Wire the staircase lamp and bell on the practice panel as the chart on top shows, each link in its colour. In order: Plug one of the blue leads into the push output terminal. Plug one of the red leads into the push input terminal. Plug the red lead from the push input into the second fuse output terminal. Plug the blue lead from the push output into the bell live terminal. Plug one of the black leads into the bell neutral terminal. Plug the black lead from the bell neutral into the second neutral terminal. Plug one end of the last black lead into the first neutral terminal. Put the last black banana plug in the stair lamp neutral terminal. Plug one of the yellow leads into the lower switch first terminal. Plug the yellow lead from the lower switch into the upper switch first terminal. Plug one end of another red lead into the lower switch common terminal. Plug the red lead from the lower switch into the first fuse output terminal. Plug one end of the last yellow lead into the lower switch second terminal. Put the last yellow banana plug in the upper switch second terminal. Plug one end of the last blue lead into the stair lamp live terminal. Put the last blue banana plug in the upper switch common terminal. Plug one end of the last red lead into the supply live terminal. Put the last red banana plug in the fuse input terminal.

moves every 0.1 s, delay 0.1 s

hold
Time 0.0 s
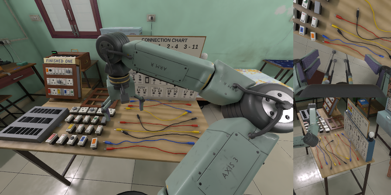C537 R479575324500600500595500532120e560538290 E481537

Re500505504
Re500512510
hold
Re500506505
hold
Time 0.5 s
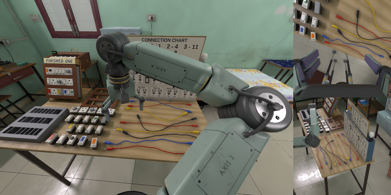C537 R479575324500600500595500532120e560541292 E481537

hold
hold
B500500494
B499501481
B497503464
B496504450
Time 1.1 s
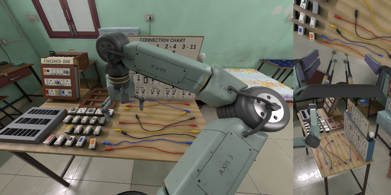C537 R479575324500600500595500532120e560542293 E481537

B496504440
B496505435
B495505430
B495505433
B496504440
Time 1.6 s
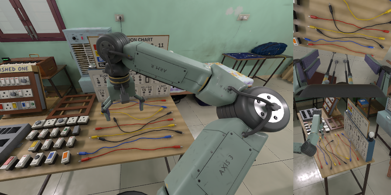C537 R479575324500600500595500532120e560542293 E481537

B497504451
B498503465
B498501481
hold
hold
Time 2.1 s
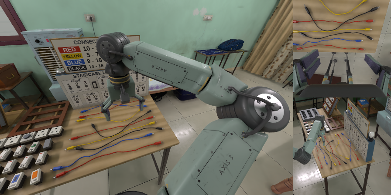C537 R479575324500600500595500532120e560542293 E481537

hold
hold
hold
E502500
E518499
E544498
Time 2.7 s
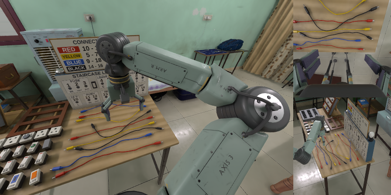C537 R480575324500600500595500532120e560542293 E481537

E567497
E572497
E554497
hold
hold
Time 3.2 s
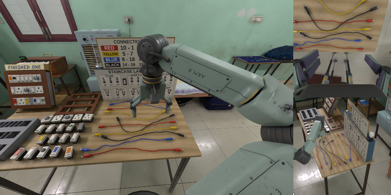C536 R508576326500600500600500504120e576542273 E497536

hold
hold
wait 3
R499500500
R497501500500501502500
R494502500500502504500
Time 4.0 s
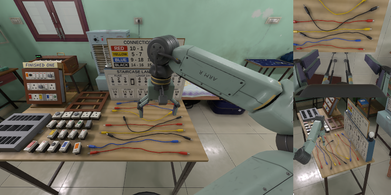C536 R512576325500600500600500500120e578542270 E500536

R491502499499503506500e501500497
R487502499499503508500e501499496
R483502499499505510500e502501496
R480502499498506513500e502503496
R477501499497507515500e503503494
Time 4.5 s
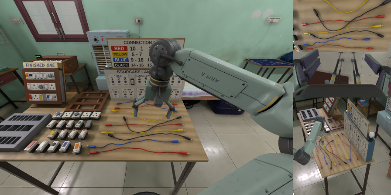C536 R505577325485599499599514493120e579543269 E500536

R473499499496509517500e503503494
R469496498495511520500e504504493
R467493498493513522500e505505492
R465489497490515524500e505505491
R463484497487516526500e504504490
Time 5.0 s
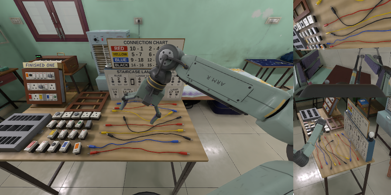C536 R489575324452588496585545471120e581544266 E500536

R463479496483518528500e505506489
R466476497480519528500e505506489
R471474498477518528500e505506489
R475472500474518527500e505506490
R481472502471517526500e504506491
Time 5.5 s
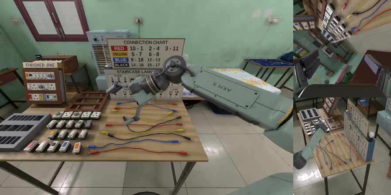C536 R473564323418557493546560434120e583546260 E500536

R486473506469517525500e504505490
R491475511467517524500e504505490
R496478516465518524500e503505490
R502482523464518523500e503505490
R508488528463518522500e503505490
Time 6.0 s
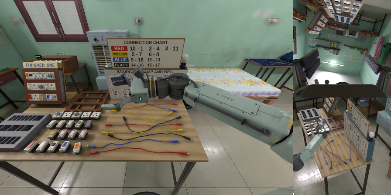C536 R466550328401510506495513401120e584548255 E500536

R514496533460519523500e503505489
R518505535459519522500e503505490
R523515536456520521500e503505488
R526524535455520520500e502504488
R528535534452520520500e503506489
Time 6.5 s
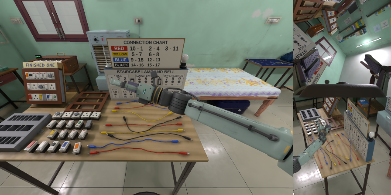C536 R474551345408490538474443422120e585549250 E500536

R528545530449520520500e503507491
R528554525443521521500
R524552516444520520500
R518541510451519517500e505516502
R515530507458519514500e509528507
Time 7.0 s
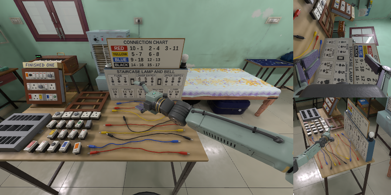C536 R489577359432519571496403522120e586549246 E500536

R515520505464519513500e506522509
R517512505468520511500e503512510
R519508504471522511500e502513512
R520504503475523510500e502512512
R521501501478523509500e501509511
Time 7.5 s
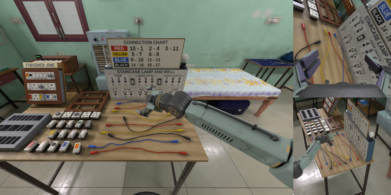C536 R498585362450549572535436568120e589561251 E500536

R522500499480523509500e501511511
R523500497481524510500e501511510
R523499495483525510500e500510510
R522498494485524509500e500510510
R522498493486523508500e500508509
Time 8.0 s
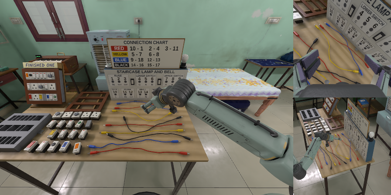C536 R510585360470566569573470561120e589567256 E500536

R521498492488522507500e500507508
R520498491490520506500e499506507
R518497491491519506500e499507508
R516498492492517506500e499506507
R514498492493515504500e500506506
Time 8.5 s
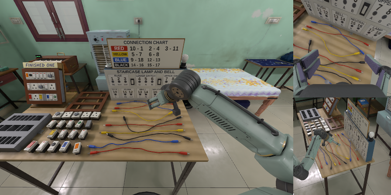C536 R520583356485577563594491533120e589572260 E500536

R513498493494514503500e500504505
R511499494495512503500e499502505
R509498495497509503500e499503503
R506499496498507502500e499502503
R504500497498504501500e500501501
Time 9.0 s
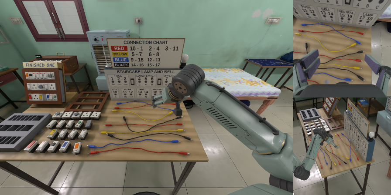C536 R526582352493581558599500512120e589574262 E500536

Re499499502
hold
R500500500500500500500
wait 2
R493503505498497500460
R484506511496492499460
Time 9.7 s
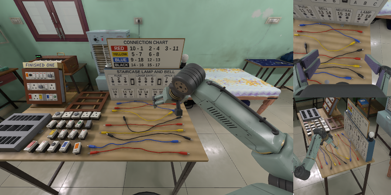C536 R527582352494582557599500510120e589575262 E500536

R474511519494486498460
R465514524493481498460
R460515528492479498460e482497546
R459516529491479497460e477495549
R459516528492479496460e473493548
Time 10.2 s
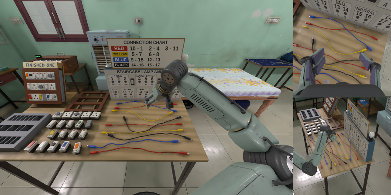C536 R512588362483588544593500536093e583574280 E500536

R458516528493478495460
R458516529493478494460
R459516528493479494460
R457516529494478494500
R458516529495478493500e452494540
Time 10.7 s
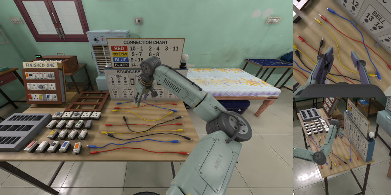C536 R490597377478595522572500570047e565571306 E500536

R458516529496479492500e448493537
R457516529496479492500e443494534
R457517528497479492500e440497530
R458517527498479491500e436495525
R459516527498479491500
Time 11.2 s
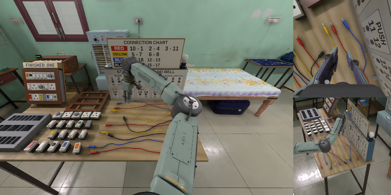C536 R467606392487599505538501592025e535569326 E500536

R460514526499480492500
R469512521500484493500
R480508514501490495500
R490504508501495497500
R496502504501498499500
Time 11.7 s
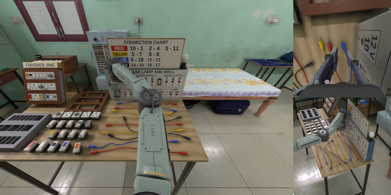C536 R449613404499600499508501600025e502568333 E500536

hold
hold
hold
hold
hold
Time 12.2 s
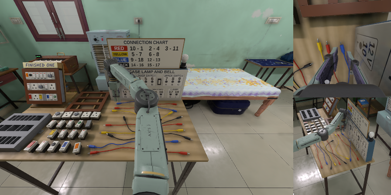C536 R448613405500600500506500600025e500568333 E500536

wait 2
R501503500501497500500
R502506500503494500500
R502510500504492500500
R502512500504491500500
R502513500503493500500
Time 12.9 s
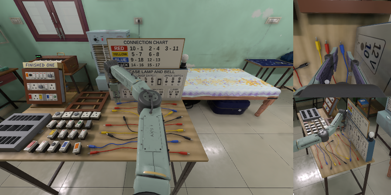C536 R449616405500600503499497600025e504569333 E500536

R502514500502495501500
R501514500
R501513500501499501496e505502501
R501508499499500503500e506502500
R501501498497500505500
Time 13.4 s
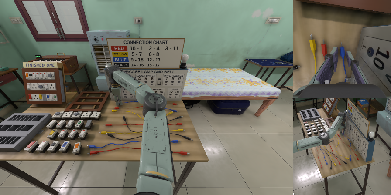C536 R449623405499600507491493599025e509572333 E500536

R501499497496500508500
R502499496496500510500
R503499496496500509500
R501499496496499507500
R500501498
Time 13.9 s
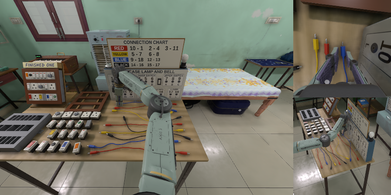C536 R450623403485599501491498600021e514576333 E500536

R500503499499500502500
hold
hold
R500502500500500500479
hold
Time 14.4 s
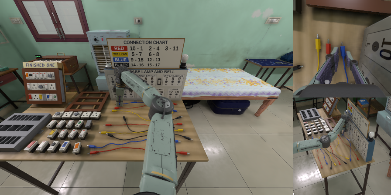C536 R450623403481598498491500600021e516577333 E500536

hold
hold
R500502501
hold
hold
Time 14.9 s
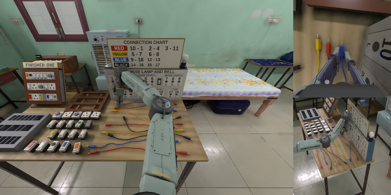C536 R450623403481598498491500600012e516577333 E500536

hold
hold
hold
R500502501500500499512
hold
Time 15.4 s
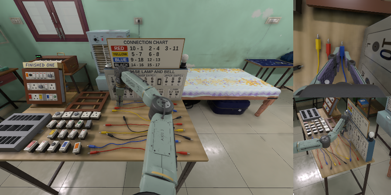C536 R450623403481598498491500600011e516577333 E500536

hold
hold
R500502499
hold
hold
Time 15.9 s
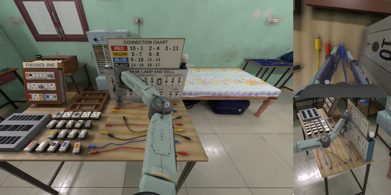C536 R450623403482598498491500600022e515577333 E500536

R500500500
R500499500
hold
hold
hold
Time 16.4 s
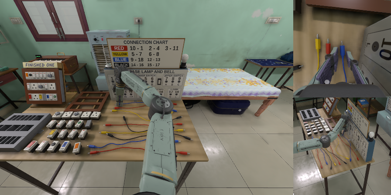C536 R450623403482598498491500600023e515577332 E500536

R498501500500499500500
R496502500
R496502500500499500500
hold
hold
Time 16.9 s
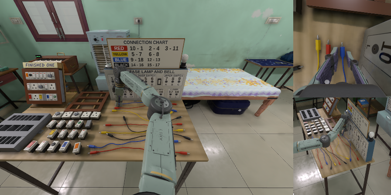C536 R449623403482598498489500599023e514577333 E500536

hold
R500502500500500501477
hold
hold
R500502501
hold
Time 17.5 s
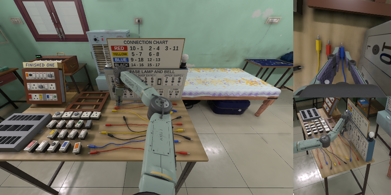C536 R449623403482598498489500599014e514577333 E500536

hold
hold
R500502501
hold
hold
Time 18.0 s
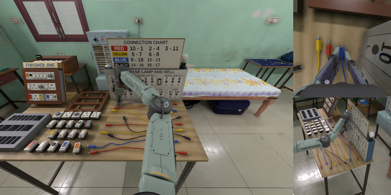C536 R449622403481598498489500599012e514577333 E500536

R500495499501503500500
R500486497502506500500
R500478491503512500500
R501475486504518500500e524486494
R501475482505523500500e527484492
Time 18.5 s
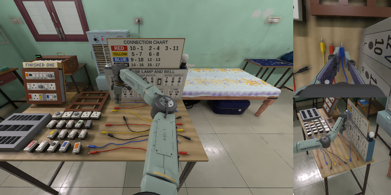C536 R449616400481598504502497600011e518575332 E500536

R501474479505528499500e524482491
R501475478506530498500
R503477480506530498500
R511484485505530497500
R519490491505531497500e508483494
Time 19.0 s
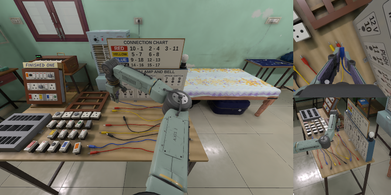C536 R450603389491597523551485585011e530566328 E500536

R525497498505531496500e507484494
R529500502505531495500e505487495
R530503507504530495500e499490498
R527505512503530494500
R520509517502531494500
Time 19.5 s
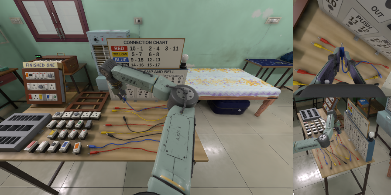C536 R465603390514594530586473543011e533558325 E500536

R513512520502530493500
R506514521502525494500
R501513522502520495500
R499510520501513497500
R499505516501506498500e480501504
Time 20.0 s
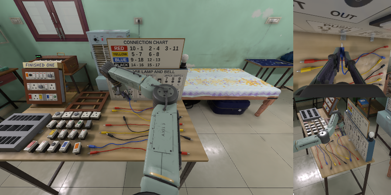C536 R470609401536591520593463500011e518560330 E500536

R499502509
R499500504500500500500
hold
hold
hold
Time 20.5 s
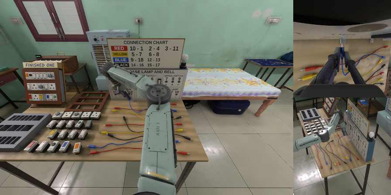C536 R469610404538591519593462497011e512561331 E500536

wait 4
R500500505
R499500509500499500500
R499500510
R500499509
R500499506
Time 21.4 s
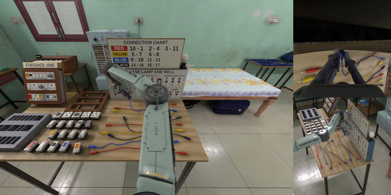C536 R469610407537591519593462498011e510561331 E500536

hold
hold
R500500506502499500500
R500500511503499500500
R500499513504499500500
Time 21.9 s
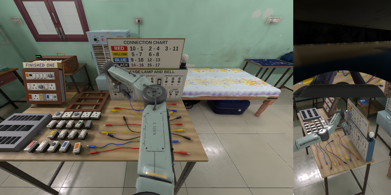C536 R469610409537591520593462498011e508562332 E500536

R499499514
R500499512503499500500
R500499511
R500502501499500500500
R500502501500500500500
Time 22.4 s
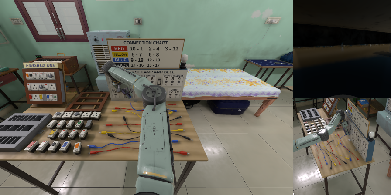C536 R469610411537590521593462498011e507562332 E500536

hold
R499502502
hold
R499502502500500500514
hold
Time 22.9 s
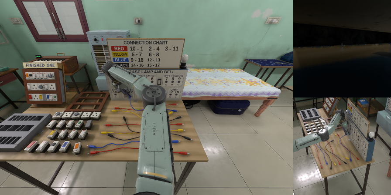C536 R469610410537590521593462498011e508562332 E500536

hold
hold
hold
R499498499500497501500
R498493494500494502500
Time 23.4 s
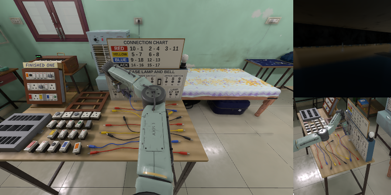C536 R469610410537590521593462498024e508563332 E500536

R497489487499487503500
R497489483499480504500
R498492482498474505500e540493490
R498494482497471506520
R495496484496470507500
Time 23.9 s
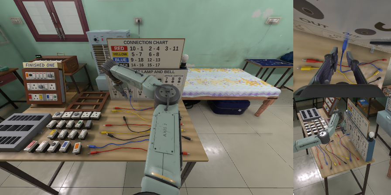C536 R468606404525592529591468526025e522560329 E500536

R492500486495470507500
R489504489495469506500
R486506492495469505500e511511498
R484506493494470504500
R483504493494470503500
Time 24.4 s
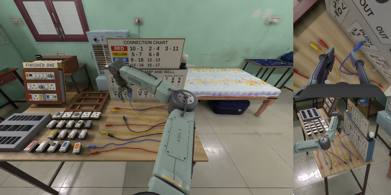C536 R463606397497596528565481573045e534564326 E500536

R483505494493470503500
R483506494493470502500
R484508495493470501500e484506506
R486510495493469501500
R489510497495474500500
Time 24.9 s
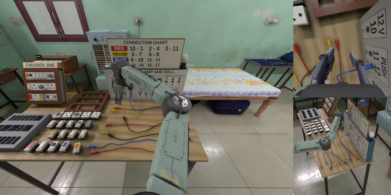C536 R454609394483598509517494598045e529570328 E500536

R492510498496481500500
R496506499498490500500
R499502499499496500500
hold
hold
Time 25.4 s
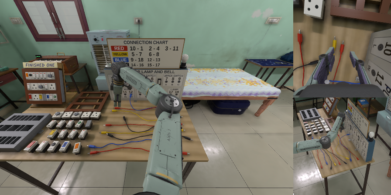C536 R450613393481598498487500599045e523573331 E500536

hold
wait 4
R499504500500503500474
R499508500500506500500
R499511499500509499500
R499513499500510499500
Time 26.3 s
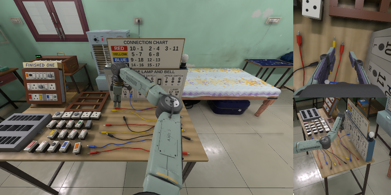C536 R450614392481598498490500600041e524573331 E500536

R498514499500509500500
R499515499500506500500
R500515499500503500500e504504499
R500513500
R500507500
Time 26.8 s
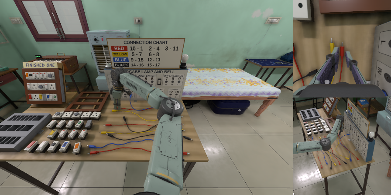C536 R449622392482598501505500600019e525577330 E500536

R500503500
R500503500500500500481
hold
hold
hold
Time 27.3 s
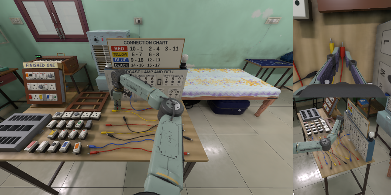C536 R449623392482598501505500600014e526577330 E500536

hold
hold
hold
hold
hold
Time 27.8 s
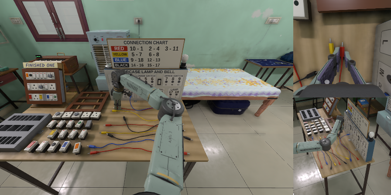C536 R449623392481598501505500600012e526577330 E500536

R501496500500503499500
R502489500500507500500
R502486501500511500500
R504487502500515500500
R506489503500521500500
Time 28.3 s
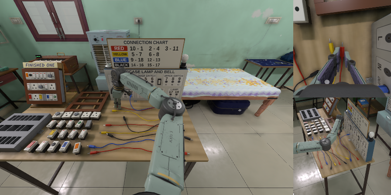C536 R450619392482598503515499599011e526576330 E500536

R508489504500527501500e508490497
R508490504500530501500
R508491504500531500500
R507492504500531500500
R507492505500531500500e503490497
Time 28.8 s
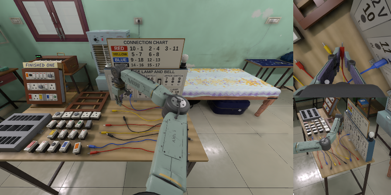C536 R454614394485598512559500581011e530571328 E500536

R508492506500532500500e500487498
R507493506501531500500
R506495507501531500500
R506497508501531500500
R505498510500526500500
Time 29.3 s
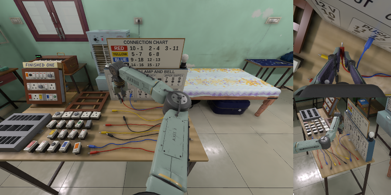C536 R458610397493598519594499535011e529566328 E500536

R503499511500520500500
R501500512501513500500e491497502
R501500512501507500500e490496503
R500500509500503500500e493497501
hold
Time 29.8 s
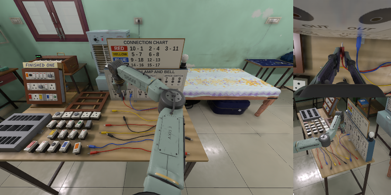C536 R459610403500598520600499503011e524565329 E500536

R500500501
hold
hold
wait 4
R500500504500502500500
R500500508
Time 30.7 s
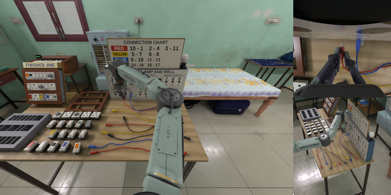C536 R459610404500598520600499502011e523565330 E500536

R500500509500502500500
R500500508
R500500510501500501500
R500500512503500500500
R500500513504500500500
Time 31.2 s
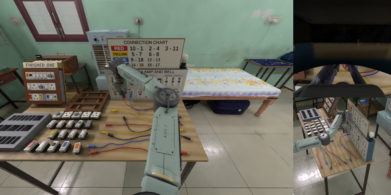C536 R459610409500598520600500500011e519565331 E500536

R500500515
hold
hold
R500500505500500500500
R500500499499500500500
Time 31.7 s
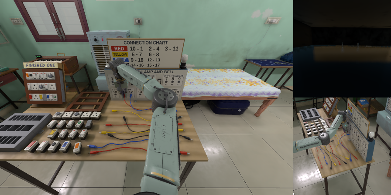C536 R459610411501598522600499500011e518566331 E500536

R500500498499500501500
hold
hold
R500501499499500500514
hold
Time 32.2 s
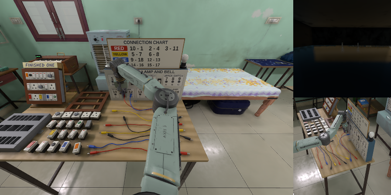C536 R459610410500598521600500500011e519566331 E500536

hold
hold
hold
hold
R500498499
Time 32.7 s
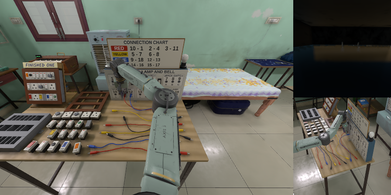C536 R459610410500598520600500500025e518566331 E500536

R500493494500502500500
R502488487500505500500
R510486478500512500500e518487494
R521487474499518500500
R537491481499521500500
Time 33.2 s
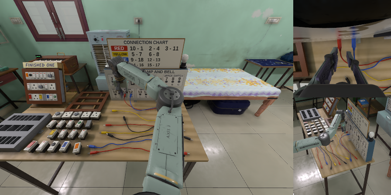C536 R462605403503598520599500488025e523563329 E500536

R549498492498521500520
R554502500498520500500e529499488
R555503502499520501500e529499487
R556502502499521501500e527500487
R556503501499522500500e524502488
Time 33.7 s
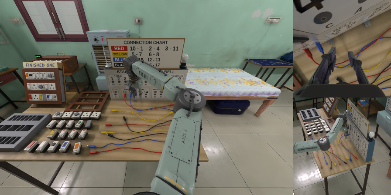C536 R488604400508598517588501452041e539561323 E500536

R556503500499524500500e522501488
R554503499499525500500e520499487
R554503499499526501500
R554504499499527501500
R555506500499528501500
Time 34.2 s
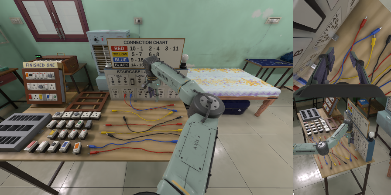C536 R518606400513599510557501418045e551562316 E500536

R554508502499527500500e510503493
R553510504500527500500e507502495
R550511505500526500500e504504497
R541510505500521501500e501505500
R526507504500513500500
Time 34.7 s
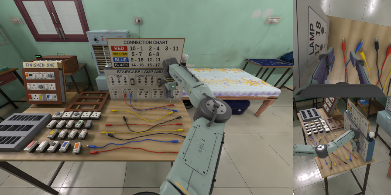C536 R546611401514599501511500401045e556564313 E500536

R513504503500507500500
hold
hold
hold
hold
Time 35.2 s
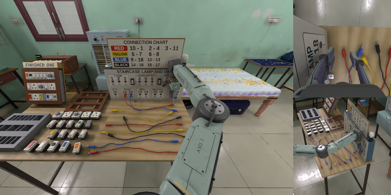C536 R551612402513599500502500400045e555565314 E500536

hold
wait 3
R497504498500497500480
R494508497500494500500
R492512496500491500500
R491513495500490500500
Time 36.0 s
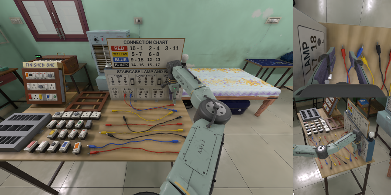C536 R549614401514599501508500400037e556566313 E500536

R492514496500492500500
R495515497500495500500
R498515498500497500500
R499513499
R500507500
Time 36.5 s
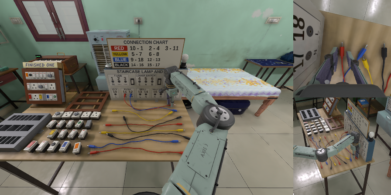C536 R546622400514599503519500402025e560570311 E500536

hold
R500503500500500500475
hold
hold
hold
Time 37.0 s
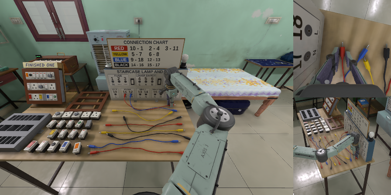C536 R546623400514599504520501402019e560571311 E500536

hold
hold
hold
hold
hold
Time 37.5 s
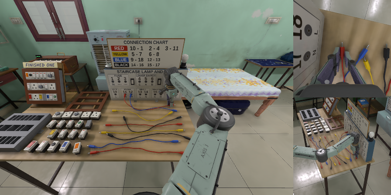C536 R546623400514599504520501402013e560571311 E500536

hold
R499495496e501493499
R497488492499498500500
R495483485500496500500
R492483478500493500500
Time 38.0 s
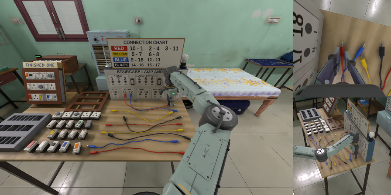C536 R545621398514599503521500402012e561569310 E500536

R488482467500490500500
R483481458499487500500e523491472
R480480454499486500500e521487471
R478481455499486500500
R473480456499485501500e512482477
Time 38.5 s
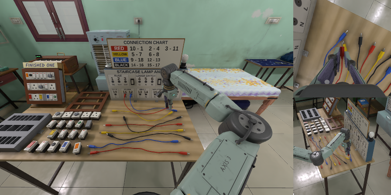C536 R537610378514599507541501409011e571564297 E500536

R469480459499484501500e507476480
R465480463499485500500e502478487
R461480467499485500500e498484495
R458479473498485500500e493488505
R454478479499484501500e488489512
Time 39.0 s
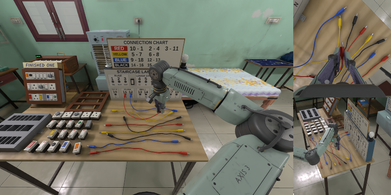C536 R519600358512599510565500424011e575555288 E500536

R452478490499484501500e482487519
R451478499499483500500
R452479510500484500500
R453479519500484501500
R457481525500484501500e465491530
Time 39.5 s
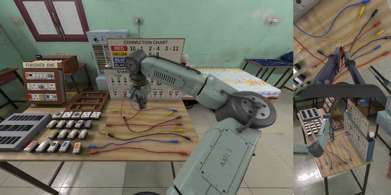C536 R494588357508599512584500446011e564549299 E500536

R459483530501485500500
R461485534501485500500
R463488537501485500500
R467492541501485500500
R471495545502485500500e459501521
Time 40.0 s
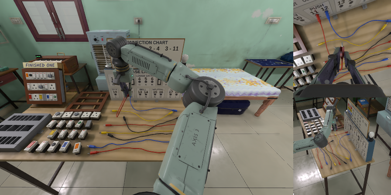C536 R473580374504599513596499472011e543546315 E500536

R477500549502485501500e461503518
R482502551502485501500e461506517
R490506543501488500500e468508513
R496508534501492500500e476507509
R500507525502496500500
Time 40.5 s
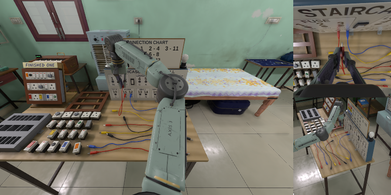C536 R463581397501599514600500497011e522548325 E500536

R502504519
R502501510
R501500504
hold
R500500501500499500500
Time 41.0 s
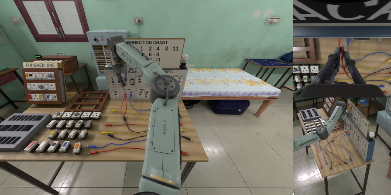C536 R463582404500599515600500499011e516550327 E500536

hold
hold
hold
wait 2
R501499504501501500500
R501498508
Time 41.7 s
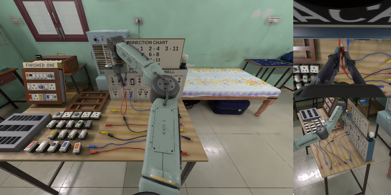C536 R463582404500599515600500500011e516550327 E500536

R500498510501501500500
R500499509
R500500505
hold
hold
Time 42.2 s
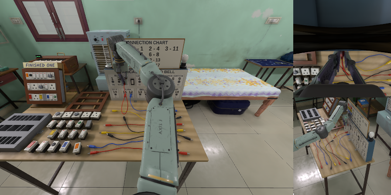C536 R463582408500599516600500498011e512550328 E500536

hold
R500501507502500500500
R500501511503500500500
R500500513503500500500
R501500514504500500500
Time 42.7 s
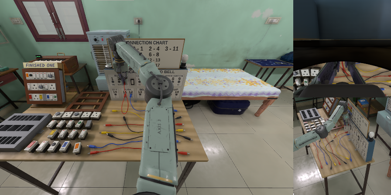C536 R463582410500599517600500499011e511550328 E500536

R501501512
R501501510
R500501504502501500500
R500501499500501500500
R501500498499500501500
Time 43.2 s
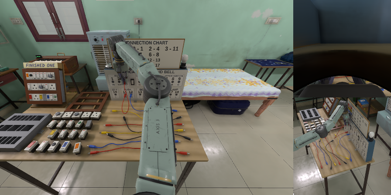C536 R463582410501598517600499499011e509551328 E500536

R501500498
hold
hold
R500501498499500499514
hold
R500500499
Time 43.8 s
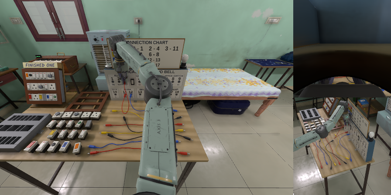C536 R463582410500599517600500499012e510551328 E500536

hold
hold
hold
R500497496500502500500
R500491490500504500500
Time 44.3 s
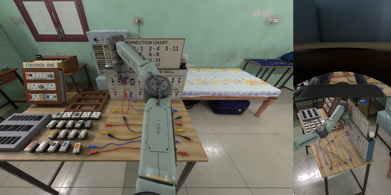C536 R463582410501599516600500499025e510551328 E500536

R504488481501510500500e519489493
R512489472501519500500e530488490
R525498472500526500500e537493489
R538510479499529501500e541499489
R547519486499529501520e542504488
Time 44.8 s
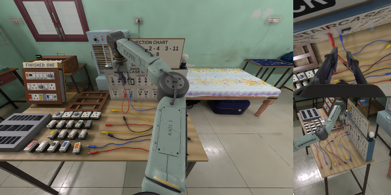C536 R470578398506598517595500469025e522546324 E500536

R552523490499529500500e540507487
R552523492500529500500e536508487
R551522492500529500500e533507486
R552523492499529500500e531508485
R552523492499528500500e528508486
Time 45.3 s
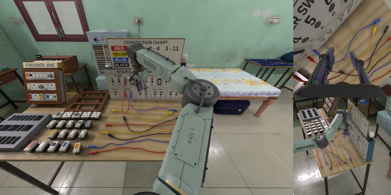C536 R497590393513598512565501424045e542549317 E500536

R552523492500528499500e527508485
R552522492500528499500e525508485
R551522493500528500500e522508486
R551522493500528500500
R552523492500529499500
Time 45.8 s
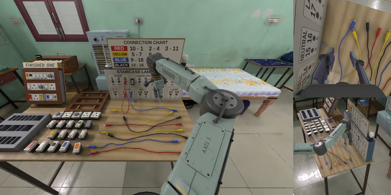C536 R525602389517598504519501402045e557554309 E500536

R551522492499528499500
R545519494499524500500e513508490
R533514496500518500500e509504492
R520508497500511499500
R508504499500505499500
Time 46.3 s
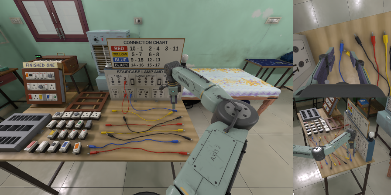C536 R548612386517598495476500403045e565559303 E500536

R502501500
hold
hold
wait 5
R503504499501500503475
R505508499502501506500
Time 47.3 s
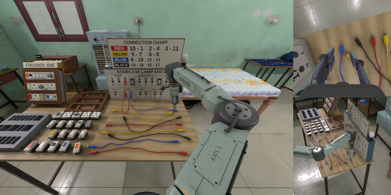C536 R549612386518598495474500403045e565559303 E500536

R508512499502502508500
R507515499503502509500
R506516499502501507500
R503516499501501505500
R501514500
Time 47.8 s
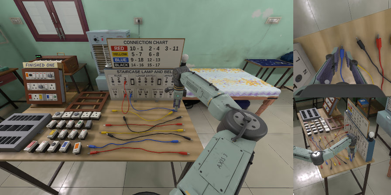C536 R552619385505600499472500404020e571566299 E500536

R500512500
R494507502
R489503503500500499500e496497504
R490500503499500495500
R494500502498500492500
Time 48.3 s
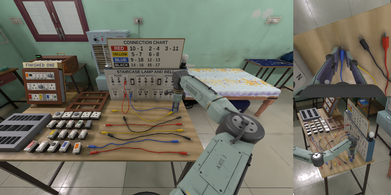C536 R550624386504600499471500404020e571568299 E500536

R496500502497499491500
R498501501497500491500
R499502500498500494500
hold
hold
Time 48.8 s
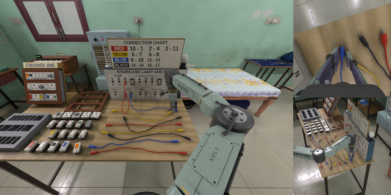C536 R548623386518598495471501404020e566565304 E500536

R500503500499500500480
hold
hold
hold
hold
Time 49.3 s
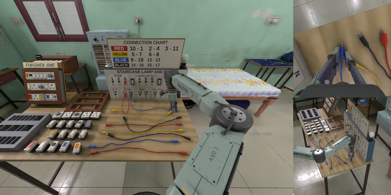C536 R548623387518598495471501404014e566565304 E500536

hold
hold
hold
hold
hold
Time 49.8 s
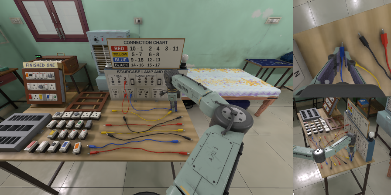C536 R548623387518598495471500404011e566565304 E500536

R498494499500498500500
R496485500500495500500
R491475501501490500500
R485472501501484500500e497485499
R479469501501478500500e496483499
R474467502501473500500e495483499
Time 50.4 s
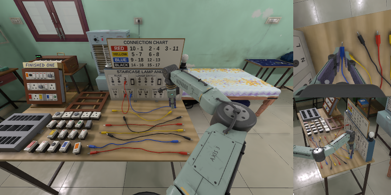C536 R544614387519598499485501401011e565560303 E500536

R470471502501471500500e494486501
R467477503501470500500e494490502
R464486504502470500500e495495503
R461493504502470501500e494499506
R459499504501470501500
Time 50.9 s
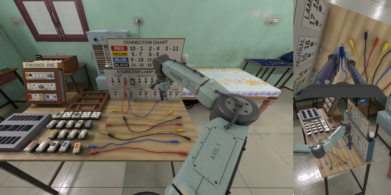C536 R528601388517598511537504407011e562554304 E500536

R458503504501471501500
R456505505502470501500
R457505505501470502500e490508512
R458505505501470502500e489506512
R459506506501470502500e488509513
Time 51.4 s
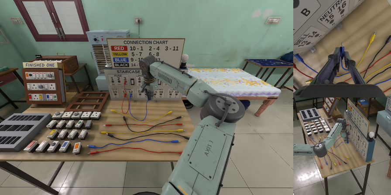C536 R508601390508598519577506437011e558557309 E500536

R463508510501470502500e487513514
R472511514501472502500e487515514
R484514519501476502500e489513511
R494515522501481501500e490514510
R500510521501489501500e491510508
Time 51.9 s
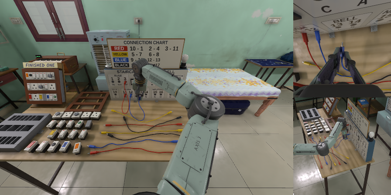C536 R488607397493598521599510489011e551563317 E500536

R501505517500494500500
R501501509
hold
hold
hold
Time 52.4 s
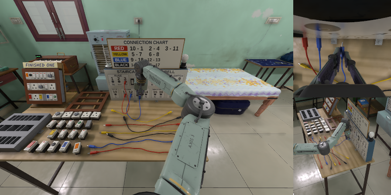C536 R488610404490598519599510501011e547566320 E500536

hold
hold
R500500499
hold
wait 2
R500500504
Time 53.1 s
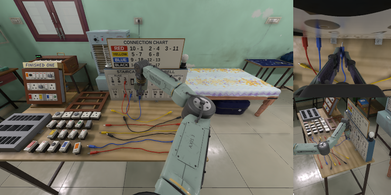C536 R488610403490598520599510500011e547566320 E500536

R500500508
R500500510
R500500509501500500500
R501500510502500500500
R501500512503500500500
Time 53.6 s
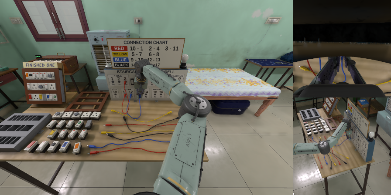C536 R489610407490597520599510501011e545567321 E500536

R501499514503501500500
R500499514504501500500
R501499511
hold
R501499503501501501500
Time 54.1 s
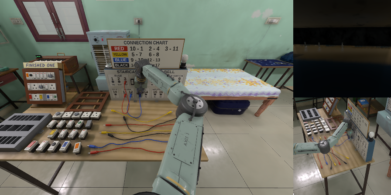C536 R488610411490597521599510501011e542567323 E500536

R501500497499500501500
R500500496
hold
hold
R500500497499500499514
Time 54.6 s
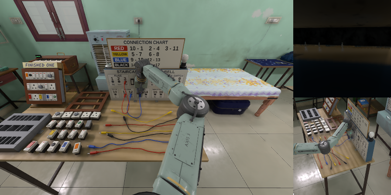C536 R489610410489597522599511501011e543567322 E500536

hold
R500499499499500500500
Re499496500
hold
hold
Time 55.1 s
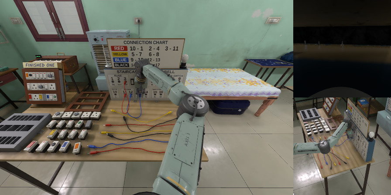C536 R488610409490597520599510501025e543567322 E500536

R501497497
R501491491500499500500
R500487479500496499500
R497486466500493498500
R491492458500491497500e520494486
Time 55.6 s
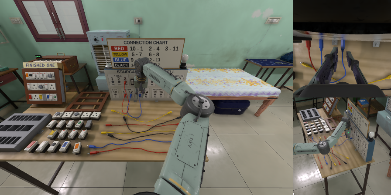C536 R489606403490597520599509504025e546565320 E500536

R481501454499489497500e515496489
R476508453499488497520e511499492
R476508452499486496500e509499493
R473508453499486496500e503497497
R470511458499488497500
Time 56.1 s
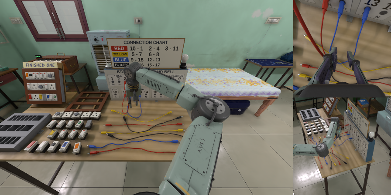C536 R478607379492598519597503526033e554563314 E500536

R470513466499490498500
R476512477499493499500
R485507488
R493504495500499500500
hold
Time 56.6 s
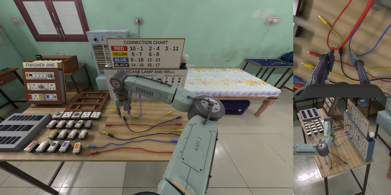C536 R466612366493598517593500538045e552564316 E500536

R499500500
hold
R500500500
hold
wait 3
R500509499500499500474
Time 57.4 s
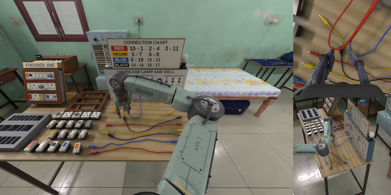C536 R466612365493598518592500538045e552564316 E500536

R500517497500498499500e502506500
R500521497500497500500e501506500
R499518498500498500500e502507500
R500516499
R500513500
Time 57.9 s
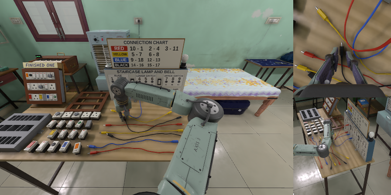C536 R466621364493598517591500541019e552567316 E500536

R500508500
hold
R500503500500500500481
hold
hold
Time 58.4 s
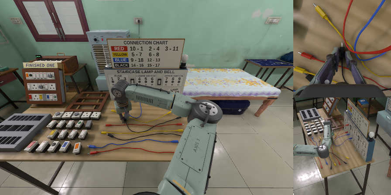C536 R466623364492598517591500541016e553569317 E500536

hold
hold
hold
hold
hold
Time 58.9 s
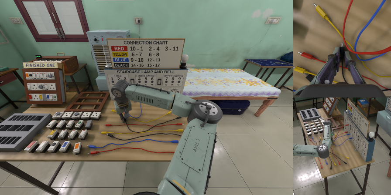C536 R466623364492598517591501541013e553569317 E500536

hold
hold
R502494501
R504486503500501499500
R509476506500503500500
R515471510500506500500e504484494
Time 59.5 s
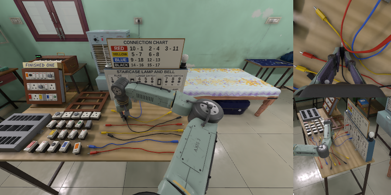C536 R467619365493598517592500540012e553568316 E500536

R521468517500508500500e504482493
R525468525500510500500e503484494
R528474534501512500500e500488497
R530483539501512500500e497492500
R535492536501512500500e501496498
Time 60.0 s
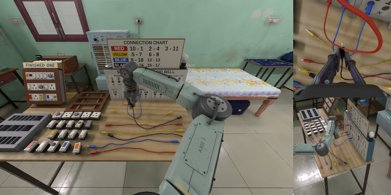C536 R479604378495598518597500523012e554561314 E500536

R540498532501512500500
R541505530501512500500
R535512531501511499500
R522515530501508499500
R507515527501505499500
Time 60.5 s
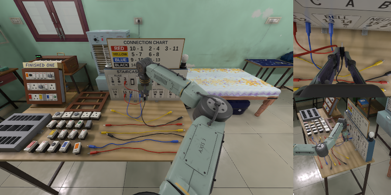C536 R499606395499598519600500502012e555562313 E500536

R500511521501503499500e487503510
R498506516e490499506
R499501509e495500503
Re499502501
R500500500
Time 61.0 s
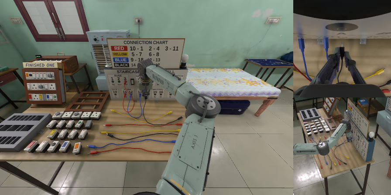C536 R499610404501598520600500499012e549564318 E500536

hold
hold
hold
hold
hold
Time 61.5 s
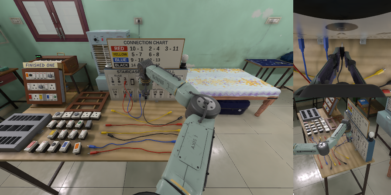C536 R500610404501598520600500499012e550564318 E500536

hold
R500500504
R500500508
R500500509
R500500509
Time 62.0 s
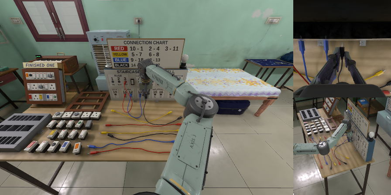C536 R500610406501598520600500499012e548564319 E500536

R500500510502500500500
R500500512503500500500
R500500513503500500500
R500500514504500500500
R500500512
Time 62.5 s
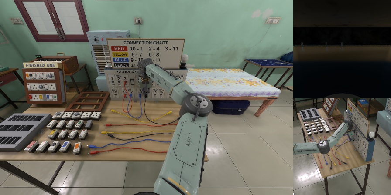C536 R499610410500598521600500499013e545565321 E500536

R501500509
R501500504502501500500e502497498
R501501498500501500500e502497499
R500501497e502498499
Re501498499
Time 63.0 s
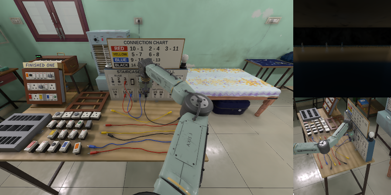C536 R499610410500598522600500499012e545564320 E500536

hold
hold
R500500498498500500512
hold
hold
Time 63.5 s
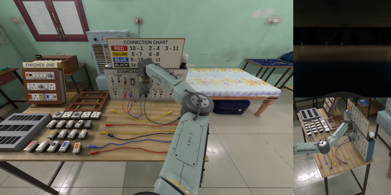C536 R499609410500598521600500499016e545564320 E500536

hold
R500499499
R500494494500502500500
R501489487500504500500
R505486475500509500500
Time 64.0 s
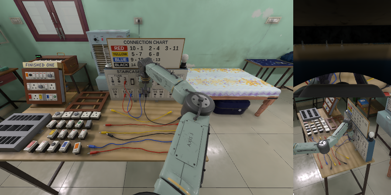C536 R499608408501598521600500497025e546563320 E500536

R511487466500514500500
R524494464499518500500e530490475
R535501467499519501520
R542506469499519501500
R545506470499519501500
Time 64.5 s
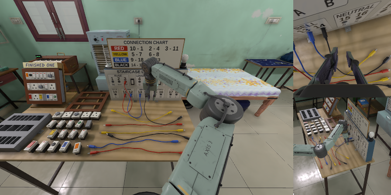C536 R511605391506598520595500470027e559559309 E500536

R546505471498519500500e528498468
R545504473498519500500
R544504473499519500500
R544506473499519500500
R542509474499518500500e519502469
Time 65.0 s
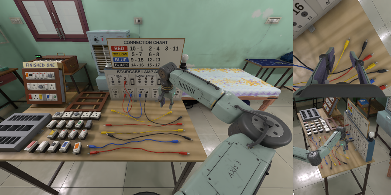C536 R535607376512598516579500438045e574560292 E500536

R540511475499517500500e517502469
R531511480499514500500e512501476
R521509487499509500500
R510505494500505500500
R503502498
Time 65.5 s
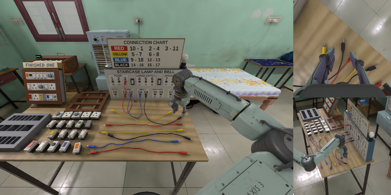C536 R551612366515598512562500422045e582561278 E500536

hold
R500500500
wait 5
R502508502500501500480
R504517503
R504521503499501500500
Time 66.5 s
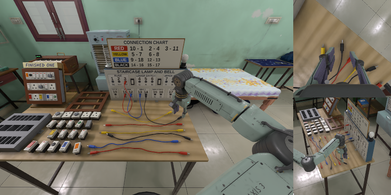C536 R552613366515598512560500420045e582562278 E500536

R503519502
R501516501
R500513500
R499508500
hold
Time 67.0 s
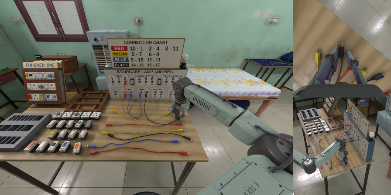C536 R553623367515598511560500420025e583567279 E500536

R500503500500500500476
hold
hold
hold
hold
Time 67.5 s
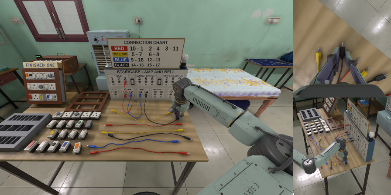C536 R553623367515598512560501420014e583568279 E500536

hold
hold
hold
hold
hold
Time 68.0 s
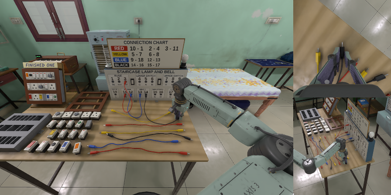C536 R553623367515598512560501420013e583568279 E500536

R500494500500499500500e499494500
R499486501500498500500e499491499
R497476503502494501500e499490498
R494470506503490503500e500492497
R490464511505484505500e500493497
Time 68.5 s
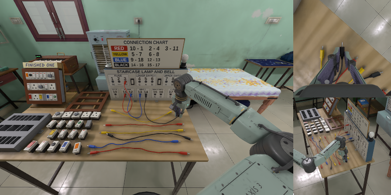C536 R552616368513598514564502424013e583565278 E500536

R486460515506478506500e499497501
R479468522507475508500e497503508
R473481528506474509500
R469496533505475509500
R467505537505475509500
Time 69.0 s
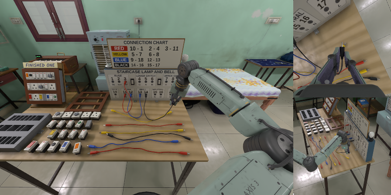C536 R543601377494597525586517453012e581565282 E500536

R471513539504476509500
R476516539503477510500e480521533
R486518535502480509500e480517529
R496516527502487505500
R501511521502493503500
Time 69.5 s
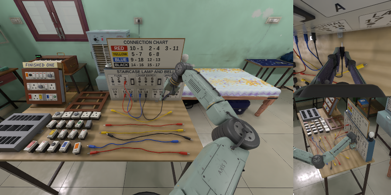C536 R530608398465592521593536496012e571575299 E500536

R501505516501497501500
R501501509
hold
hold
hold
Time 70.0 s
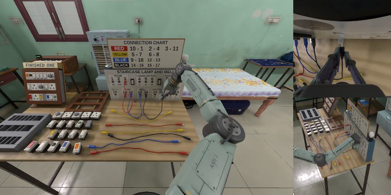C536 R530610404463591520593538501012e567577305 E500536

R500500504
R500500508500501500500
R499500510
R500500509
R500500510501500500500
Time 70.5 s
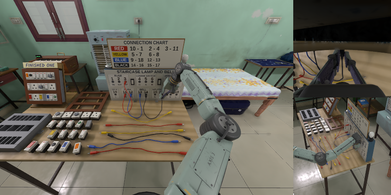C536 R530610407463591520593538500012e565577307 E500536

R501500511502501500500
R500500513503502500500
R501500514504502500500
R501500513
R501500509
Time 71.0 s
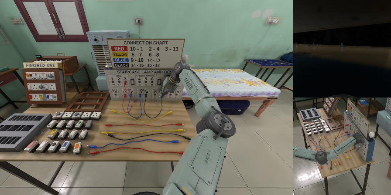C536 R530610411463590522593538500011e562577310 E500536

R500500504501501500500
R500500498499500500500e501496500
R500500497e501496500
R500501497499500500500
hold
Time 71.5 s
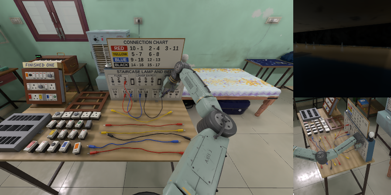C536 R530610410463590522593538500011e562576309 E500536

hold
R500501498499500500514
hold
hold
hold
hold
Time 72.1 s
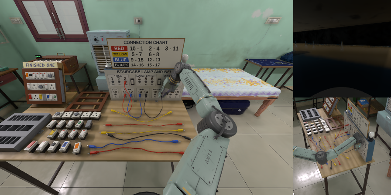C536 R530610409463591521593538500025e562576309 E500536

hold
R501497496499499500500
R503491490499498499500
R502487480500494498500
R496485469501489496500
R485489462500485495500e515495484
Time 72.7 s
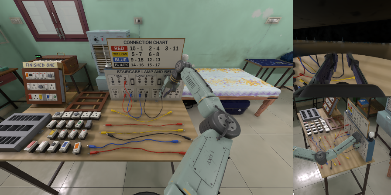C536 R530607405464591519593536503025e565575307 E500536

R470493462500483495500e511495487
R460498464500482495520e506497492
R457500467501483495500e502498498
R456502467501483495500e500499500
R455502466501483495500e498497502
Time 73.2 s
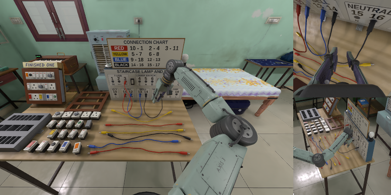C536 R515604386469594511591527531030e570573301 E500536

R455503465501483495500
R456502465501483496500
R458503465502483496500
R457504464503483496500e492496508
R458505464503483496500e491494509
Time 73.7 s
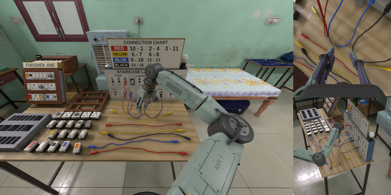C536 R494605370474596506581518556045e568573303 E500536

R459505464503484496500
R459506464503484497500
R459508464503483497500
R459509465503483497500e481496517
R459509466504484498500e479494517
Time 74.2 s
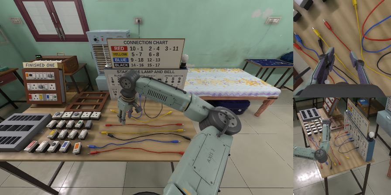C536 R470608348481598506558507581045e561571310 E500536

R465508471503486498500
R475507479502490499500
R485505488501494500500
R493503494
R498501499500499500500
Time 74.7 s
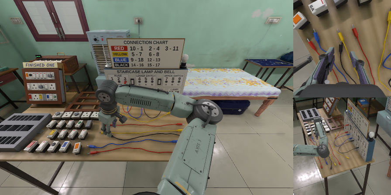C536 R454612335483598507539500592045e552569317 E500536

R500500500
hold
hold
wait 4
R503504499499501498475
R506508497498502495500
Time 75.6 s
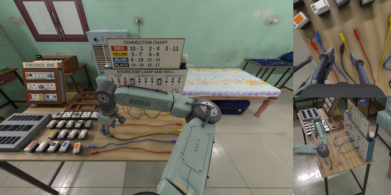C536 R453612334483598507539500592045e552569317 E500536

R508512495497503492500
R509514495496503491500
R508515496497502493500
R505515497498501496500e499500501
R503514498
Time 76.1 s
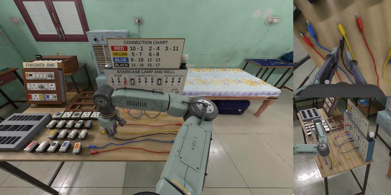C536 R457619333495600502543500590020e549568319 E500536

R500512500
R495507502
R490503505
R487500506
R488500506501500501500
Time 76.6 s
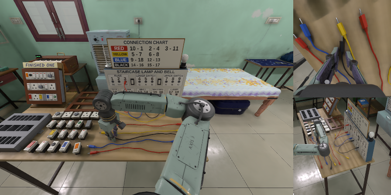C536 R456624333497600502543500590020e547569320 E500536

R493500503503500505500
R498500501504500509500
R501501500504500510500
R501502500503500508500
R501502500502500504500
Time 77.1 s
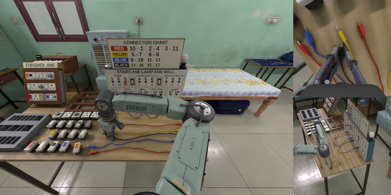C536 R453623334487599506543500590020e550573319 E500536

R500503500501500501480
hold
hold
hold
hold
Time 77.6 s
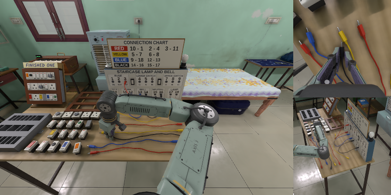C536 R453623334483598507543501590014e552574318 E500536

hold
hold
hold
hold
hold
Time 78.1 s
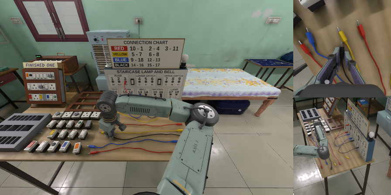C536 R453623334483598507543501590013e552574318 E500536

R503494503501502500500e501493498
R506485506501503500500e503487496
R513478511502506499500
R521474517503511498500
R529474523504515498500
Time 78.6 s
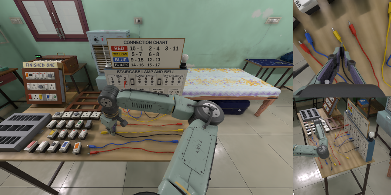C536 R456617337484598510547499588011e554570316 E500536

R535472529505517497500
R536473533504518497500
R536474536504517496500e508478487
R535477538504517496500
R534479540504517496500
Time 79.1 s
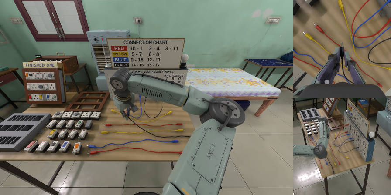C536 R473603352493598520571490570011e560561309 E500536

R532485542504518495500
R532490545504519494500e491484502
R533496546504521494500
R534502543504521494500
R539509539503521494500
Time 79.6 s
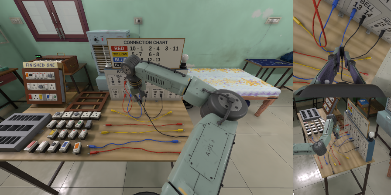C536 R493596377512596525590479537011e558553308 E500536

R543514532503519494500e496501504
R544519528502517494500e498503503
R541522528502516494500e496507506
R526524529501513495500e488510513
R512523529501510496500e481511518
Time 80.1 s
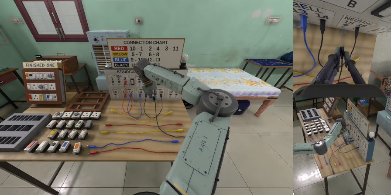C536 R514604394530593521595468506011e555555311 E500536

R502516525501506498500e481510517
R499508518501503499500e486506511
R499503509
R499501503
hold
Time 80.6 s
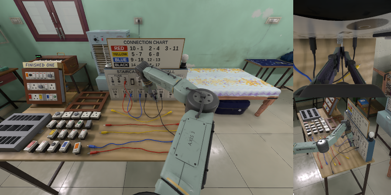C536 R516610404534592519594466497011e547558318 E500536

hold
hold
R499500500
R499501500
hold
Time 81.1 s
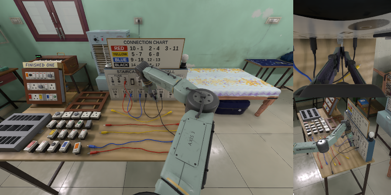C536 R516610404534592520594466498011e547558318 E500536

hold
hold
hold
hold
hold
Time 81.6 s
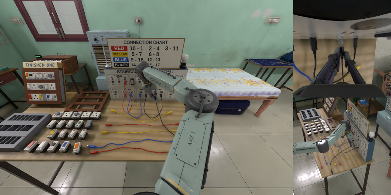C536 R516610404534592519594466498011e547558318 E500536

hold
R499499504
R499499508
R499499510
R500499509
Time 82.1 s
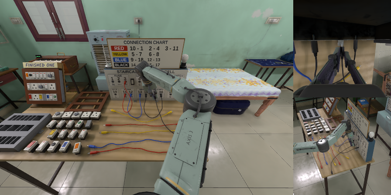C536 R516610406534592519594466498011e546559319 E500536

R500499510502500500500
R500500512503499500500
R500500514504499500500
R500500515504499499500
R500500512
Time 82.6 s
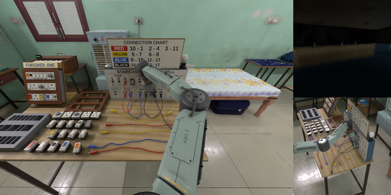C536 R515610410534592521594466497011e543560321 E500536

R500500510
R500500504500501500500
R500500498499501500500
R500500497499501500500
hold
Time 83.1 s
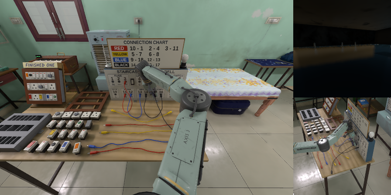C536 R516610410534592521594466498011e543560320 E500536

R500500498
Re499497500
hold
hold
R500500498499501500514
hold
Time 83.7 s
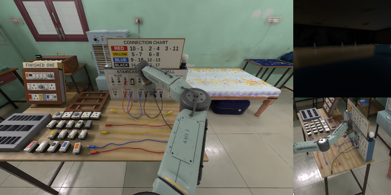C536 R515610410534592521594466498011e543559321 E500536

hold
hold
R500499499
R498494493500503501500
R497489486500507501500
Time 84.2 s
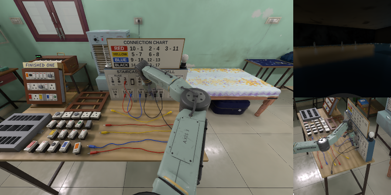C536 R515610409534592520594466497025e543559321 E500536

R498486476500515502500
R501487467500523504500e510490491
R509491463501529505500e517492487
R516495462501531505520e521496485
R521499463501531505500e525499482
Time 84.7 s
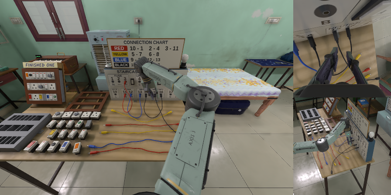C536 R516604396534593511590471468025e548555316 E500536

R524500463502531505500e526492477
R525501462502532504500e526486472
R526502461502531504500e526490472
R526502461503531504500e529496468
R527502460503531503500e529498465
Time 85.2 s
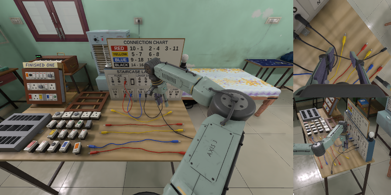C536 R528604376528596497560480423045e562551303 E500536

R528503459503531502500e528498462
R528503457504532502500e528498458
R528504456504532502500e526499455
R528505457504531501500e523499453
R528507457504531500500e520499451
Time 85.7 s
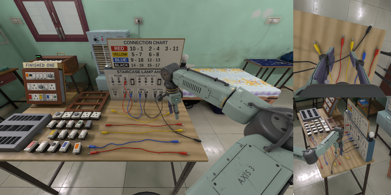C536 R542605354521597491510489401045e577550282 E500536

R528509457505531500500e517499449
R527511457504530500500
R526512459504529499500
R520510468503523499500
R513507479502515499500
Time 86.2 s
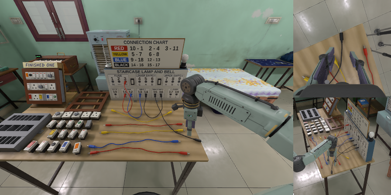C536 R557610331516598490455498411045e585550255 E500536

R506505489500508499500
R503502496
R501500500500501500500
R500500500
hold
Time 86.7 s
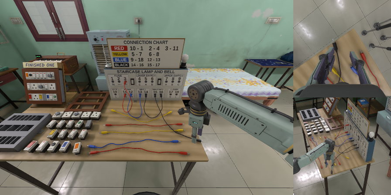C536 R561612325515598489443500418045e586551248 E500536

hold
hold
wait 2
R502503502500497500480
R504505503500493500500
R507508504500490500500
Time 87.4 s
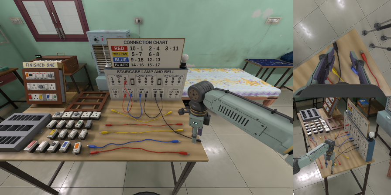C536 R561613326515598490445500417044e586551248 E500536

R508509505500489500500e501504500
R508509505500488500500
R508509505500488500500
R507511504500491500500
R505513503500494500500
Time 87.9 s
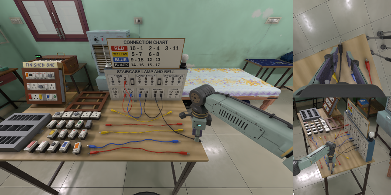C536 R565618328517598493463500407025e587555248 E500536

R502514501500496500500
R500513500
R499508500
R500503500
R500503500500500500475
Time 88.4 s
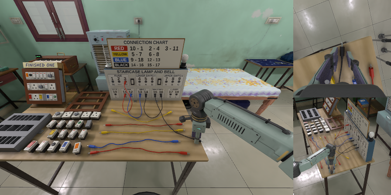C536 R566623329517598494467500405025e588558249 E500536

hold
hold
hold
hold
hold
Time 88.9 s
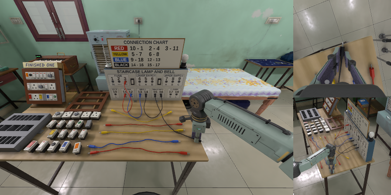C536 R566623329517598495468501405013e588559248 E500536

hold
hold
hold
hold
R500502500499500500512
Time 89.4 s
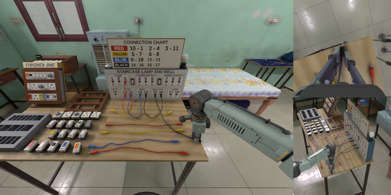C536 R566623329518598494468500405011e588558248 E500536

hold
hold
hold
hold
R500502500500501500500
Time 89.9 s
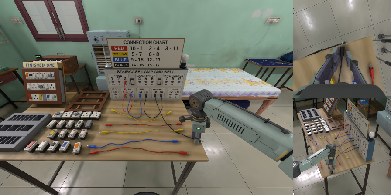C536 R566623329517598494468500405022e588558249 E500536

R500501500
R500500500
R500499500
hold
hold
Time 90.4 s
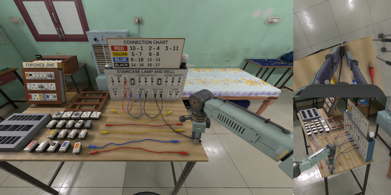C536 R566623329517598494467500406023e588558249 E500536

hold
R502502500500502500500
R503503499500503500500
R503503499500503500500
hold
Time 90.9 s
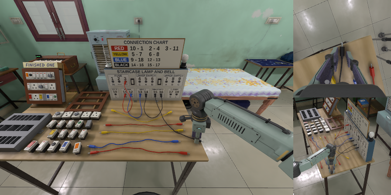C536 R566623329517598494465500406023e588558249 E500536

R502503500499501499477
R502503499499500499500
hold
hold
hold
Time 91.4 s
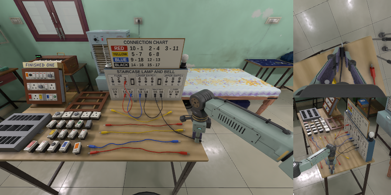C536 R567623329517598494464500407013e588559249 E500536

hold
hold
hold
hold
hold
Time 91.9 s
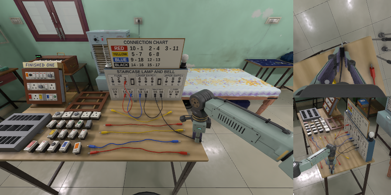C536 R567623329518598493464500407011e588558249 E500536

R499494502500498500500
R498485504500495500500e498491501
R497476510500490500500e496486506
R495471516500484500500
R493468524500477500500
R491467528500472500500
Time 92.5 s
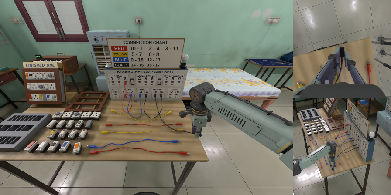C536 R566616332518598495474500403011e587554251 E500536

R489472532500470500500
R488478535500469499500e494496526
R488487539500469499500e493498529
R487493541501468500500e493503530
R486500544501468500500e493508532
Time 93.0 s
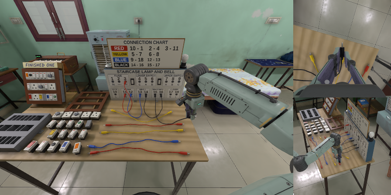C536 R560601350518598505532499405011e584552265 E500536

R486503544501469500500e492510533
R486505545501469500500e490511534
R486506546501469500500e488511533
R487505545501470499500
R487505544501469499500
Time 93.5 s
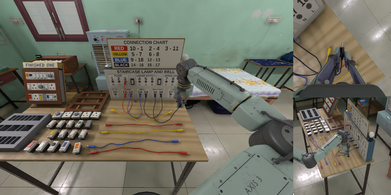C536 R552602374512598515579500438011e579557283 E500536

R488508544501469500500
R490512542501470500500e483512529
R495515537502474500500e485512525
R499516530502480500500e488512519
R501512523501488500500
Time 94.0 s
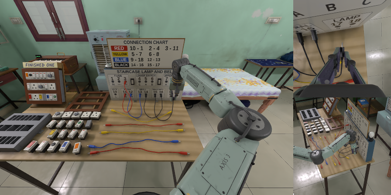C536 R547606396502598519599500487011e570563299 E500536

R500506517501495500500
R500502509
hold
R501500500500500500500
hold
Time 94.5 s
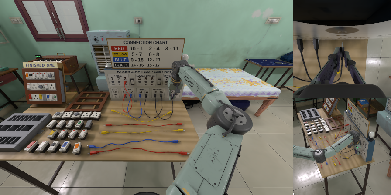C536 R547610404500598520600500499011e566566305 E500536

hold
R499500504
R499500508
R499501509
R500500508501501499500
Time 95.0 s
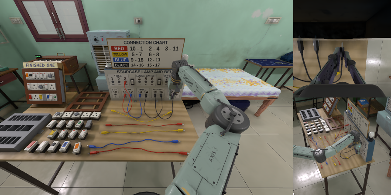C536 R547610406500598520600500499011e564566306 E500536

R501499510
R500500512502500500500
R500500513504500500500
R500500515
R500499513504500500500
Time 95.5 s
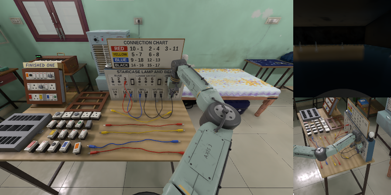C536 R547610410500598521600500498011e561567310 E500536

R500499510
R500499505501501500500
R500499500499501500500
R500500499499501500500
hold
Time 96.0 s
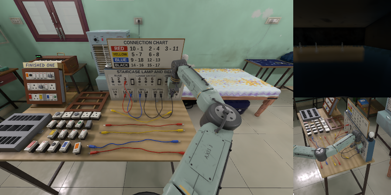C536 R547610410500598522600500499011e561567309 E500536

hold
hold
hold
R500500499499500500514
hold
hold
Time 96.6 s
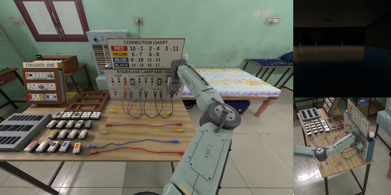C536 R547610410500598521600500499011e561567309 E500536

R500500500500501500500
Re500496499
hold
R500496497500499500500
R500491491500498500500
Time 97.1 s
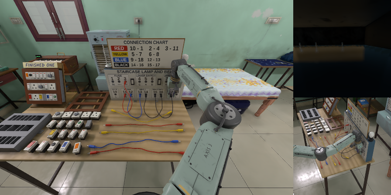C536 R547610410500598521600500498025e561566309 E500536

R496486482500495500500
R489482472499491500500
R477481470499489500500
R464483475499489500500e506489490
R453484480499488500520e498488499
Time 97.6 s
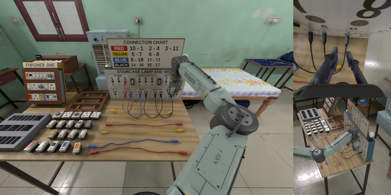C536 R542602399498598520600500509025e567563302 E500536

R449485484498488500500e492489505
R449486486498489500500
R449486486499490500500
R450486486499490500500
R451485486499491500500e485490511
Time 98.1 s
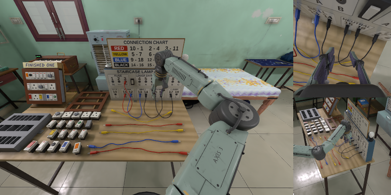C536 R516594390495598518596499529045e564558304 E500536

R451485485499491501500e483488512
R450484484499491500500e482488511
R450484484499491500500e480489512
R451484485499491500500e478489513
R451485484499491500500e476490513
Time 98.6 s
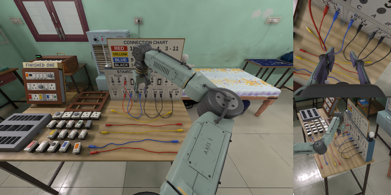C536 R490586382493598516589499545045e554552310 E500536

R451485484500491500500e474490513
R449488485499490500500e472493514
R448494488499489500500e469495516
R451507494499487500500e470503517
R454521500499484500500e470511518
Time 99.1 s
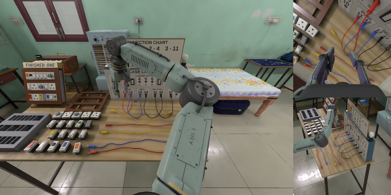C536 R466580375491599513581499558045e540547318 E500536

R463535507499484500500e476519517
R475543513500485500500e484524514
R484548516500486500500e487527513
R491549519500488500500e490528511
R495542517500490500500e493524508
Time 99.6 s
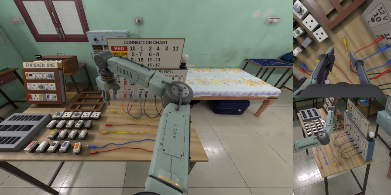C536 R445598378489599508560500580045e527557327 E500536

R498532513500492500500e496518505
R499518507
R500508503501498500500
R500503501
hold
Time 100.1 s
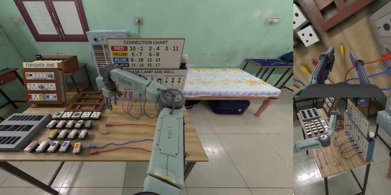C536 R444612384488599507550500587045e525565329 E500536

hold
hold
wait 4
R500507500500497500480
R501514500500493500500
R501519500500492500500
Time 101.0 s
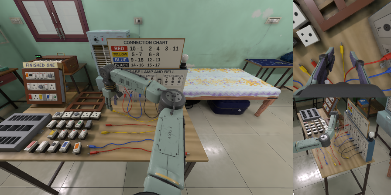C536 R444613384488599507549500587045e525566329 E500536

R501519500500493500500
R500518500500496500500
R500516500500498500500
R500509500
hold
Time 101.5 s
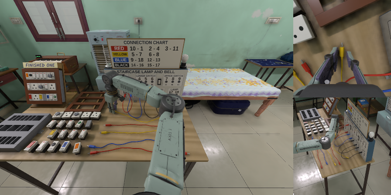C536 R444623384487599506540500592025e526572330 E500536

R500503500500500500475
hold
hold
hold
hold
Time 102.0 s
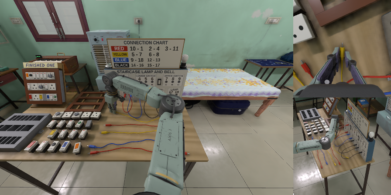C536 R444623384487599505539500592014e526572330 E500536

R501502501
hold
hold
hold
hold
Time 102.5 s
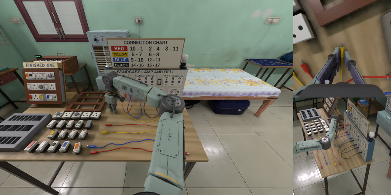C536 R444623384487599505539500592013e526572330 E500536

R501502501500500500510
hold
hold
hold
hold
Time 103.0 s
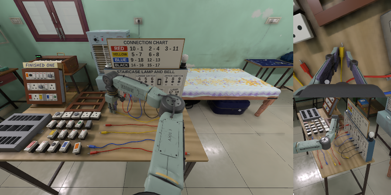C536 R444623384487599505539500592022e526572330 E500536

hold
hold
R500500500
R500499500e501496499
hold
hold
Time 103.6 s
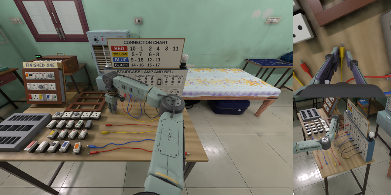C536 R444623384487599505539500592022e526572330 E500536

hold
R500502500500501500500
R500503499500502500500
hold
hold
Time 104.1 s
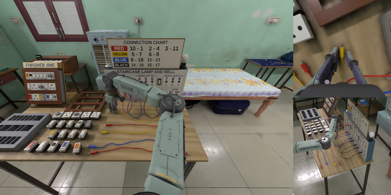C536 R444623384487599506540500591023e526571330 E500536

R500503500500500500477
hold
hold
hold
hold
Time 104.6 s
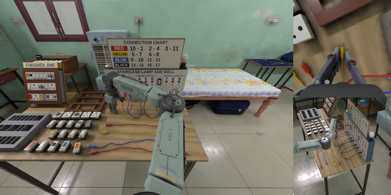C536 R444623384487599505541500591014e526571330 E500536

hold
hold
hold
hold
hold
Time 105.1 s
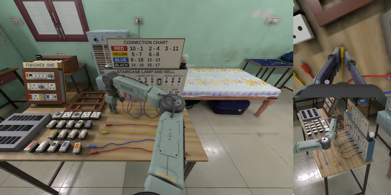C536 R444623384487599505541500591013e526571330 E500536

R501494498500501500500
R501486494500502500500
R501480486500504499500
R502478479500506499500e509484495
R503475469500509500500e515481492
R505472460499512500500e518481490
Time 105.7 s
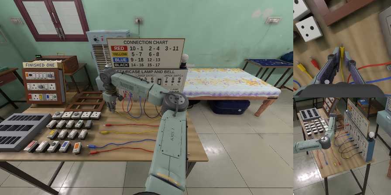C536 R445616378488599507546500589013e529567328 E500536

R510469456499514499500e519479488
R515470458499513499500e521479486
R524471463499513500500e527481482
R533472470498512500500e530484479
R540474480498512499500e531487477
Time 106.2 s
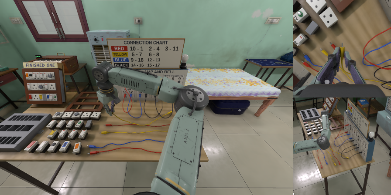C536 R451601357490599510566499576013e541557321 E500536

R545475490498513499500e530487475
R545477505498516500500
R544479518499520499500
R541481530499522499500
R536484535499522499500e502489493
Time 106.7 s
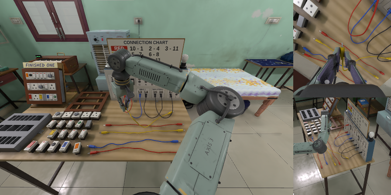C536 R472589354493599510582500558013e556550309 E500536

R535486541499522499500e497489497
R533488543500520499500e493492502
R528491545500516499500e489496507
R526495548501514499500e484498512
R520499550501511500500e479500516
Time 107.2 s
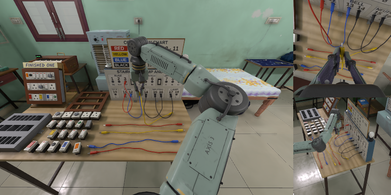C536 R492581376498600509598500520013e553546309 E500536

R516501551501510500500e474502518
R510505544501509499500
R504508534501507499500
R500506526501504499500
R499503518501502500500
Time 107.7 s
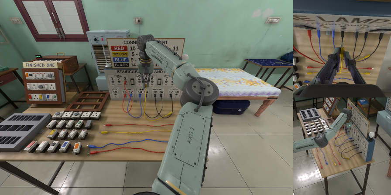C536 R500582399500600509600500502013e540548318 E500536

R499502510
hold
hold
hold
R500499505
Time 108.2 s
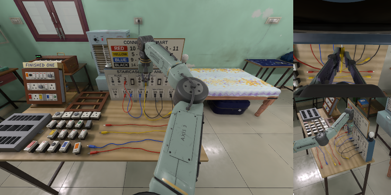C536 R499583404500600509600500500013e536549321 E500536

R500500509500501500500
R500500510
R500500509
R500500506
hold
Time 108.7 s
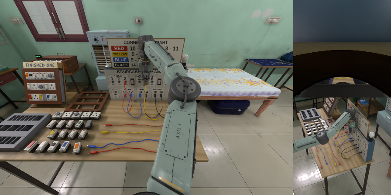C536 R499582408500600509600500499013e531549323 E500536

hold
R500500501
R500500501501500500500
R500500504502500500500
R500500507504500500500
R500500509505500500500
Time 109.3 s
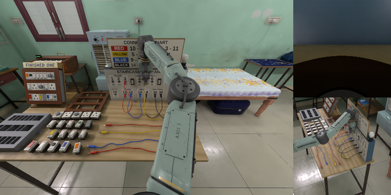C536 R499583409500599510600500499013e531550323 E500536

R500500510505500500500
R500500512506500500500
R500500512506500500500
R500499511
R500499510
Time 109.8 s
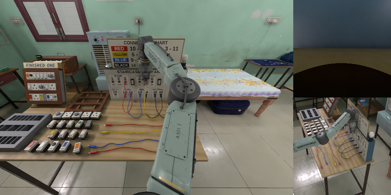C536 R499583411500599513600500500013e531550323 E500536

R500499505503501500500e503495497
R500499500501501500500
R500499498
hold
R500499499
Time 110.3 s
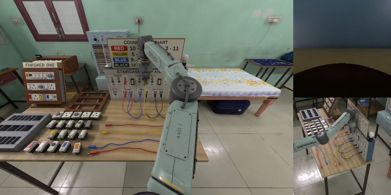C536 R499583410500599514600500500013e532549322 E500536

hold
R500499499500500500510
R500499499500500500508
hold
hold
hold
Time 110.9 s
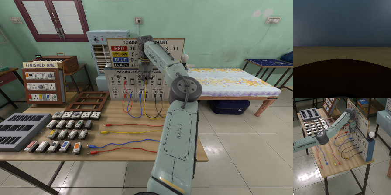C536 R499583410500599513600500500021e532549322 E500536

R500500499502500500500
R500500498503500500500
hold
hold
hold
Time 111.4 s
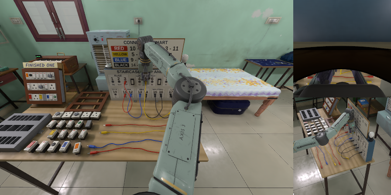C536 R499583410500599516600500500021e535549321 E500536

R500501500500500500479
hold
hold
hold
hold
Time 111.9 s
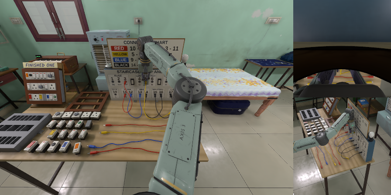C536 R499583410500599516600500500013e535549321 E500536

hold
hold
hold
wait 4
R501499501
hold
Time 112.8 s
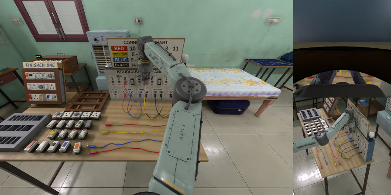C536 R499583410500599516600500500012e535549321 E500536

hold
R501499504502500500500
R501499507503500500500
R501499510504500500500
R500499512505501500500
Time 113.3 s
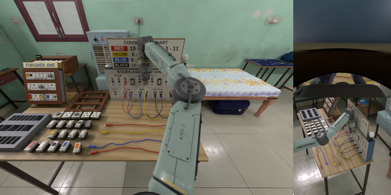C536 R499583410500599516600500501012e534549322 E500536

R501500512
R501500511504501500500
R501499505502501500500
R501499500500501500500
R501499498
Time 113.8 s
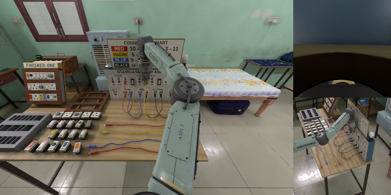C536 R499583410500599516600500501012e534550322 E500536

hold
hold
R501499499500501500512
hold
hold
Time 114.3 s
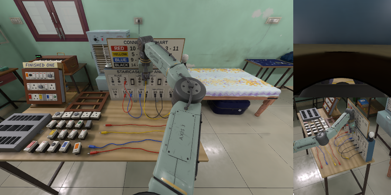C536 R499583410500599516600500500013e535549321 E500536

hold
R499499499
R499494493500501500500
R501489486500504500500
R510488475500513500500e521487484
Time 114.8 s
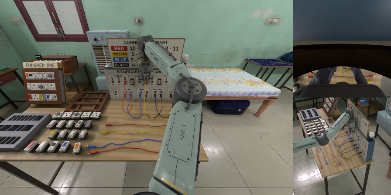C536 R499582408500599516600500499025e536549321 E500536

R519494468499520500500e530488478
R533507473499523500500e534496478
R542521483499524501520e533505480
R546532485499524501500e533510480
R541535482499521501500e531512481
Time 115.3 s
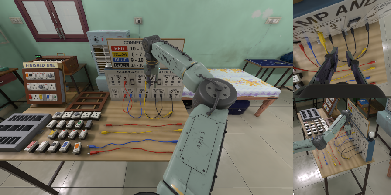C536 R512583396505599515594500465026e551546310 E500536

R537538478499520500500e531513478
R532539477499519500500e528514479
R531541477499519500500e527515477
R530538478499519501500e524513477
R526530482499516501500
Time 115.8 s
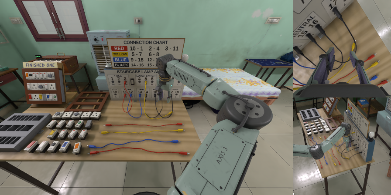C536 R531603385510599511575500434045e567553298 E500536

R518518489500511500500
R510511494
R503504498499502500500
hold
hold
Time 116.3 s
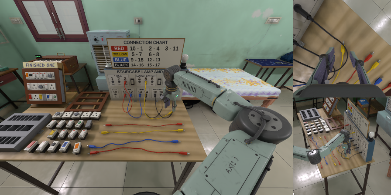C536 R540612379511599509562500421045e573557293 E500536

hold
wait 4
R496504497499500502475
R490509494498501504500
R487513492496501505500
R486515493496501505500
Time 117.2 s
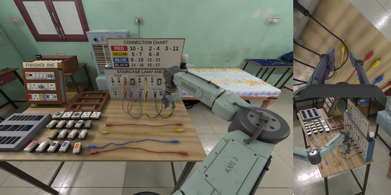C536 R538614378508599507561500421041e573558293 E500536

R490515495497500504500
R495514497
R499512499
R501511500e500502501
R506508501
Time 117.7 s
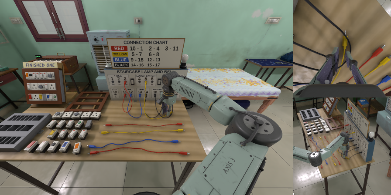C536 R534621376503600503561500421020e574563294 E500536

R511503502
R513500504
R513500507
R510500507501500498500
R507500505503500496500
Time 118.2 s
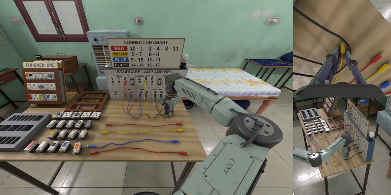C536 R539624377503600502561500421020e574564294 E500536

R504500503504500494500
R501501501504500494500
R499501500503500496500
hold
R500502500
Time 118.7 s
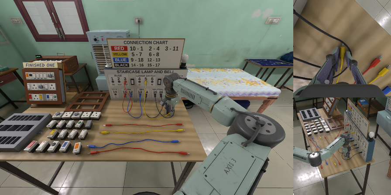C536 R540623379511599508561500421019e574562293 E500536

hold
R500502500500500500481
hold
hold
hold
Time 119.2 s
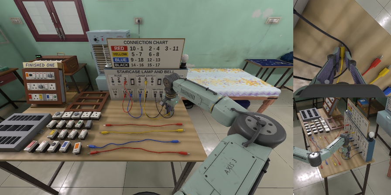C536 R540623379511599509561501421014e574562293 E500536

hold
hold
hold
hold
hold
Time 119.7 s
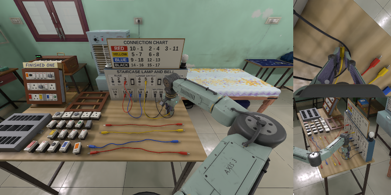C536 R541623379511599509561500421011e574562293 E500536

hold
R497498499500495500500
R495492499500490500500
R494479499500488500500e499488497
R494465501500486501500e497484498
R494453505500481500500e494481500
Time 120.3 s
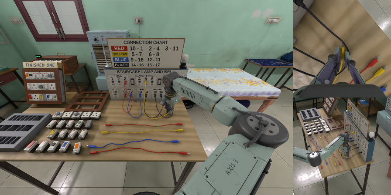C536 R539619378510599510570500428011e574560292 E500536

R495449510500476500500e490482506
R495448517500472500500e487484510
R497449523500471500500e482485516
R498452528500472499500e477486521
R497459531501474499500e473489526
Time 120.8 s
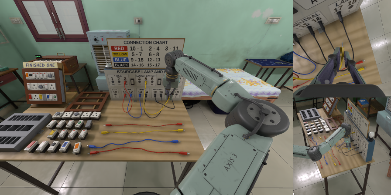C536 R536592385504599513594500466011e568551296 E500536

R498476534501477499500e473496526
R500496534501482500500e475503526
R501505529501489500500
R500504520501496499500
R500501510501499499500
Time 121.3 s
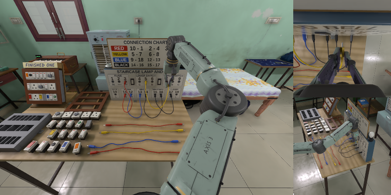C536 R536581401499599514600501501011e555549309 E500536

hold
hold
hold
R500501504500501500500
R500501508500502500500
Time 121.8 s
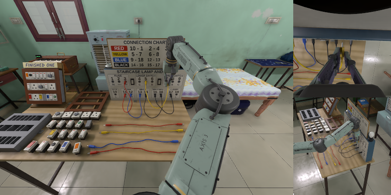C536 R536582404500599515600500503011e553550311 E500536

R499501509500502500500
R500500509
R500500510
R500500512502500500500
R500501513504500500500
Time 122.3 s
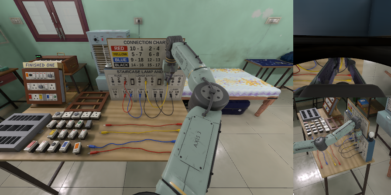C536 R536582409500599514600500501011e547550315 E500536

R500501515
R500500512504500500500
R500501511504501499500
R500500505503501500500
R500500500501501500500
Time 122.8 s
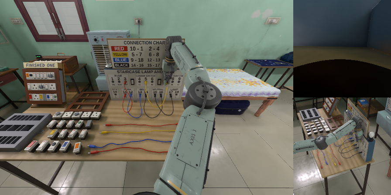C536 R536582411500599514600500501011e544551317 E500536

R500500499500501500500
hold
R500500500500500500500
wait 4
R500500499
hold
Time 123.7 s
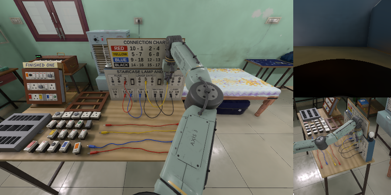C536 R536582410500599515600500501011e545551316 E500536

hold
R500500499499500500514
hold
R500500499
hold
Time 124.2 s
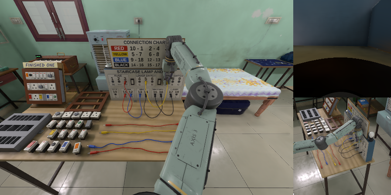C536 R536582410500599514600500501022e545551316 E500536

hold
hold
R500497497500502500500
R500491491500504500500e508492490
R501487480500510500500
R504485467500519500500
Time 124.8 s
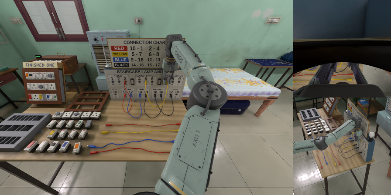C536 R536580407501599514600500496025e547550315 E500536

R510491459500525500500
R519497454500528500500e536490462
R523506453500529501520e535492458
R523514453499530501500e532497459
R518523456499531501500e528502463
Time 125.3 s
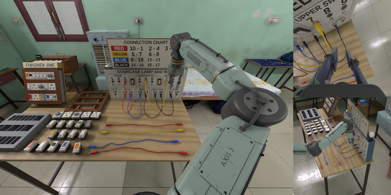C536 R544578385508599513587500451028e564544297 E500536

R511531462499530501500e522504470
R505538465499530501500e519508474
R500544468499531501500e515508478
R496546469499531501500
R494545470499530500500
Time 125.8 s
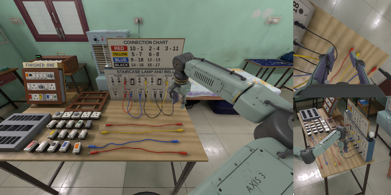C536 R547595367512599508553500415045e576547280 E500536

R494537474500526500500
R495527481500519501500
R497515489500512501500e502500496
R499506495
hold
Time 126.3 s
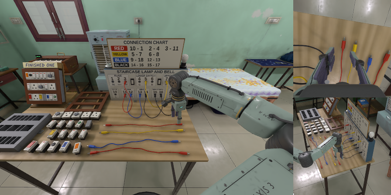C536 R545613355514599502513500401045e580550274 E500536

R500501500
hold
hold
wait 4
R504507500500504500480
R508514500500508500500
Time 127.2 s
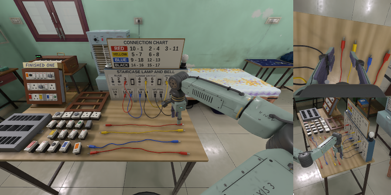C536 R545613355514599502513500401045e580550274 E500536

R510518500500508500500
R508519500500506500500
R504518500
R501515500500501500500
R500509500
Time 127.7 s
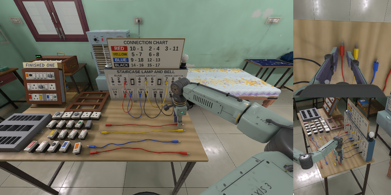C536 R549622355514599501502500400025e582554274 E500536

R500503500
R500503500499500500475
hold
hold
hold
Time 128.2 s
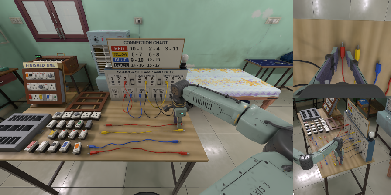C536 R549623355513599501502501400021e582556275 E500536

R500502498
hold
hold
hold
hold
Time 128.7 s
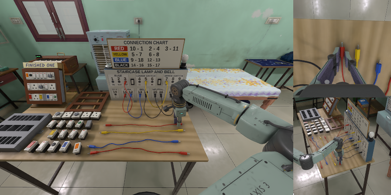C536 R549623355514599501502500400013e582555275 E500536

hold
R500494499500498500500
R499485501500496500500e497490499
R498474504500492500500
R497468507500487500500
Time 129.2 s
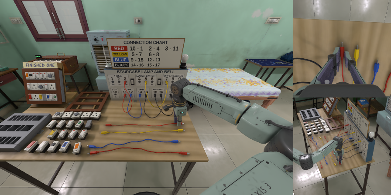C536 R548622355514599501504500400013e581554274 E500536

R495460511500480500500
R492454515500474500500e491485508
R489451517500471499500e489484511
R486450518500471499500e487485514
R483453519500472500500e485487518
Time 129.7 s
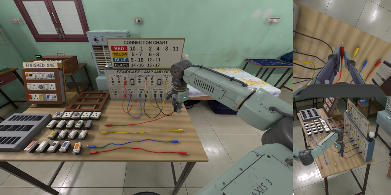C536 R545599361513599506542500409011e578547277 E500536

R479456520500472500500e484489520
R472463524500473500500e480491526
R465473527500475500500e477494531
R459487529500479500500e475497534
R456496529501483499500e474500533
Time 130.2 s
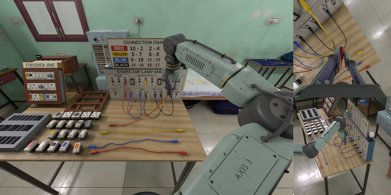C536 R532577373508599511581500441011e568541290 E500536

R454502528501484499500e472503533
R451504526501484500500e471504531
R451505521501485501500e472504528
R451505518501485501500e472505526
R451506519501483500500e469506526
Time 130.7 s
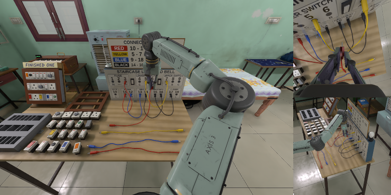C536 R507577387505599513595500468011e552542307 E500536

R455508521500483500500e467507525
R469509525500484500500e471509521
R487509527501487500500e479509515
R498506524501492501500
R501503518
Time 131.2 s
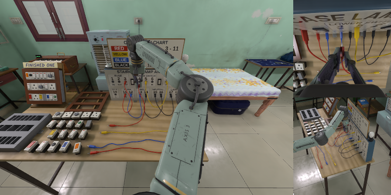C536 R488582399501599514600500496011e536546319 E500536

R501501510
hold
hold
hold
hold
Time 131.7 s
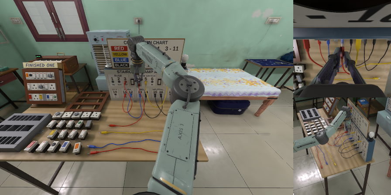C536 R488583404500599514600500499011e533548321 E500536

R500498503
R500497506
R500497507
R500499507501501499500
R500499507
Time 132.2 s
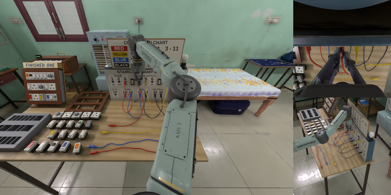C536 R488581406500599514600500499011e531548322 E500536

R500500506
hold
hold
hold
R501501507502500500500
R501501511503500500500
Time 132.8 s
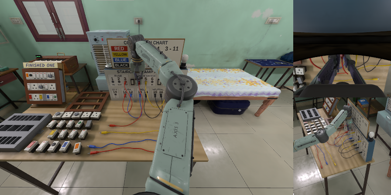C536 R488581408501599515600500498011e528548323 E500536

R500501513503500500500
R501501515504501500500
R501501513
R501501510
R501501504502501501500
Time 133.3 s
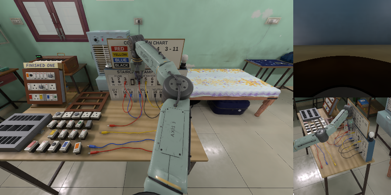C536 R488581411501599515600499499011e526549325 E500536

R501501499500501501500
R501500498499501500500
hold
hold
R501500498499501500510
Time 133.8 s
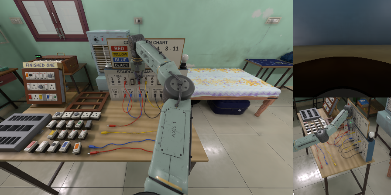C536 R488581410500599515600500498011e527548324 E500536

hold
hold
hold
R499501500500499500500
R499503499501498500500
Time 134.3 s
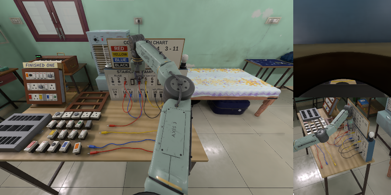C536 R488581410500599514600500498021e527548324 E500536

R500505498502498500500
R501504498e507498497
hold
hold
hold
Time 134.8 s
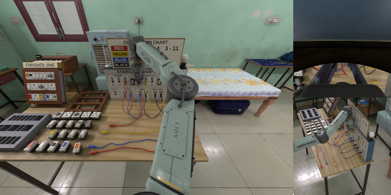C536 R488583409500599516600500500021e529548323 E500536

R499500500500500500479
hold
hold
hold
hold
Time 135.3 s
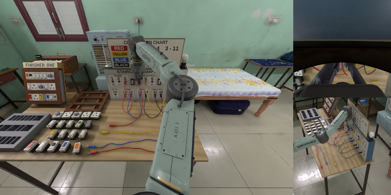C536 R488583409500599516600500500012e529548323 E500536

hold
hold
hold
hold
hold
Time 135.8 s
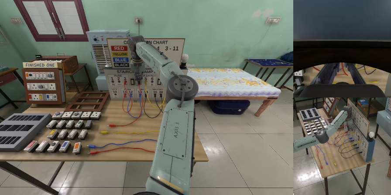C536 R488583409500599516600500500011e529548323 E500536

hold
hold
R500500501
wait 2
R500500505501500500500
R500500509502500500500
R500500512504500500500
R501500515505500500500
hold
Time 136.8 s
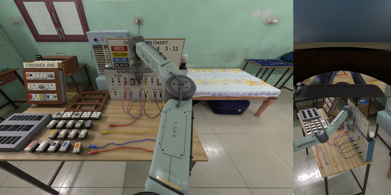C536 R488583411501599517600500500012e528549324 E500536

hold
R500500504502501501500
R500500499500501501500
R500500498
R500500498499500500500
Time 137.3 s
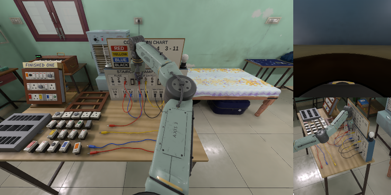C536 R488583410500599516600500500011e528549323 E500536

hold
hold
R500500498499500500510
hold
hold
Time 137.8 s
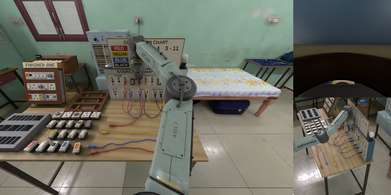C536 R488583410500599516600500500013e528549323 E500536

hold
hold
hold
R500500499
R500500499501500500500
hold
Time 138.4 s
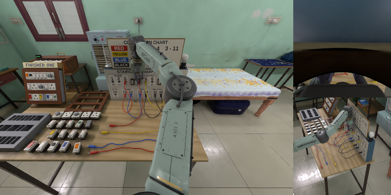C536 R488583409500599516600500500021e528549323 E500536

hold
hold
R500500500500500500479
hold
hold
hold
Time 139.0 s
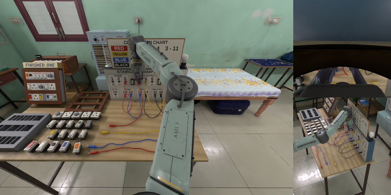C536 R488582409500599516600500500015e529549323 E500536

hold
hold
hold
hold
hold
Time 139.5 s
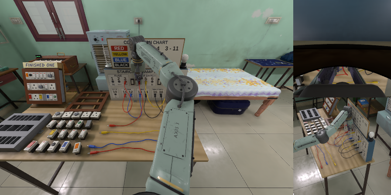C536 R488582409500599516600500500011e529549323 E500536

hold
R500500504501500500500
R500500507502500500500
R500500511503500500500
R500501513504500500500
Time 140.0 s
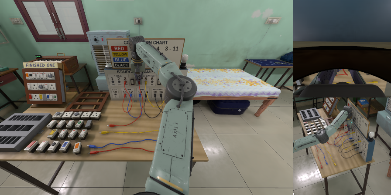C536 R488583410500599516600500500011e528549324 E500536

R500501511
R500500510
R500500504502501500500
R500500499500501500500
R500500498499501500500
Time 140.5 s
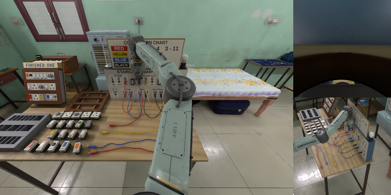C536 R488583410500599517600500500011e528549324 E500536

R500500498
hold
hold
R500500498499500500514
hold
hold
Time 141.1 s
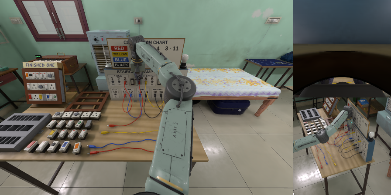C536 R488582410500599516600500500015e528549324 E500536

hold
hold
hold
R501497497500499500500
R501491491500497500500e508492494
R499487480500491500500e518490488
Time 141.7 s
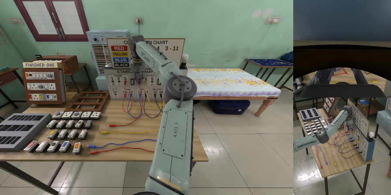C536 R488582409500599515600500500025e528549323 E500536

R495486467500483500500e527491485
R491492458499476500500e531497484
R484499452499472501500e530501486
R478507452499471501520e526506488
R475511452499471500500e520508492
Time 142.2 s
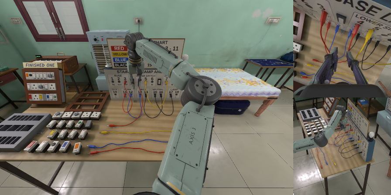C536 R483578389494599515593500538025e542546316 E500536

R474515455499473500500e514511496
R473517457499475500500e510512499
R473521458498476500500e507514501
R472523459498477500500e503515504
R471528463499478500500e500517506
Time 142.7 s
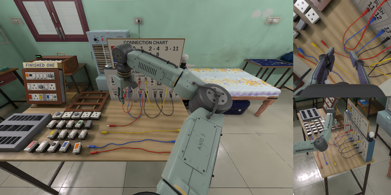C536 R469587366489599510566499576045e550551314 E500536

R471532469499477500500e496518509
R471537475499475500500
R472541484499474500500
R477537493499477500500
R483529498499482500500
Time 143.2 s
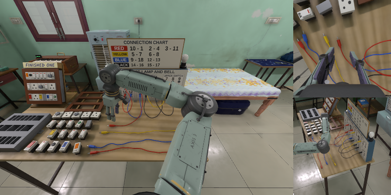C536 R454606353487599504527500596045e547562319 E500536

R490518500500490500500
R496507500500496501500e499503501
R499502500
R501500501500500500500
hold
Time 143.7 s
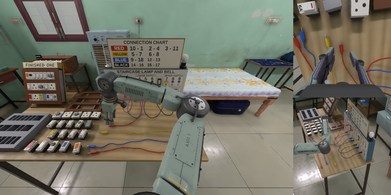C536 R451612353486599502513500599045e543567322 E500536

R500500500
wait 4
R500507500500496500480
R500514499500493500500
R500519499500492500500
R500519499500493500500
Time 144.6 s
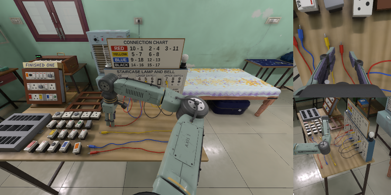C536 R451615352486599501508500600038e543569322 E500536

R500518499
R500515500e501506500
R500509500e500501500
hold
hold
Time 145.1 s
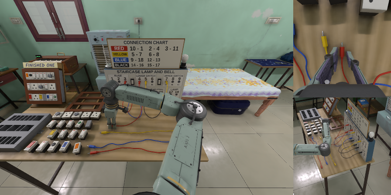C536 R451623352486599500502500600025e544574323 E500536

R500502500500499500475
hold
hold
R500502501
hold
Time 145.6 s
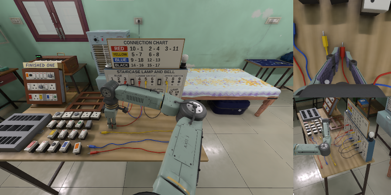C536 R451623352486599499501501600014e544574323 E500536

hold
hold
hold
hold
hold
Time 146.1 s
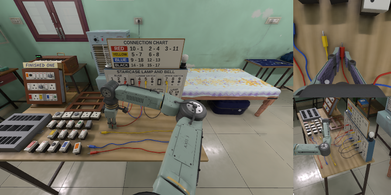C536 R451623352486599500501501600013e544574323 E500536

R500493501501502500500
R500484503501505500500
R499476504500509500500
R498473506500513500500
R498466509500520500500e492475500
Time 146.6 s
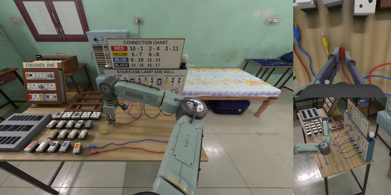C536 R450616353486599502511500599013e543571323 E500536

R498461512500526499500e491470499
R498459514499528499500e488469499
R498460516499529500500e486471499
R499460520500529499500e485472498
R500462523500529499500e482474499
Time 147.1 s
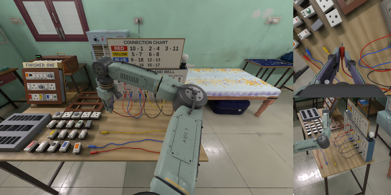C536 R450595361489599506556501583013e538556322 E500536

R501464531500529499500e479475499
R503469537500529500500e476479501
R504477543500529500500e473485503
R505486547500529499500e469491506
R504498549500529499500e466498508
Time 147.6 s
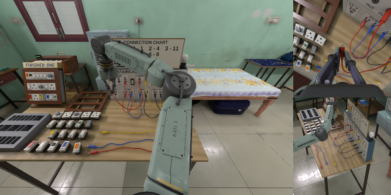C536 R451580377494599509588501547013e526545323 E500536

R503506548501528499500e465503509
R502510543501524499500e466507508
R500510534501517500500e470508507
R500507525501510500500
R500505517
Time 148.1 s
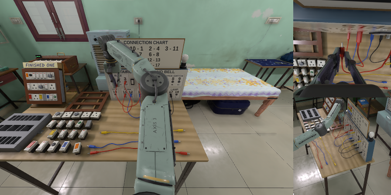C536 R452582401499600509600501501013e507546327 E500536

R500503509501501499500
hold
R500500501
hold
hold
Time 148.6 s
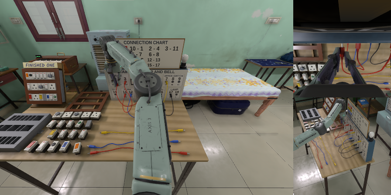C536 R452582404500599510600500499013e502548328 E500536

R500501505500499500500
R500500509
R499500510
R499500509
R500500505
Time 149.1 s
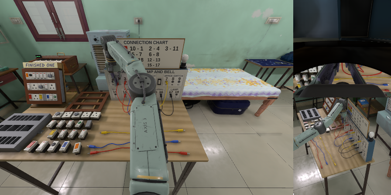C536 R452583408500600509600500500013e497548328 E500536

hold
hold
R500500506503500500500
R500500511505500500500
R500500513506500501500
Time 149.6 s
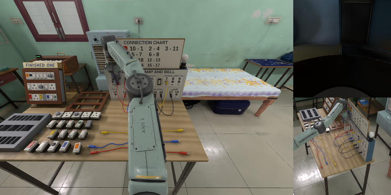C536 R452583409500599511600500500013e495549328 E500536

R500500514507500501500
R500499512
R500499510
R500499505503500500500
R500499499501500500500
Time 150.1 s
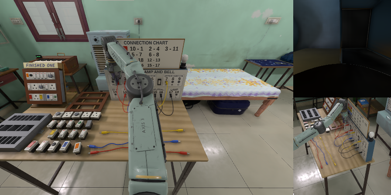C536 R452583411500599513600500500013e495549328 E500536

R500499498500500500500
hold
hold
R500499499500500500510
R500499499500500500508
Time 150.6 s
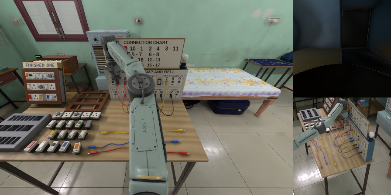C536 R452583410500599513600500500013e496549328 E500536

hold
hold
hold
R500500499502501500500
R500500499503501500500
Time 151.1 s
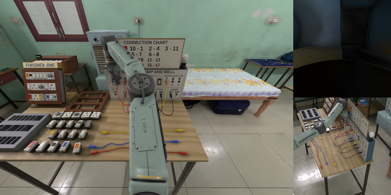C536 R452583410500599513600500500021e496549328 E500536

hold
hold
hold
R500500500500499500479
hold
hold
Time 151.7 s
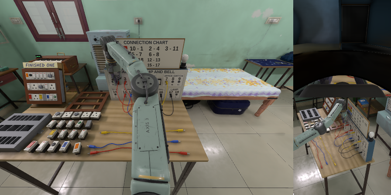C536 R452583410500599516600500500020e499549328 E500536

hold
hold
hold
hold
hold
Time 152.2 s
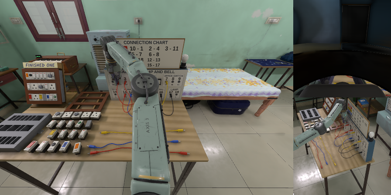C536 R452583410500599516600500500013e499549328 E500536

hold
hold
R500500506503500500500
R500500511505500500500
R500500512
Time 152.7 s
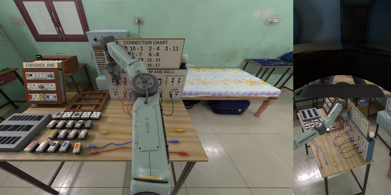C536 R452583411501599517600499500013e499549328 E500536

R500500509
R500501504501501501500e503496498
R500501498500501501500e507495498
R500501497499501501500
hold
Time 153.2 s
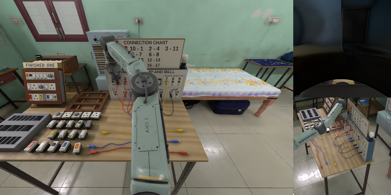C536 R452582410500599517600500500012e499548328 E500536

hold
R500501498499500500513
hold
hold
hold
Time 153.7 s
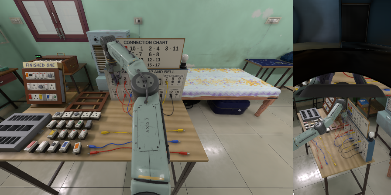C536 R452582410500599516600500500023e500548328 E500536

R500500499
R500494493500498500500
R500488486500494500500
R498485474500485500500
R495486462500476500500
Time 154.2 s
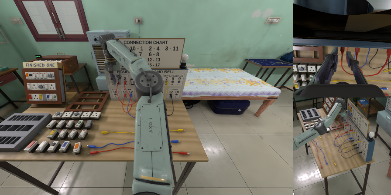C536 R452579405499599516600500507025e503546327 E500536

R489491455499472500500
R482496452499470500520e526495494
R480503452499470500500e521498495
R482509453499470500500e519504497
R487518454499469500500e520512500
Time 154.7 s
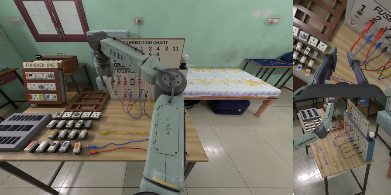C536 R444577381492599514583499556035e519543324 E500536

R493525458498469500500e522517501
R500532460498469500500e524521501
R504537462499468500500
R506540463499468500500
R506540464499470500500
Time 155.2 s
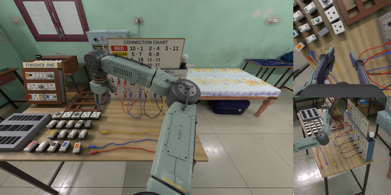C536 R443592360487599507540499592045e532552324 E500536

R503540462499470499500e516526500
R500537465499471499500e509522501
R497529471499477500500e504519502
R496519480499485500500e501513502
R498509489499492500500
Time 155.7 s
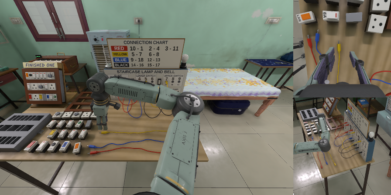C536 R443611342486599499493500600045e539566324 E500536

R499503496500496500500
R500500500500499500500
hold
hold
hold
hold
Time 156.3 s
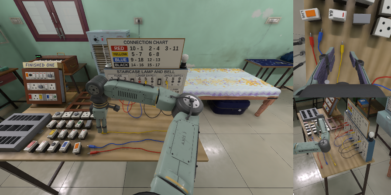C536 R443612340486599498487500599045e539567324 E500536

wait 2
R500509500500502500480
R501518499500505500500
R501521499500505500500
R500518500500503500500
R500516500
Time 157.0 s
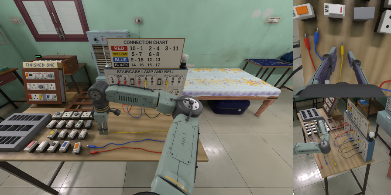C536 R443619340486599499492500600029e540570324 E500536

R500514500e501504500
R500508500
hold
R501502500500500500476
hold
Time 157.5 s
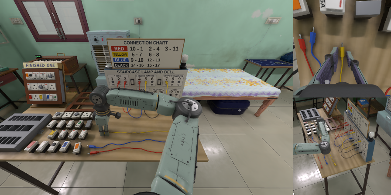C536 R443623340486599499493500600024e540572325 E500536

hold
R500502501
hold
hold
hold
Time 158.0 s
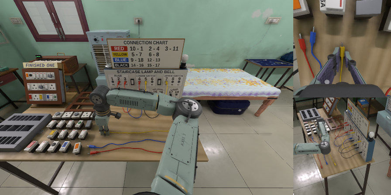C536 R443623340486599499493500600013e540572324 E500536

hold
hold
hold
R501493502500501500500
R501485503500503500500
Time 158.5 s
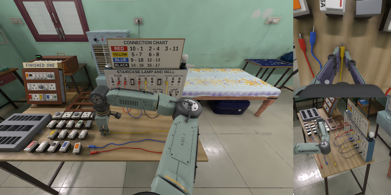C536 R443623340486599499493500600013e540572324 E500536

R503476505500507500500
R504471509500511500500
R507463514500517499500e502475495
R510456519500522499500e499469494
R513454523500524499500e500471493
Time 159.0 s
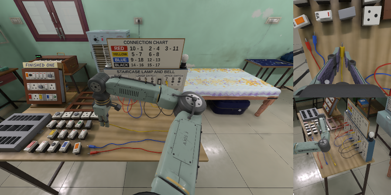C536 R446607345487599502514500599013e540565323 E500536

R515456525500524500500e500473492
R517458528500524500500e499474492
R520460529500524499500e498475492
R524466530500523499500e499478492
R529470533500523499500
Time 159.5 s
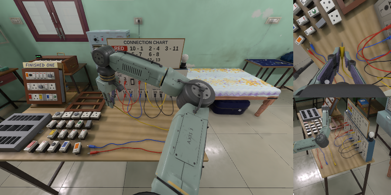C536 R455585359489599506555500583013e540550319 E500536

R535478534500522499500
R539487532500521499500
R543494531500520499500e511495491
R545499529500519500500e513497491
R546502526501518500500e513499492
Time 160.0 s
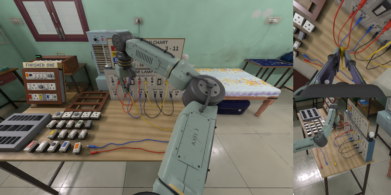C536 R475576377493599509583501556013e543545315 E500536

R547504524500518499500e512502493
R549505523500519499500e511502494
R548505522500520499500e510502494
R547507523500520499500e506503497
R543508526500520500500e501504501
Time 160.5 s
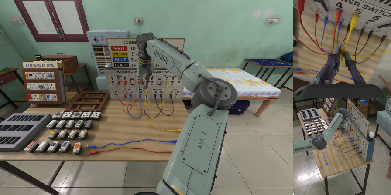C536 R501578389497599510597500523013e549545311 E500536

R528510528500517500500e492504508
R511509528500513499500
R501506524501507499500
R499502517501503499500
R499500509
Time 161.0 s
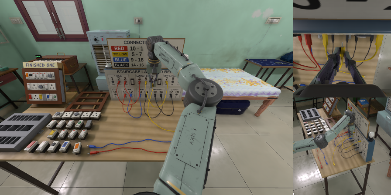C536 R511583402500600509600500500013e544548316 E500536

hold
hold
hold
hold
hold
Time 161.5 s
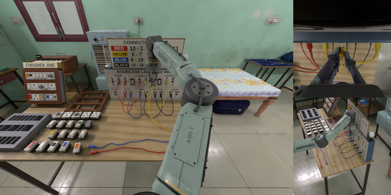C536 R511583404500599510600500499013e542548317 E500536

hold
hold
hold
hold
hold
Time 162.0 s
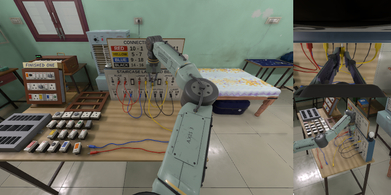C536 R511583404500599510600500499013e542548317 E500536

R500500504
R500500508
R499500509
R500500508
R500500508502500500500
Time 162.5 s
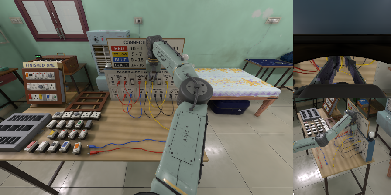C536 R511583407500600510600500499013e539549319 E500536

R500500508503500500500
R500500510504500500500
R500500511505500500500
R500500512506500500500
R500500514507500500500
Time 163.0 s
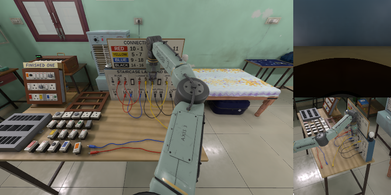C536 R511583410500599513600500499013e537549321 E500536

hold
hold
R500499504502501500500
R500499499500501500500
R500499497
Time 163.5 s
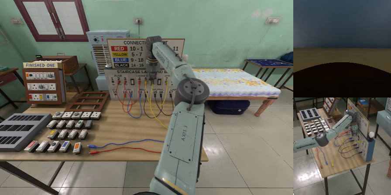C536 R511583411500599514600500500013e537550321 E500536

hold
hold
hold
R500499498499500500510
R500499498499500500508
Re500496498
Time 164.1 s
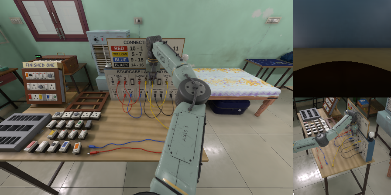C536 R511583410500599513600500500013e537549320 E500536

hold
R501500500501500500500
R500500500502500500500
R500500500503500500500
hold
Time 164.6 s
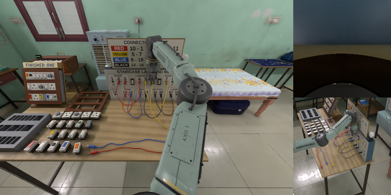C536 R511583410500599515600500499021e539548319 E500536

hold
hold
R500500500500500501479
hold
hold
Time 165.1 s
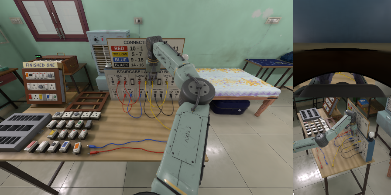C536 R511583410500599516600500500019e540549318 E500536

hold
hold
hold
hold
hold
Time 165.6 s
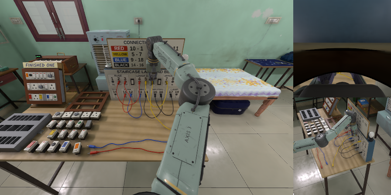C536 R511583410500599516600500500013e540549318 E500536

hold
hold
R500500506502500500500
R500500512504500500500
R500500512
hold
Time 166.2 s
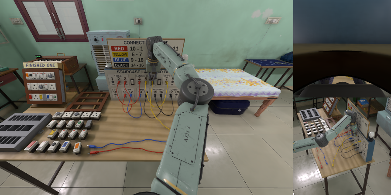C536 R511583410500599516600500500013e539549319 E500536

R500501505503500500500
R500500499501500500500
R500500498500500500500
hold
hold
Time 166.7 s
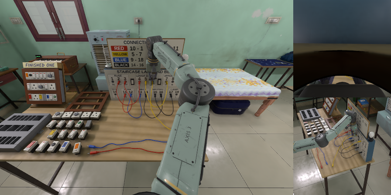C536 R511583410500599516600500500013e540549318 E500536

R500500499499501500512
hold
hold
R500500500500500500500
hold
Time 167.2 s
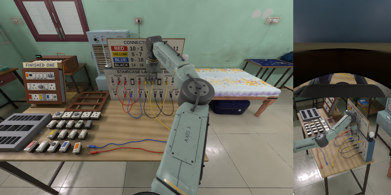C536 R511583410500599516600500500025e540549319 E500536

hold
R500499499
R500494493500502500500
R501488484500506500500
R505484470500514500500e523485479
R509484457500522500500e531481470
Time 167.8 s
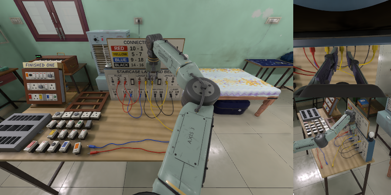C536 R511579405501599516600500493025e542547317 E500536

R517487450500525500500e536483464
R523492449500524500520e535486462
R528497449499525500500e535488457
R529503450499526501500e533499462
R529511452499527501500e533510466
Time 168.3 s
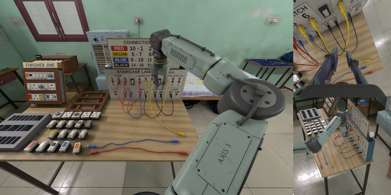C536 R522575379509598515587500451025e560539298 E500536

R529520454499528500500
R527528458499529500500
R525535462499529500500
R524540467499529500500e518508470
R524544469499530500500e516508471
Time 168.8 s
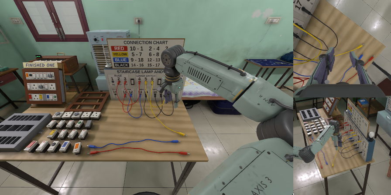C536 R536588357515598509551500414045e575544279 E500536

R523544472499529500500e514510475
R522545475499529500500e512512479
R516536483500523500500e508509486
R511526489500516500500
R504513495500508500500
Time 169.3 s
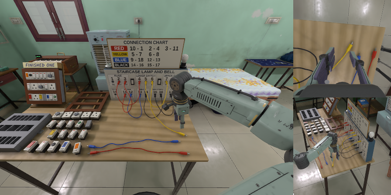C536 R546610344517598501505500400045e582549266 E500536

R502506498500504500500
hold
hold
hold
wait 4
R500501499500503500480
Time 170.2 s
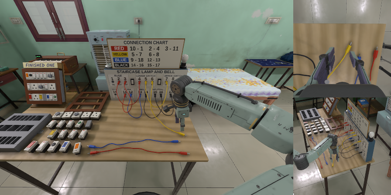C536 R547613343517598500500500400045e583550266 E500536

R500503497500507500500
R500506496500511500500
R501507495500513500500
R500507495500513500500
R500506495500513500500
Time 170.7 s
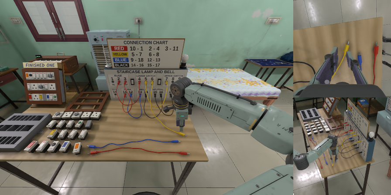C536 R547615342517598497483500401025e583550266 E500536

R500507495500513500500e499497499
R500507495500513500500
R500509495500511500500
R500511497500509500500
R500514498
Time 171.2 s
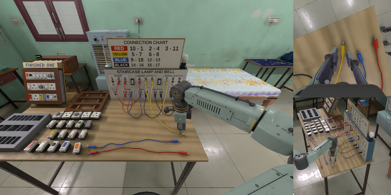C536 R548619339516598494462500408025e583550265 E500536

R500514499
R500509500
hold
R500503500499501501475
hold
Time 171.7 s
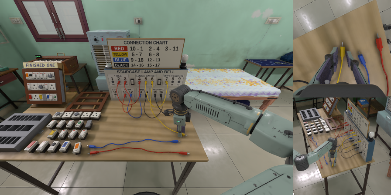C536 R548623339516598494459501409025e584552266 E500536

R500503500499500500500
hold
hold
hold
hold
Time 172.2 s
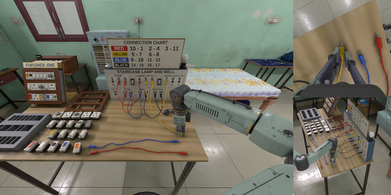C536 R548623339516598493458500409012e584552266 E500536

hold
hold
hold
R500493501500498500500
R500483503500495500500
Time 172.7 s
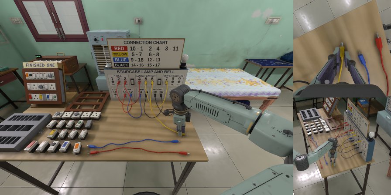C536 R547623339516598493459500409011e584552266 E500536

R500474507500489500500e496489500
R500470511500483500500e495488502
R500463516500476500500e495489504
R500459519500471500500e495491506
R499459522500469500500e494492509
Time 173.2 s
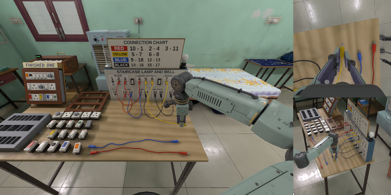C536 R548607344517599498488500401011e582547266 E500536

R499461524500469500500e493493511
R500462527500468500500
R500465529500469500500
R500468532500468500500
R499472535500468500500e489498523
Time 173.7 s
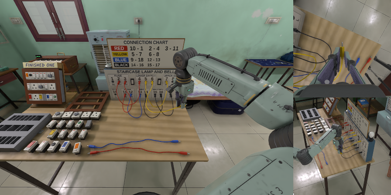C536 R547587358515599507544500410011e578544273 E500536

R499478537500468500500e488499525
R499483540501468500500e487503528
R500492543501468500500e486507530
R500500544501469500500e484509531
R500505545501469499500e482511532
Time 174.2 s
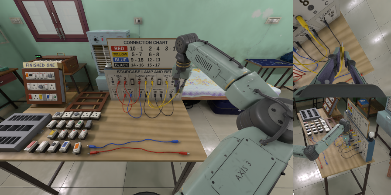C536 R547578377508599513583500445011e571546288 E500536

R500508544501469499500e480511533
R500510541501473500500e479511530
R500510535501479500500e479509526
R500507526501487499500
R501504519501493499500
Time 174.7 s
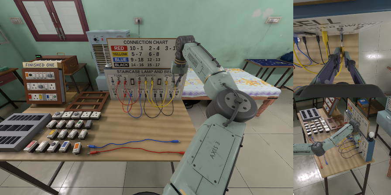C536 R547581400500599515600501495011e560551305 E500536

R501502510
hold
hold
hold
R500500504500499500500
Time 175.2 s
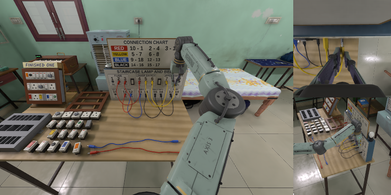C536 R547582404500599516600500498011e556552309 E500536

R500500508499498500500
R499500510
R500500509
R500500510502500499500
R500500512503500500500
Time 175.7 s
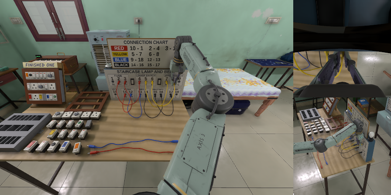C536 R547582408500599515600500500011e551552313 E500536

R500500514504500500500
R500500515
hold
hold
R500500504502501500500
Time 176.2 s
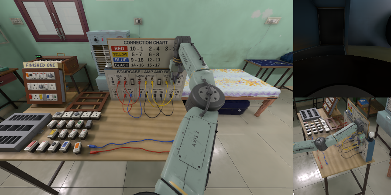C536 R547582411500599516600500500011e547552316 E500536

R500500499500501500500
R500500497
hold
R500499498499500500500
hold
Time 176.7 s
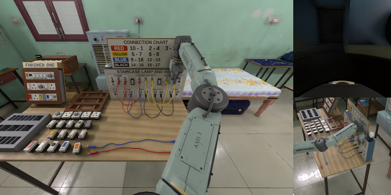C536 R547582410500599516600500500011e549552315 E500536

hold
R500500498500500500514
hold
hold
hold
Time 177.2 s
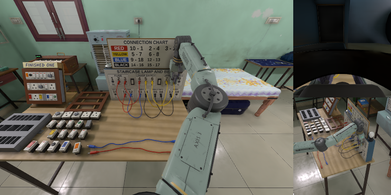C536 R547582410500599516600500500020e548552315 E500536

hold
hold
R500499499
R500494494500502500500
R500488487500505500500e511491489
R500485473500512500500e524488477
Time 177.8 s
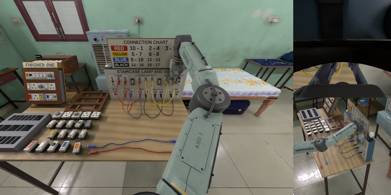C536 R547581408500599516600500498025e549552314 E500536

R500487461500519500500e533490468
R499492452500524500500e537492461
R498497448500526501520e535493459
R498501446500527501500e531494459
R498504447500527501500e525494461
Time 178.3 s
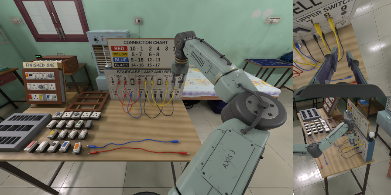C536 R546576385507599516592500460026e566547297 E500536

R497509447499528500500e521495462
R497515449499528500500e518497464
R496521452499527501500e516500467
R495526454500526501500e514501468
R493531457499525500500e512502472
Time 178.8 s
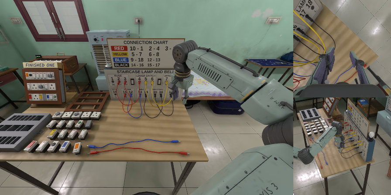C536 R545584358514598511561500421045e577545276 E500536

R493534460499524500500e509503476
R492535461499523500500e508504478
R491535461500523500500e507504479
R489535462500523500500e506503482
R489533466499521501500e504503486
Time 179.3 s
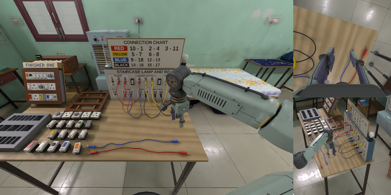C536 R540602337518598505522501403045e582546262 E500536

R490526473499517501500
R493517482500511500500
R496509491500506500500
R499503497
hold
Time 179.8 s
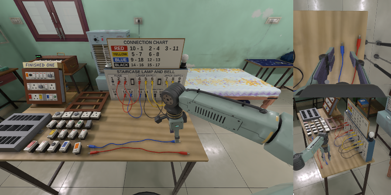C536 R536612326519598501500501400045e584547258 E500536

R500500500
hold
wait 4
R499508500500498500480
R498517500500497500500
R498521500500497500500
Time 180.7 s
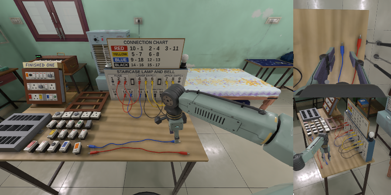C536 R536614326518598501502500400041e584548258 E500536

R499518500500498500500
R500516499
R500513499
R499508500
hold
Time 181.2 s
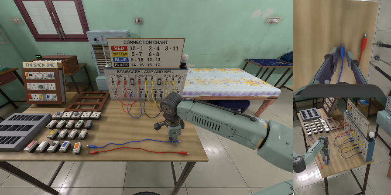C536 R536623326518598501504500400025e585552259 E500536

R499502500499499500475
hold
hold
R500502498
hold
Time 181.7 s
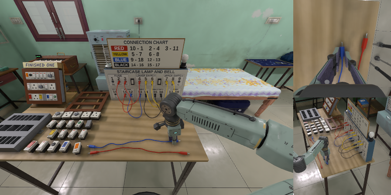C536 R536623327518598501505500400014e585553260 E500536

hold
hold
hold
hold
hold
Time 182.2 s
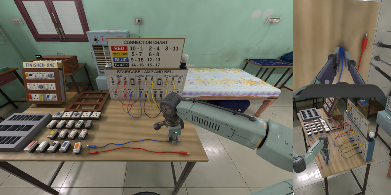C536 R536623327518598501505500400012e585552260 E500536

hold
hold
R501495500e499494498
R502485501500498500500
R504475505501494500500
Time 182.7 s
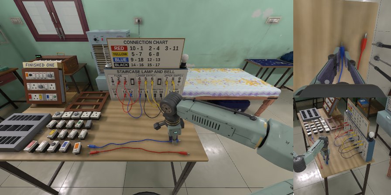C536 R536621327518598501505500400011e585552260 E500536

R507470510501489500500
R512464517502483500500
R516460524502478500500e500496495
R519463531503475500500e500499500
R520470537503475500500e500504508
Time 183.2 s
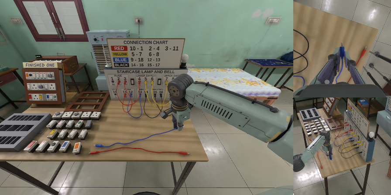C536 R542603335516598509534503406011e585549256 E500536

R521477542503475501500e500509515
R521482545503476501500e500511520
R519489547503476501500e499512524
R517495551503475501500e497513528
R515502552503475502500e495516531
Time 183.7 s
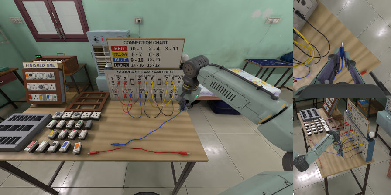C536 R552593359507598519572509431011e584553265 E500536

R512508552503475502500e493518533
R509516550503475502500e491520535
R507522548503476502500e489521535
R505526548503476502500e486522536
R504528545502477502500e482520537
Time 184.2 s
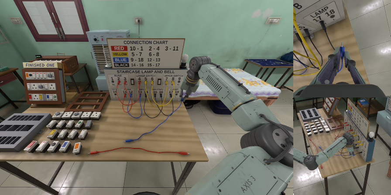C536 R558599385492597522594515470011e580563284 E500536

R502526538502481501500e482516532
R501521531502486501500
R500512523501492500500
R500505517501496500500
R499502510
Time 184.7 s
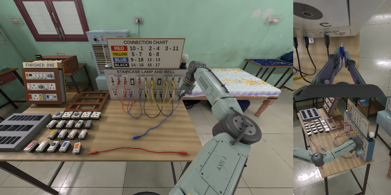C536 R559609402483596521598518496011e570570300 E500536

R500501503
hold
hold
R500500504
R499499508499499500500
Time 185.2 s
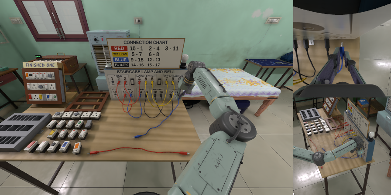C536 R559610404483596522598518497011e569570302 E500536

R499499510
R500499509
R501500509502500499500
R500500512503500499500
R500500514504501500500
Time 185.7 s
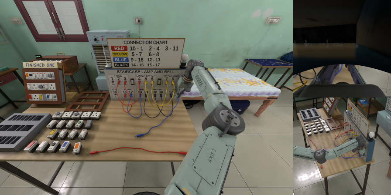C536 R559609408483596521598517498011e564570307 E500536

R500499515504501500500
R500500512
R500500509
R500500504502501500500
R500500498500501500500
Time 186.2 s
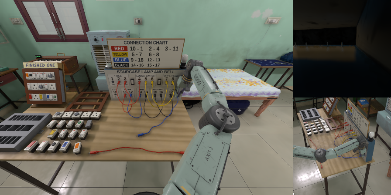C536 R559610410483596522598518499011e562570309 E500536

R500500497
hold
hold
R500500498499500500514
hold
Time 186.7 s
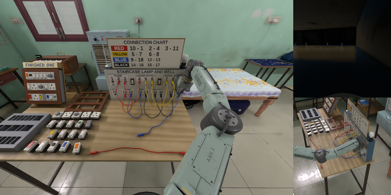C536 R559609410483596522598517498011e563570308 E500536

hold
R500500500
R500499499
R501494494500498500500e504494496
R502489486500495500500e510492490
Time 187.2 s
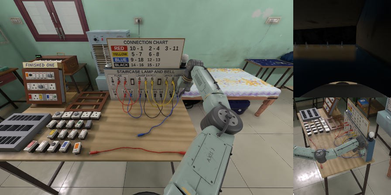C536 R559609409483596521598517498025e563570308 E500536

R502486473500488499500e518494481
R499487461500481498500e525497472
R497493452499478498500e528502464
R493499448499477498520e527506463
R490504447500477498500e525508463
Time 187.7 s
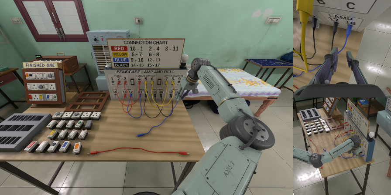C536 R558604390481597516595514526025e574568296 E500536

R488505448500478499500e522510463
R483505450499477499500e517508467
R477505453499475498500
R469504457500474498500
R463503460501472499500
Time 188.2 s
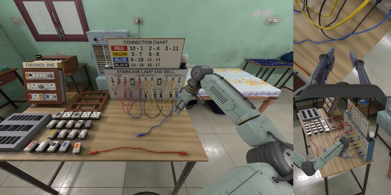C536 R549606364480598509576510564045e584572277 E500536

R459502466501471499500e502504495
R454502470501470498500
R451501473501471498500
R450502476501471499500e495493512
R450504479501471500500e494485513
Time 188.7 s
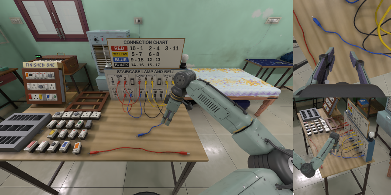C536 R526607347481598502534505594045e585575274 E500536

R450505481502471500500e492492518
R449507483502471500500e489503526
R451509485502473500500e487507529
R463508490502479500500e488505524
R475507494501486501500e491502516
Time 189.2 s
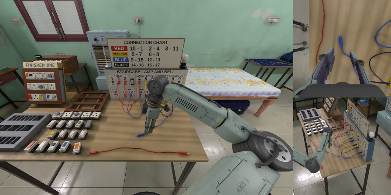C536 R500611338483599496484501599045e580573286 E500536

R487504497500492501500e495503509
R495501499
hold
hold
hold
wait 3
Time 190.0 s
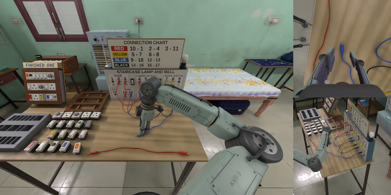C536 R495612337483598495474500597045e578574290 E500536

hold
R499509500500499500480
R499518499500498500500
R499521499
R499519499500499500500
R499515499e502505500
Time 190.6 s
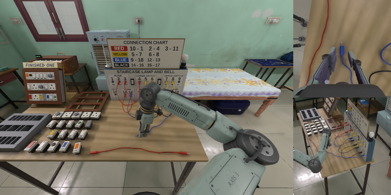C536 R495619337483598495472500596030e578578290 E500536

R500513500
hold
R500503500
R500502500501500500475
hold
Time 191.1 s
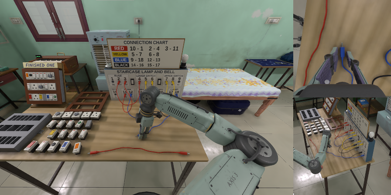C536 R494623337483598495472500596025e578580290 E500536

R500502500500500500500
R500502501
hold
hold
hold
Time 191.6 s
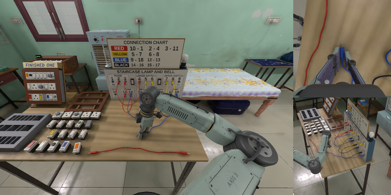C536 R494623336483598495472500596013e578580290 E500536

hold
hold
hold
R502493502500502500500
R504485503500504500500
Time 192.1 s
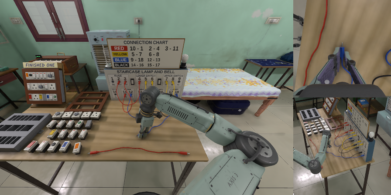C536 R495623337483598495472500596011e578580290 E500536

R507478505500508500500
R511473508500512500500
R518466511500518500500e504478490
R523460515500524500500e505471486
R526457517500528500500
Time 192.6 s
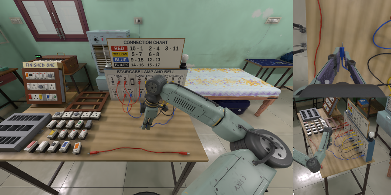C536 R501608341483598499495500600011e579573287 E500536

R528458519500529500500
R531460523500530500500
R532462526500529500500e497472492
R532468530500528499500e494472496
R534474533501527499500e493478500
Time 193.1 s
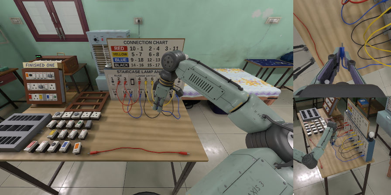C536 R517587353484598508547501588011e580558281 E500536

R536481536501527500500e492484505
R538487539501526500500e491487508
R539492540501526499500e490489511
R539496539501526499500e490493513
R539499538501526499500e489494515
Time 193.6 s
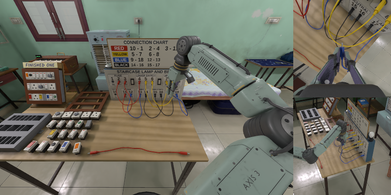C536 R537578373490598514583501555011e575549284 E500536

R540502539501526499500e487496518
R539505541501527499500e484499523
R535507541501526499500e480500527
R523509538501522499500e478501529
R511509535501518499500
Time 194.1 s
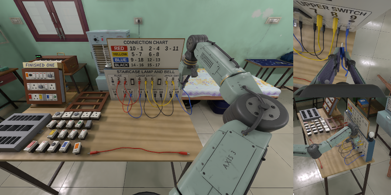C536 R557579393497598517599501510011e567548296 E500536

R503508528501510499500
R500505519500504499500
R499503510
hold
hold
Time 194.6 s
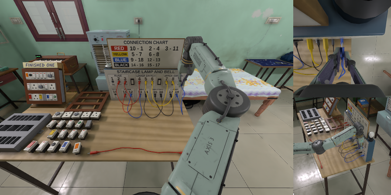C536 R558582404500598517600500497011e557549307 E500536

hold
hold
hold
hold
R500500505500499500500
R500500509500498500500
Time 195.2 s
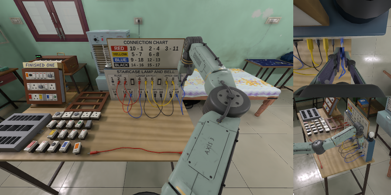C536 R558582404500598518600500497011e557550307 E500536

R500501510
R500500508
R500500509502500499500
R500499512
R501499514503500500500
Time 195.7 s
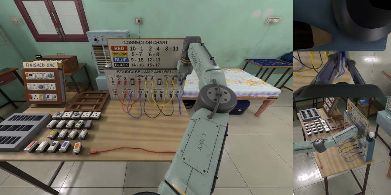C536 R558582408500598518600500499011e552550312 E500536

R501500515504500500500
R501500512
R501500510
R501499505503501499500
R501499500501501499500
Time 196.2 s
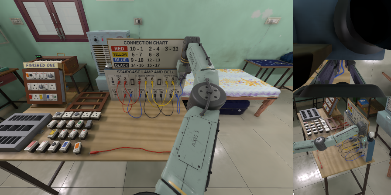C536 R558582411500598517600500500011e547551315 E500536

R501499499500501500500
hold
hold
R500499500500501500510
hold
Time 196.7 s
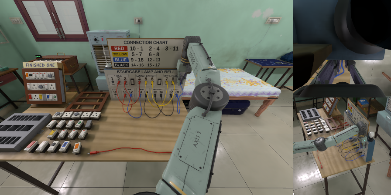C536 R558582410500599517600500500011e548551314 E500536

hold
hold
hold
R500501499501500500500
R500502499503499500500
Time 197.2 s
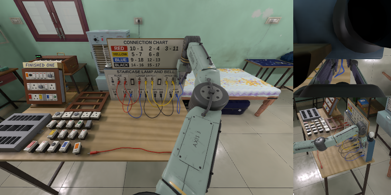C536 R558582410500599517600500499021e548551314 E500536

R500502499
hold
hold
R500500500500500500479
hold
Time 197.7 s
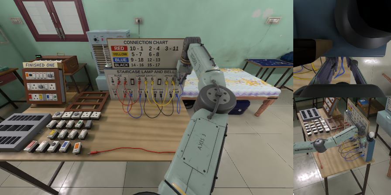C536 R558583410500598520600500500021e552551312 E500536

hold
hold
hold
hold
hold
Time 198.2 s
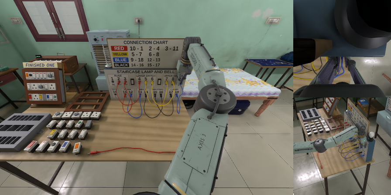C536 R558583410500598520600500500012e552551312 E500536

hold
hold
hold
R500500506502500500500
R500500511504500500500
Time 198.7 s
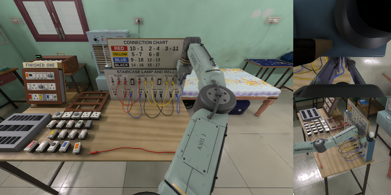C536 R558583410500598520600500500011e552551312 E500536

R500500512
R500501510
R500500504501500499500e500496496
R500500498499501499500
R500500497
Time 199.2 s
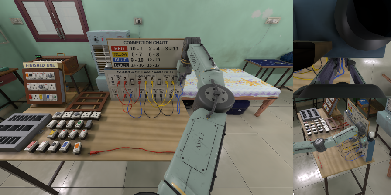C536 R558583410500598520600500500011e551551312 E500536

hold
hold
R500500498499500501514
hold
hold
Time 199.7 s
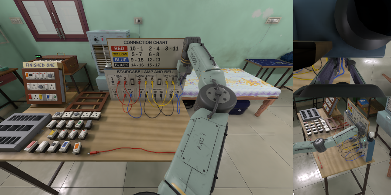C536 R558583409500598520600500500013e552550312 E500536

hold
hold
hold
R500499499
R500494493500502500500
R500488484500505500500
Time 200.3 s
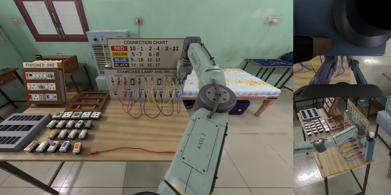C536 R558582409500598519600500500025e552550312 E500536

R499485469500512500500
R498489455500519500500e536486457
R497498447499521500500e536486450
R495505442499522500520e533489449
R494511443499522501500e530500453
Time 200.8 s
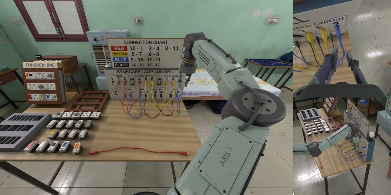C536 R557578391505598519597499475025e566544294 E500536

R493515443499522501500e527509458
R492518445499523501500e522507460
R491521446499525501500e516501462
R490524448499526501500e512499464
R488527449499528501500e509498466
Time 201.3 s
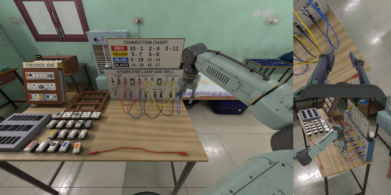C536 R553586362513598516578500438045e580545270 E500536

R488529450499528501500
R488530450499529502500e510513475
R488529452499528502500e510516477
R488528450499529501500e506508474
R489526451499528501500e502500472
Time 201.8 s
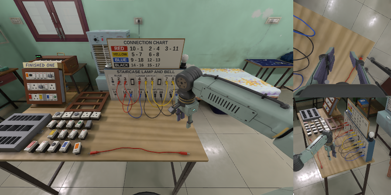C536 R547601335518598508538501407045e585548254 E500536

R490524451499527501500
R493518462499522501500
R495513473499516500500
R497507486499508500500
R499503494499503501500
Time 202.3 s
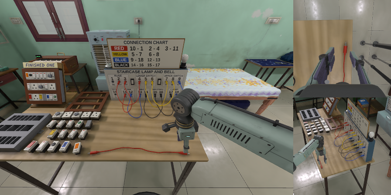C536 R543611313519598500496501400045e585548241 E500536

R500500499
hold
hold
hold
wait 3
R500509500500501500480
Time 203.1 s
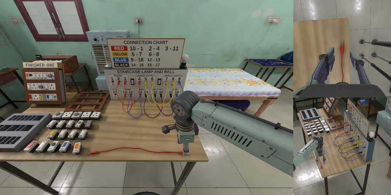C536 R542612312518598499493500400045e585548240 E500536

R500517500500502500500
R499520500500502500500
R499518500500502500500
R499516499e501503503
R500514499
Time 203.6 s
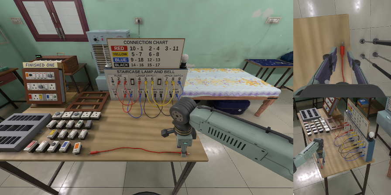C536 R542620312518598498490500400027e586551242 E500536

R500507500
hold
R500503500500500500475
hold
hold
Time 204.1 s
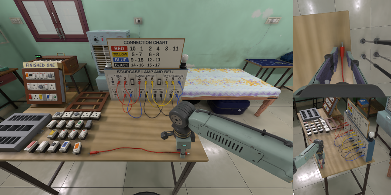C536 R542623312518598498490500401024e587552242 E500536

hold
hold
hold
hold
hold
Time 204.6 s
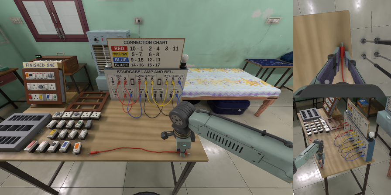C536 R542623312518598499490501401013e587552242 E500536

hold
hold
R499493501499498500500
R498484504499497500500
R495476512499494500500
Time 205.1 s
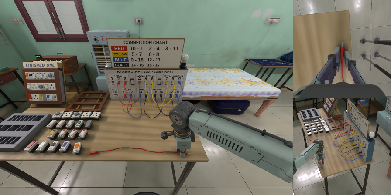C536 R542622312518598498491500400013e586552242 E500536

R491472519499490500500
R486468527498486499500
R483465534498483499500e490483538
R479464538498481500500e487483541
R477466539499482500500
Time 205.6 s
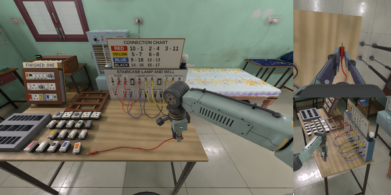C536 R536606323519598499511497401013e583545255 E500536

R474468541499483499500
R472470541499484499500
R469472540499484499500
R467475538500485499500e473489541
R462477537500484499500e469489540
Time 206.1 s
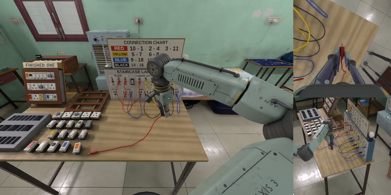C536 R522590344520598502541494409012e573539279 E500536

R459480533499483499500e467492539
R456484529499481499500e466494537
R452486527499480499500
R450489523500480498500
R447490522500479498500
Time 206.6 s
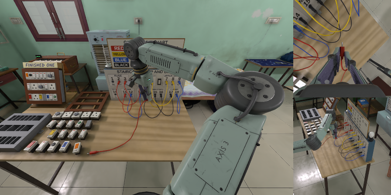C536 R500579362520598506568490427012e555535300 E500536

R447492519500479498500e459498527
R446494517499478499500e457499525
R445495517500478499500e456501523
R445497517500478498500e455503521
R447501518500479498500e455505519
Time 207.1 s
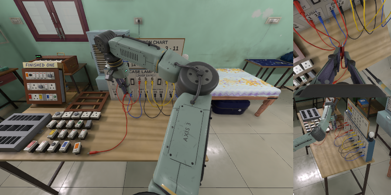C536 R471575372520597512591487460011e532535315 E500536

R446506520500479498500e453509518
R452516522501482499500e459513515
R459527524501484499500e465518514
R473540524501490500500e478522513
R486549523501495500500
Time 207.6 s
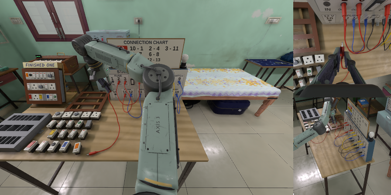C536 R445580383518597518598483494011e508541324 E500536

R495552524
R497551526
R499541528501499501500e490522508
R500530528
R502515523
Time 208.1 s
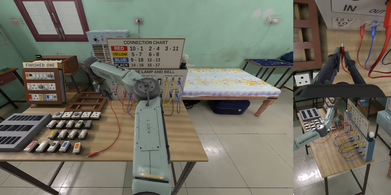C536 R440604394518597519598482498011e501555330 E500536

R501508518501500500500
R502502511
hold
R501500500500500500500
hold
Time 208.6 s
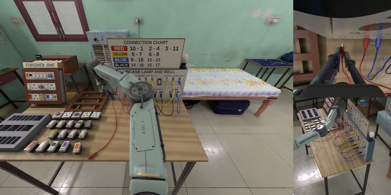C536 R440610404517596520598483499011e496558331 E500536

R500500501
R500499505
R500498509500499500500
R500499510
R500500509
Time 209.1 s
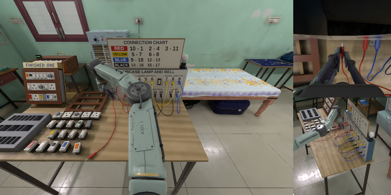C536 R440609406517597520598483500011e494559331 E500536

R500500505
hold
hold
R500499506502500500500
R500499511503500500500
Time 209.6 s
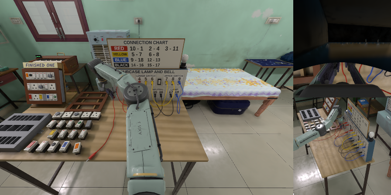C536 R440609408517597520598483500011e492560331 E500536

R500499513503499500500
R500499514504499500500
R500500512
R500500509
R500501503501500501500
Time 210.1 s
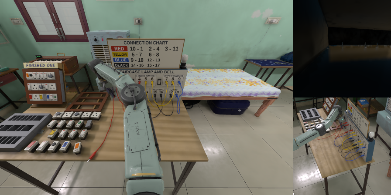C536 R440609411518596521598482500011e489560331 E500536

R500501498499500501500
R500501497
R500501497499501500500
hold
hold
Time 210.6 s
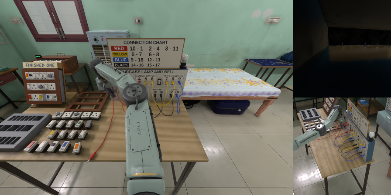C536 R440609410517596522598483500011e491560331 E500536

R500501497498500500514
hold
R500500499
hold
R500499499
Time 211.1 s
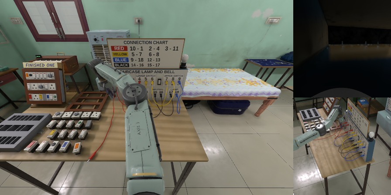C536 R440609409517596520598483500025e490560331 E500536

R499494494500497500500e507493499
R499488487500493500500e517487498
R499486479500485501500e530485498
R499488471499478502500
R500492466499473502500
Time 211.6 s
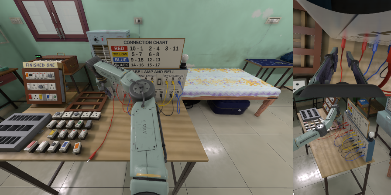C536 R439605403513597523597483516025e497556330 E500536

R500496464499471502520
R501500463498471502500e539497494
R501502463498470501500
R501502463498470501500
R501503463497470501500
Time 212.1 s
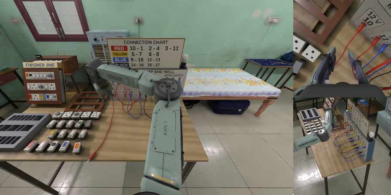C536 R439603383498597524576486563041e519553328 E500536

R501503463497470501500e525507495
R501503463497470501500e523508495
R501503463497470501500e521509495
R500503464497470501500e517511496
R500503464497470500500e515512497
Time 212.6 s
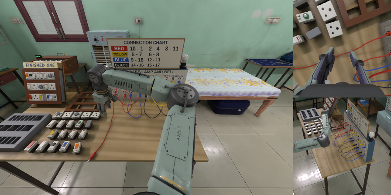C536 R440605364485598515532490594045e533557325 E500536

R500502464497470500500e512512498
R500502464497470500500
R500502464498470499500
R500502464498470499500
R499503465498471499500e499509502
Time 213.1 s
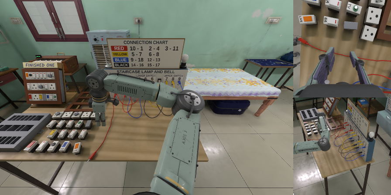C536 R440606344481598503478493597045e538563324 E500536

R499504464497470499500e499507502
R499504464498470499500
R499505464498471498500
R498507463498471498500
R498508464498471498500e489508506
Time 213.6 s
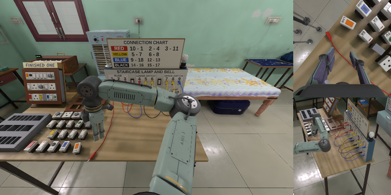C536 R440608327485598491434497575045e537568325 E500536

R498509465499472498500e488506506
R499507472499479499500e488506505
R499505481499486499500e491505504
R499503490499492500500e494503502
R499501496500497500500
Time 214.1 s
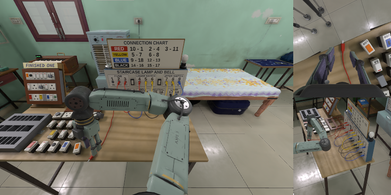C536 R439613311493598484408500539045e531572328 E500536

hold
hold
hold
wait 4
R499509500500501500480
R498518500
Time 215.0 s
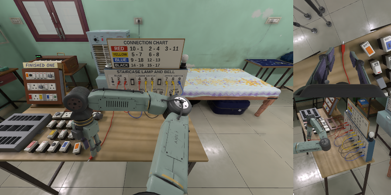C536 R439612310493598484408500538045e531572328 E500536

R498521499500501500500
R498518499500501500500
R499516500e501506500
R500513500500501500500e502503499
R500508500
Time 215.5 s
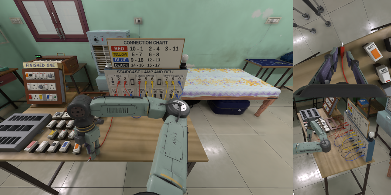C536 R438622310493598484408500540025e531577328 E500536

hold
R500502500500500500475
hold
R500502500
hold
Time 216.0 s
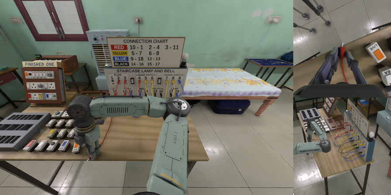C536 R438621310494599484409501541022e531575328 E500536

hold
hold
hold
hold
hold
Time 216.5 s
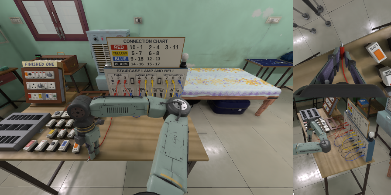C536 R438621310494599484409501541013e531575328 E500536

hold
hold
R499494502500502501500
R500485504500505500500
R501478508500510500500
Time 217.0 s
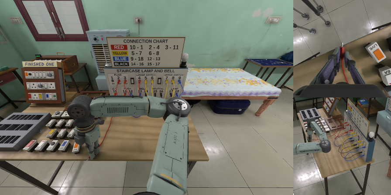C536 R438621310493598484409500542011e531575328 E500536

R501475511500515500500
R501473515500521500500e507480495
R502469519500526500500e508475493
R502466522500530500500e509474492
R502467523500531500500e507476492
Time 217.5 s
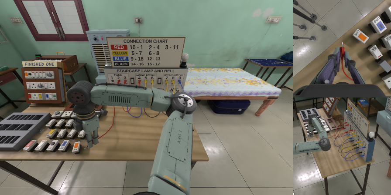C536 R438609316489598487423500564011e534566326 E500536

R503467525500531500500e506475491
R505469527500529500500e506475490
R506468530500530500500e505474489
R507468533500531500500e503476490
R508468535500530500500e500475490
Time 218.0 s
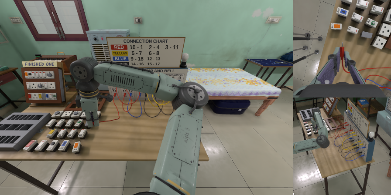C536 R440591329483598494469500595011e537552321 E500536

R509468537501529500500
R510468540501530500500
R511469542501531499500e490489499
R511471543500530499500
R510473544500530500500
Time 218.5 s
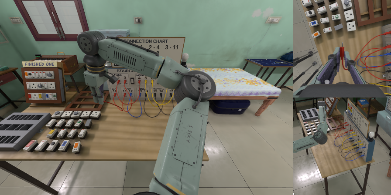C536 R446572351483598505530500595011e535542318 E500536

R508477544501530500500
R505482543501530499500e477495506
R502491543501530499500e474499509
R497503540501529499500
R490517537501529499500
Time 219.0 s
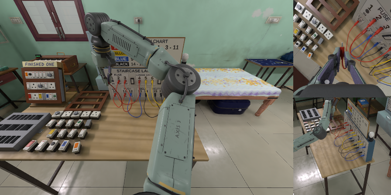C536 R450561374488599512576501565011e524538320 E500536

R483530534501529500500
R480539534502528500500
R481539533501527500500e468514510
R487530531501524500500
R493519529501520500500
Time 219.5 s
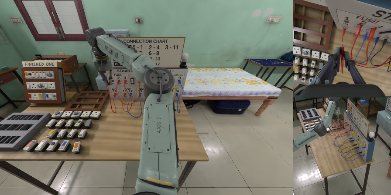C536 R442575393497599516599500517011e508543325 E500536

R497509523501512500500
R499505517501505500500
R499502510501501499500
hold
hold
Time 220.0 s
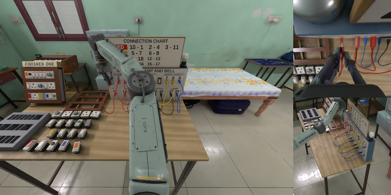C536 R441580404500599517600500497011e496546327 E500536

hold
R500501504500499500500e500497501
R500501508500498500500
R500501509
R500501509
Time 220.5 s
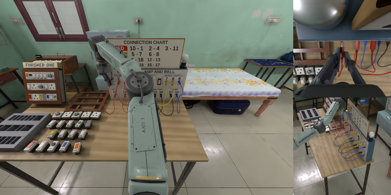C536 R441582406500598517600500498011e494547327 E500536

R500499510502500500500
R501500511503500500500
R501500514504500500500
R501500515504500500500
R501500513
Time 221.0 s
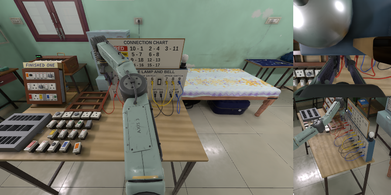C536 R441582410500598518600500499011e489549327 E500536

R501500509
R501499504502501501500
R501499499499501501500
R501499498
hold
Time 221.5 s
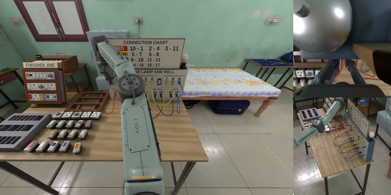C536 R441582410500598517600500499011e488549327 E500536

hold
R501499498499500499514
hold
hold
hold
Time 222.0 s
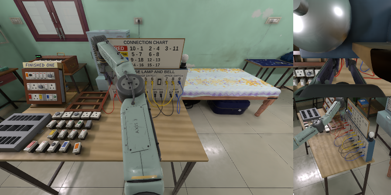C536 R441582410500599517600500499018e487549327 E500536

hold
R499495495501500500500
R500489489
R500482479503500501500
R500478470504500501500e540481494
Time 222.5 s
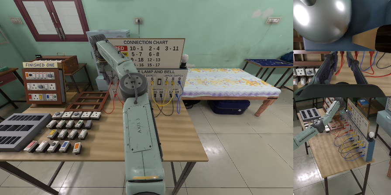C536 R441581408501598518600500499025e491547327 E500536

R502477462505500500500e542477490
R503478457506500500540e541483490
R511481457506500500540e544496493
R522484460506500500540e546499492
R531487463506500500540e549496486
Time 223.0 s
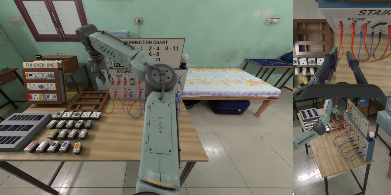C536 R441569390500596528600500499027e514539323 E500536

R535490464506499500540e550494481
R534491466505499500540e545495479
R533492468505500500537e541496478
R526494475504500500500
R518496483502500500500
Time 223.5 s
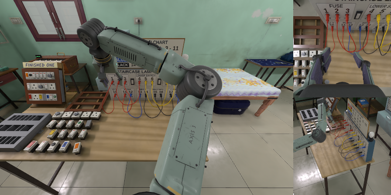C536 R459563369500592540600500500071e539537313 E500536

R509498492
hold
R500500500
hold
hold
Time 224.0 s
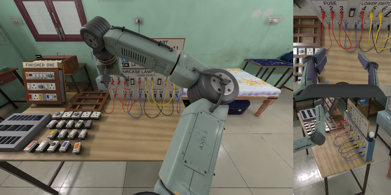C536 R464562365499591542600501500090e544537310 E500536

hold
hold
hold
hold
hold
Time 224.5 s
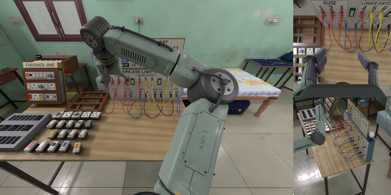C536 R464562365500591542600500500090e544537310 E500536

hold
hold
hold
hold
hold
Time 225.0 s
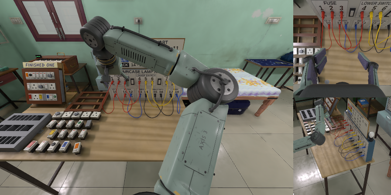C536 R464562365500591542600500500090e544537310 E500536

done
